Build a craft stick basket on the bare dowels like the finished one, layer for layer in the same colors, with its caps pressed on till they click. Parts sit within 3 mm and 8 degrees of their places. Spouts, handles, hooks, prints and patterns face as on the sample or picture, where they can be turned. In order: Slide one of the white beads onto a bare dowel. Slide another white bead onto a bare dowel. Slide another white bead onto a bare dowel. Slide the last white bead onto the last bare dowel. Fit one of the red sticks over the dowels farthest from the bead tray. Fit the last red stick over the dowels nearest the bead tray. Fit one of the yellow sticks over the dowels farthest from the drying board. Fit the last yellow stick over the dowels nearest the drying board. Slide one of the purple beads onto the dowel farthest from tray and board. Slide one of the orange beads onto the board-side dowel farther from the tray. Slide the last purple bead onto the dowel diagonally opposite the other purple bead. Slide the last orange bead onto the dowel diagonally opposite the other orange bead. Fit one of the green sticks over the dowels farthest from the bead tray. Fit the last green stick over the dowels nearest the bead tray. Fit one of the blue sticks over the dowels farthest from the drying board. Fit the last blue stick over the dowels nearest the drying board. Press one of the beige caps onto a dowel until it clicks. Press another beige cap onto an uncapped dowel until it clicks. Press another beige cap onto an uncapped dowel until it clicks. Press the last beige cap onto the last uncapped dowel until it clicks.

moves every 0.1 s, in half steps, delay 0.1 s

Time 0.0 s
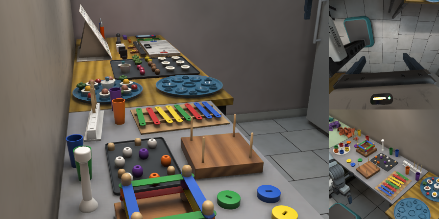C521 R630541553500600500470500595110e638445468

hold
R493502495
R482504489
R459510477
R434518463
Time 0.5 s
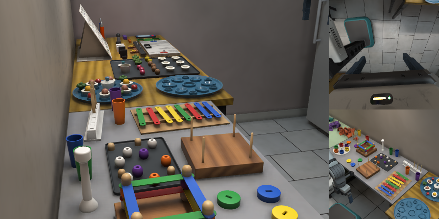C521 R628542552500600500470500595110e638445468

R414526453500502500500
R405528447
R402528445
R402528443500502502500
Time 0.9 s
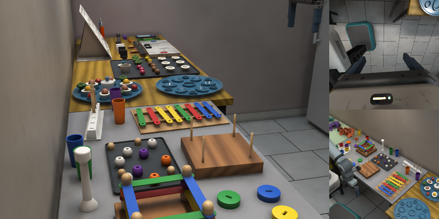C521 R611547542500600500471500596110e634444464

R402530443500504502500
R402530445
R400532445498502500500
R400532445498502500500
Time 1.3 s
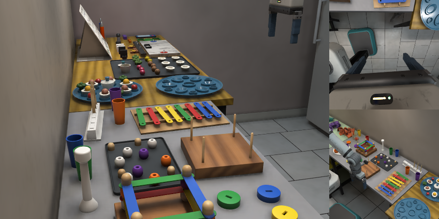C521 R588554529500600500473500596110e629444463

R400532445
R400532445500504502500
R400532445
R400534445
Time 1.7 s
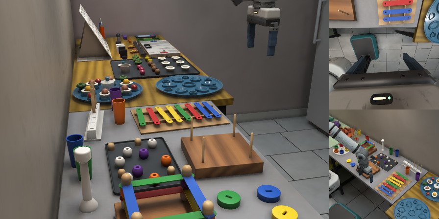C521 R569561518500600500475500597110e620446464

R400534445500502502500
R402536445
R400534445498504500500
R400536445
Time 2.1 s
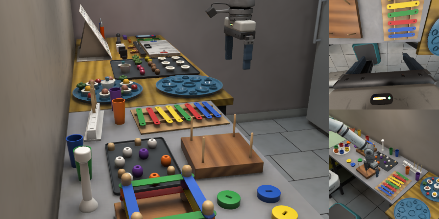C521 R549567507500600500476500597110e608449466

R400536445
R402536445500502502460
R402536445500504502460
R403538447500504502460
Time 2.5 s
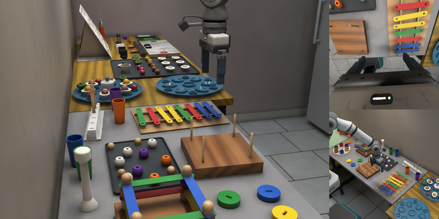C521 R529575496500600500478500598101e593456465

R403538447500502502460
R403538447500502502460
R404538445498502500460
R405540447498502500468
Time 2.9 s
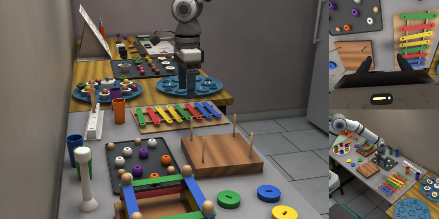C521 R510583485501600500480500598065e578465463

R407538448
R414536451500502502500
R430530460
R452520474
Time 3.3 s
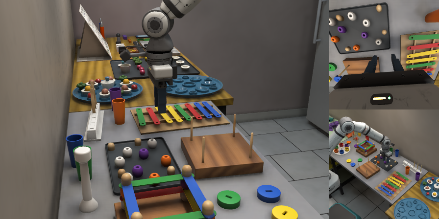C521 R492590475501600500481500598042e566476459

R475510486
hold
R498500498
hold
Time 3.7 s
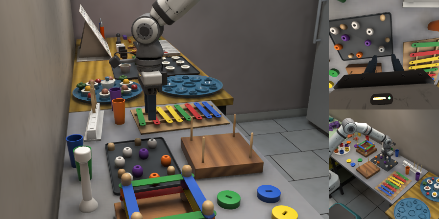C521 R489592473500600500481500598042e564478458

hold
R502510498
R501522494
R502546489
R502564487
R502576491498502500500
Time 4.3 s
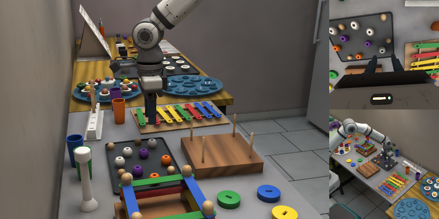C521 R489598472500600500481500598042e561482458

R503574495
R502556498
R502536498500500500460
R500516500
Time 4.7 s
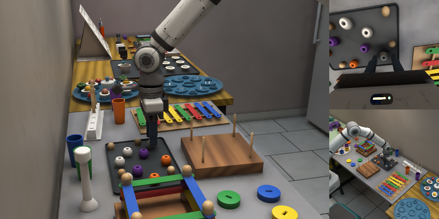C521 R490611471500600499482501598042e556489459

R500506500
hold
R500502500
hold
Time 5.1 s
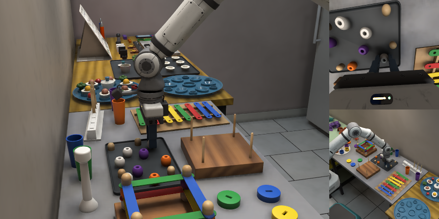C521 R490612471500600499482501598024e556489459

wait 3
R500488500
R502472500
R515448493
R532430486
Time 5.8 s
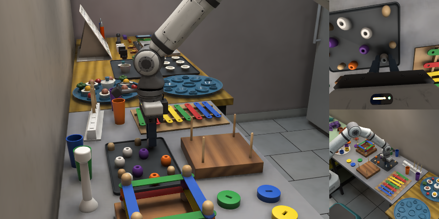C521 R490609471500600499482501598024e558485458

R552424476
R571430466
R582438460
R588442457
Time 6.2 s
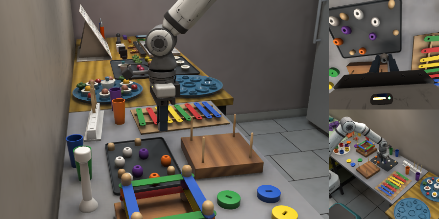C521 R501595465499600500482500598024e571470454

R590450459
R594456456
R596464456
R597468453
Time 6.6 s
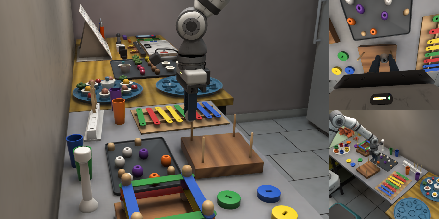C521 R519585457499600500482500598024e586457449

R597476453
R597482453
R594490456
R584494460
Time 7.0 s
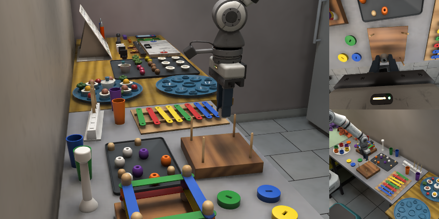C521 R537581448500600500482500598024e598451446

R562498470
R539500481
R519500492
hold
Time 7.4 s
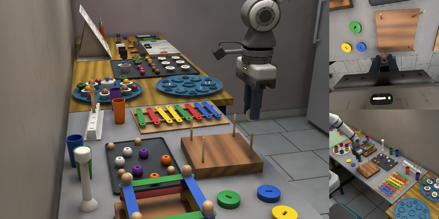C521 R551580442500600500482500598024e608447443

hold
hold
R498510498
R498520498
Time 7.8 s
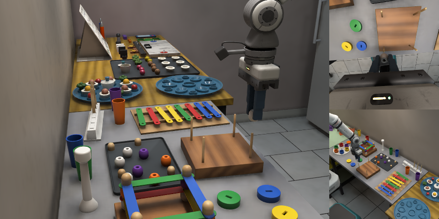C521 R551580442500600499482501598024e607447443

R498534498
R500540498
R500538500
R500532500
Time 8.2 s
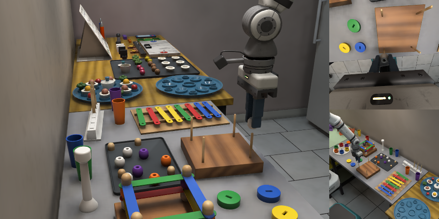C521 R551587441500600500482501598024e600450443

R500536500
R500550500
R500560500
R500562500
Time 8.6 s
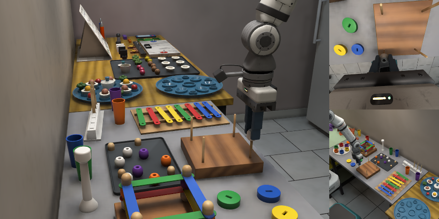C521 R551596441500600500482500598024e591454443

R500550500
R500532500500500502514
R500516500
hold
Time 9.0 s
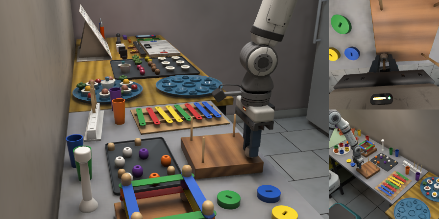C521 R551605441500600500482500598024e584459442

R500502500
hold
hold
hold
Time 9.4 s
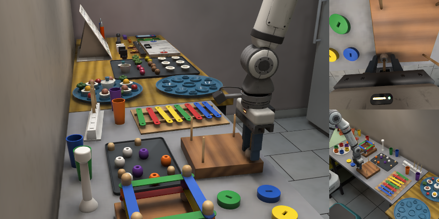C521 R551605441500600500482500598038e584459442

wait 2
R500488500
R498474500
R488454502
R475442507
R443442513
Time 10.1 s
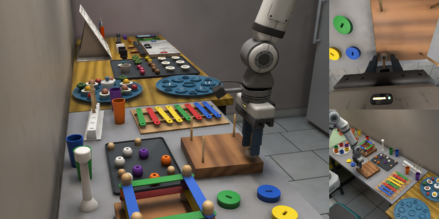C521 R550600442500600500482500598038e588456442

R418452519
R400464523
R395472524
R395482524
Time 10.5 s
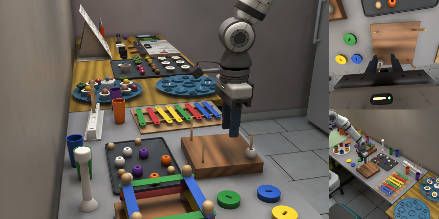C521 R533590445500600500482500598038e587457445

R393490524500500500503
R393502524
R393510524
R393520524
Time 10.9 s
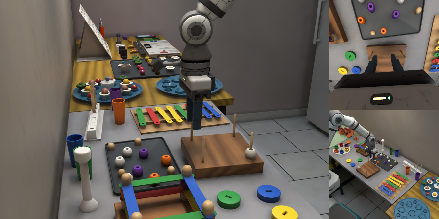C521 R514588450500600499482501598041e579463447

R395528524
R397536523
R400540523500500500500
R408542519
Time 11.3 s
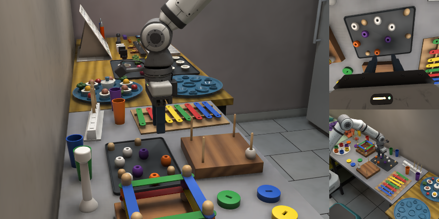C521 R492593454500600499482501598041e565476449

R418540517
R441532513
R463520509
R484508503
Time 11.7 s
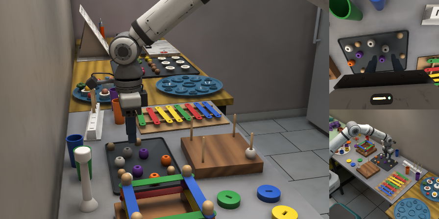C521 R476601458501600499482501598041e553492451

R494502501
hold
hold
R500508500
R500518500
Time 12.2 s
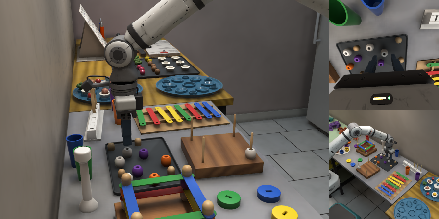C521 R474603458500600499482501598041e552494452

R500534500
R500544500
R500542500
R500528500500500500460
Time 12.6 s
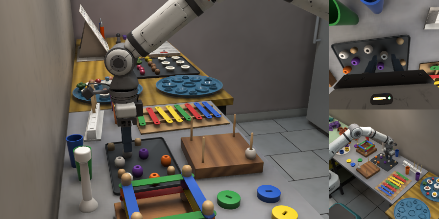C521 R473610458501600499482501598041e550499452

R502514500
hold
R500502500
hold
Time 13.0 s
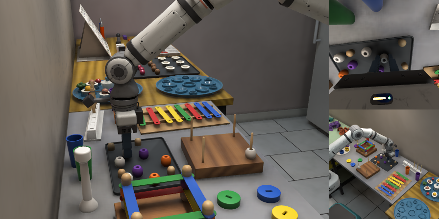C521 R474613458501600499482501598024e549500452

hold
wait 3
R500488500
R504472501
R523450504
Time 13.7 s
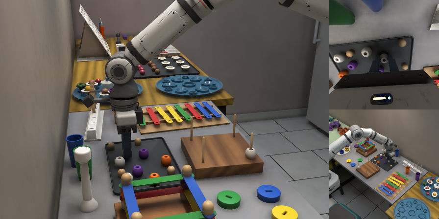C521 R473611458501600499482501598024e550499452

R549438509
R574432513
R588434516
R597438517
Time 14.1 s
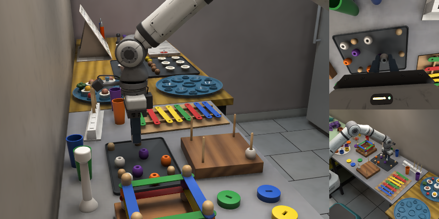C521 R484599460500600499482501598024e560482453

R599440516
R603446517
R605450519
R609458518
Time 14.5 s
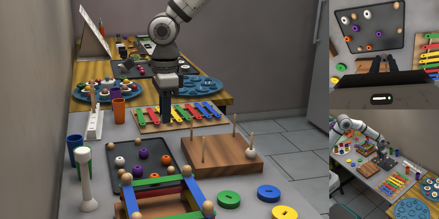C521 R504588464500600499482501598024e576466454

R612466520
R613474520
R612480520
R607486519
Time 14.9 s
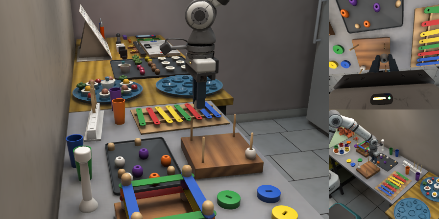C521 R524582467500600499482501598024e588457454

R597494517
R574498513
R549500509
R521500504
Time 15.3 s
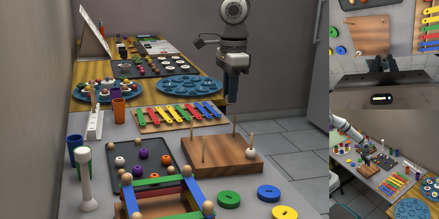C521 R544580471500600499482501598024e602449455

R506500501
hold
hold
R500510500
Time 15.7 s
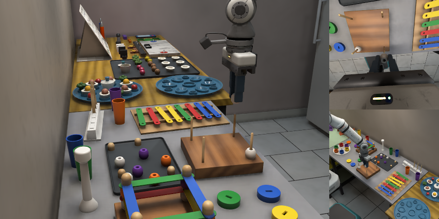C521 R546580471501600499482501598024e603449455

R502520500
R502534500
R500540502
R500538500
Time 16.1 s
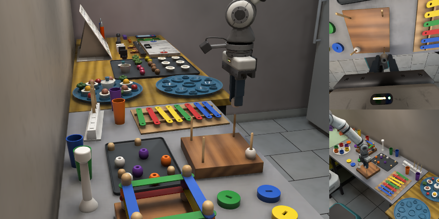C521 R546585471501600499482501598024e598451456

R498532500
R500538500
R502550500
R500560500
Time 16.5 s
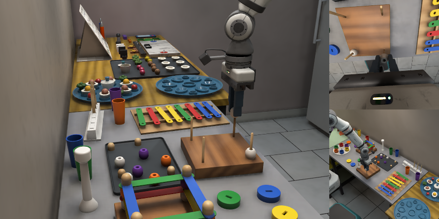C521 R546591471501600499482501598024e594454457

R500562500
R500550500
R500532500500500502514
R500516500
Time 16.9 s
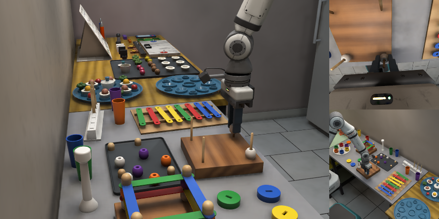C521 R546603471501600499482501598024e584460460

hold
hold
hold
hold
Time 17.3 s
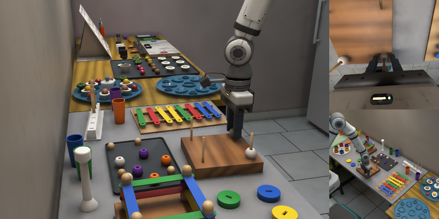C521 R546605471500600500482500598038e583461460

hold
R500488500
R498472498
R485456495
R468450490
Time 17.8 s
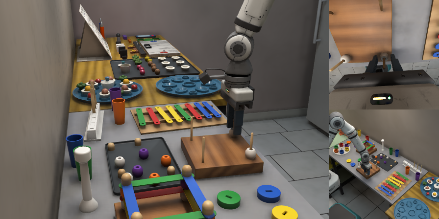C521 R545600471500600500482500598038e586459459

R439448481
R418452473
R402456467
R398460466
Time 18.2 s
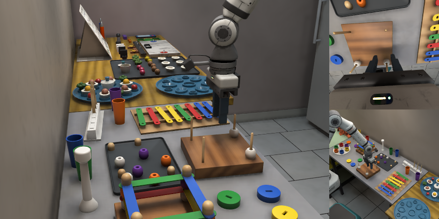C521 R530590466500600500482500598038e586458455

R396468466
R394478465500500500504
R394492465
R392506465
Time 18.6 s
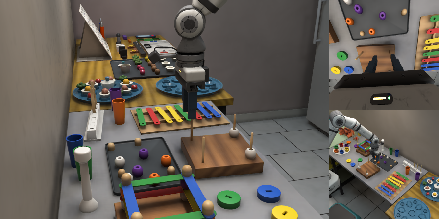C521 R509586459501600500482500598042e577464451

R394520467
R396530466
R400540466
R402546467
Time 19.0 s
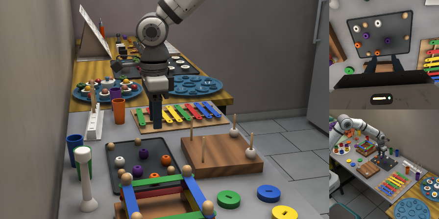C521 R488591452501600500482500598042e563478448

R409550472
R420550474
R444538482
R465526488
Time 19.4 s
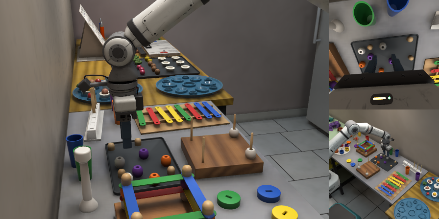C521 R473600447501600500482501598042e554491446

R485510495
hold
R498498500
hold
hold
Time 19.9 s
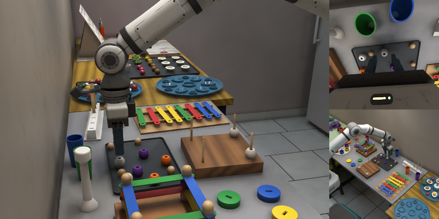C521 R470602446500600500482500598042e550497445

R500508500
R500520500
R500536500
R500546502
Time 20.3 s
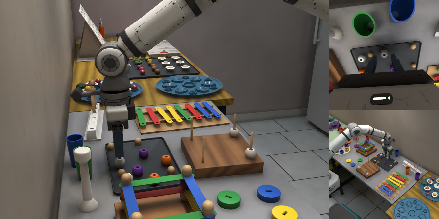C521 R470606446500600500482500598042e549499445

R502542502
R500528500500498500460
R500514500500498500460
R500506500500500500460
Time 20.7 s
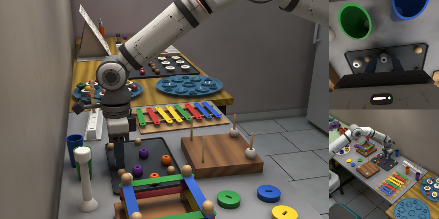C521 R470612446500600500481501598033e548503445

R502502500500500500467
hold
R500500500500500500500
hold
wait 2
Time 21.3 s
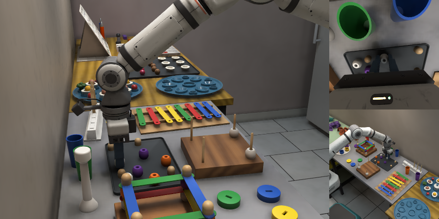C521 R470613446500600500481501598024e548503445

hold
R500486500
R504470499500498500500
R528454495500492500500
R555446490500484500500
R581440485500474500500
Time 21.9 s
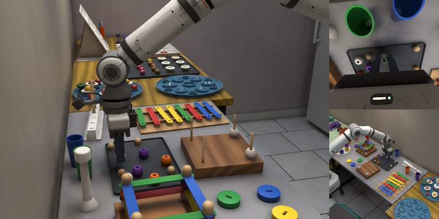C521 R473607446500600500478501598024e552494445

R595440484500466500500
R605442483500462498500
R607444482500460498500
R606444480500460498500
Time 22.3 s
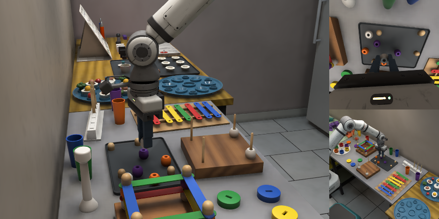C521 R492595442500600500456500590024e566474443

R606446480500462500500
R602448481500464500500
R593454485500468498500
R569466489500478498500
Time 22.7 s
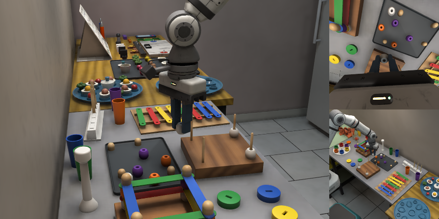C521 R513584438499600500434500575024e583460441

R543478492500488498500
R520490496
R506496499
hold
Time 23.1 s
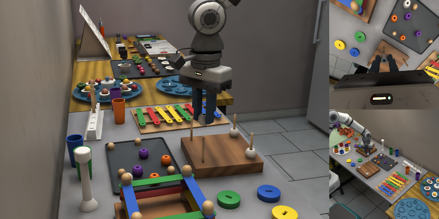C521 R521580437500600499428501570024e588456441

R500500500
hold
R500504500
R500510500
R500522500
R500534500
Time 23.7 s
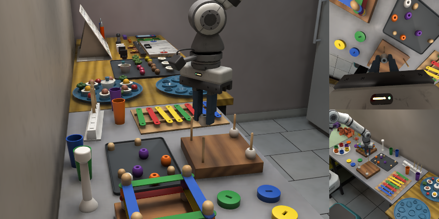C521 R521581437500600499428501570024e586457441

R500538500
R500532500
R500526500
R500524500
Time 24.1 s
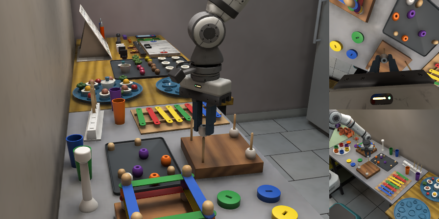C521 R521588437501600499428501570024e582460441

R500534500
R500546500
R500556500
R500556500
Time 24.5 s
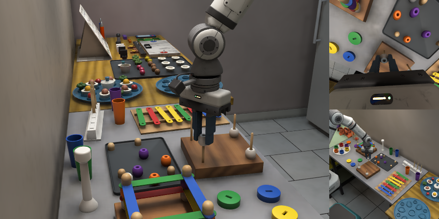C521 R521596437501600499428501570024e577464440

R500546500
R500532500
R500518500500500502514
hold
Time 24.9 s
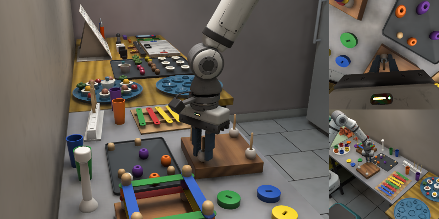C521 R521604437501600499428501570024e572468440

R500502500
hold
hold
hold
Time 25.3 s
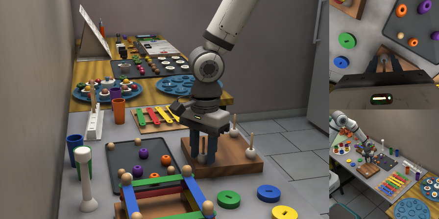C521 R521605437500600500428500570038e572468440

hold
hold
R500488500
R500470500
R498442500500494500500
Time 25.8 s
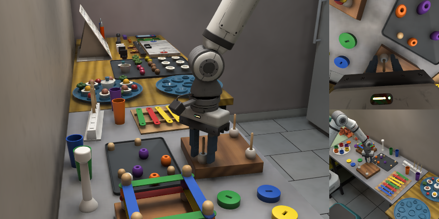C521 R521604437500600500428500570038e572468440

R496422499500488500504
R481418495500480500500
R466432492500476500500
R443466486500474498500
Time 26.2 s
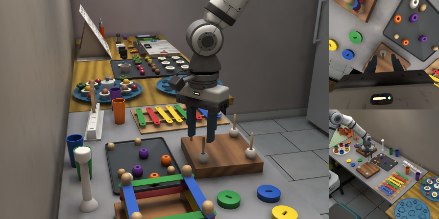C521 R517588436500600500420500561042e581461440

R423500482500472500500
R408526478500468500500
R402538478500466500500
R400542478500464500500
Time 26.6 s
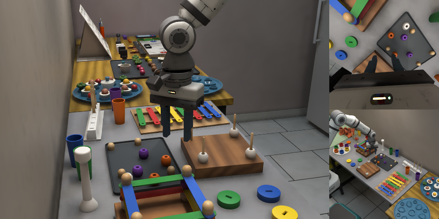C521 R500591432500600499409501542042e570470438

R400546478500464500500
R407544479500468502500
R417540481500472502500
R440528485500482502500
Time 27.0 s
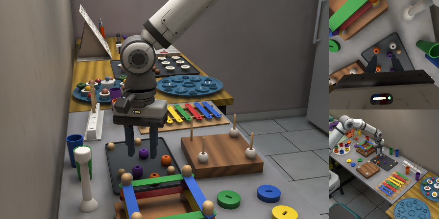C521 R481600428501600500402501520042e557487435

R462518491
R483508495500498502500
R494502499
hold
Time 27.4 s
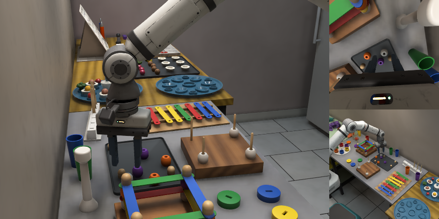C521 R476602426500600500401500516042e553492434

hold
R500508500
R500520500
R500536500
R500546500
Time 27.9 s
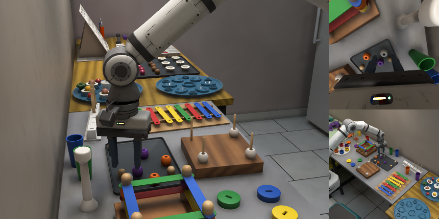C521 R476605427500600500401500517042e552494434

R500542500
R502530500498500500460
R500514500
hold
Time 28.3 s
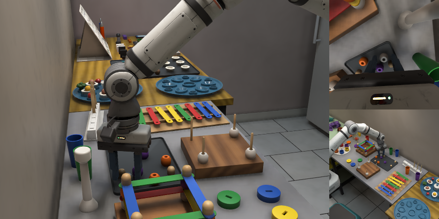C521 R476612426500600500401500517040e551497434

R500502500
hold
hold
hold
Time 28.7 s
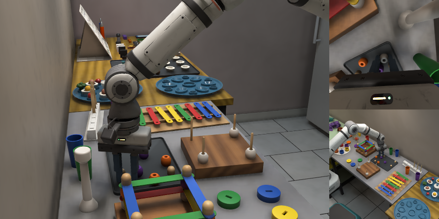C521 R476613426500600499401500517024e550498434

hold
R500488500
R503474504
R515456514500498500500
R530448529500496500500
R548444548500494500500
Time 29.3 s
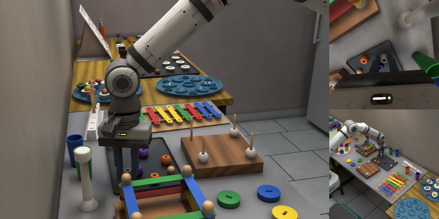C521 R478607428500600499401500516024e554491436

R562446562500492500500
R570448568500490500500
R572450572500488498500
R572452572502488498500
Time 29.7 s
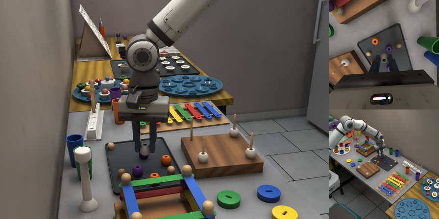C521 R490596440499600499400499510024e564476443

R572454572502488498500
R572454570500490500500
R570456570500490500500
R568460569500490500500
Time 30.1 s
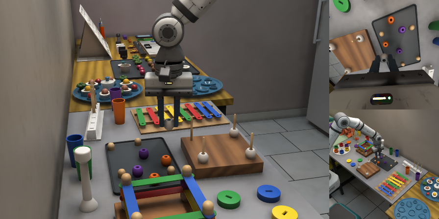C521 R505587455499600499400499502024e576465450

R560464562502492498500
R545474545502494498500
R529484527
R512494512
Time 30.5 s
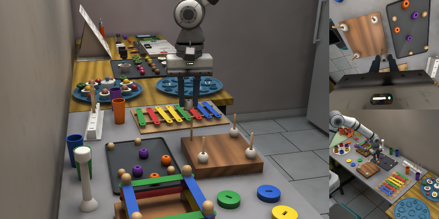C521 R515580466500600499400500497024e584459454

R505498505
hold
hold
hold
R500510500
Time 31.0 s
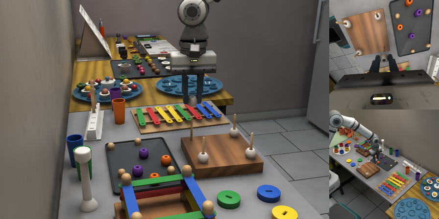C521 R517580467500600500400500496024e585459454

R500520500
R500534500
R498540500498500500500
R500538500
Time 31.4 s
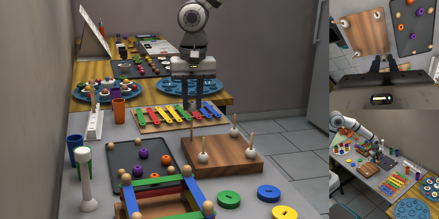C521 R517586467500600499400500496024e581461455

R500532500
R502538500
R500550500
R500562500
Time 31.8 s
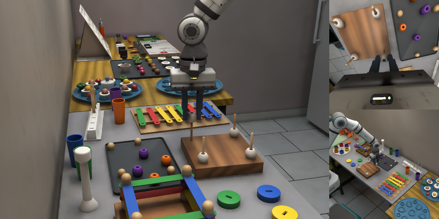C521 R517594467500600499400500497024e577465456

R500562500
R500550500
R500532500500500502514
R500516500
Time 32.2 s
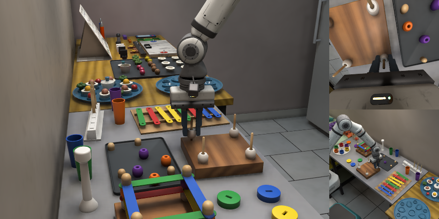C521 R517604467500600499400500497024e571470457

R500508500500500500500
R500502500
hold
hold
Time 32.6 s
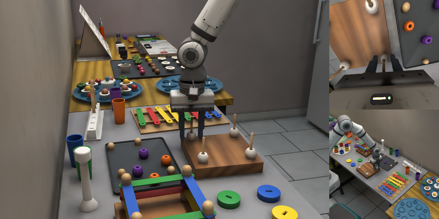C521 R517605467500600499400500497038e570471457

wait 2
R500486500
R498472502
R494452513
R487444529500498500500
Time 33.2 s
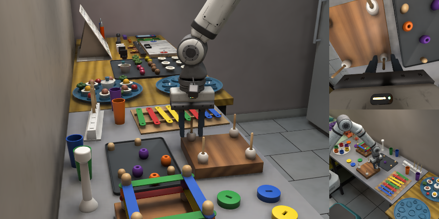C521 R516602467500600499400500497038e573468457

R472448556500494500500
R458462581500490500489
R451476597500490500500
R450484601502490500500
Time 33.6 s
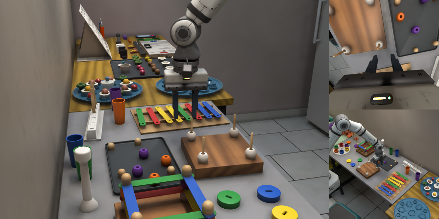C521 R510592480500600499400500492038e574469463

R450492603502490500500
R448502603502488500500
R448516601500488500500
R449526597500488502500
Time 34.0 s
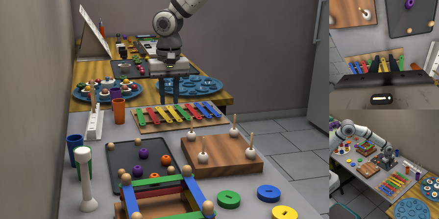C521 R500592500501600499401500484027e568479474

R456538590500490502500
R461546576502492502500
R473542554
R483530532
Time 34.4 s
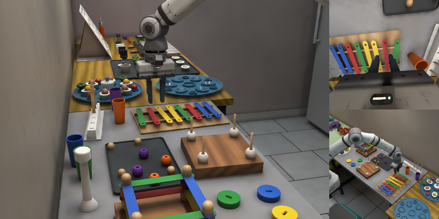C521 R491600517500600499403500477027e562493483

R494514513
R499504504
hold
hold
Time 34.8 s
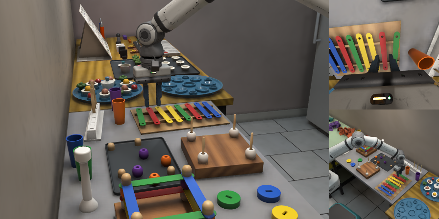C521 R490602520500600500403500477027e561495484

R500508500
R500518500
R500536500
R500544500
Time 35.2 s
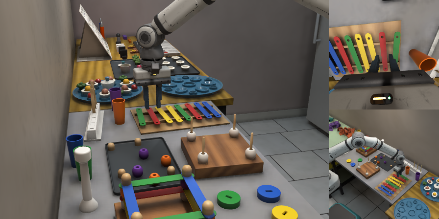C521 R490606520500600500403500477027e560497484

R502542498
R500528498
R500514500
hold
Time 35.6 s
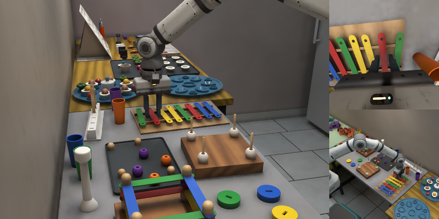C521 R490612520500600500403500477027e558501485

hold
R500500500500500500473
hold
hold
hold
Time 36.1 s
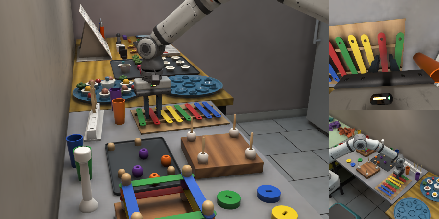C521 R490613520500600500403500477020e558501485

hold
hold
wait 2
R500486500
R503470495
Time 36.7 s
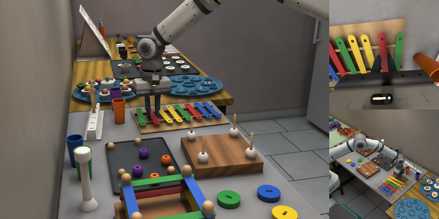C521 R490612520500600500403500477018e558500485

R519450480
R535438461
R554436441500502500500
R564444429
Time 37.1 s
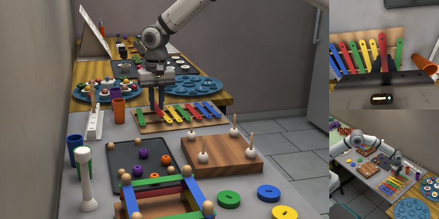C521 R496601513499600500402499478018e564487480

R571452422500504498500
R573458421
R574462419498504498500
R576468417
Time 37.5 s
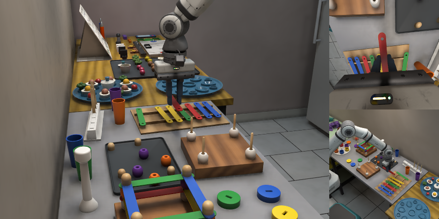C521 R510592497500600500402500480018e575471471

R576472417500504500500
R576476417
R578482414500504498500
R578486414
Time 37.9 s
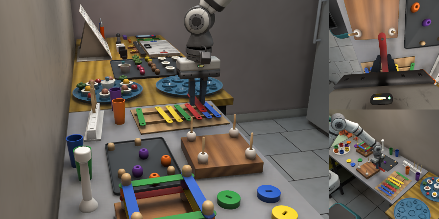C521 R526587480500600500402500483018e586459461

R578490414498504498500
R576494417
R575498421500504500500
R566500427
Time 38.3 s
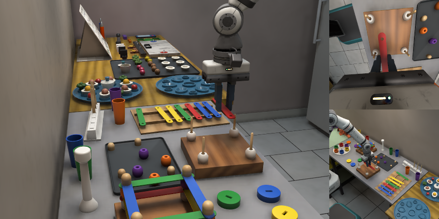C521 R541586463500600500401500485018e596452452

R549500444
R530500466
R515502485498500498500
hold
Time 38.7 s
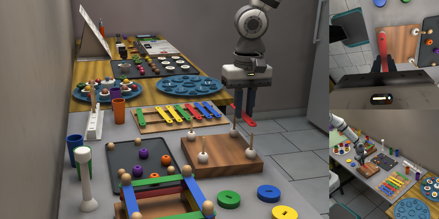C521 R549586455500600500401500486018e601450449

hold
hold
R498506500
R498514500
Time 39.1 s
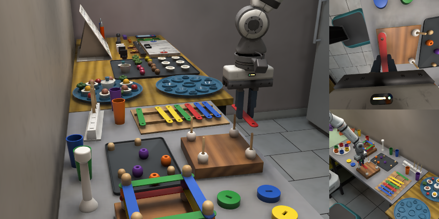C521 R549586455500600500401500486018e600450449

R500522500
R500526500
R500522500
R500518502
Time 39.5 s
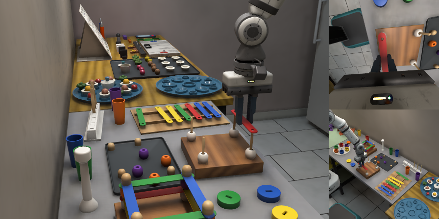C521 R549591455500600500401500486018e596452449

R500520502
R500526500
R500536500
R500542500
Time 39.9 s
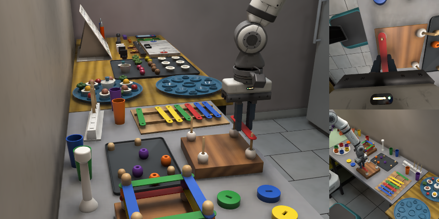C521 R549596455500600500401500486018e591455450

R500536500
R498524500500500502513
R500514500
hold
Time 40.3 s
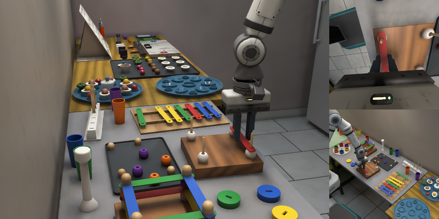C521 R549602455500600500401500486030e586458451

hold
hold
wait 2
R500488500
R498472502
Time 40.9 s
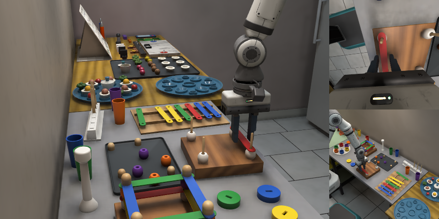C521 R549602455500600500401500486031e586457450

R495448517
R488432535500498500500
R481432552
R478444565500498500500
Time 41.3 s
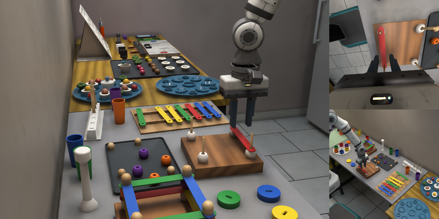C521 R547590461500600500401500485031e596452452

R473468582500498500500
R467490596500496500500
R464510604502496498500
R464518604502496500494
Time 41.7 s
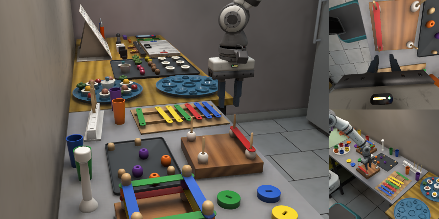C521 R540586479500600499402500483031e594454460

R466524602502496500500
R466526602
R464530602500498500500
R466532600500496500500
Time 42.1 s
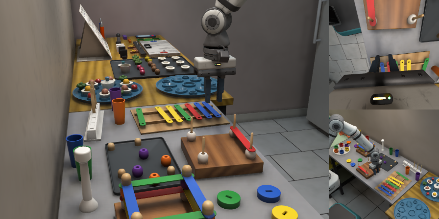C521 R533592500500600499402500481025e587462472

R466534600
R467534598502496500500
R469534593
R473530584
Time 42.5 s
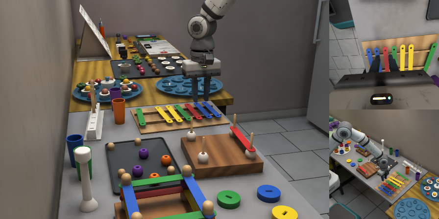C521 R527599520501600499402500478025e580472484

R479522561500498502500
R487514539
R493506518
hold
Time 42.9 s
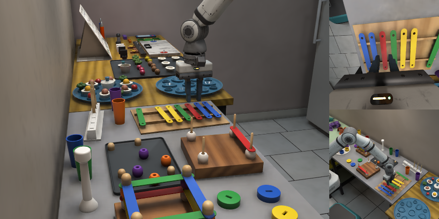C521 R523602529500600499403500477025e577478490

hold
hold
hold
R500508500
R500518500
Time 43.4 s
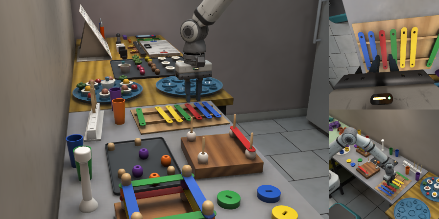C521 R523602529500600499403500477025e577479490

R500532500
R500538500
R500534500
R500524500
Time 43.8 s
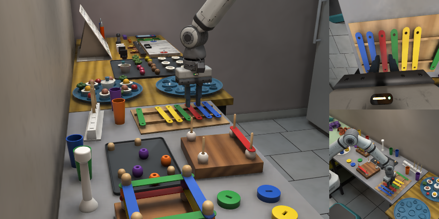C521 R523609529500600499403500477025e575482492

R502518500
R502514500
R500510500
hold
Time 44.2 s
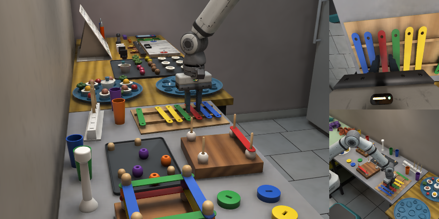C521 R524612529500600499403500477025e574484492

hold
R500500500500500500475
hold
hold
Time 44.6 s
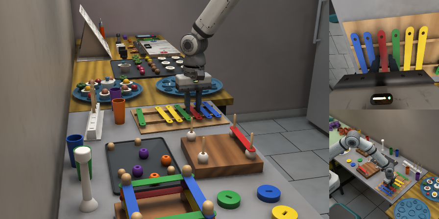C521 R523613529500600499403500477019e574484492

hold
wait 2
R500488498
R501472492
R498454468
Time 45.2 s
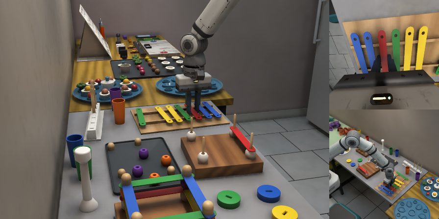C521 R523611529500600499403500477018e574483491

R497444442500502500500
R494442416500504500500
R494444401500504500500
R495448395500504498500
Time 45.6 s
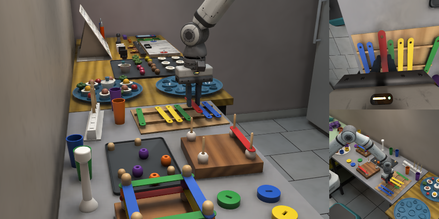C521 R523602519500600500402499478018e577475484

R494450393
R494456393498504500500
R494462391498504500500
R494470389498504500500
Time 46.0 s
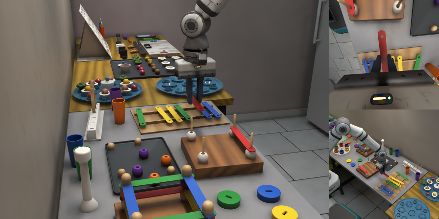C521 R521591495500600500402500481018e581464468

R493476385500504500500
R493482383500504500500
R493488385
R494494391498504500500
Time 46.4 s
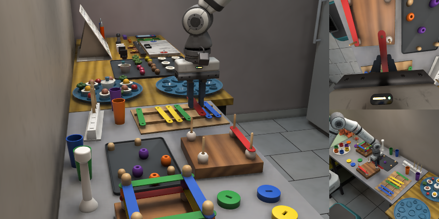C521 R520586471500600500401500484018e583460455

R496498401
R496500425
R497500452
R498502478
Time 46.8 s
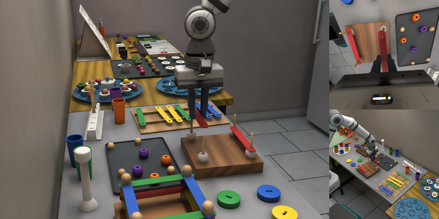C521 R519586454500600500401500485018e583459448

hold
hold
hold
R500506502
R500514500
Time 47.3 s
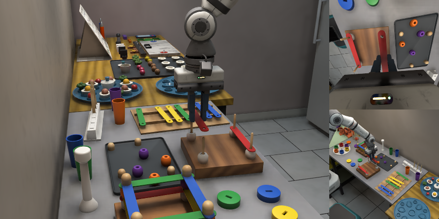C521 R519586452500600499401500486018e583460448

R500522500
R500526500
R500522500
R500516500
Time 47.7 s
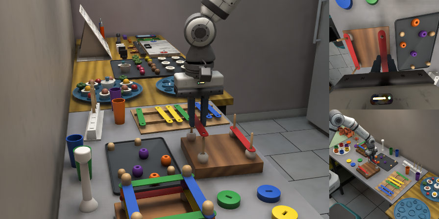C521 R519591452500600500401500486018e580462448

R500518500
R500526500
R500538502
R500544500
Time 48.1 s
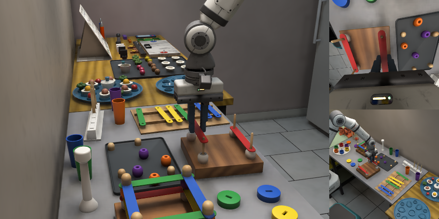C521 R519594452500600500401500486018e578463448

R500538500
R500524500500500500513
R502512500
hold
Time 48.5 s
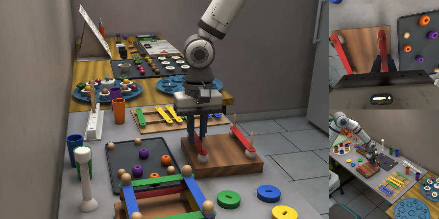C521 R519602452500600500401500486018e573467448

R500502500
hold
hold
hold
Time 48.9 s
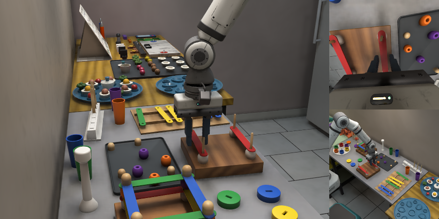C521 R519602452500600500401500486031e573468448

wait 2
R500488500
R501472504
R495448517
R490432534500498500500
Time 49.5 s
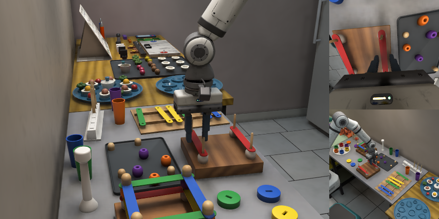C521 R518597453500600500401500485031e576465449

R485430552500496500500
R482442566500494500500
R477466584500494500500
R471490597502494498500
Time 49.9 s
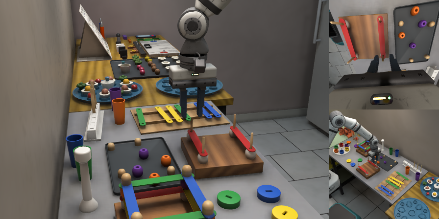C521 R515586466500600499402499482031e581462454

R470510603502494498500
R469518605500494500496
R471524605500494502500
R470526603500494502500
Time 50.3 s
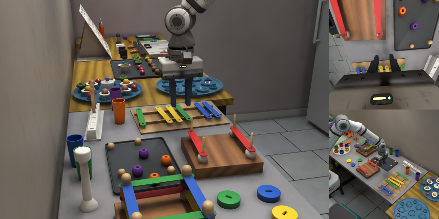C521 R509589487500600499402500478027e575468465

R470530601502494500500
R470532601502494500500
R472534603500494500500
R472534601500494502500
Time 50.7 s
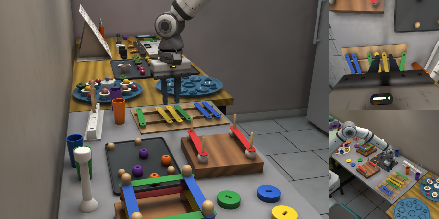C521 R503595508501600499404500474027e569479477

R473534595500494502500
R475530584502494500500
R483522562
R489514539
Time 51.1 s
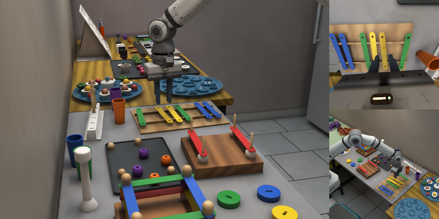C521 R498601525501600499405501470027e565491486

R495506517
hold
hold
hold
R500508500
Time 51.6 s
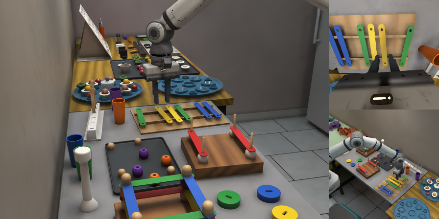C521 R497602527500600500405500470027e564492488

R500520500
R500536498
R500544498
R500542500
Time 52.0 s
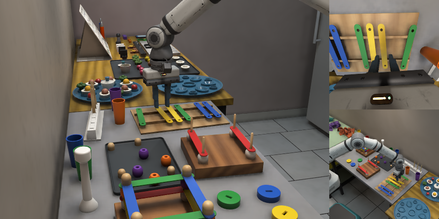C521 R497608527501600500405500470027e563496488

R500530500
R500514500500500502500
R502506500
hold
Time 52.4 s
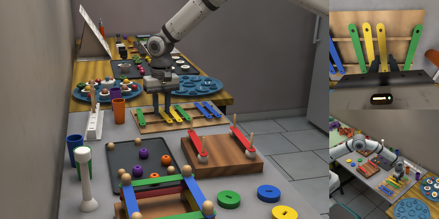C521 R497613527500600500405500470027e562498489

hold
R500500500500500500473
hold
hold
R500500500
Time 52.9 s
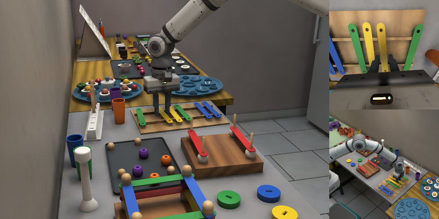C521 R497613527500600500405500470019e562498489

hold
hold
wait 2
R500486500
R503472495500502500500
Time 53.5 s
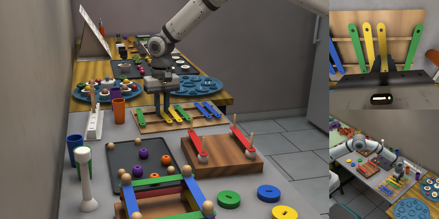C521 R497612527500600500405500470018e562498489

R510452478500510500500
R521444458500520500500
R526448444500530500500
R530460442500536500500
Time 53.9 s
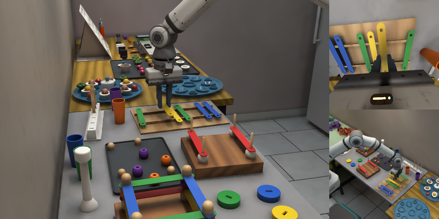C521 R501602520499600500402500482018e566487484

R530468442500538498500
R529470440500538498500
R529472438500540500500
R531474439498540500500
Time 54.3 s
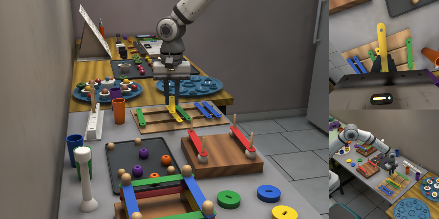C521 R507596508500600501400500510018e571477477

R531476437498538500500
R531478437500538500500
R531480435500540498500
R531482437500540498500
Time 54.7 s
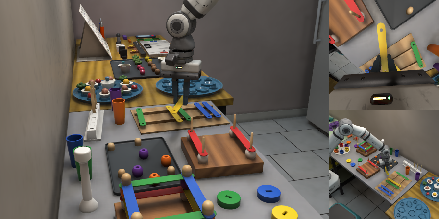C521 R513592495500600500407500536018e576469469

R531484437498538500500
R531484437500538500500
R531484435500540500500
R531488435500540500500
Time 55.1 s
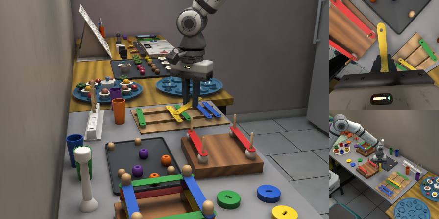C521 R518589484500600500418500557018e580464464

R533490435498538500500
R533490435498538498500
R533492435500540498500
R531494435500540500500
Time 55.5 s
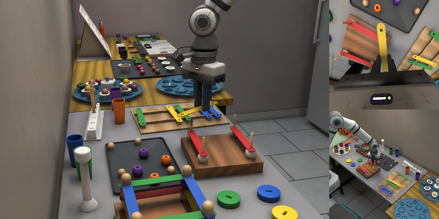C521 R525586469501600500440500580018e586458455

R531496435500540500500
R533496435498538500500
R532498433498538500500
R532498433500538500500
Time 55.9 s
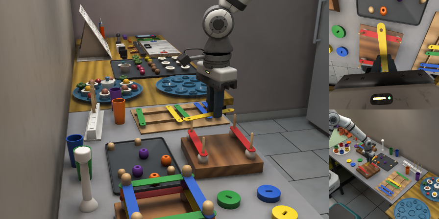C521 R532586456500600500463500593018e591455449

R534498431500536500500
R534500431500532500500
R528500444498522498500
R519502462498510498500
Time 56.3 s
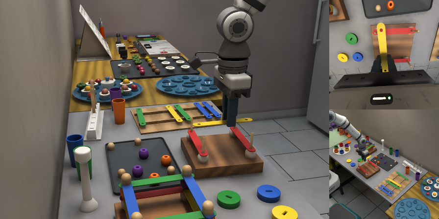C521 R538586442500600500485500599018e594453443

R509502482
R503500493
hold
hold
R500500500
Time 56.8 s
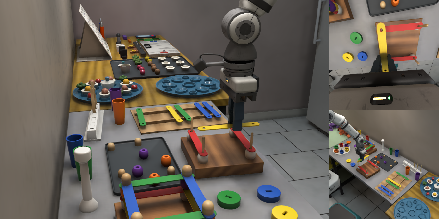C521 R540586440501600499486501599018e595452442

R500504500
R500510500
R500518500
R500524500
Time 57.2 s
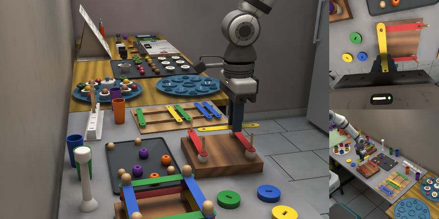C521 R539588440501600499486501599018e593453442

R502524500
R500520500
R500518500
R500520500
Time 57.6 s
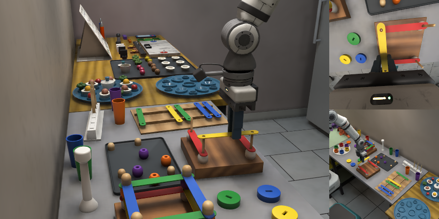C521 R540592440501600499486501599018e590455442

R500530500
R502538500
R502540500
R500530500
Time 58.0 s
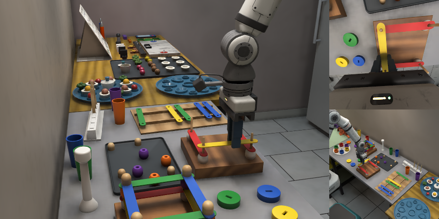C521 R540599440501600500486501599018e584459442

R500518500500500500513
R500508500
hold
hold
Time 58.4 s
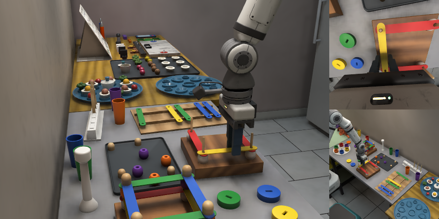C521 R540602440501600500486501599029e582460442

hold
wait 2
R500488502
R497476507500502500500
R487468531500510500500
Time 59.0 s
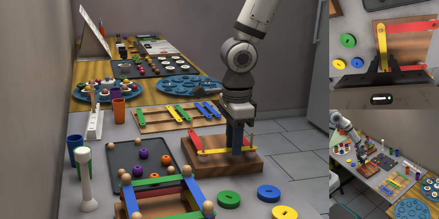C521 R540600440501600500486501599031e583460442

R478472557500518500500
R473478572500528500500
R471484575500536500500
R473488572500540500500
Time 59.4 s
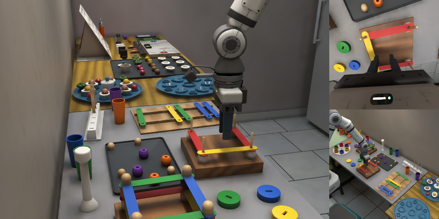C521 R535595453501600499504501600031e585458449

R471490575502540500500
R471490575502540500500
R471490575502540502500
R473492574500540502500
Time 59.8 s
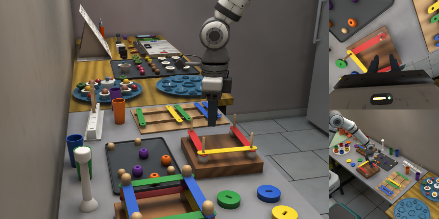C521 R529593468501600499532500595031e584460456

R473494574500538500492
R471496575500538500500
R471496575502540500500
R471498575502540500500
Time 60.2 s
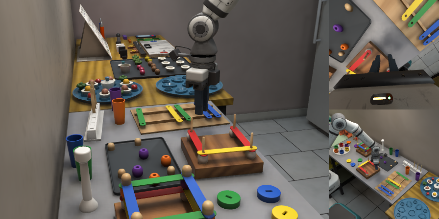C521 R523592483500600499556500583023e581463464

R471500575500540500500
R471504575500540500500
R471506575500540502500
R471508575502538502500
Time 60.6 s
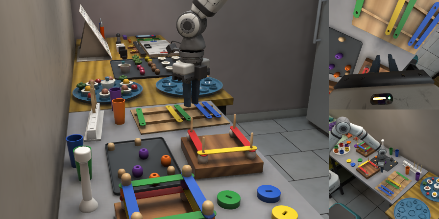C521 R517592498500600499577500564023e578468471

R473512574502538500500
R473518572502540500500
R473522572500540500500
R473528572500536500500
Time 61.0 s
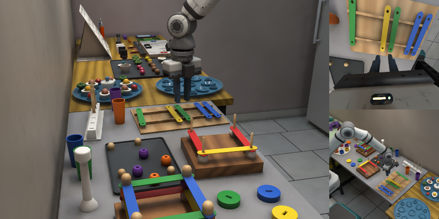C521 R512595511500600500590500543023e575474477

R474532568500532502500
R479530553502522502500
R487522537
R493510518500502500500
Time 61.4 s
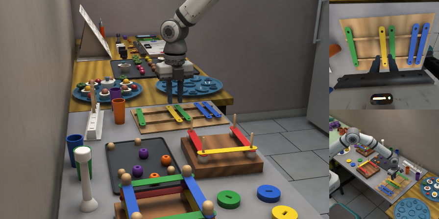C521 R507602524500600500597500525023e570484486

R497504507
hold
hold
R500508498
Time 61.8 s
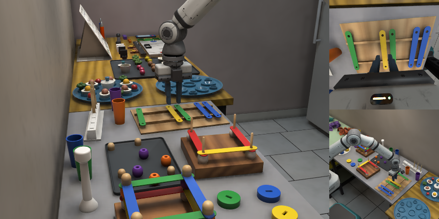C521 R507602525500600499597500525023e569486487

R500518500
R500530500
R500538500
R502536498
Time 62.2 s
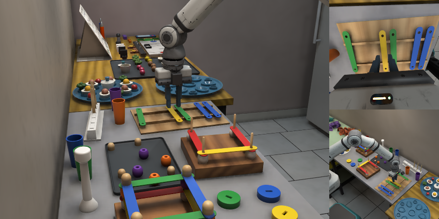C521 R507608525500600499597500525023e567488488

R500526500
R500516500
R500514500
hold
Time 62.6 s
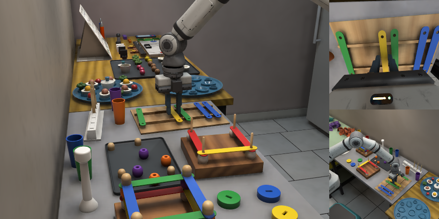C521 R507612525500600499597500525023e566491489

R500504500
hold
R500502500500500500477
hold
hold
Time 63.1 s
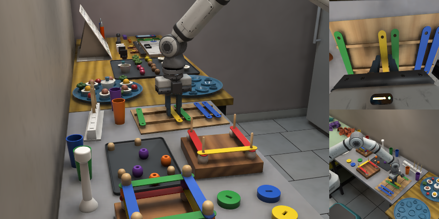C521 R507613525500600499597500525021e566491489

hold
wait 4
R502486500
R503474495500498500500
R509460482500488500500
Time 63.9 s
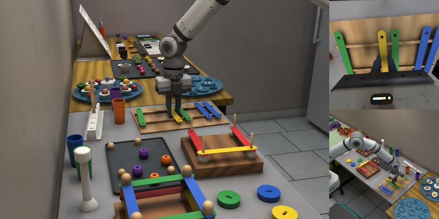C521 R507612525500600499597500525018e566491489

R514458465500478500500
R518460456500468500500
R520468456500464500500
R521474458500462500500
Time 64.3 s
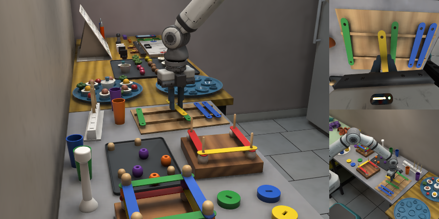C521 R510603518500600500591500541018e570481483

R520474456500462500500
R520474454500462498500
R520476456500462498500
R520478456500462500500
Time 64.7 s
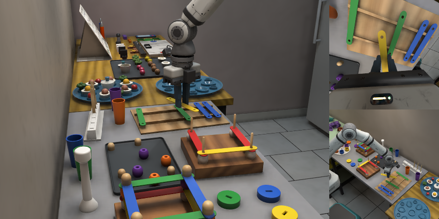C521 R514598509500600500577500563018e574474477

R520478454500462500500
R522478453500462500500
R522480453500462498500
R522482453498462500500
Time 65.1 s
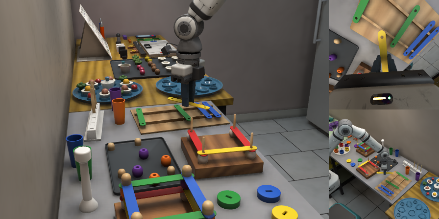C521 R518594500500600500558500582018e578468471

R519482452498462500500
R521484451500462500500
R521486451500462498500
R521486451500462500500
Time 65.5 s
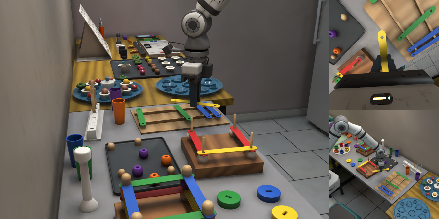C521 R522591490500600500534500594018e582463466

R521488451500462500500
R521488451500462500500
R521488451500462498500
R523490449500464500500
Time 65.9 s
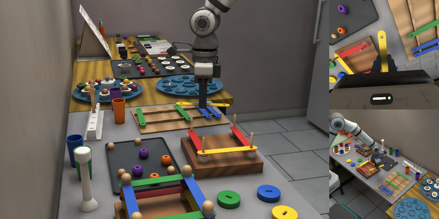C521 R527588480500600500507500600018e586459460

R523490449498466500500
R520492456498476500500
R514494467500488500500
R509498480500496500500
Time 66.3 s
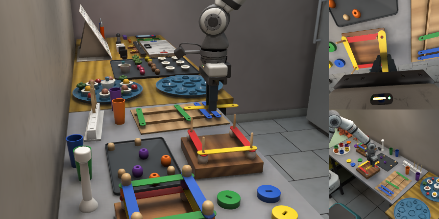C521 R531586471500600500487500599018e590456456

hold
hold
hold
R500506500
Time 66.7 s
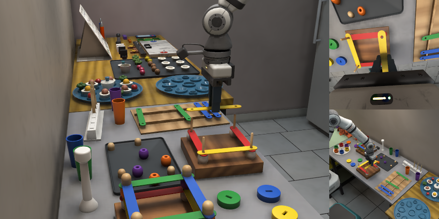C521 R531586469500600500486500599018e590456455

R500514500
R500522500
R500526500
R500522500
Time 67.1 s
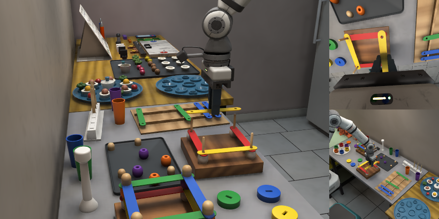C521 R531589469500600500486500599018e587457456

R500518500
R500518500
R500524500
R500534500
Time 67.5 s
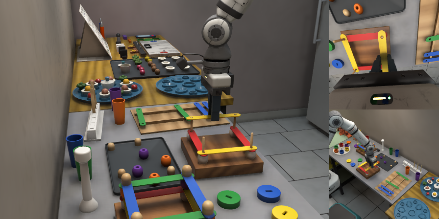C521 R531594469500600500486500599018e584459457

R500542500
R500536500
R500524500500500500513
R502512500
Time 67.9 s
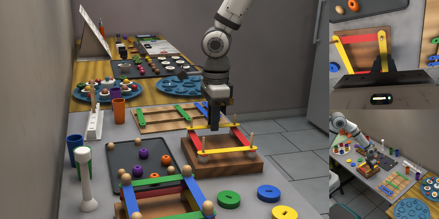C521 R531601469500600500486500599018e579463458

hold
R500502502
hold
R500500500
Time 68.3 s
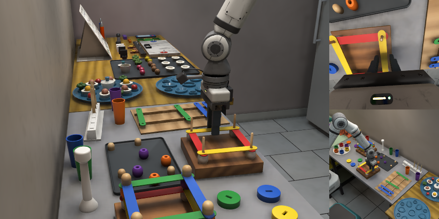C521 R532602469500600500486500599031e579464458

hold
hold
hold
hold
R500486500
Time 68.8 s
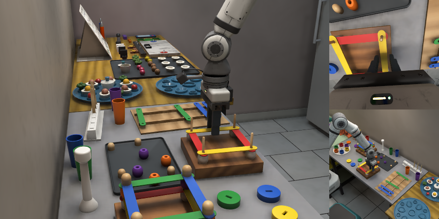C521 R531602469500600500486500599031e579464458

R496472499
R479450494
R457440488500498500511
R427442481
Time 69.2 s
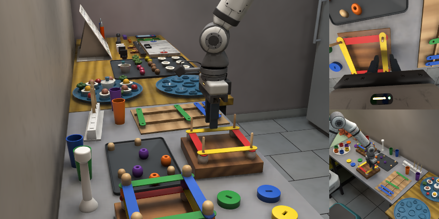C521 R527594468500600500486500599031e583460456

R406456477500498500500
R393480473500496500500
R393502471
R395526473500498500500
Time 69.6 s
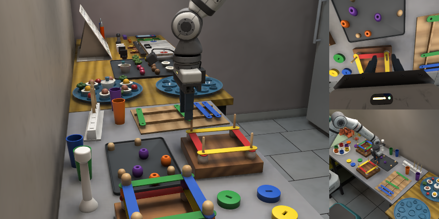C521 R510588463500600500484500599042e578463454

R400542474500498500500
R410554476
R423556480500498502500
R446544486500498502500
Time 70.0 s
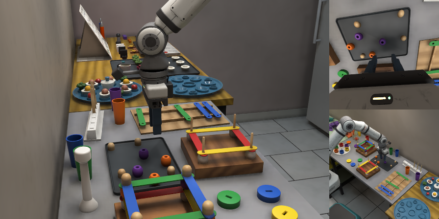C521 R489598458501600500482500598042e561481451

R466530492
R485512497
hold
hold
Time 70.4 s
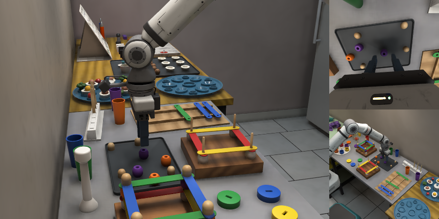C521 R484602456500600500482500598042e557485450

hold
hold
R500508500
R500520500
R500536500
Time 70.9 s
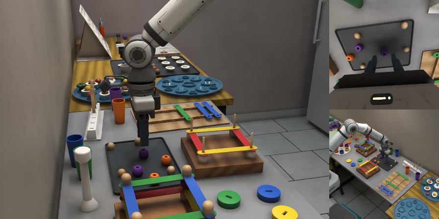C521 R484603456500600500482500598042e557486450

R500546500
R502542500
R500530500498500500460
R500516500498500500460
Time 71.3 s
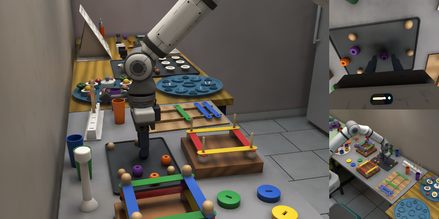C521 R484611456500600500482500598042e554491451

R500506502500500500460
R500502502500500500465
R502500500
hold
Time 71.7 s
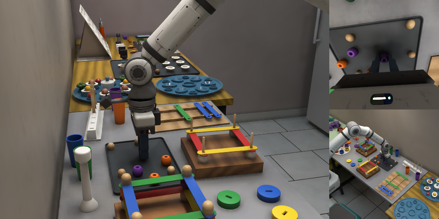C521 R484613457500600499482501598024e554491451

R500500500
hold
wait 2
R500488500
R504476499
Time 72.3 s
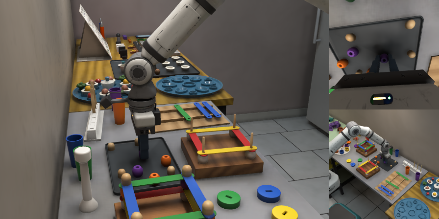C521 R484612457500600499482501598024e554491451

R522462496
R543458490
R566454484
R586454480
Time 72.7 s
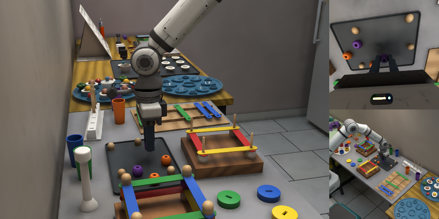C521 R492604455500600499482501598024e560482450

R598454478
R600456477
R600458477
R600460479
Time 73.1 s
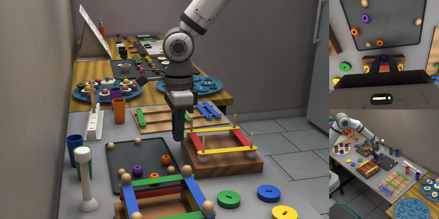C521 R512595450500600499482500598024e574467447

R600460479
R600460477
R599460475
R600460477
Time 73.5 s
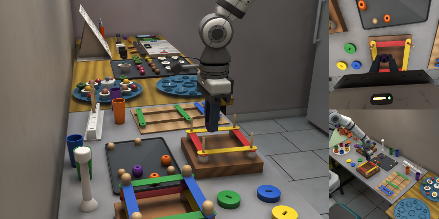C521 R532587446500600499482500598024e590455445

R594464480
R582468483
R561478487
R537486491
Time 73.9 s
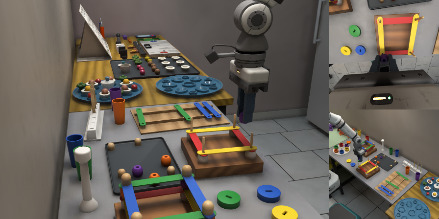C521 R548581442500600499482500598024e605448443

R517494495
hold
hold
hold
R500506500
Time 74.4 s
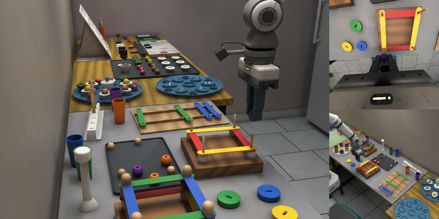C521 R551580441500600499482501598024e607447443

R500514500
R500528500
R500536500
R500536500
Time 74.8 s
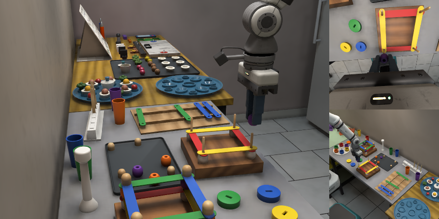C521 R551585441500600499482501598024e603449443

R500528500
R500524500
R500526500
R500536500
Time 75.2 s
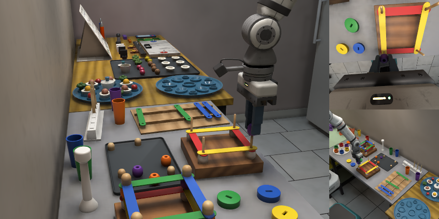C521 R551591441500600499482501598024e597451443

R500540500
R500534500
R500522500500500500514
R500512500
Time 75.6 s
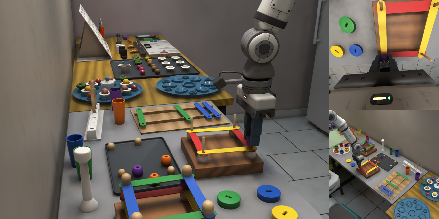C521 R551597441500600499482501598024e591454443

R500506500
hold
hold
hold
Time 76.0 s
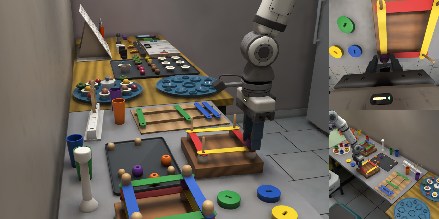C521 R551598441500600499482501598038e590455443

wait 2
R500486500
R498472500
R483460495
R461458489
R429464481
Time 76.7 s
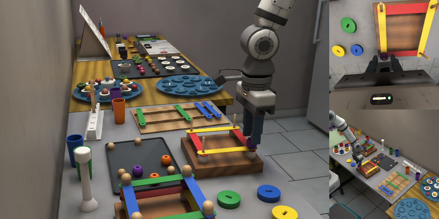C521 R549592441500600499482501598038e595452442

R404472475500500500504
R391480471
R387486470
R387496470
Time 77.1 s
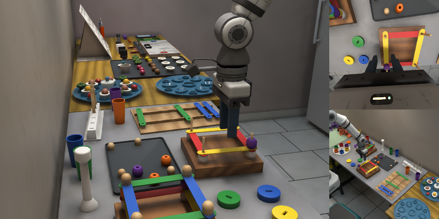C521 R529587436501600500482501598042e587457440

R387508470
R391524470
R395538471
R408554476
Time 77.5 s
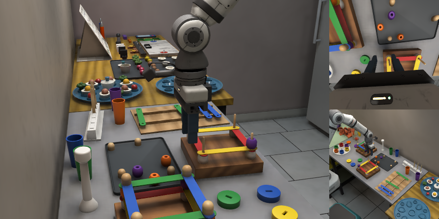C521 R507590430501600499482501598042e572469436

R423562480500498502500
R446554486
R468536492500500502500
R487516498
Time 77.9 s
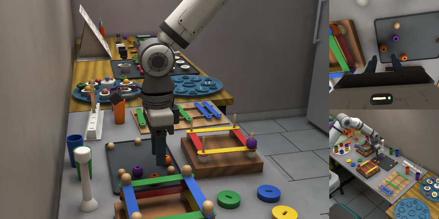C521 R493601426501600500481500598042e561480434

hold
R502500500
hold
hold
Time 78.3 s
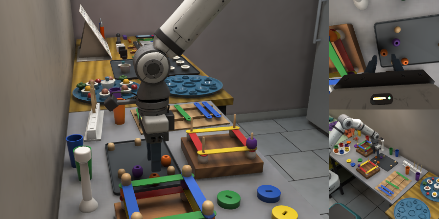C521 R492602426500600500482500598042e561481434

R500508500
R500520500
R500536500
R500546500
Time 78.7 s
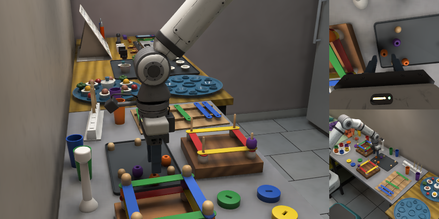C521 R492605426500600500482500598042e559483434

R500542500
R500530500500500500460
R500514500500500500460
R500506500500500500460
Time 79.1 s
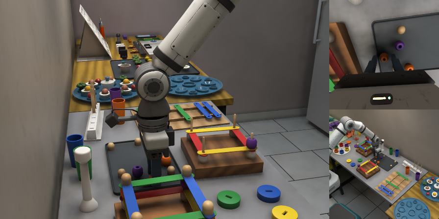C521 R492612426500600500482500598038e557487434

R500502500500500500466
hold
hold
hold
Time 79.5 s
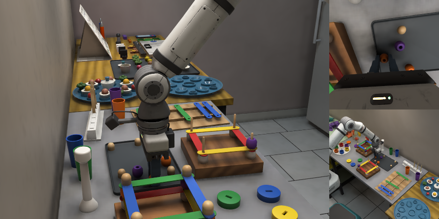C521 R492613426500600500482500598024e557487434

hold
R500488500
R503474504
R517458515
R536452530
R557450546
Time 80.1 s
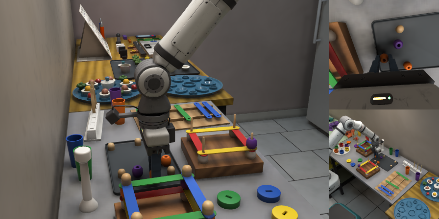C521 R493608427500600500481500598024e559484434

R572452558
R580454567
R580456569
R580460567
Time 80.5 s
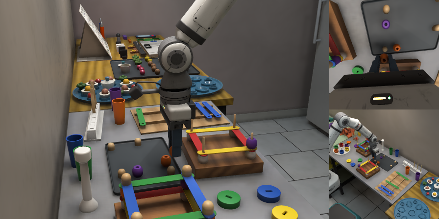C521 R508597439500600500482500598024e572468442

R581460566
R582462568
R582462568
R582462568
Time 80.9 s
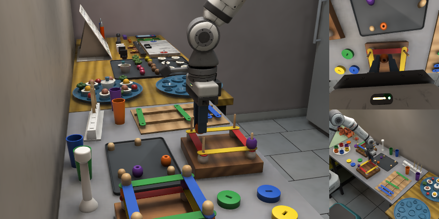C521 R522590451500600500482500598024e582460447

R580462567
R577464565
R570470558
R551478543
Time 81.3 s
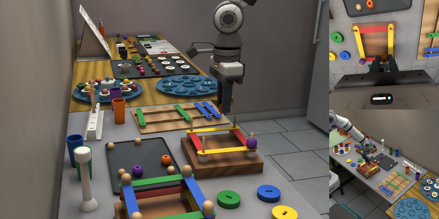C521 R540582466500600499482500598024e600451454

R531488527
R514494512
R505498505
hold
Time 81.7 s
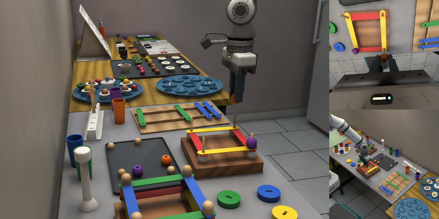C521 R546580471500600500482500598024e603449454

hold
hold
R500506500
R500516500
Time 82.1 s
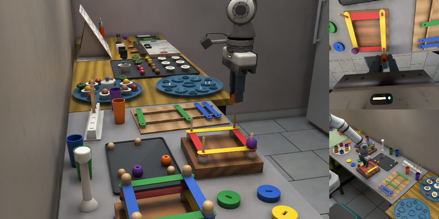C521 R546580471500600500482500598024e603449455

R500528500
R500536500
R500536500
R500530500
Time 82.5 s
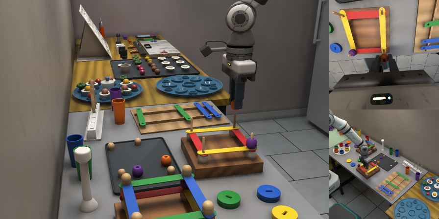C521 R546587471500600500482500598024e598452456

R500526500
R500526500
R500534500
R500540500
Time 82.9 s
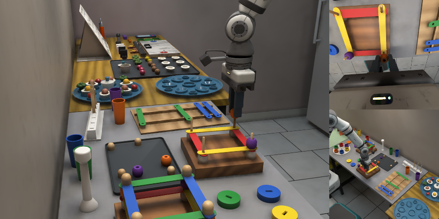C521 R546592471500600500482500598024e593454457

R500534500
R500524500500500500514
R500512500
hold
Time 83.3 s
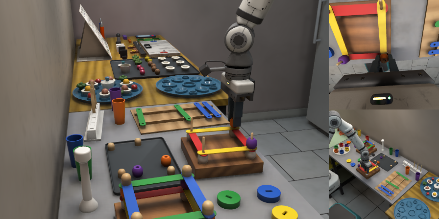C521 R546598471500600500482500598026e589457459

R500500500
hold
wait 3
R500486500
R498472498
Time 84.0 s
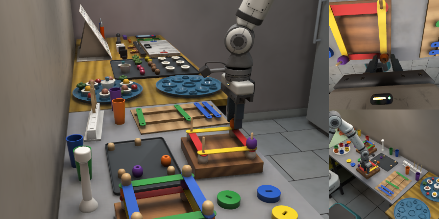C521 R546598471500600500482500598038e589457459

R486458490
R468454482
R439458467
R416468453
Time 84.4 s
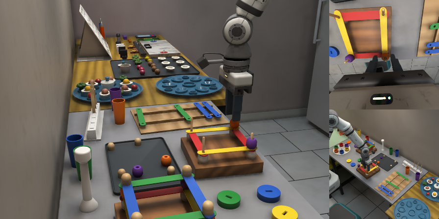C521 R543591469500600500482500598038e593454456

R402484445
R400500443498500500504
R400512443
R400522443
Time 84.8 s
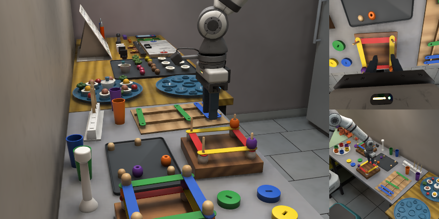C521 R525587459501600500482500598038e586458451

R400528443
R402532445500500502500
R403536447
R405538447
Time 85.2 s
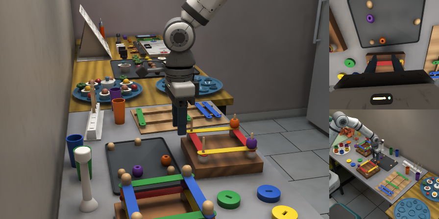C521 R505592448501600500482501598042e572468446

R409538450
R418534454
R441526466
R461518479
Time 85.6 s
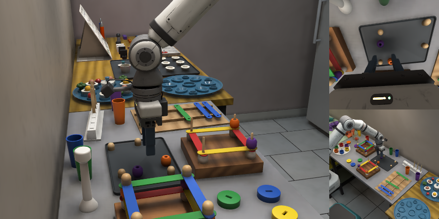C521 R485601437500600500481500598042e557485440

R482508491
hold
hold
R502498500
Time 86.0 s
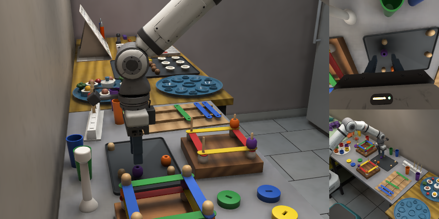C521 R481602435500600500481500598042e556487439

hold
hold
R500508500
R500520500
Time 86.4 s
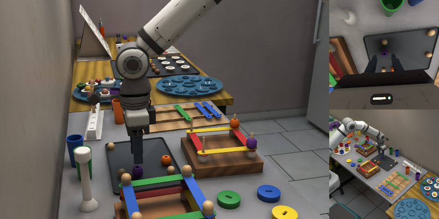C521 R482602435500600500482500598042e556487439

R500536500
R500544500
R500540500
R500530500500500500460
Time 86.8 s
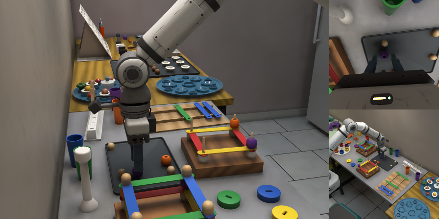C521 R482610435500600500482500598042e553492439

R500514500500500500460
R500506500500500500460
R500500500500500500465
hold
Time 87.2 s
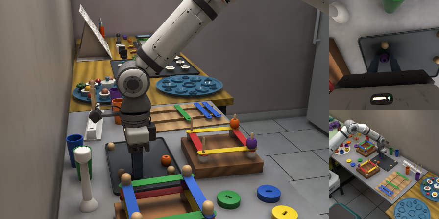C521 R481613435500600500482500598025e552493439

hold
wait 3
R500488500
R503472504
R517456515500504500500
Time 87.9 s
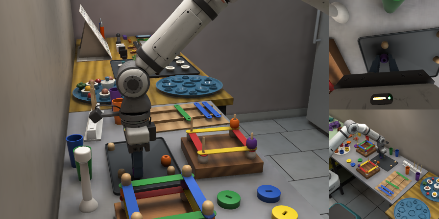C521 R481611435500600500482500598024e553492439

R536448532500508500500
R554442549500514500500
R564440561500518500500
R571440566500520500500
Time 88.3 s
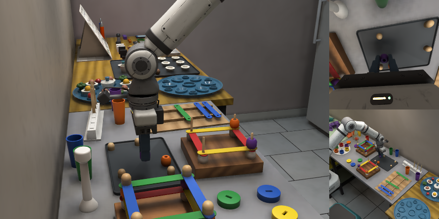C521 R489601442500600500488500599024e562479444

R574442568500520498500
R576444567500520498500
R574446568500520498500
R569448564502518500500
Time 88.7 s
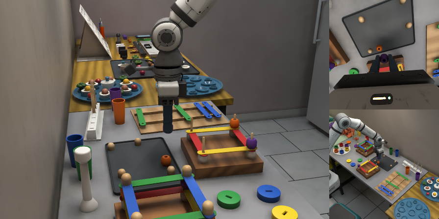C521 R504589455500600499502501600024e575466450

R562454560502516500500
R547466544
R531478527500504498500
R514490512
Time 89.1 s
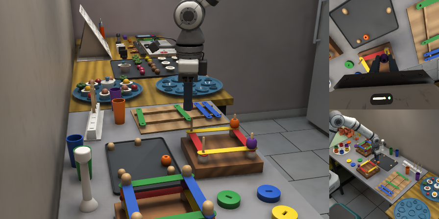C521 R515581466499600500511501599024e584459454

hold
hold
hold
R500506500
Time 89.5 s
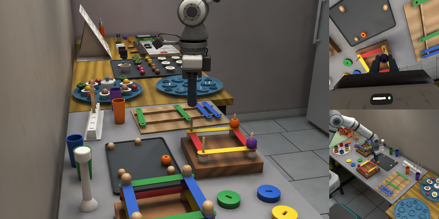C521 R517580467500600499512500599024e585459454

R500514500
R500528500
R498536500500500502500
R500536500
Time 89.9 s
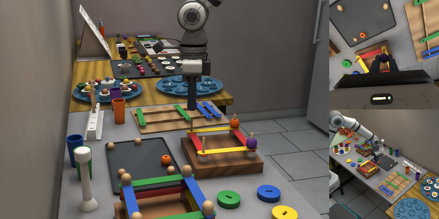C521 R516585467500600500512500599024e582461455

R500528500
R502524500
R500528500
R500534500
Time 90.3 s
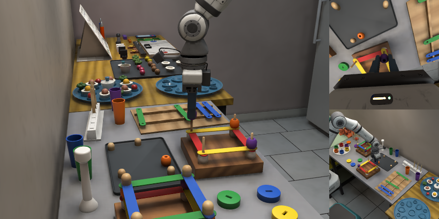C521 R516591467499600500512500599024e579463455

R500540500
R500534500
R500524500500500500514
R500512500
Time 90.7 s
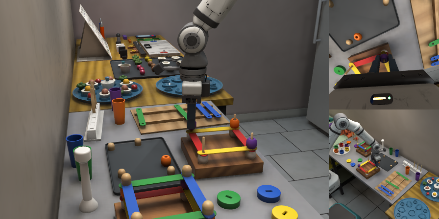C521 R516597467499600500512500599024e576466456

hold
R500500500
hold
hold
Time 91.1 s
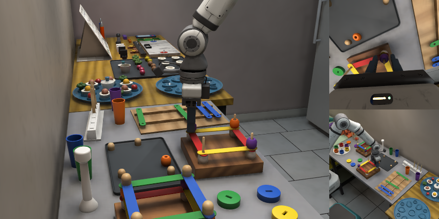C521 R516598467500600500512500599038e574467456

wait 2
R500488500500500500504
R500474498500502500500
R493454493500504500500
R485446483500508500500
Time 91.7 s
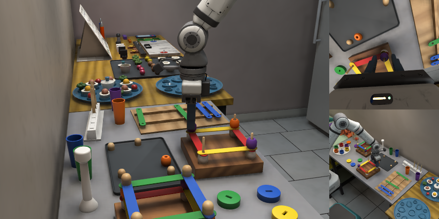C521 R516593466500600500513500599042e577465455

R472456469500514500500
R461478454500520500500
R451514444500524500500
R446544439500526500500
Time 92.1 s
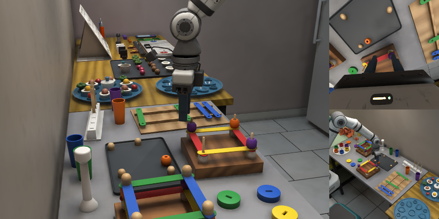C521 R509589458500600500525500597042e576465451

R449562442500526500500
R456562451500524500500
R471546465498516500500
R482530479498508500500
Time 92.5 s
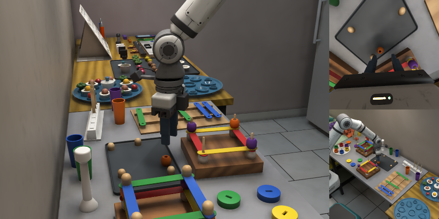C521 R500599449500600500540500592042e567473447

R492514491
hold
hold
hold
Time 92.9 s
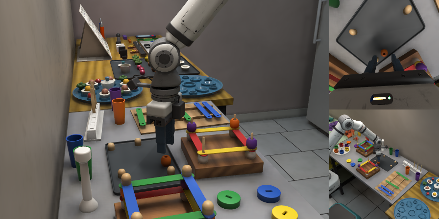C521 R499602447500600500542500591042e564476445

hold
R500508500
R500518500
R500536500
R500546500
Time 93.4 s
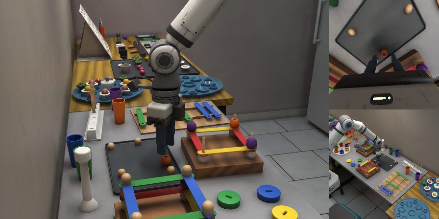C521 R499604447500600499541500591042e563477445

R500542500
R500528500500500500460
R500514500500500500460
R500506500500500500460
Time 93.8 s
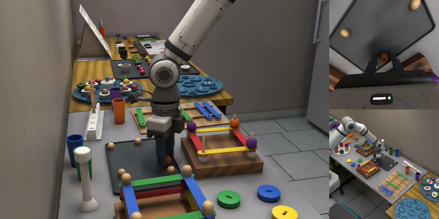C521 R499612447500600500541500591038e559482446

R500500500500500500467
hold
hold
R500500500
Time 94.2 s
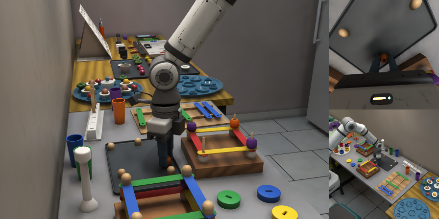C521 R499613447500600500541500591024e559482445

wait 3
R500488500
R502474500500502500500
R509452496500508500500
R523436492500516500500
R538424485500524500500
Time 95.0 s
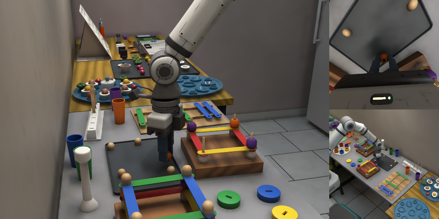C521 R499608447500600500543500590024e562479445

R551424478500532500500
R558428473500536500500
R562430472500536498500
R560436475500532498500
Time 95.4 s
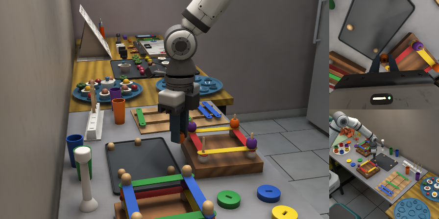C521 R508593442500600500561501579024e573467443

R555444478500528498500
R541460482500520500500
R526474489500510500500
R511488496
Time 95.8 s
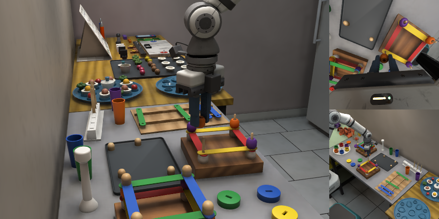C521 R519581438500600500575500566024e586457441

R504496497
hold
R500500500
hold
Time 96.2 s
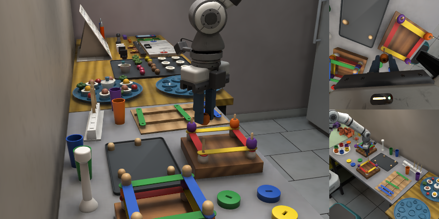C521 R521580437500600500576500565024e588456441

R500504500
R500510500
R500520500
R500532500
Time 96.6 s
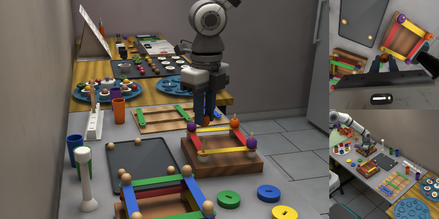C521 R521581437500600500576500565024e587457441

R500538500
R500532500
R500526500
R500524500
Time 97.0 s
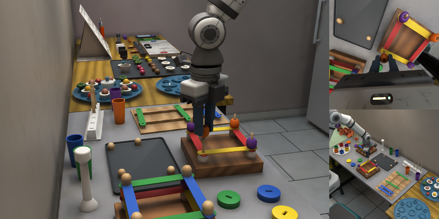C521 R521589437500600500576500565024e582460441

R500532500
R500538500
R500538500
R500530500
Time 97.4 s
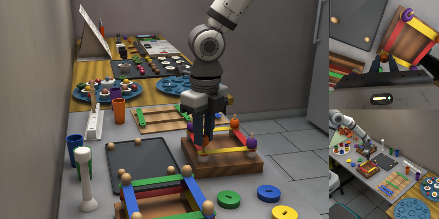C521 R521596437500600500576500565024e578463440

R500518500500500500514
R502508500
hold
R500500500
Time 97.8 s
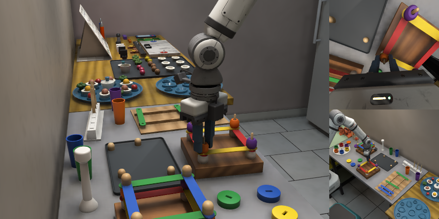C521 R521598437500600500576500565030e576464440

hold
hold
hold
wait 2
R500486500
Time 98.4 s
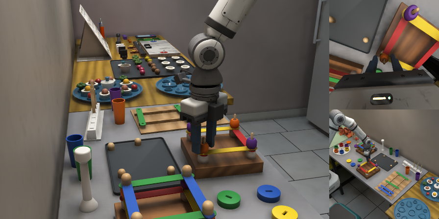C521 R521598437500600500576500565038e576465440

R500472502
R500456512
R499450529500504500500
R495452558500508500500
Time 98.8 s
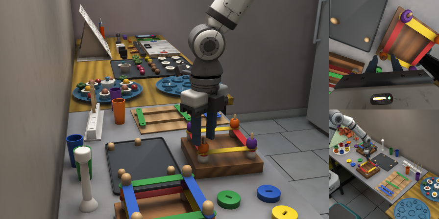C521 R521591440500600500576500564038e581461442

R493464585500512500500
R493478603500514500500
R494486609500516500500
R494492611500516500500
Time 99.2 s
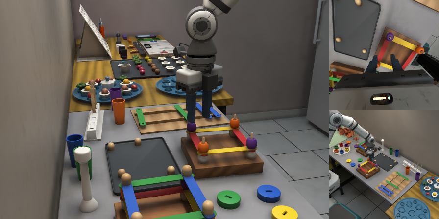C521 R519585458500600499582501557038e584459451

R492498611502516500500
R492508611502516500500
R492514609502516500492
R492518609500516500500
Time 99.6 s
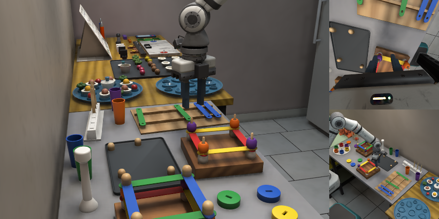C521 R518586481500600499588500547038e582462462

R492522609500516500500
R493528607500516500500
R493532605502516500500
R493536605502516500500
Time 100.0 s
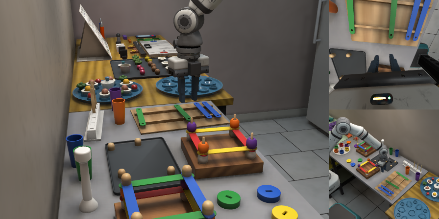C521 R516592503500600499593500537030e578469474

R493538603502516502500
R493540595500514502500
R495536584500512500500
R495528562
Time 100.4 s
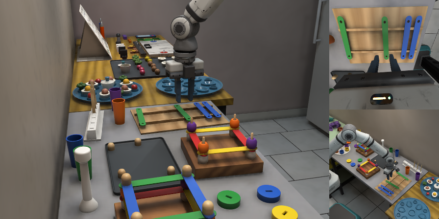C521 R515600522500600499596500528030e574479485

R497518539502502500500
R499508516
hold
hold
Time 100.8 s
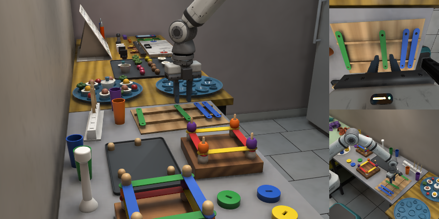C521 R515602527500600500596500527030e573482488

R500500500
hold
R500504500
R500512500
R500526498
R500542500
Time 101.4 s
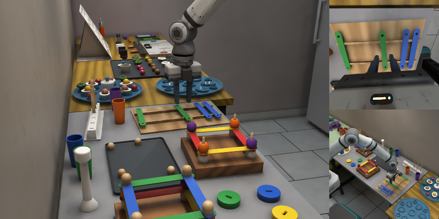C521 R515604527500600500596500527030e572483489

R500546500
R500536500
R500520500
R500510500
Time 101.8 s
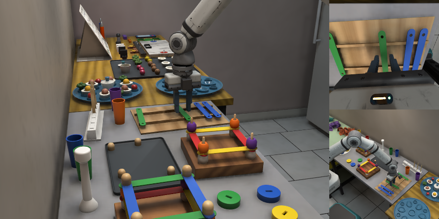C521 R515612527500600500596500527030e570488490

R500504500
hold
R502500500500500500470
hold
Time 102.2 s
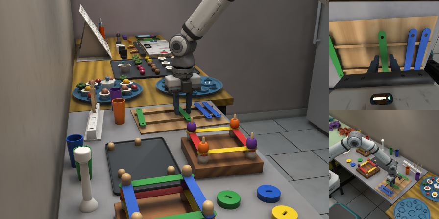C521 R515613527500600500596500527030e570488491

R500500500
hold
hold
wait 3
R502486500
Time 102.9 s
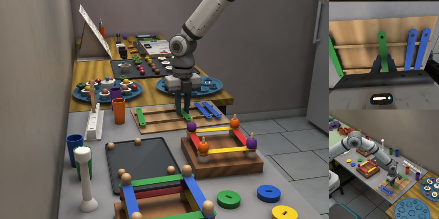C521 R515613527500600500596500527018e569488491

R503470493
R513454471500502500500
R526446444500504500500
R538442422500504500500
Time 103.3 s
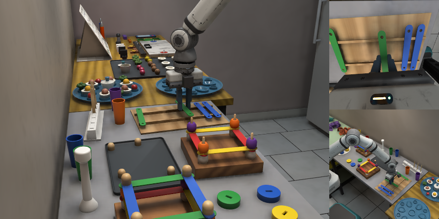C521 R517605522500600500597500526018e573480486

R544444410500504500500
R546448406500506500500
R547450402498506498500
R546456400498506498500
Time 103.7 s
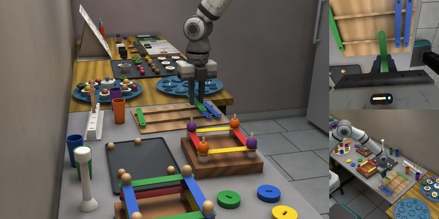C521 R526594503500600500598500522018e582466474

R548462399500506498500
R550470397500506500500
R550474395498506500500
R550482395498506500500
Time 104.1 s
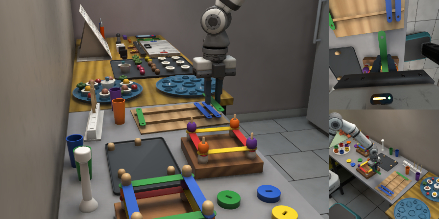C521 R535588485500600500598500518018e589458465

R550488397
R548494399500504498500
R544498408500504498500
R532500431
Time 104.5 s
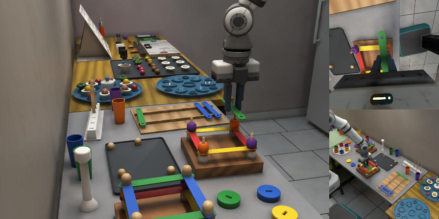C521 R546586462500600501599500515018e599451452

R520502456498502500500
R510502480
hold
hold
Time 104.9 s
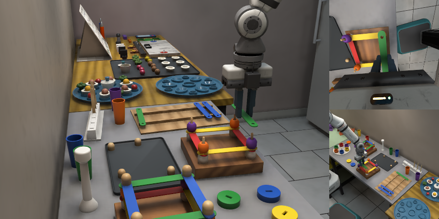C521 R549586456500600500599500514018e600450449

hold
R500508500
R500518500
R500526500
R498526500
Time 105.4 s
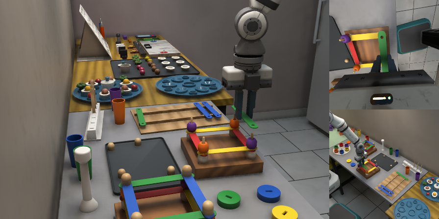C521 R549588456500600500599500514018e597451450

R500522500
R500518500
R500518500
R500518500500500502513
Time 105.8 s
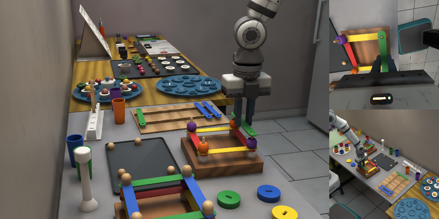C521 R548593456500600500599500514018e594453450

R500514500
R500508500
hold
hold
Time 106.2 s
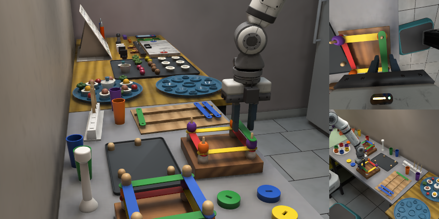C521 R548595456500600500599500514031e592454450

hold
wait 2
R500486502
R495472505
R474464523
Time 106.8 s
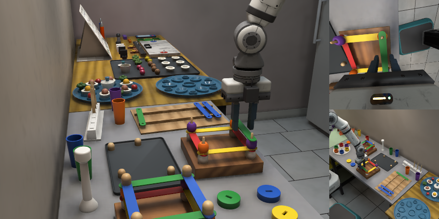C521 R548593457499600500599501514031e594453450

R451466544
R429472566
R419478576
R415490581
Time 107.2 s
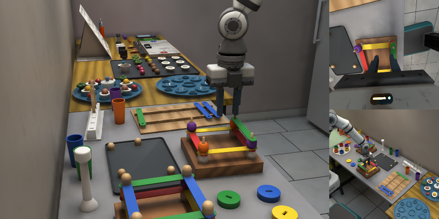C521 R538587466499600500599501514031e594453453

R413500581
R413510579
R413516579500498500500
R413522579
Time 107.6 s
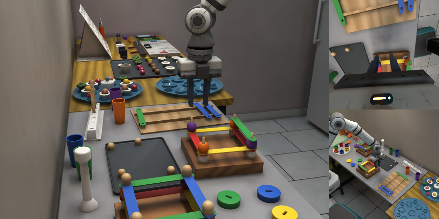C521 R518588484500600499599500514031e581464464

R413526581
R415528579
R415528577
R415530577
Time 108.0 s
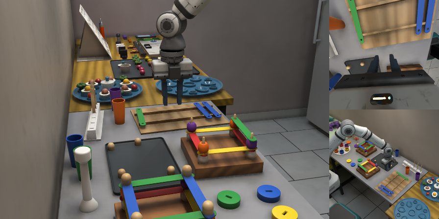C521 R500594500500600499599500515031e569478473

R417532577
R420534574
R427530568
R444524551
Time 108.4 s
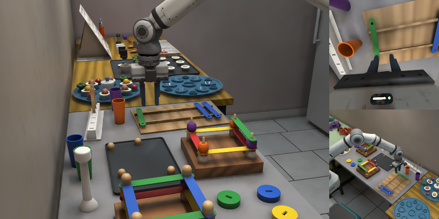C521 R484600515500600499599500515031e559497481

R465514533
R482506513
hold
hold
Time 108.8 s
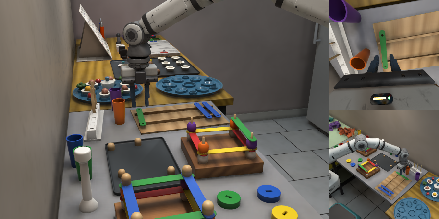C521 R479602520500600499599500515031e556504484

R502498500
hold
R500504500
R500514500
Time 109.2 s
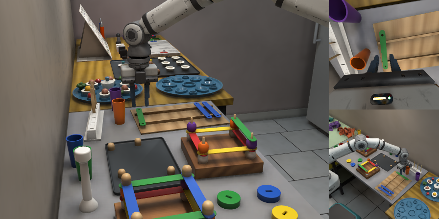C521 R480602520499600499599501515031e556504484

R500528500
R500540500
R500544500
R500536500
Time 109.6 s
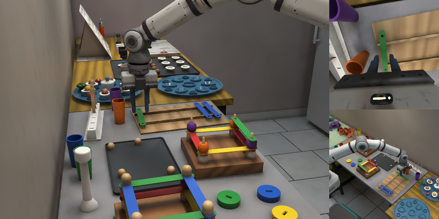C521 R480608520500600499599500515031e555507484

R500520500
R500510500
hold
hold
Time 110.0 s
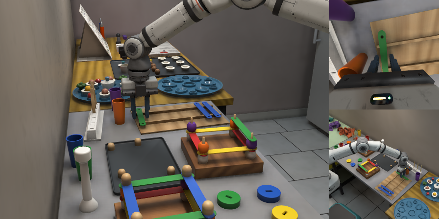C521 R480613520500600499599500515031e554510485

R500498500500500500469
hold
R500500500
hold
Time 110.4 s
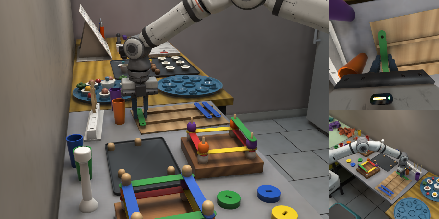C521 R480613520500600499599500515019e554510484

hold
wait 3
R502486500
R505472495
R515454473
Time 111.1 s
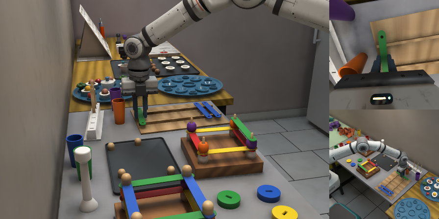C521 R480610519500600499599501515018e555508484

R531444445
R543440425
R551442415
R554448409
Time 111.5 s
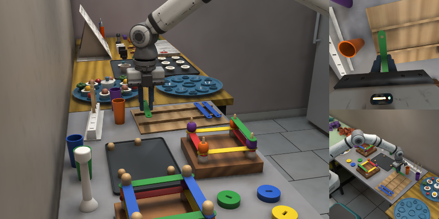C521 R487599506499600500599501515018e561490476

R554450407
R555456404
R555462404
R557470402
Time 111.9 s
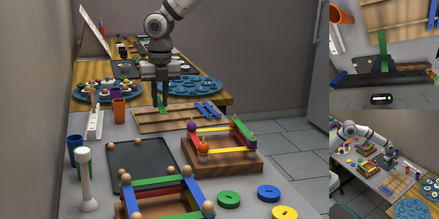C521 R499590487499600500599501515018e569474465

R559474400
R559482400
R559488400
R555494404
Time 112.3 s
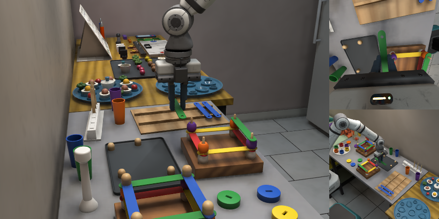C521 R510586467499600500599501515018e578464455

R551496413
R539498436
R525500459
R511502482
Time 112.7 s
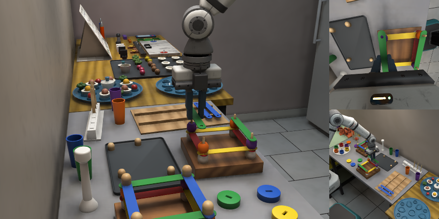C521 R518586454500600500599501515018e583460449

R503502493
hold
hold
R500508500
R500518500
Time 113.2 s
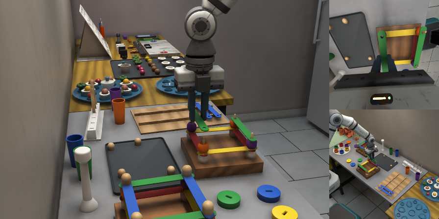C521 R519586452500600500599500515018e583460448

R500526500
R500526500
R500522500
R500518500
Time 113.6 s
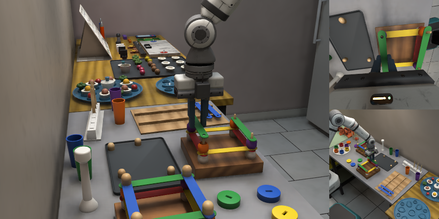C521 R519591452500600500599500515018e580461448

R500518500
R500518500500502500513
R500514500
hold
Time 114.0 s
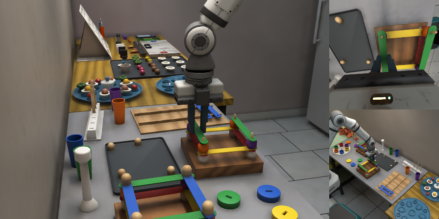C521 R519595452500600500599500514021e578464448

hold
R500500500
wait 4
R500486502
R501472508
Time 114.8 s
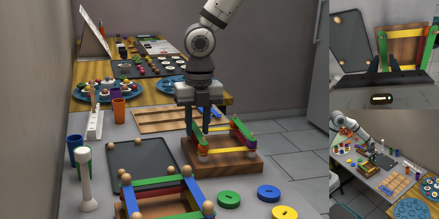C521 R519595452500600500599500514031e578463448

R506462533
R510464563500498500500
R515472593
R518480609500496500500
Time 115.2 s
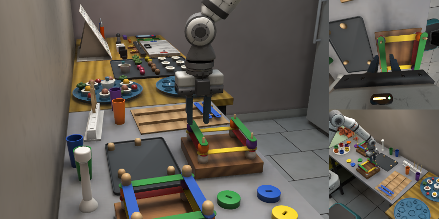C521 R520588460500600499599500515031e583460453

R520494616500496500500
R518506619500496500492
R518518617502496498500
R519524614502496500500
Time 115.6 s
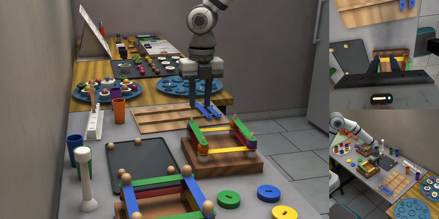C521 R524588484499600499599501517026e584461465

R521528612502496500500
R519530612502496500500
R519534612502496500500
R517536611500496500500
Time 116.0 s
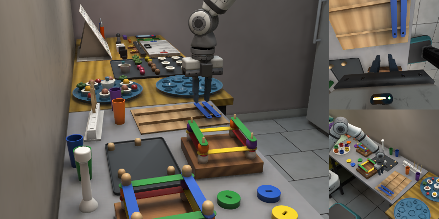C521 R528593507500600499598500520023e583467477

R518536607500496500500
R516534597
R511526571502498500500
R506516546
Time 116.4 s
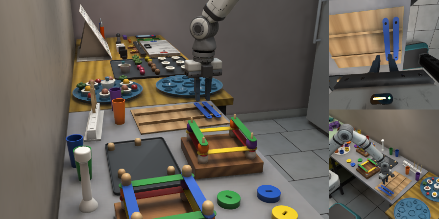C521 R531601527500600499597500522023e582474489

R504506522
hold
hold
hold
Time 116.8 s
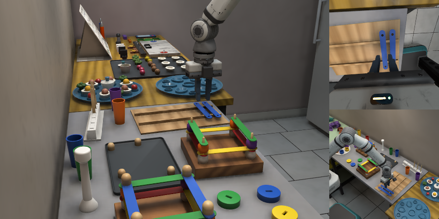C521 R532602531500600499597500523023e581476491

hold
R500508500
R500518500
R500532500
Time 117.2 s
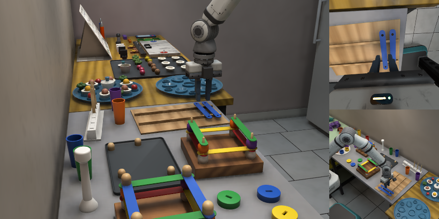C521 R532603531500600500597500523023e581476491

R500538500
R500534498
R500524500
R500518500
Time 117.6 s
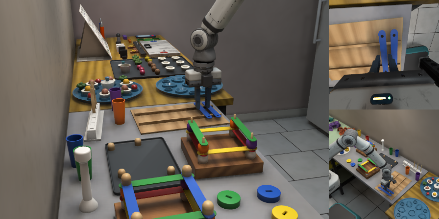C521 R532610531500600500597500523023e578480493

R500514500
R500510500
hold
R500502500
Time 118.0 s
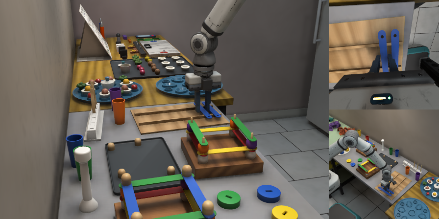C521 R532612531500600500597500523023e578481494

R500500500500500500477
hold
R500500500
hold
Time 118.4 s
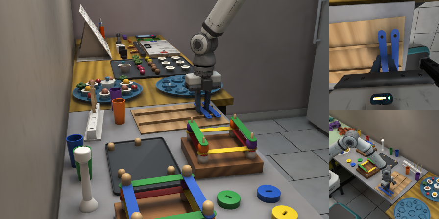C521 R532613531500600500597500523018e578482494

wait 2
R500486500
R501470494500498500500
R501450473500490500500
R503442451500480500500
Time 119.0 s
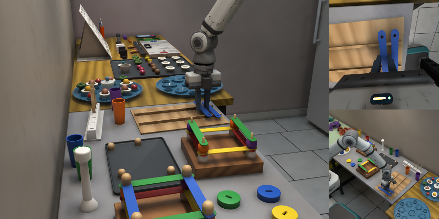C521 R532609530500600500597500524018e579478492

R502446435500468500500
R505456428500462500500
R505464426500460500500
R504466424500460500500
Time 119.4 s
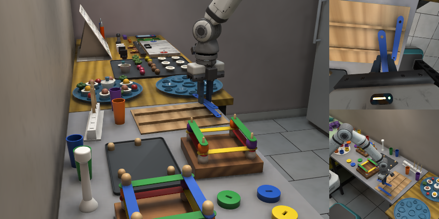C521 R532599517500600500589500545018e583468481

R504470422498460498500
R504472422498460498500
R503476420500460500500
R503476420500460500500
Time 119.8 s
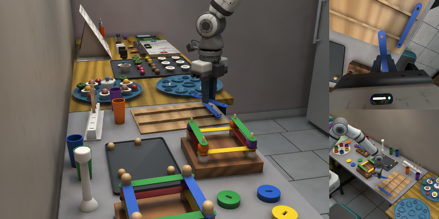C521 R533593502500600500573500568018e586462472

R503480420500460500500
R503482420498460500500
R503484418498462500500
R503484418500462500500
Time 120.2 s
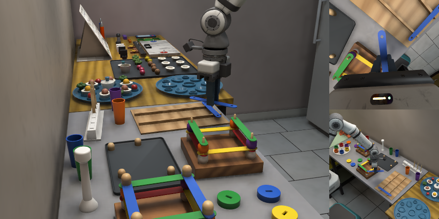C521 R534589487500600500555500584018e589458465

R505488418500460498500
R505490418500460498500
R505494418498460500500
R503494418498460500500
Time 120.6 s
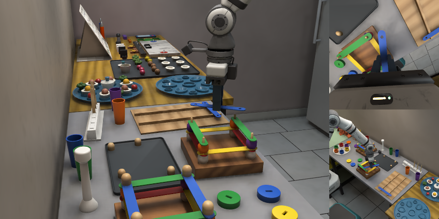C521 R535587471501600500530500596018e591455456

R503496418498460500500
R503496416500460500500
R504498414500464500500
R505500418500468500500
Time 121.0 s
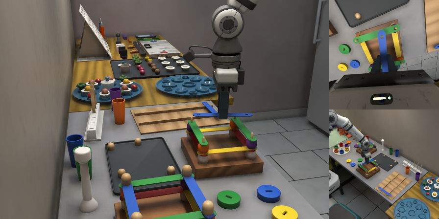C521 R535585452500600500498500600018e593453446

R502502435498480500500
R502502455498490500500
R502502477
hold
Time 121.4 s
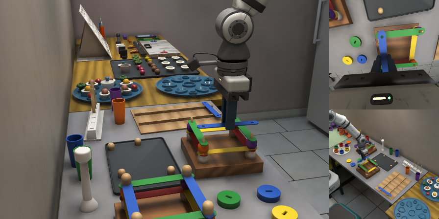C521 R536586440500600500486500599018e593453442

hold
hold
R500508500
R500516500
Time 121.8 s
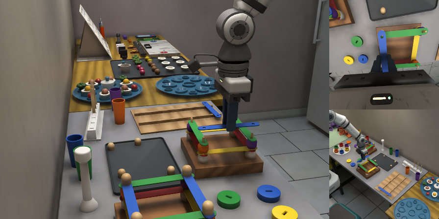C521 R536586439500600500486500599018e593453442

R500524500
R498526500
R500522500
R500518500
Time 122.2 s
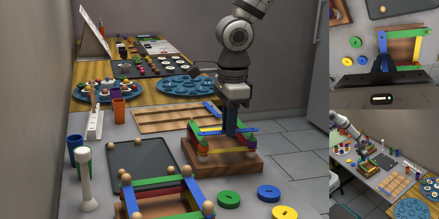C521 R536591439500600500486500599018e589456442

R500516500
R500516500500500500513
R500512500
R500506500
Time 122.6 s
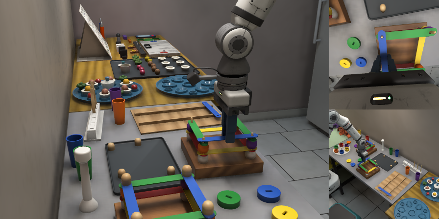C521 R536594439500600500486500599018e586457441

hold
hold
hold
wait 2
R500486502
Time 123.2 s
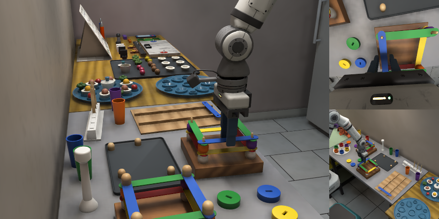C521 R536595439500600500486500599031e586457441

R500474510500502500500
R502472534500508500500
R503480562500518500500
R502486579500528500500
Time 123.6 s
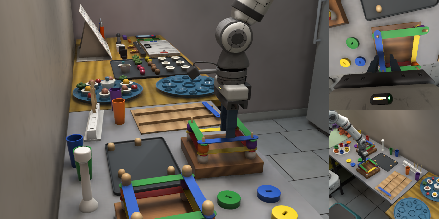C521 R536590446500600500492500600031e590455445

R503490583500536500500
R503496583500540500500
R503498583500540500500
R503498583502540500500
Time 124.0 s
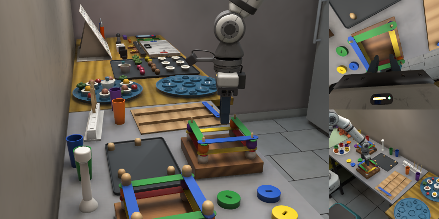C521 R537589462500600499518501598031e591455453

R503498583502540500500
R503500583500540500500
R503502583500540500500
R503502583502540500500
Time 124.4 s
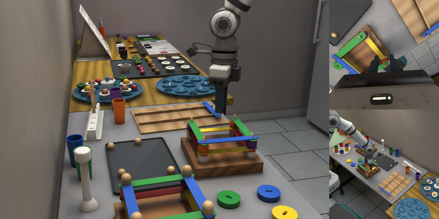C521 R537589479500600499545501589031e591456461

R505504580502540500500
R503506581500540500500
R503508583500540500500
R503508583500540500500
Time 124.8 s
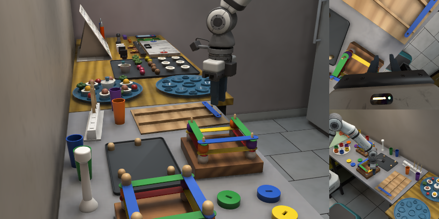C521 R538590496500600499568501573031e590459469

R503512581502540500500
R503516581502540500500
R503518581500540500500
R502522579500540500500
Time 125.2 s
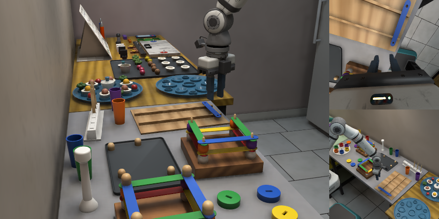C521 R539593512500600499586500551031e589463478

R504524579500540500500
R504532577502538500500
R504534575502534500500
R503530558500522500500
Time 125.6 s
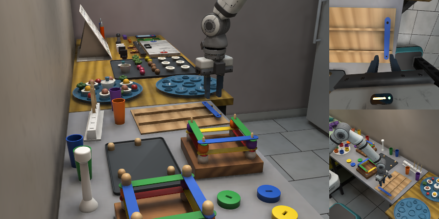C521 R539599528500600499596500527031e586470488

R501522540500510500500
R499512518
R499504506
hold
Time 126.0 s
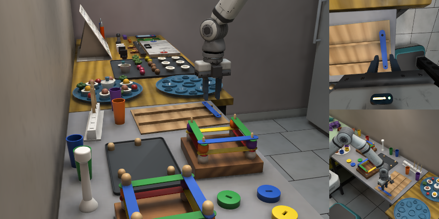C521 R539602533500600499597500523031e585473492

hold
hold
R500508500
R500520500
R500536500
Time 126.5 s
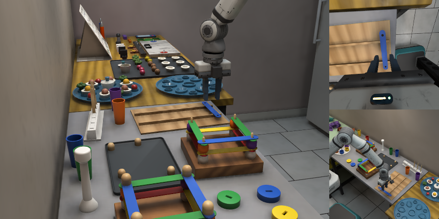C521 R539604533500600499597500523031e585474493

R500546500
R502542500
R502528500
R500514500
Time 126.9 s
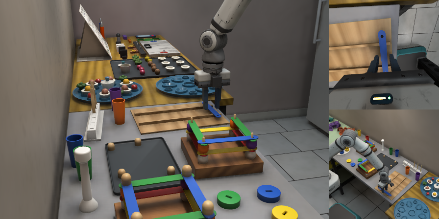C521 R540612533500600499597500523031e582479495

R500506500
hold
hold
R500500500500500500469
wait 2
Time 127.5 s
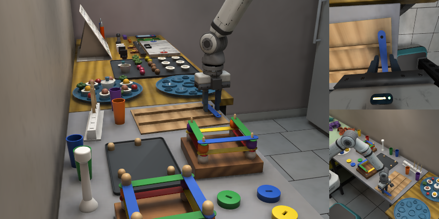C521 R539612533500600499597500523031e581479496

hold
hold
hold
hold
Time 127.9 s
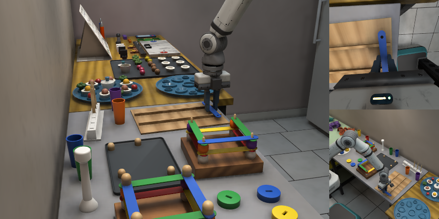C521 R539612533500600499597500523018e581479496

hold
R500486498
R499472494500498500500
R498460478500488500500
R497458460500476500500
R495462450500468500500
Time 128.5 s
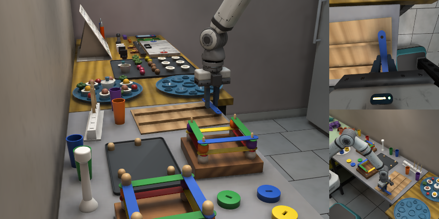C521 R539607530500600500596500528018e583474491

R492468449500464500500
R493474450500462500500
R492474449500460500500
R494476448500460500500
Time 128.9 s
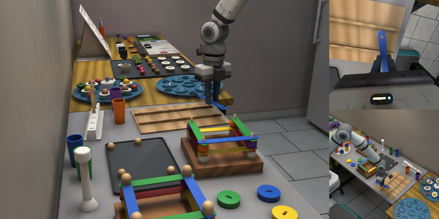C521 R538601520500600500586500551018e585468484

R494476448498462500500
R494478448498462498500
R492478449500462500500
R494480446500460500500
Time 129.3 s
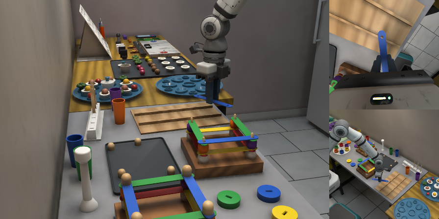C521 R537596511500600500571500570018e586465479

R494480446500462500500
R494482444500462500500
R492482445500462500500
R494484444498462500500
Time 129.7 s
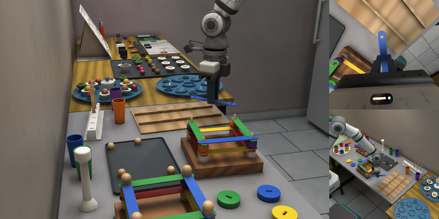C521 R535592498500600500547500588018e588461470

R494484446498462500500
R494486446500462500500
R494488444500460500500
R494488444500460500500
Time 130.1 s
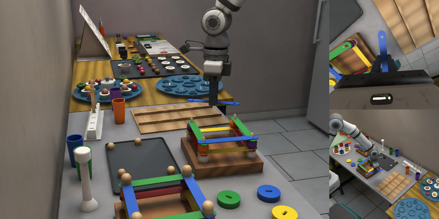C521 R534589487500600500521500598018e589458464

R494488444500462498500
R493490440500464498500
R491490441498466500500
R492492449498474500500
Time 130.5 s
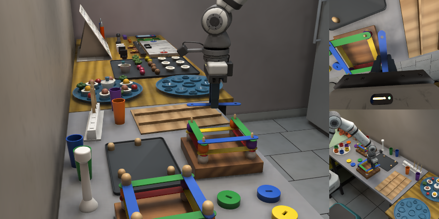C521 R532587475501600500495500600018e590456458

R495494462
R498498480500496500500
hold
hold
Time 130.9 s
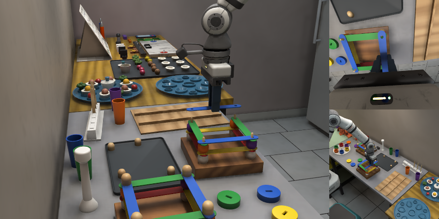C521 R531586469501600500486500599018e590456455

hold
R500508498
R500518498
R500524500
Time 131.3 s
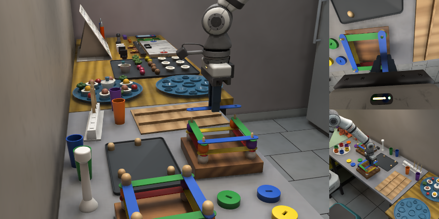C521 R532587469500600500486500599018e589456456

R500526500
R500522500
R500518500
R500516500
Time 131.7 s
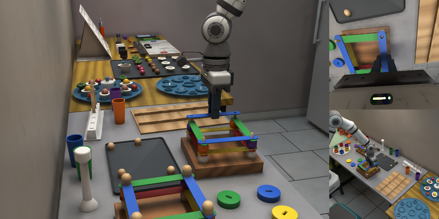C521 R531592469500600500486500599018e586459456

R500516500500500500513
R500512500
R500506500
hold
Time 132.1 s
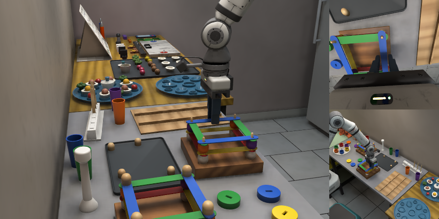C521 R531595469500600500486500599031e584460457

hold
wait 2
R500490500
R497478496500500500504
R485466483
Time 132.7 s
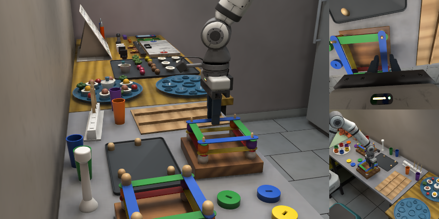C521 R531593469501600500486500599031e585459456

R469462465
R449468446500498500500
R439480432
R431500425500496500500
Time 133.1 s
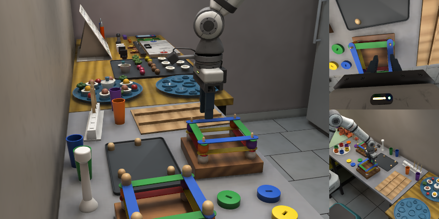C521 R522587459501600500485500599035e584459451

R431518423
R435538427
R439550432498498502500
R447556443498496502500
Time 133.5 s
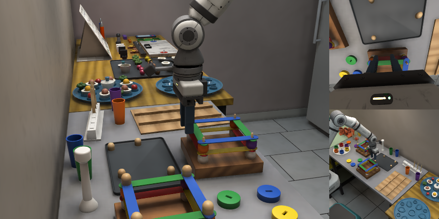C521 R511592446501600500484500599035e576464445

R456552451
R469540465
R482526479
R492512491
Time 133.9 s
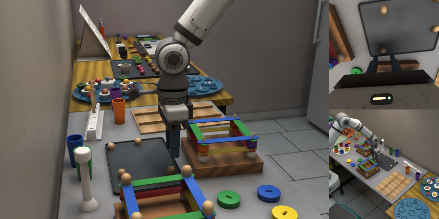C521 R502602437500600500482500598035e566475440

hold
hold
hold
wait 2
R500508500
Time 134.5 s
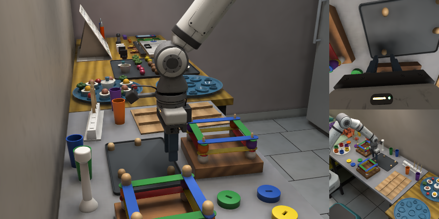C521 R502602436500600499482501598035e565475440

R500520500
R500538500
R500546500
R502542502
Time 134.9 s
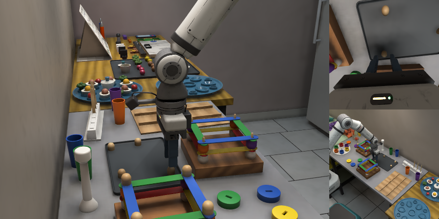C521 R502609436500600499482501598035e562479440

R500528500
R500514500
R500506500
hold
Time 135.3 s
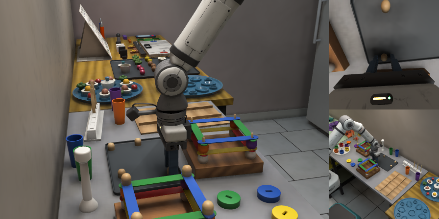C521 R502613436500600499482500598035e560481439

hold
R500500500500500500465
hold
hold
hold
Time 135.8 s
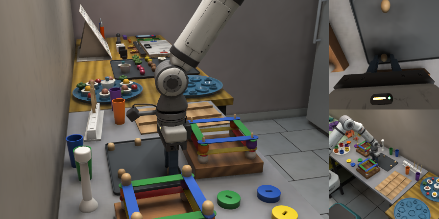C521 R502613436500600499482500598024e560481440

hold
hold
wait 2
R500486500
R502470502
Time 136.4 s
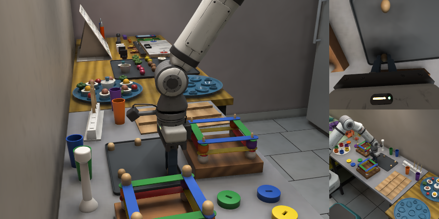C521 R502613436500600499482500598017e561481440

R514446510
R528426521
R541414533
R553412543
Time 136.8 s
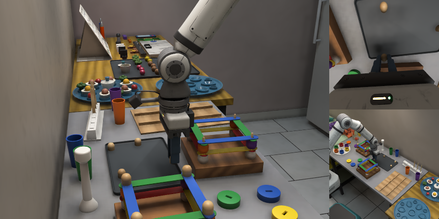C521 R505601439499600499482500598017e569471442

R562420549
R571430556
R578448561
R583464566
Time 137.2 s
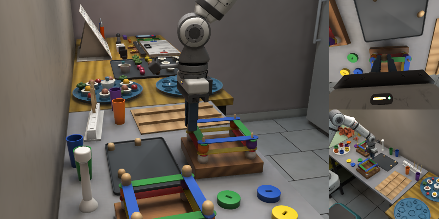C521 R516587448499600499482501598017e581461446

R588478569
R588486569
R583494566
R576500559
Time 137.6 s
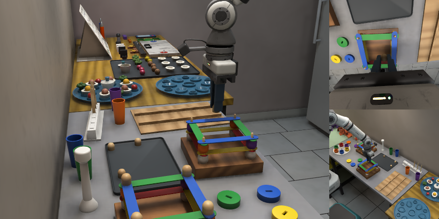C521 R536581463499600499482501598017e597451453

R557502544
R536502528
R515502514
R505500505
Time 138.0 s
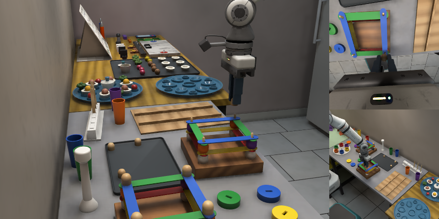C521 R546582471500600499482501598017e602450455

hold
hold
hold
R498508500
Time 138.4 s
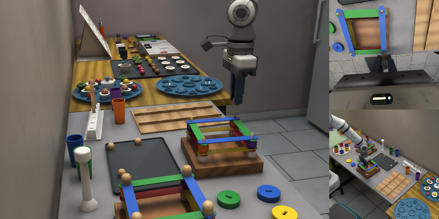C521 R546582471500600499482500598017e602450455

R500518500
R500530500500500498500
R500534500
R500530500
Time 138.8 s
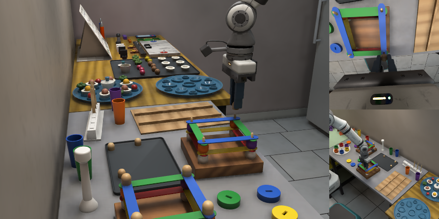C521 R546587471501600499482501598017e598452456

R500520500
R500516500
R500518500
R500518500
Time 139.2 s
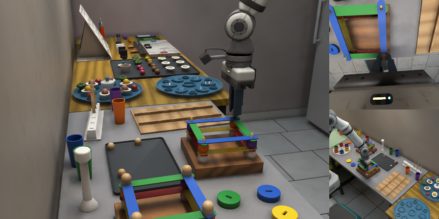C521 R546590471501600499482501598017e595453457

R500516500
R500512500
hold
hold
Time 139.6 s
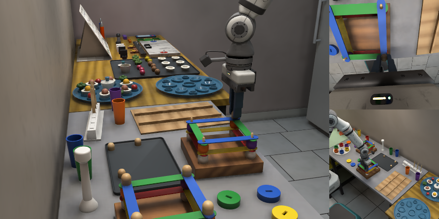C521 R546591471500600499482501598017e594454457

R500506500
R500500500
R500498500
hold
hold
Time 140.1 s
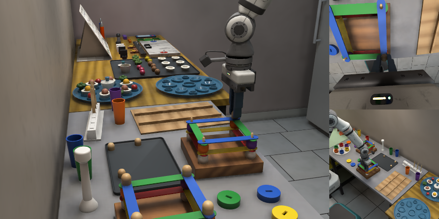C521 R546591471500600499482501598017e594454457

R500498500500500500514
hold
hold
hold
hold
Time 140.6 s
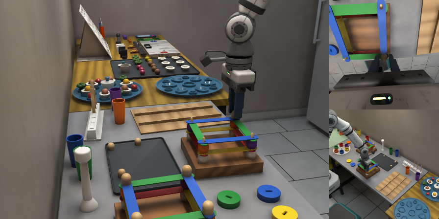C521 R546591471500600499482501598031e594454457

hold
R500494500
R500484500
R492474499
R476468500
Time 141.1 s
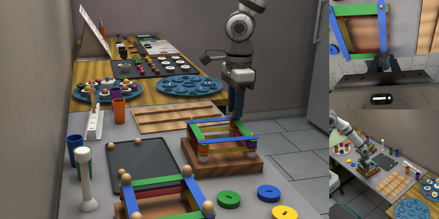C521 R546590471500600499482501598031e595453457

R448470504
R420480507
R402492508
R394500508
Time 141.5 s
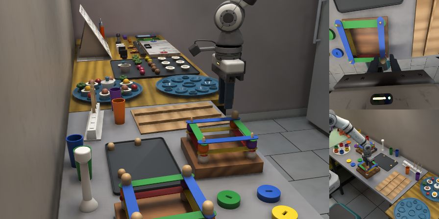C521 R537584472500600499482501598031e594454456

R391508506500500500504
R394516508
R396526507
R398532507
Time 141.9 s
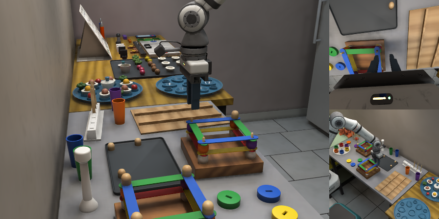C521 R513586473501600499482501598035e577465458

R399540507
R399546507
R408548507
R416548506
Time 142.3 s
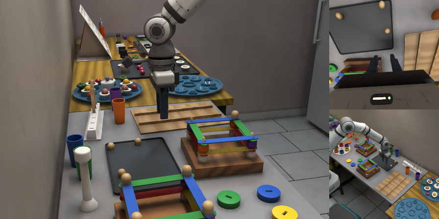C521 R492594475501600499482501598035e562481460

R434540504
R454528504
R476514502
hold
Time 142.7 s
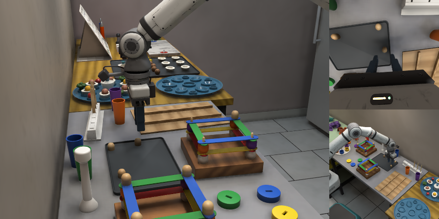C521 R480602476501600499482501598035e555491461

R498500500500500502500
R500500500
hold
hold
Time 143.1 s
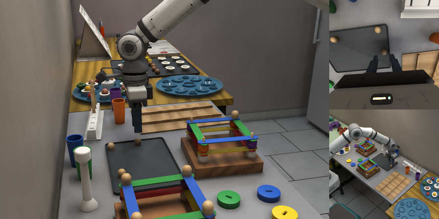C521 R479602476500600499482501598035e555491461

R500508500
R500518500
R500536500
R502546500
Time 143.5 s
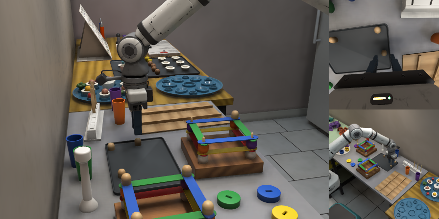C521 R479605476500600499482501598035e555492461

R502542500
R500528500
R500514500
hold
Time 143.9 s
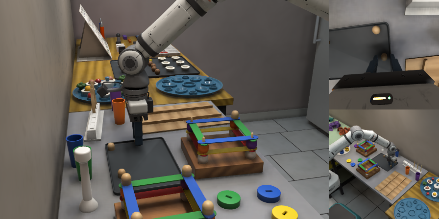C521 R480612476500600499482501598035e552497461

R500500500
R500500500500500500465
hold
hold
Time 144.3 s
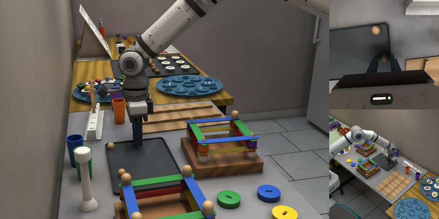C521 R480613476500600499482501598024e552497461

hold
hold
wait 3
R500488500
R504474499
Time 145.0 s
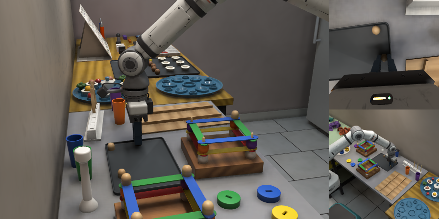C521 R480613476500600499482501598018e552497461

R517456491
R536446483
R560440471
R577440465
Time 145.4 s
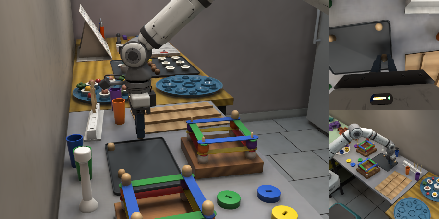C521 R484604473500600499482500598018e558486459

R584442460
R586444460
R588448457
R592452457
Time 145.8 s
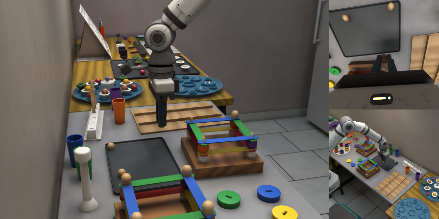C521 R501592465500600500482500598018e571469454

R592458457
R593464454
R595472454
R597478453
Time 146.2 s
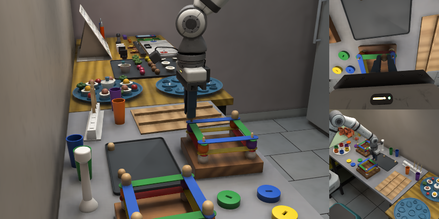C521 R519584456500600500482500598018e586457449

R599484453
R597488453
R592494457
R582498460
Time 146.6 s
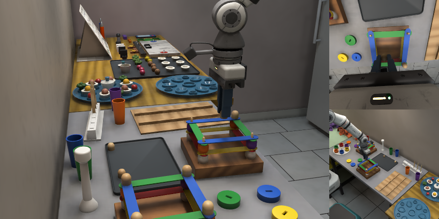C521 R539581447500600500482500598018e600450445

R562502472
R539502482
R517502493
hold
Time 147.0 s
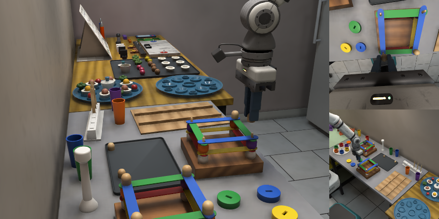C521 R551581442500600500482500598018e606448443

hold
hold
R500508498
R500518498
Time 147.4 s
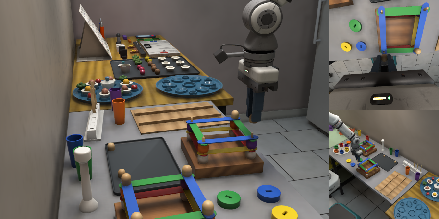C521 R551581442500600500482501598018e606448443

R500530498
R500534500
R500528500
R500520500
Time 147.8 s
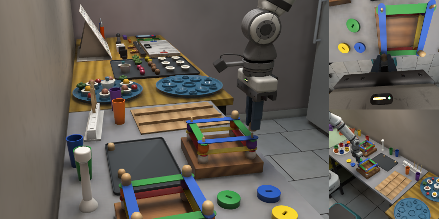C521 R550588441501600500482501598018e600450443

R500516500
R500518500
R500518500
R500514500
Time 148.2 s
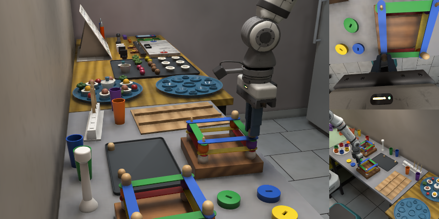C521 R551591441501600500482500598018e597451443

R500512500
hold
hold
R500504500
R500498500
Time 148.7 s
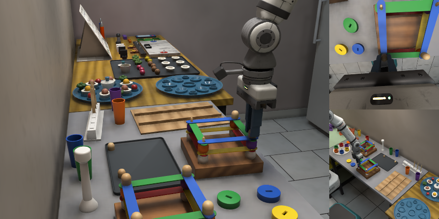C521 R551591441500600500482500598018e597451443

R500496500
hold
hold
R500500500
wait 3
R500500500500500500514
hold
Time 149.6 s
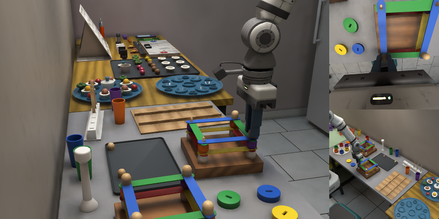C521 R551591441500600500482500598018e597451443

hold
hold
hold
hold
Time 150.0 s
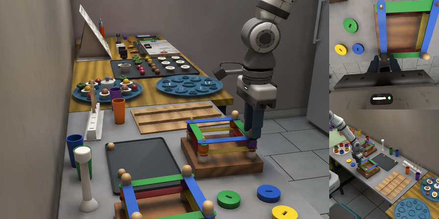C521 R551591441500600500482500598032e597451443

R500494500
R500480500
R492470499
R469470498
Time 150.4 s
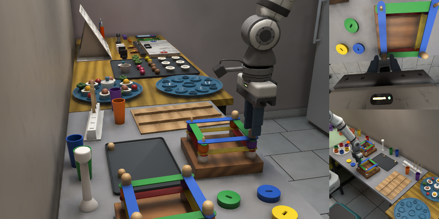C521 R550588441500600500482500598032e598451443

R440480495
R409492491
R390504488
R382510487
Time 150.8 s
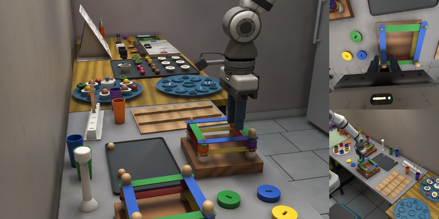C521 R537585440501600500482500598032e596452442

R380516490500500502504
R382520489
R382526489
R384530489
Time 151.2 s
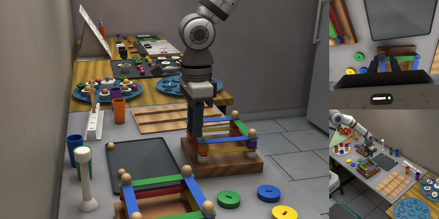C521 R510589438500600500482500598036e576465441

R384532489
R386534489
R388536490
R395538491
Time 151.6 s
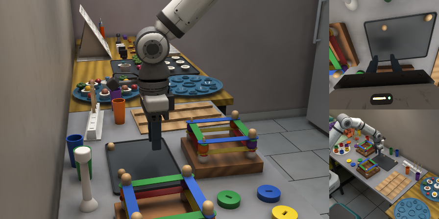C521 R487596435501600500482500598036e560481439

R409534491
R435526492
R462514495
R484506499
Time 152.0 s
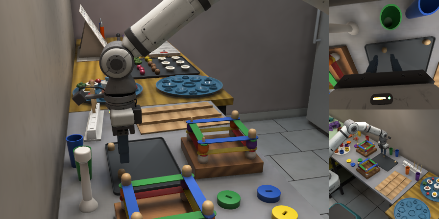C521 R473602434501600500482500598036e552494439

hold
R500500502500498500500
hold
hold
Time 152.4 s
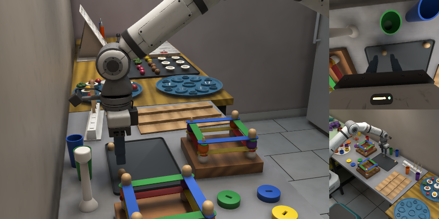C521 R472602434500600500481500598036e551495439

R502508500
R502520500
R502538500
R500546500
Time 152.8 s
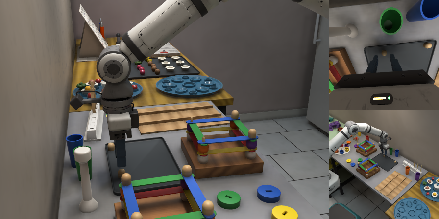C521 R472606434500600500481500598036e550497439

R500542500
R500528502
R500514502
hold
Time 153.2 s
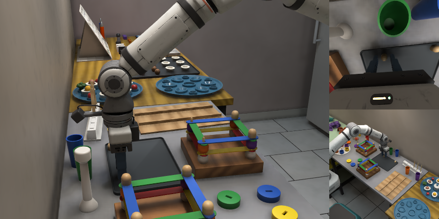C521 R472612434500600500481500598036e549501439

hold
R500500498500502500465
hold
R500500500
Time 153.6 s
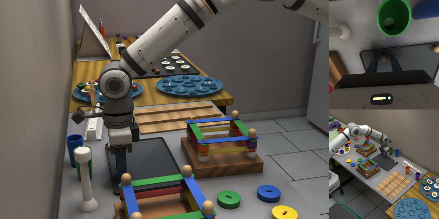C521 R472613434500600500482500598033e549501438

hold
hold
hold
hold
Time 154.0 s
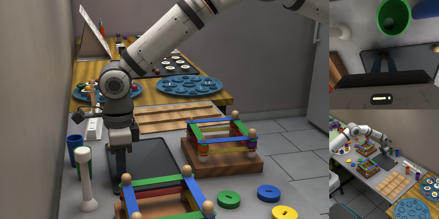C521 R472613434500600500482500598018e549501439

hold
R500488500
R502476502
R516462511
R533454524
R554450539
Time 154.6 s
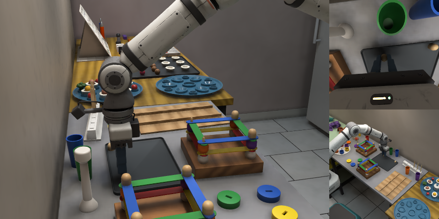C521 R474608436500600500482500598018e552494440

R568450550
R578450557
R580450558
R580454558
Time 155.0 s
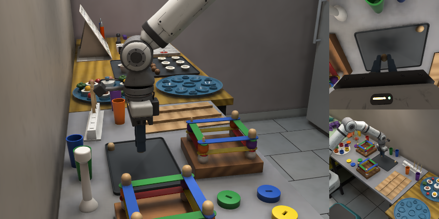C521 R488598446500600500482500598018e562479445

R580456558
R580456558
R578456557
R573460554
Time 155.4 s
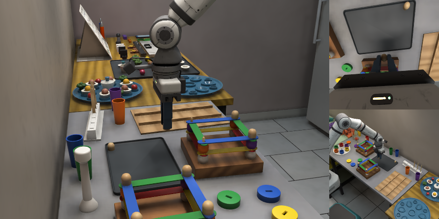C521 R504589457500600499482500598018e575466451

R566464547
R549474536
R531482523
R512492510
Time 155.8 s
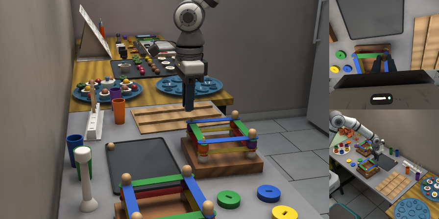C521 R516582466500600500482500598018e583460454

R505498503
hold
hold
hold
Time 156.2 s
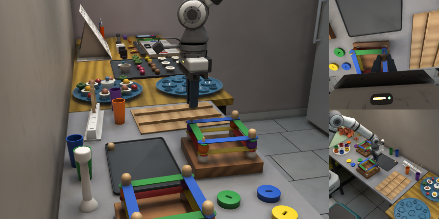C521 R517582467500600500482500598018e584459454

R498508500
R498518500
R498530500
R500534500
R500528500
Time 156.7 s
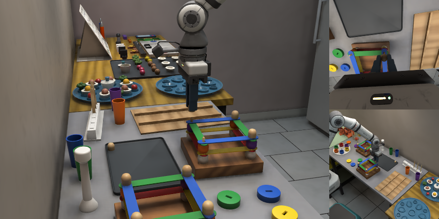C521 R516586467500600500482500598018e581462455

R502520500
R500516500
R500518500
R500518500
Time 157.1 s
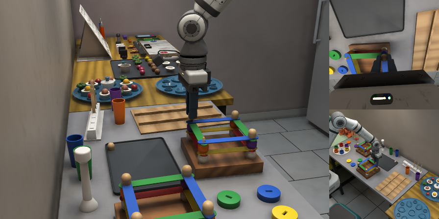C521 R516590467500600500482500598018e579463455

R500516500
hold
R500512500500500498500
hold
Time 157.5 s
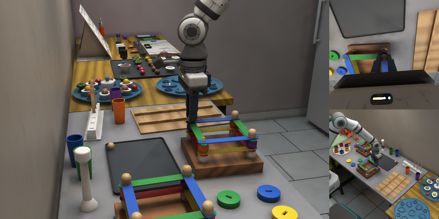C521 R517591467500600500482500598018e578464455

hold
R500504500
R500498500
R500496500
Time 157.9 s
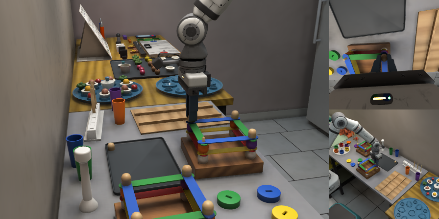C521 R516591467501600500482501598018e578464455

hold
hold
R500500500
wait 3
R500500500500500500514
hold
hold
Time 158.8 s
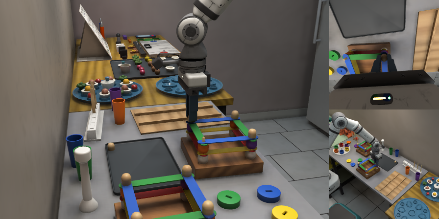C521 R516591467501600499482501598018e578464455

hold
hold
hold
R500494500
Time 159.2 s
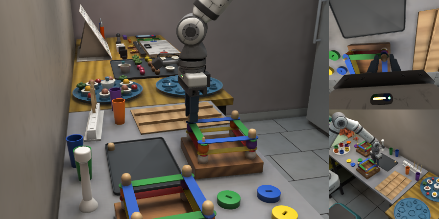C521 R516591467501600500482501598032e578464455

R500484500
R494476501
R480478502
R458488502500500500504
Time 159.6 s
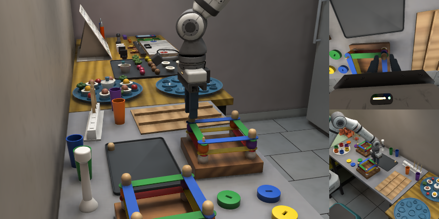C521 R516588467501600500482501598032e579463455

R433504502
R413518504
R401526504500500502500
R399530505
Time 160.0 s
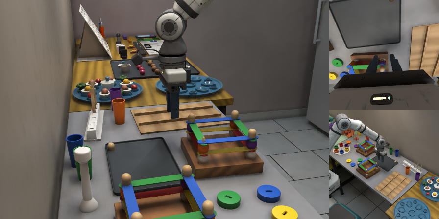C521 R501589467501600499482501598036e573468455

R399530505
R399532505
R399532505
R403532504
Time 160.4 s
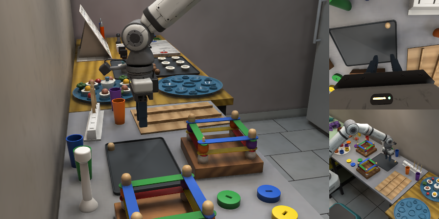C521 R478596468501600500482501598036e556488456

R409528505
R423524504
R445518502
R470510502
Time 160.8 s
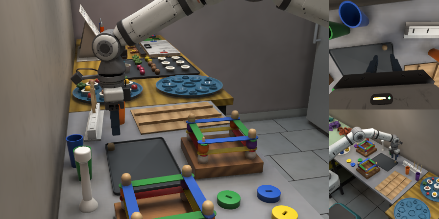C521 R463602469501600499482501598036e547506457

R488504500
R496500501
hold
hold
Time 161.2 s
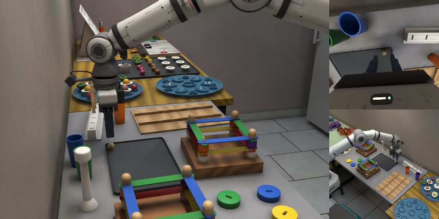C521 R461602469500600500482500598036e546508457

R502508500
R502518500
R502536500
R500546502
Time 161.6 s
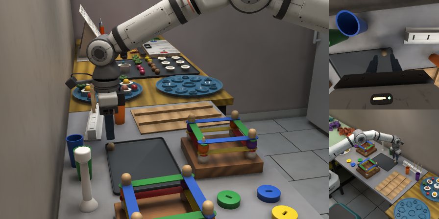C521 R461606469500600500482500598036e546510457

R500542502
R500528500
R500514500
hold
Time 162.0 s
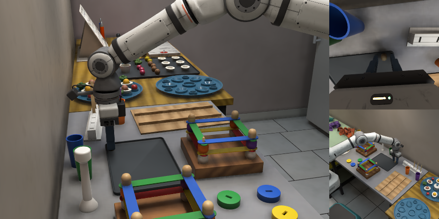C521 R461612469500600500482500598036e545514457

R500500500
hold
R500500500500498500465
R500500500
hold
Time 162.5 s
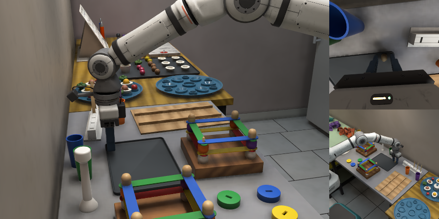C521 R461613469500600500481500598029e545514457

hold
hold
hold
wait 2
R500488500
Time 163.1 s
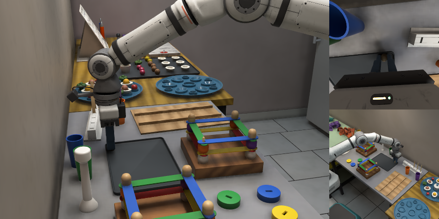C521 R461613469500600500481500598018e545514457

R504474499
R519462490
R537460481
R559456467
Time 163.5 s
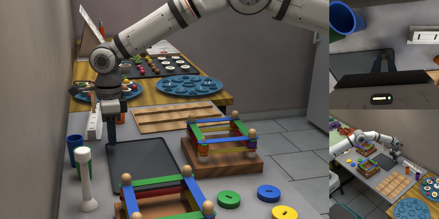C521 R465607467500600500481500598018e547506456

R577454457
R589456453
R591458453
R589460453
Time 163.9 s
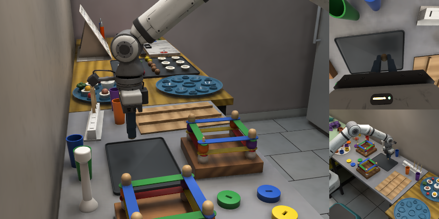C521 R481598459500600500481500598018e557485451

R589460451
R590462451
R590462451
R591462453
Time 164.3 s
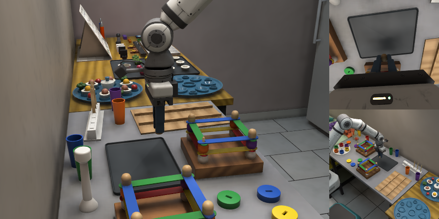C521 R499590449500600500481500598018e570470446

R589462453
R585466456
R574470460
R553478470
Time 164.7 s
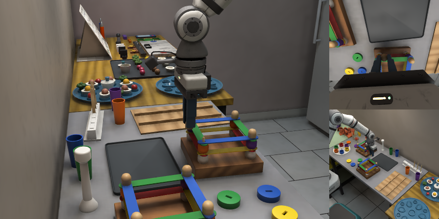C521 R516583440500600500481500598018e583459442

R535486481
R517494493
hold
hold
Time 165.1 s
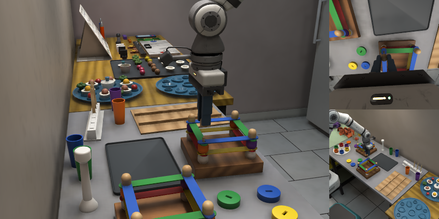C521 R521581437500600500481500598018e587457441

hold
R500508498
R500518498
R500530498
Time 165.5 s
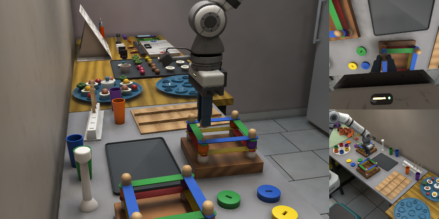C521 R521583437500600500481500598018e586457441

R500534500
R500530500500500502500
R500520500
R500516500
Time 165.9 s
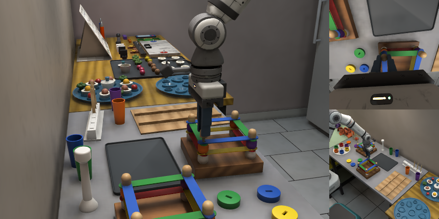C521 R521589437500600500481500598018e583460440

R500518502
R500518500
R500514500
R500512500
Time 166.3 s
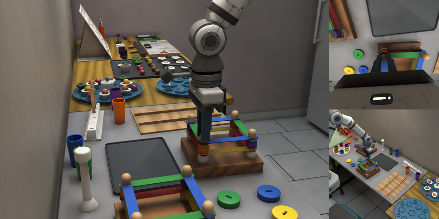C521 R521591437499600500481500598018e581461440

hold
hold
R500504500
R500498500
hold
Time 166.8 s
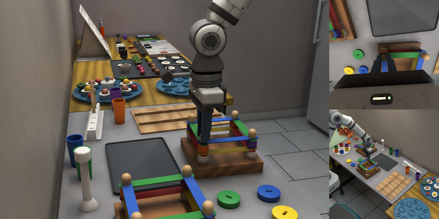C521 R521591437500600500481500598018e581461440

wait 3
R500496500
hold
hold
R500500500500500500500
hold
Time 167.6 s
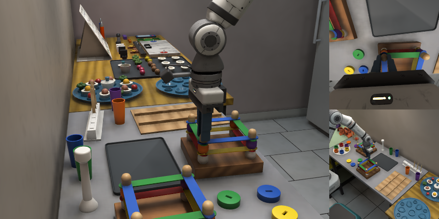C521 R521591437500600500481500598018e581461440

hold
hold
R500500500500500500514
hold
hold
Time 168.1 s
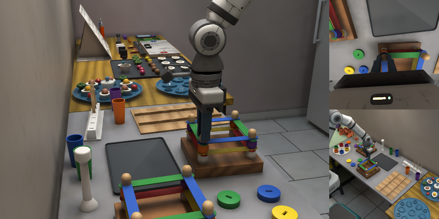C521 R521591437500600499481501598017e581461441

hold
hold
hold
R500494500
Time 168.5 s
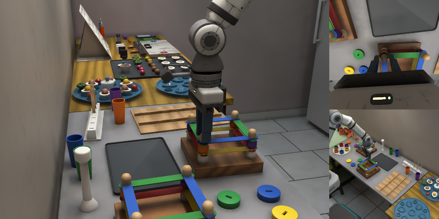C521 R521591437500600499481501598031e581461441

R500480500
R502456500500500502540
R508428501500500502540
R520406500500500500540
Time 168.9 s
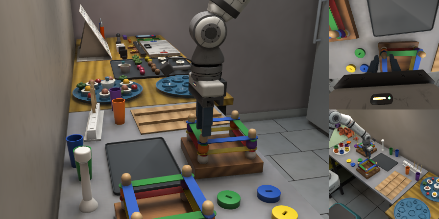C521 R521583437499600499481500598034e587457441

R537396503500500498540
R556400504500500498537
R566410504
R564426502
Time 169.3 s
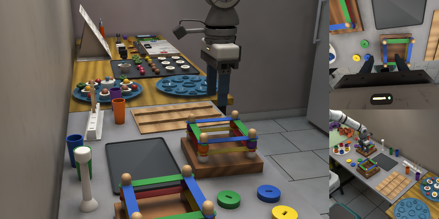C521 R531563438499600499481501598070e606448442

R549450503
R531472502
R513488502
hold
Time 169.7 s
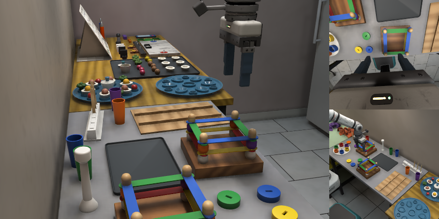C521 R538556438499600499481501598080e616445442

hold
hold
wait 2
R500502500
hold
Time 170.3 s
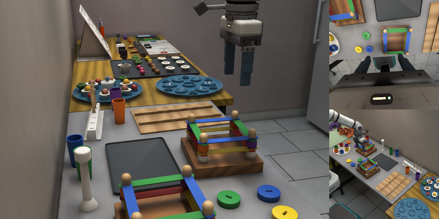C521 R538556438500600499481501598080e615445442

hold
hold
hold
hold
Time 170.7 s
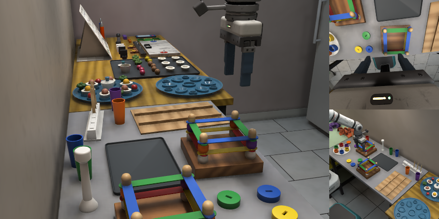C521 R538556438500600499481501598080e615445442

hold
hold
hold
hold
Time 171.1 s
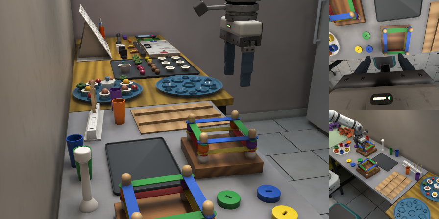C521 R538556438500600499481501598080e615445442

done
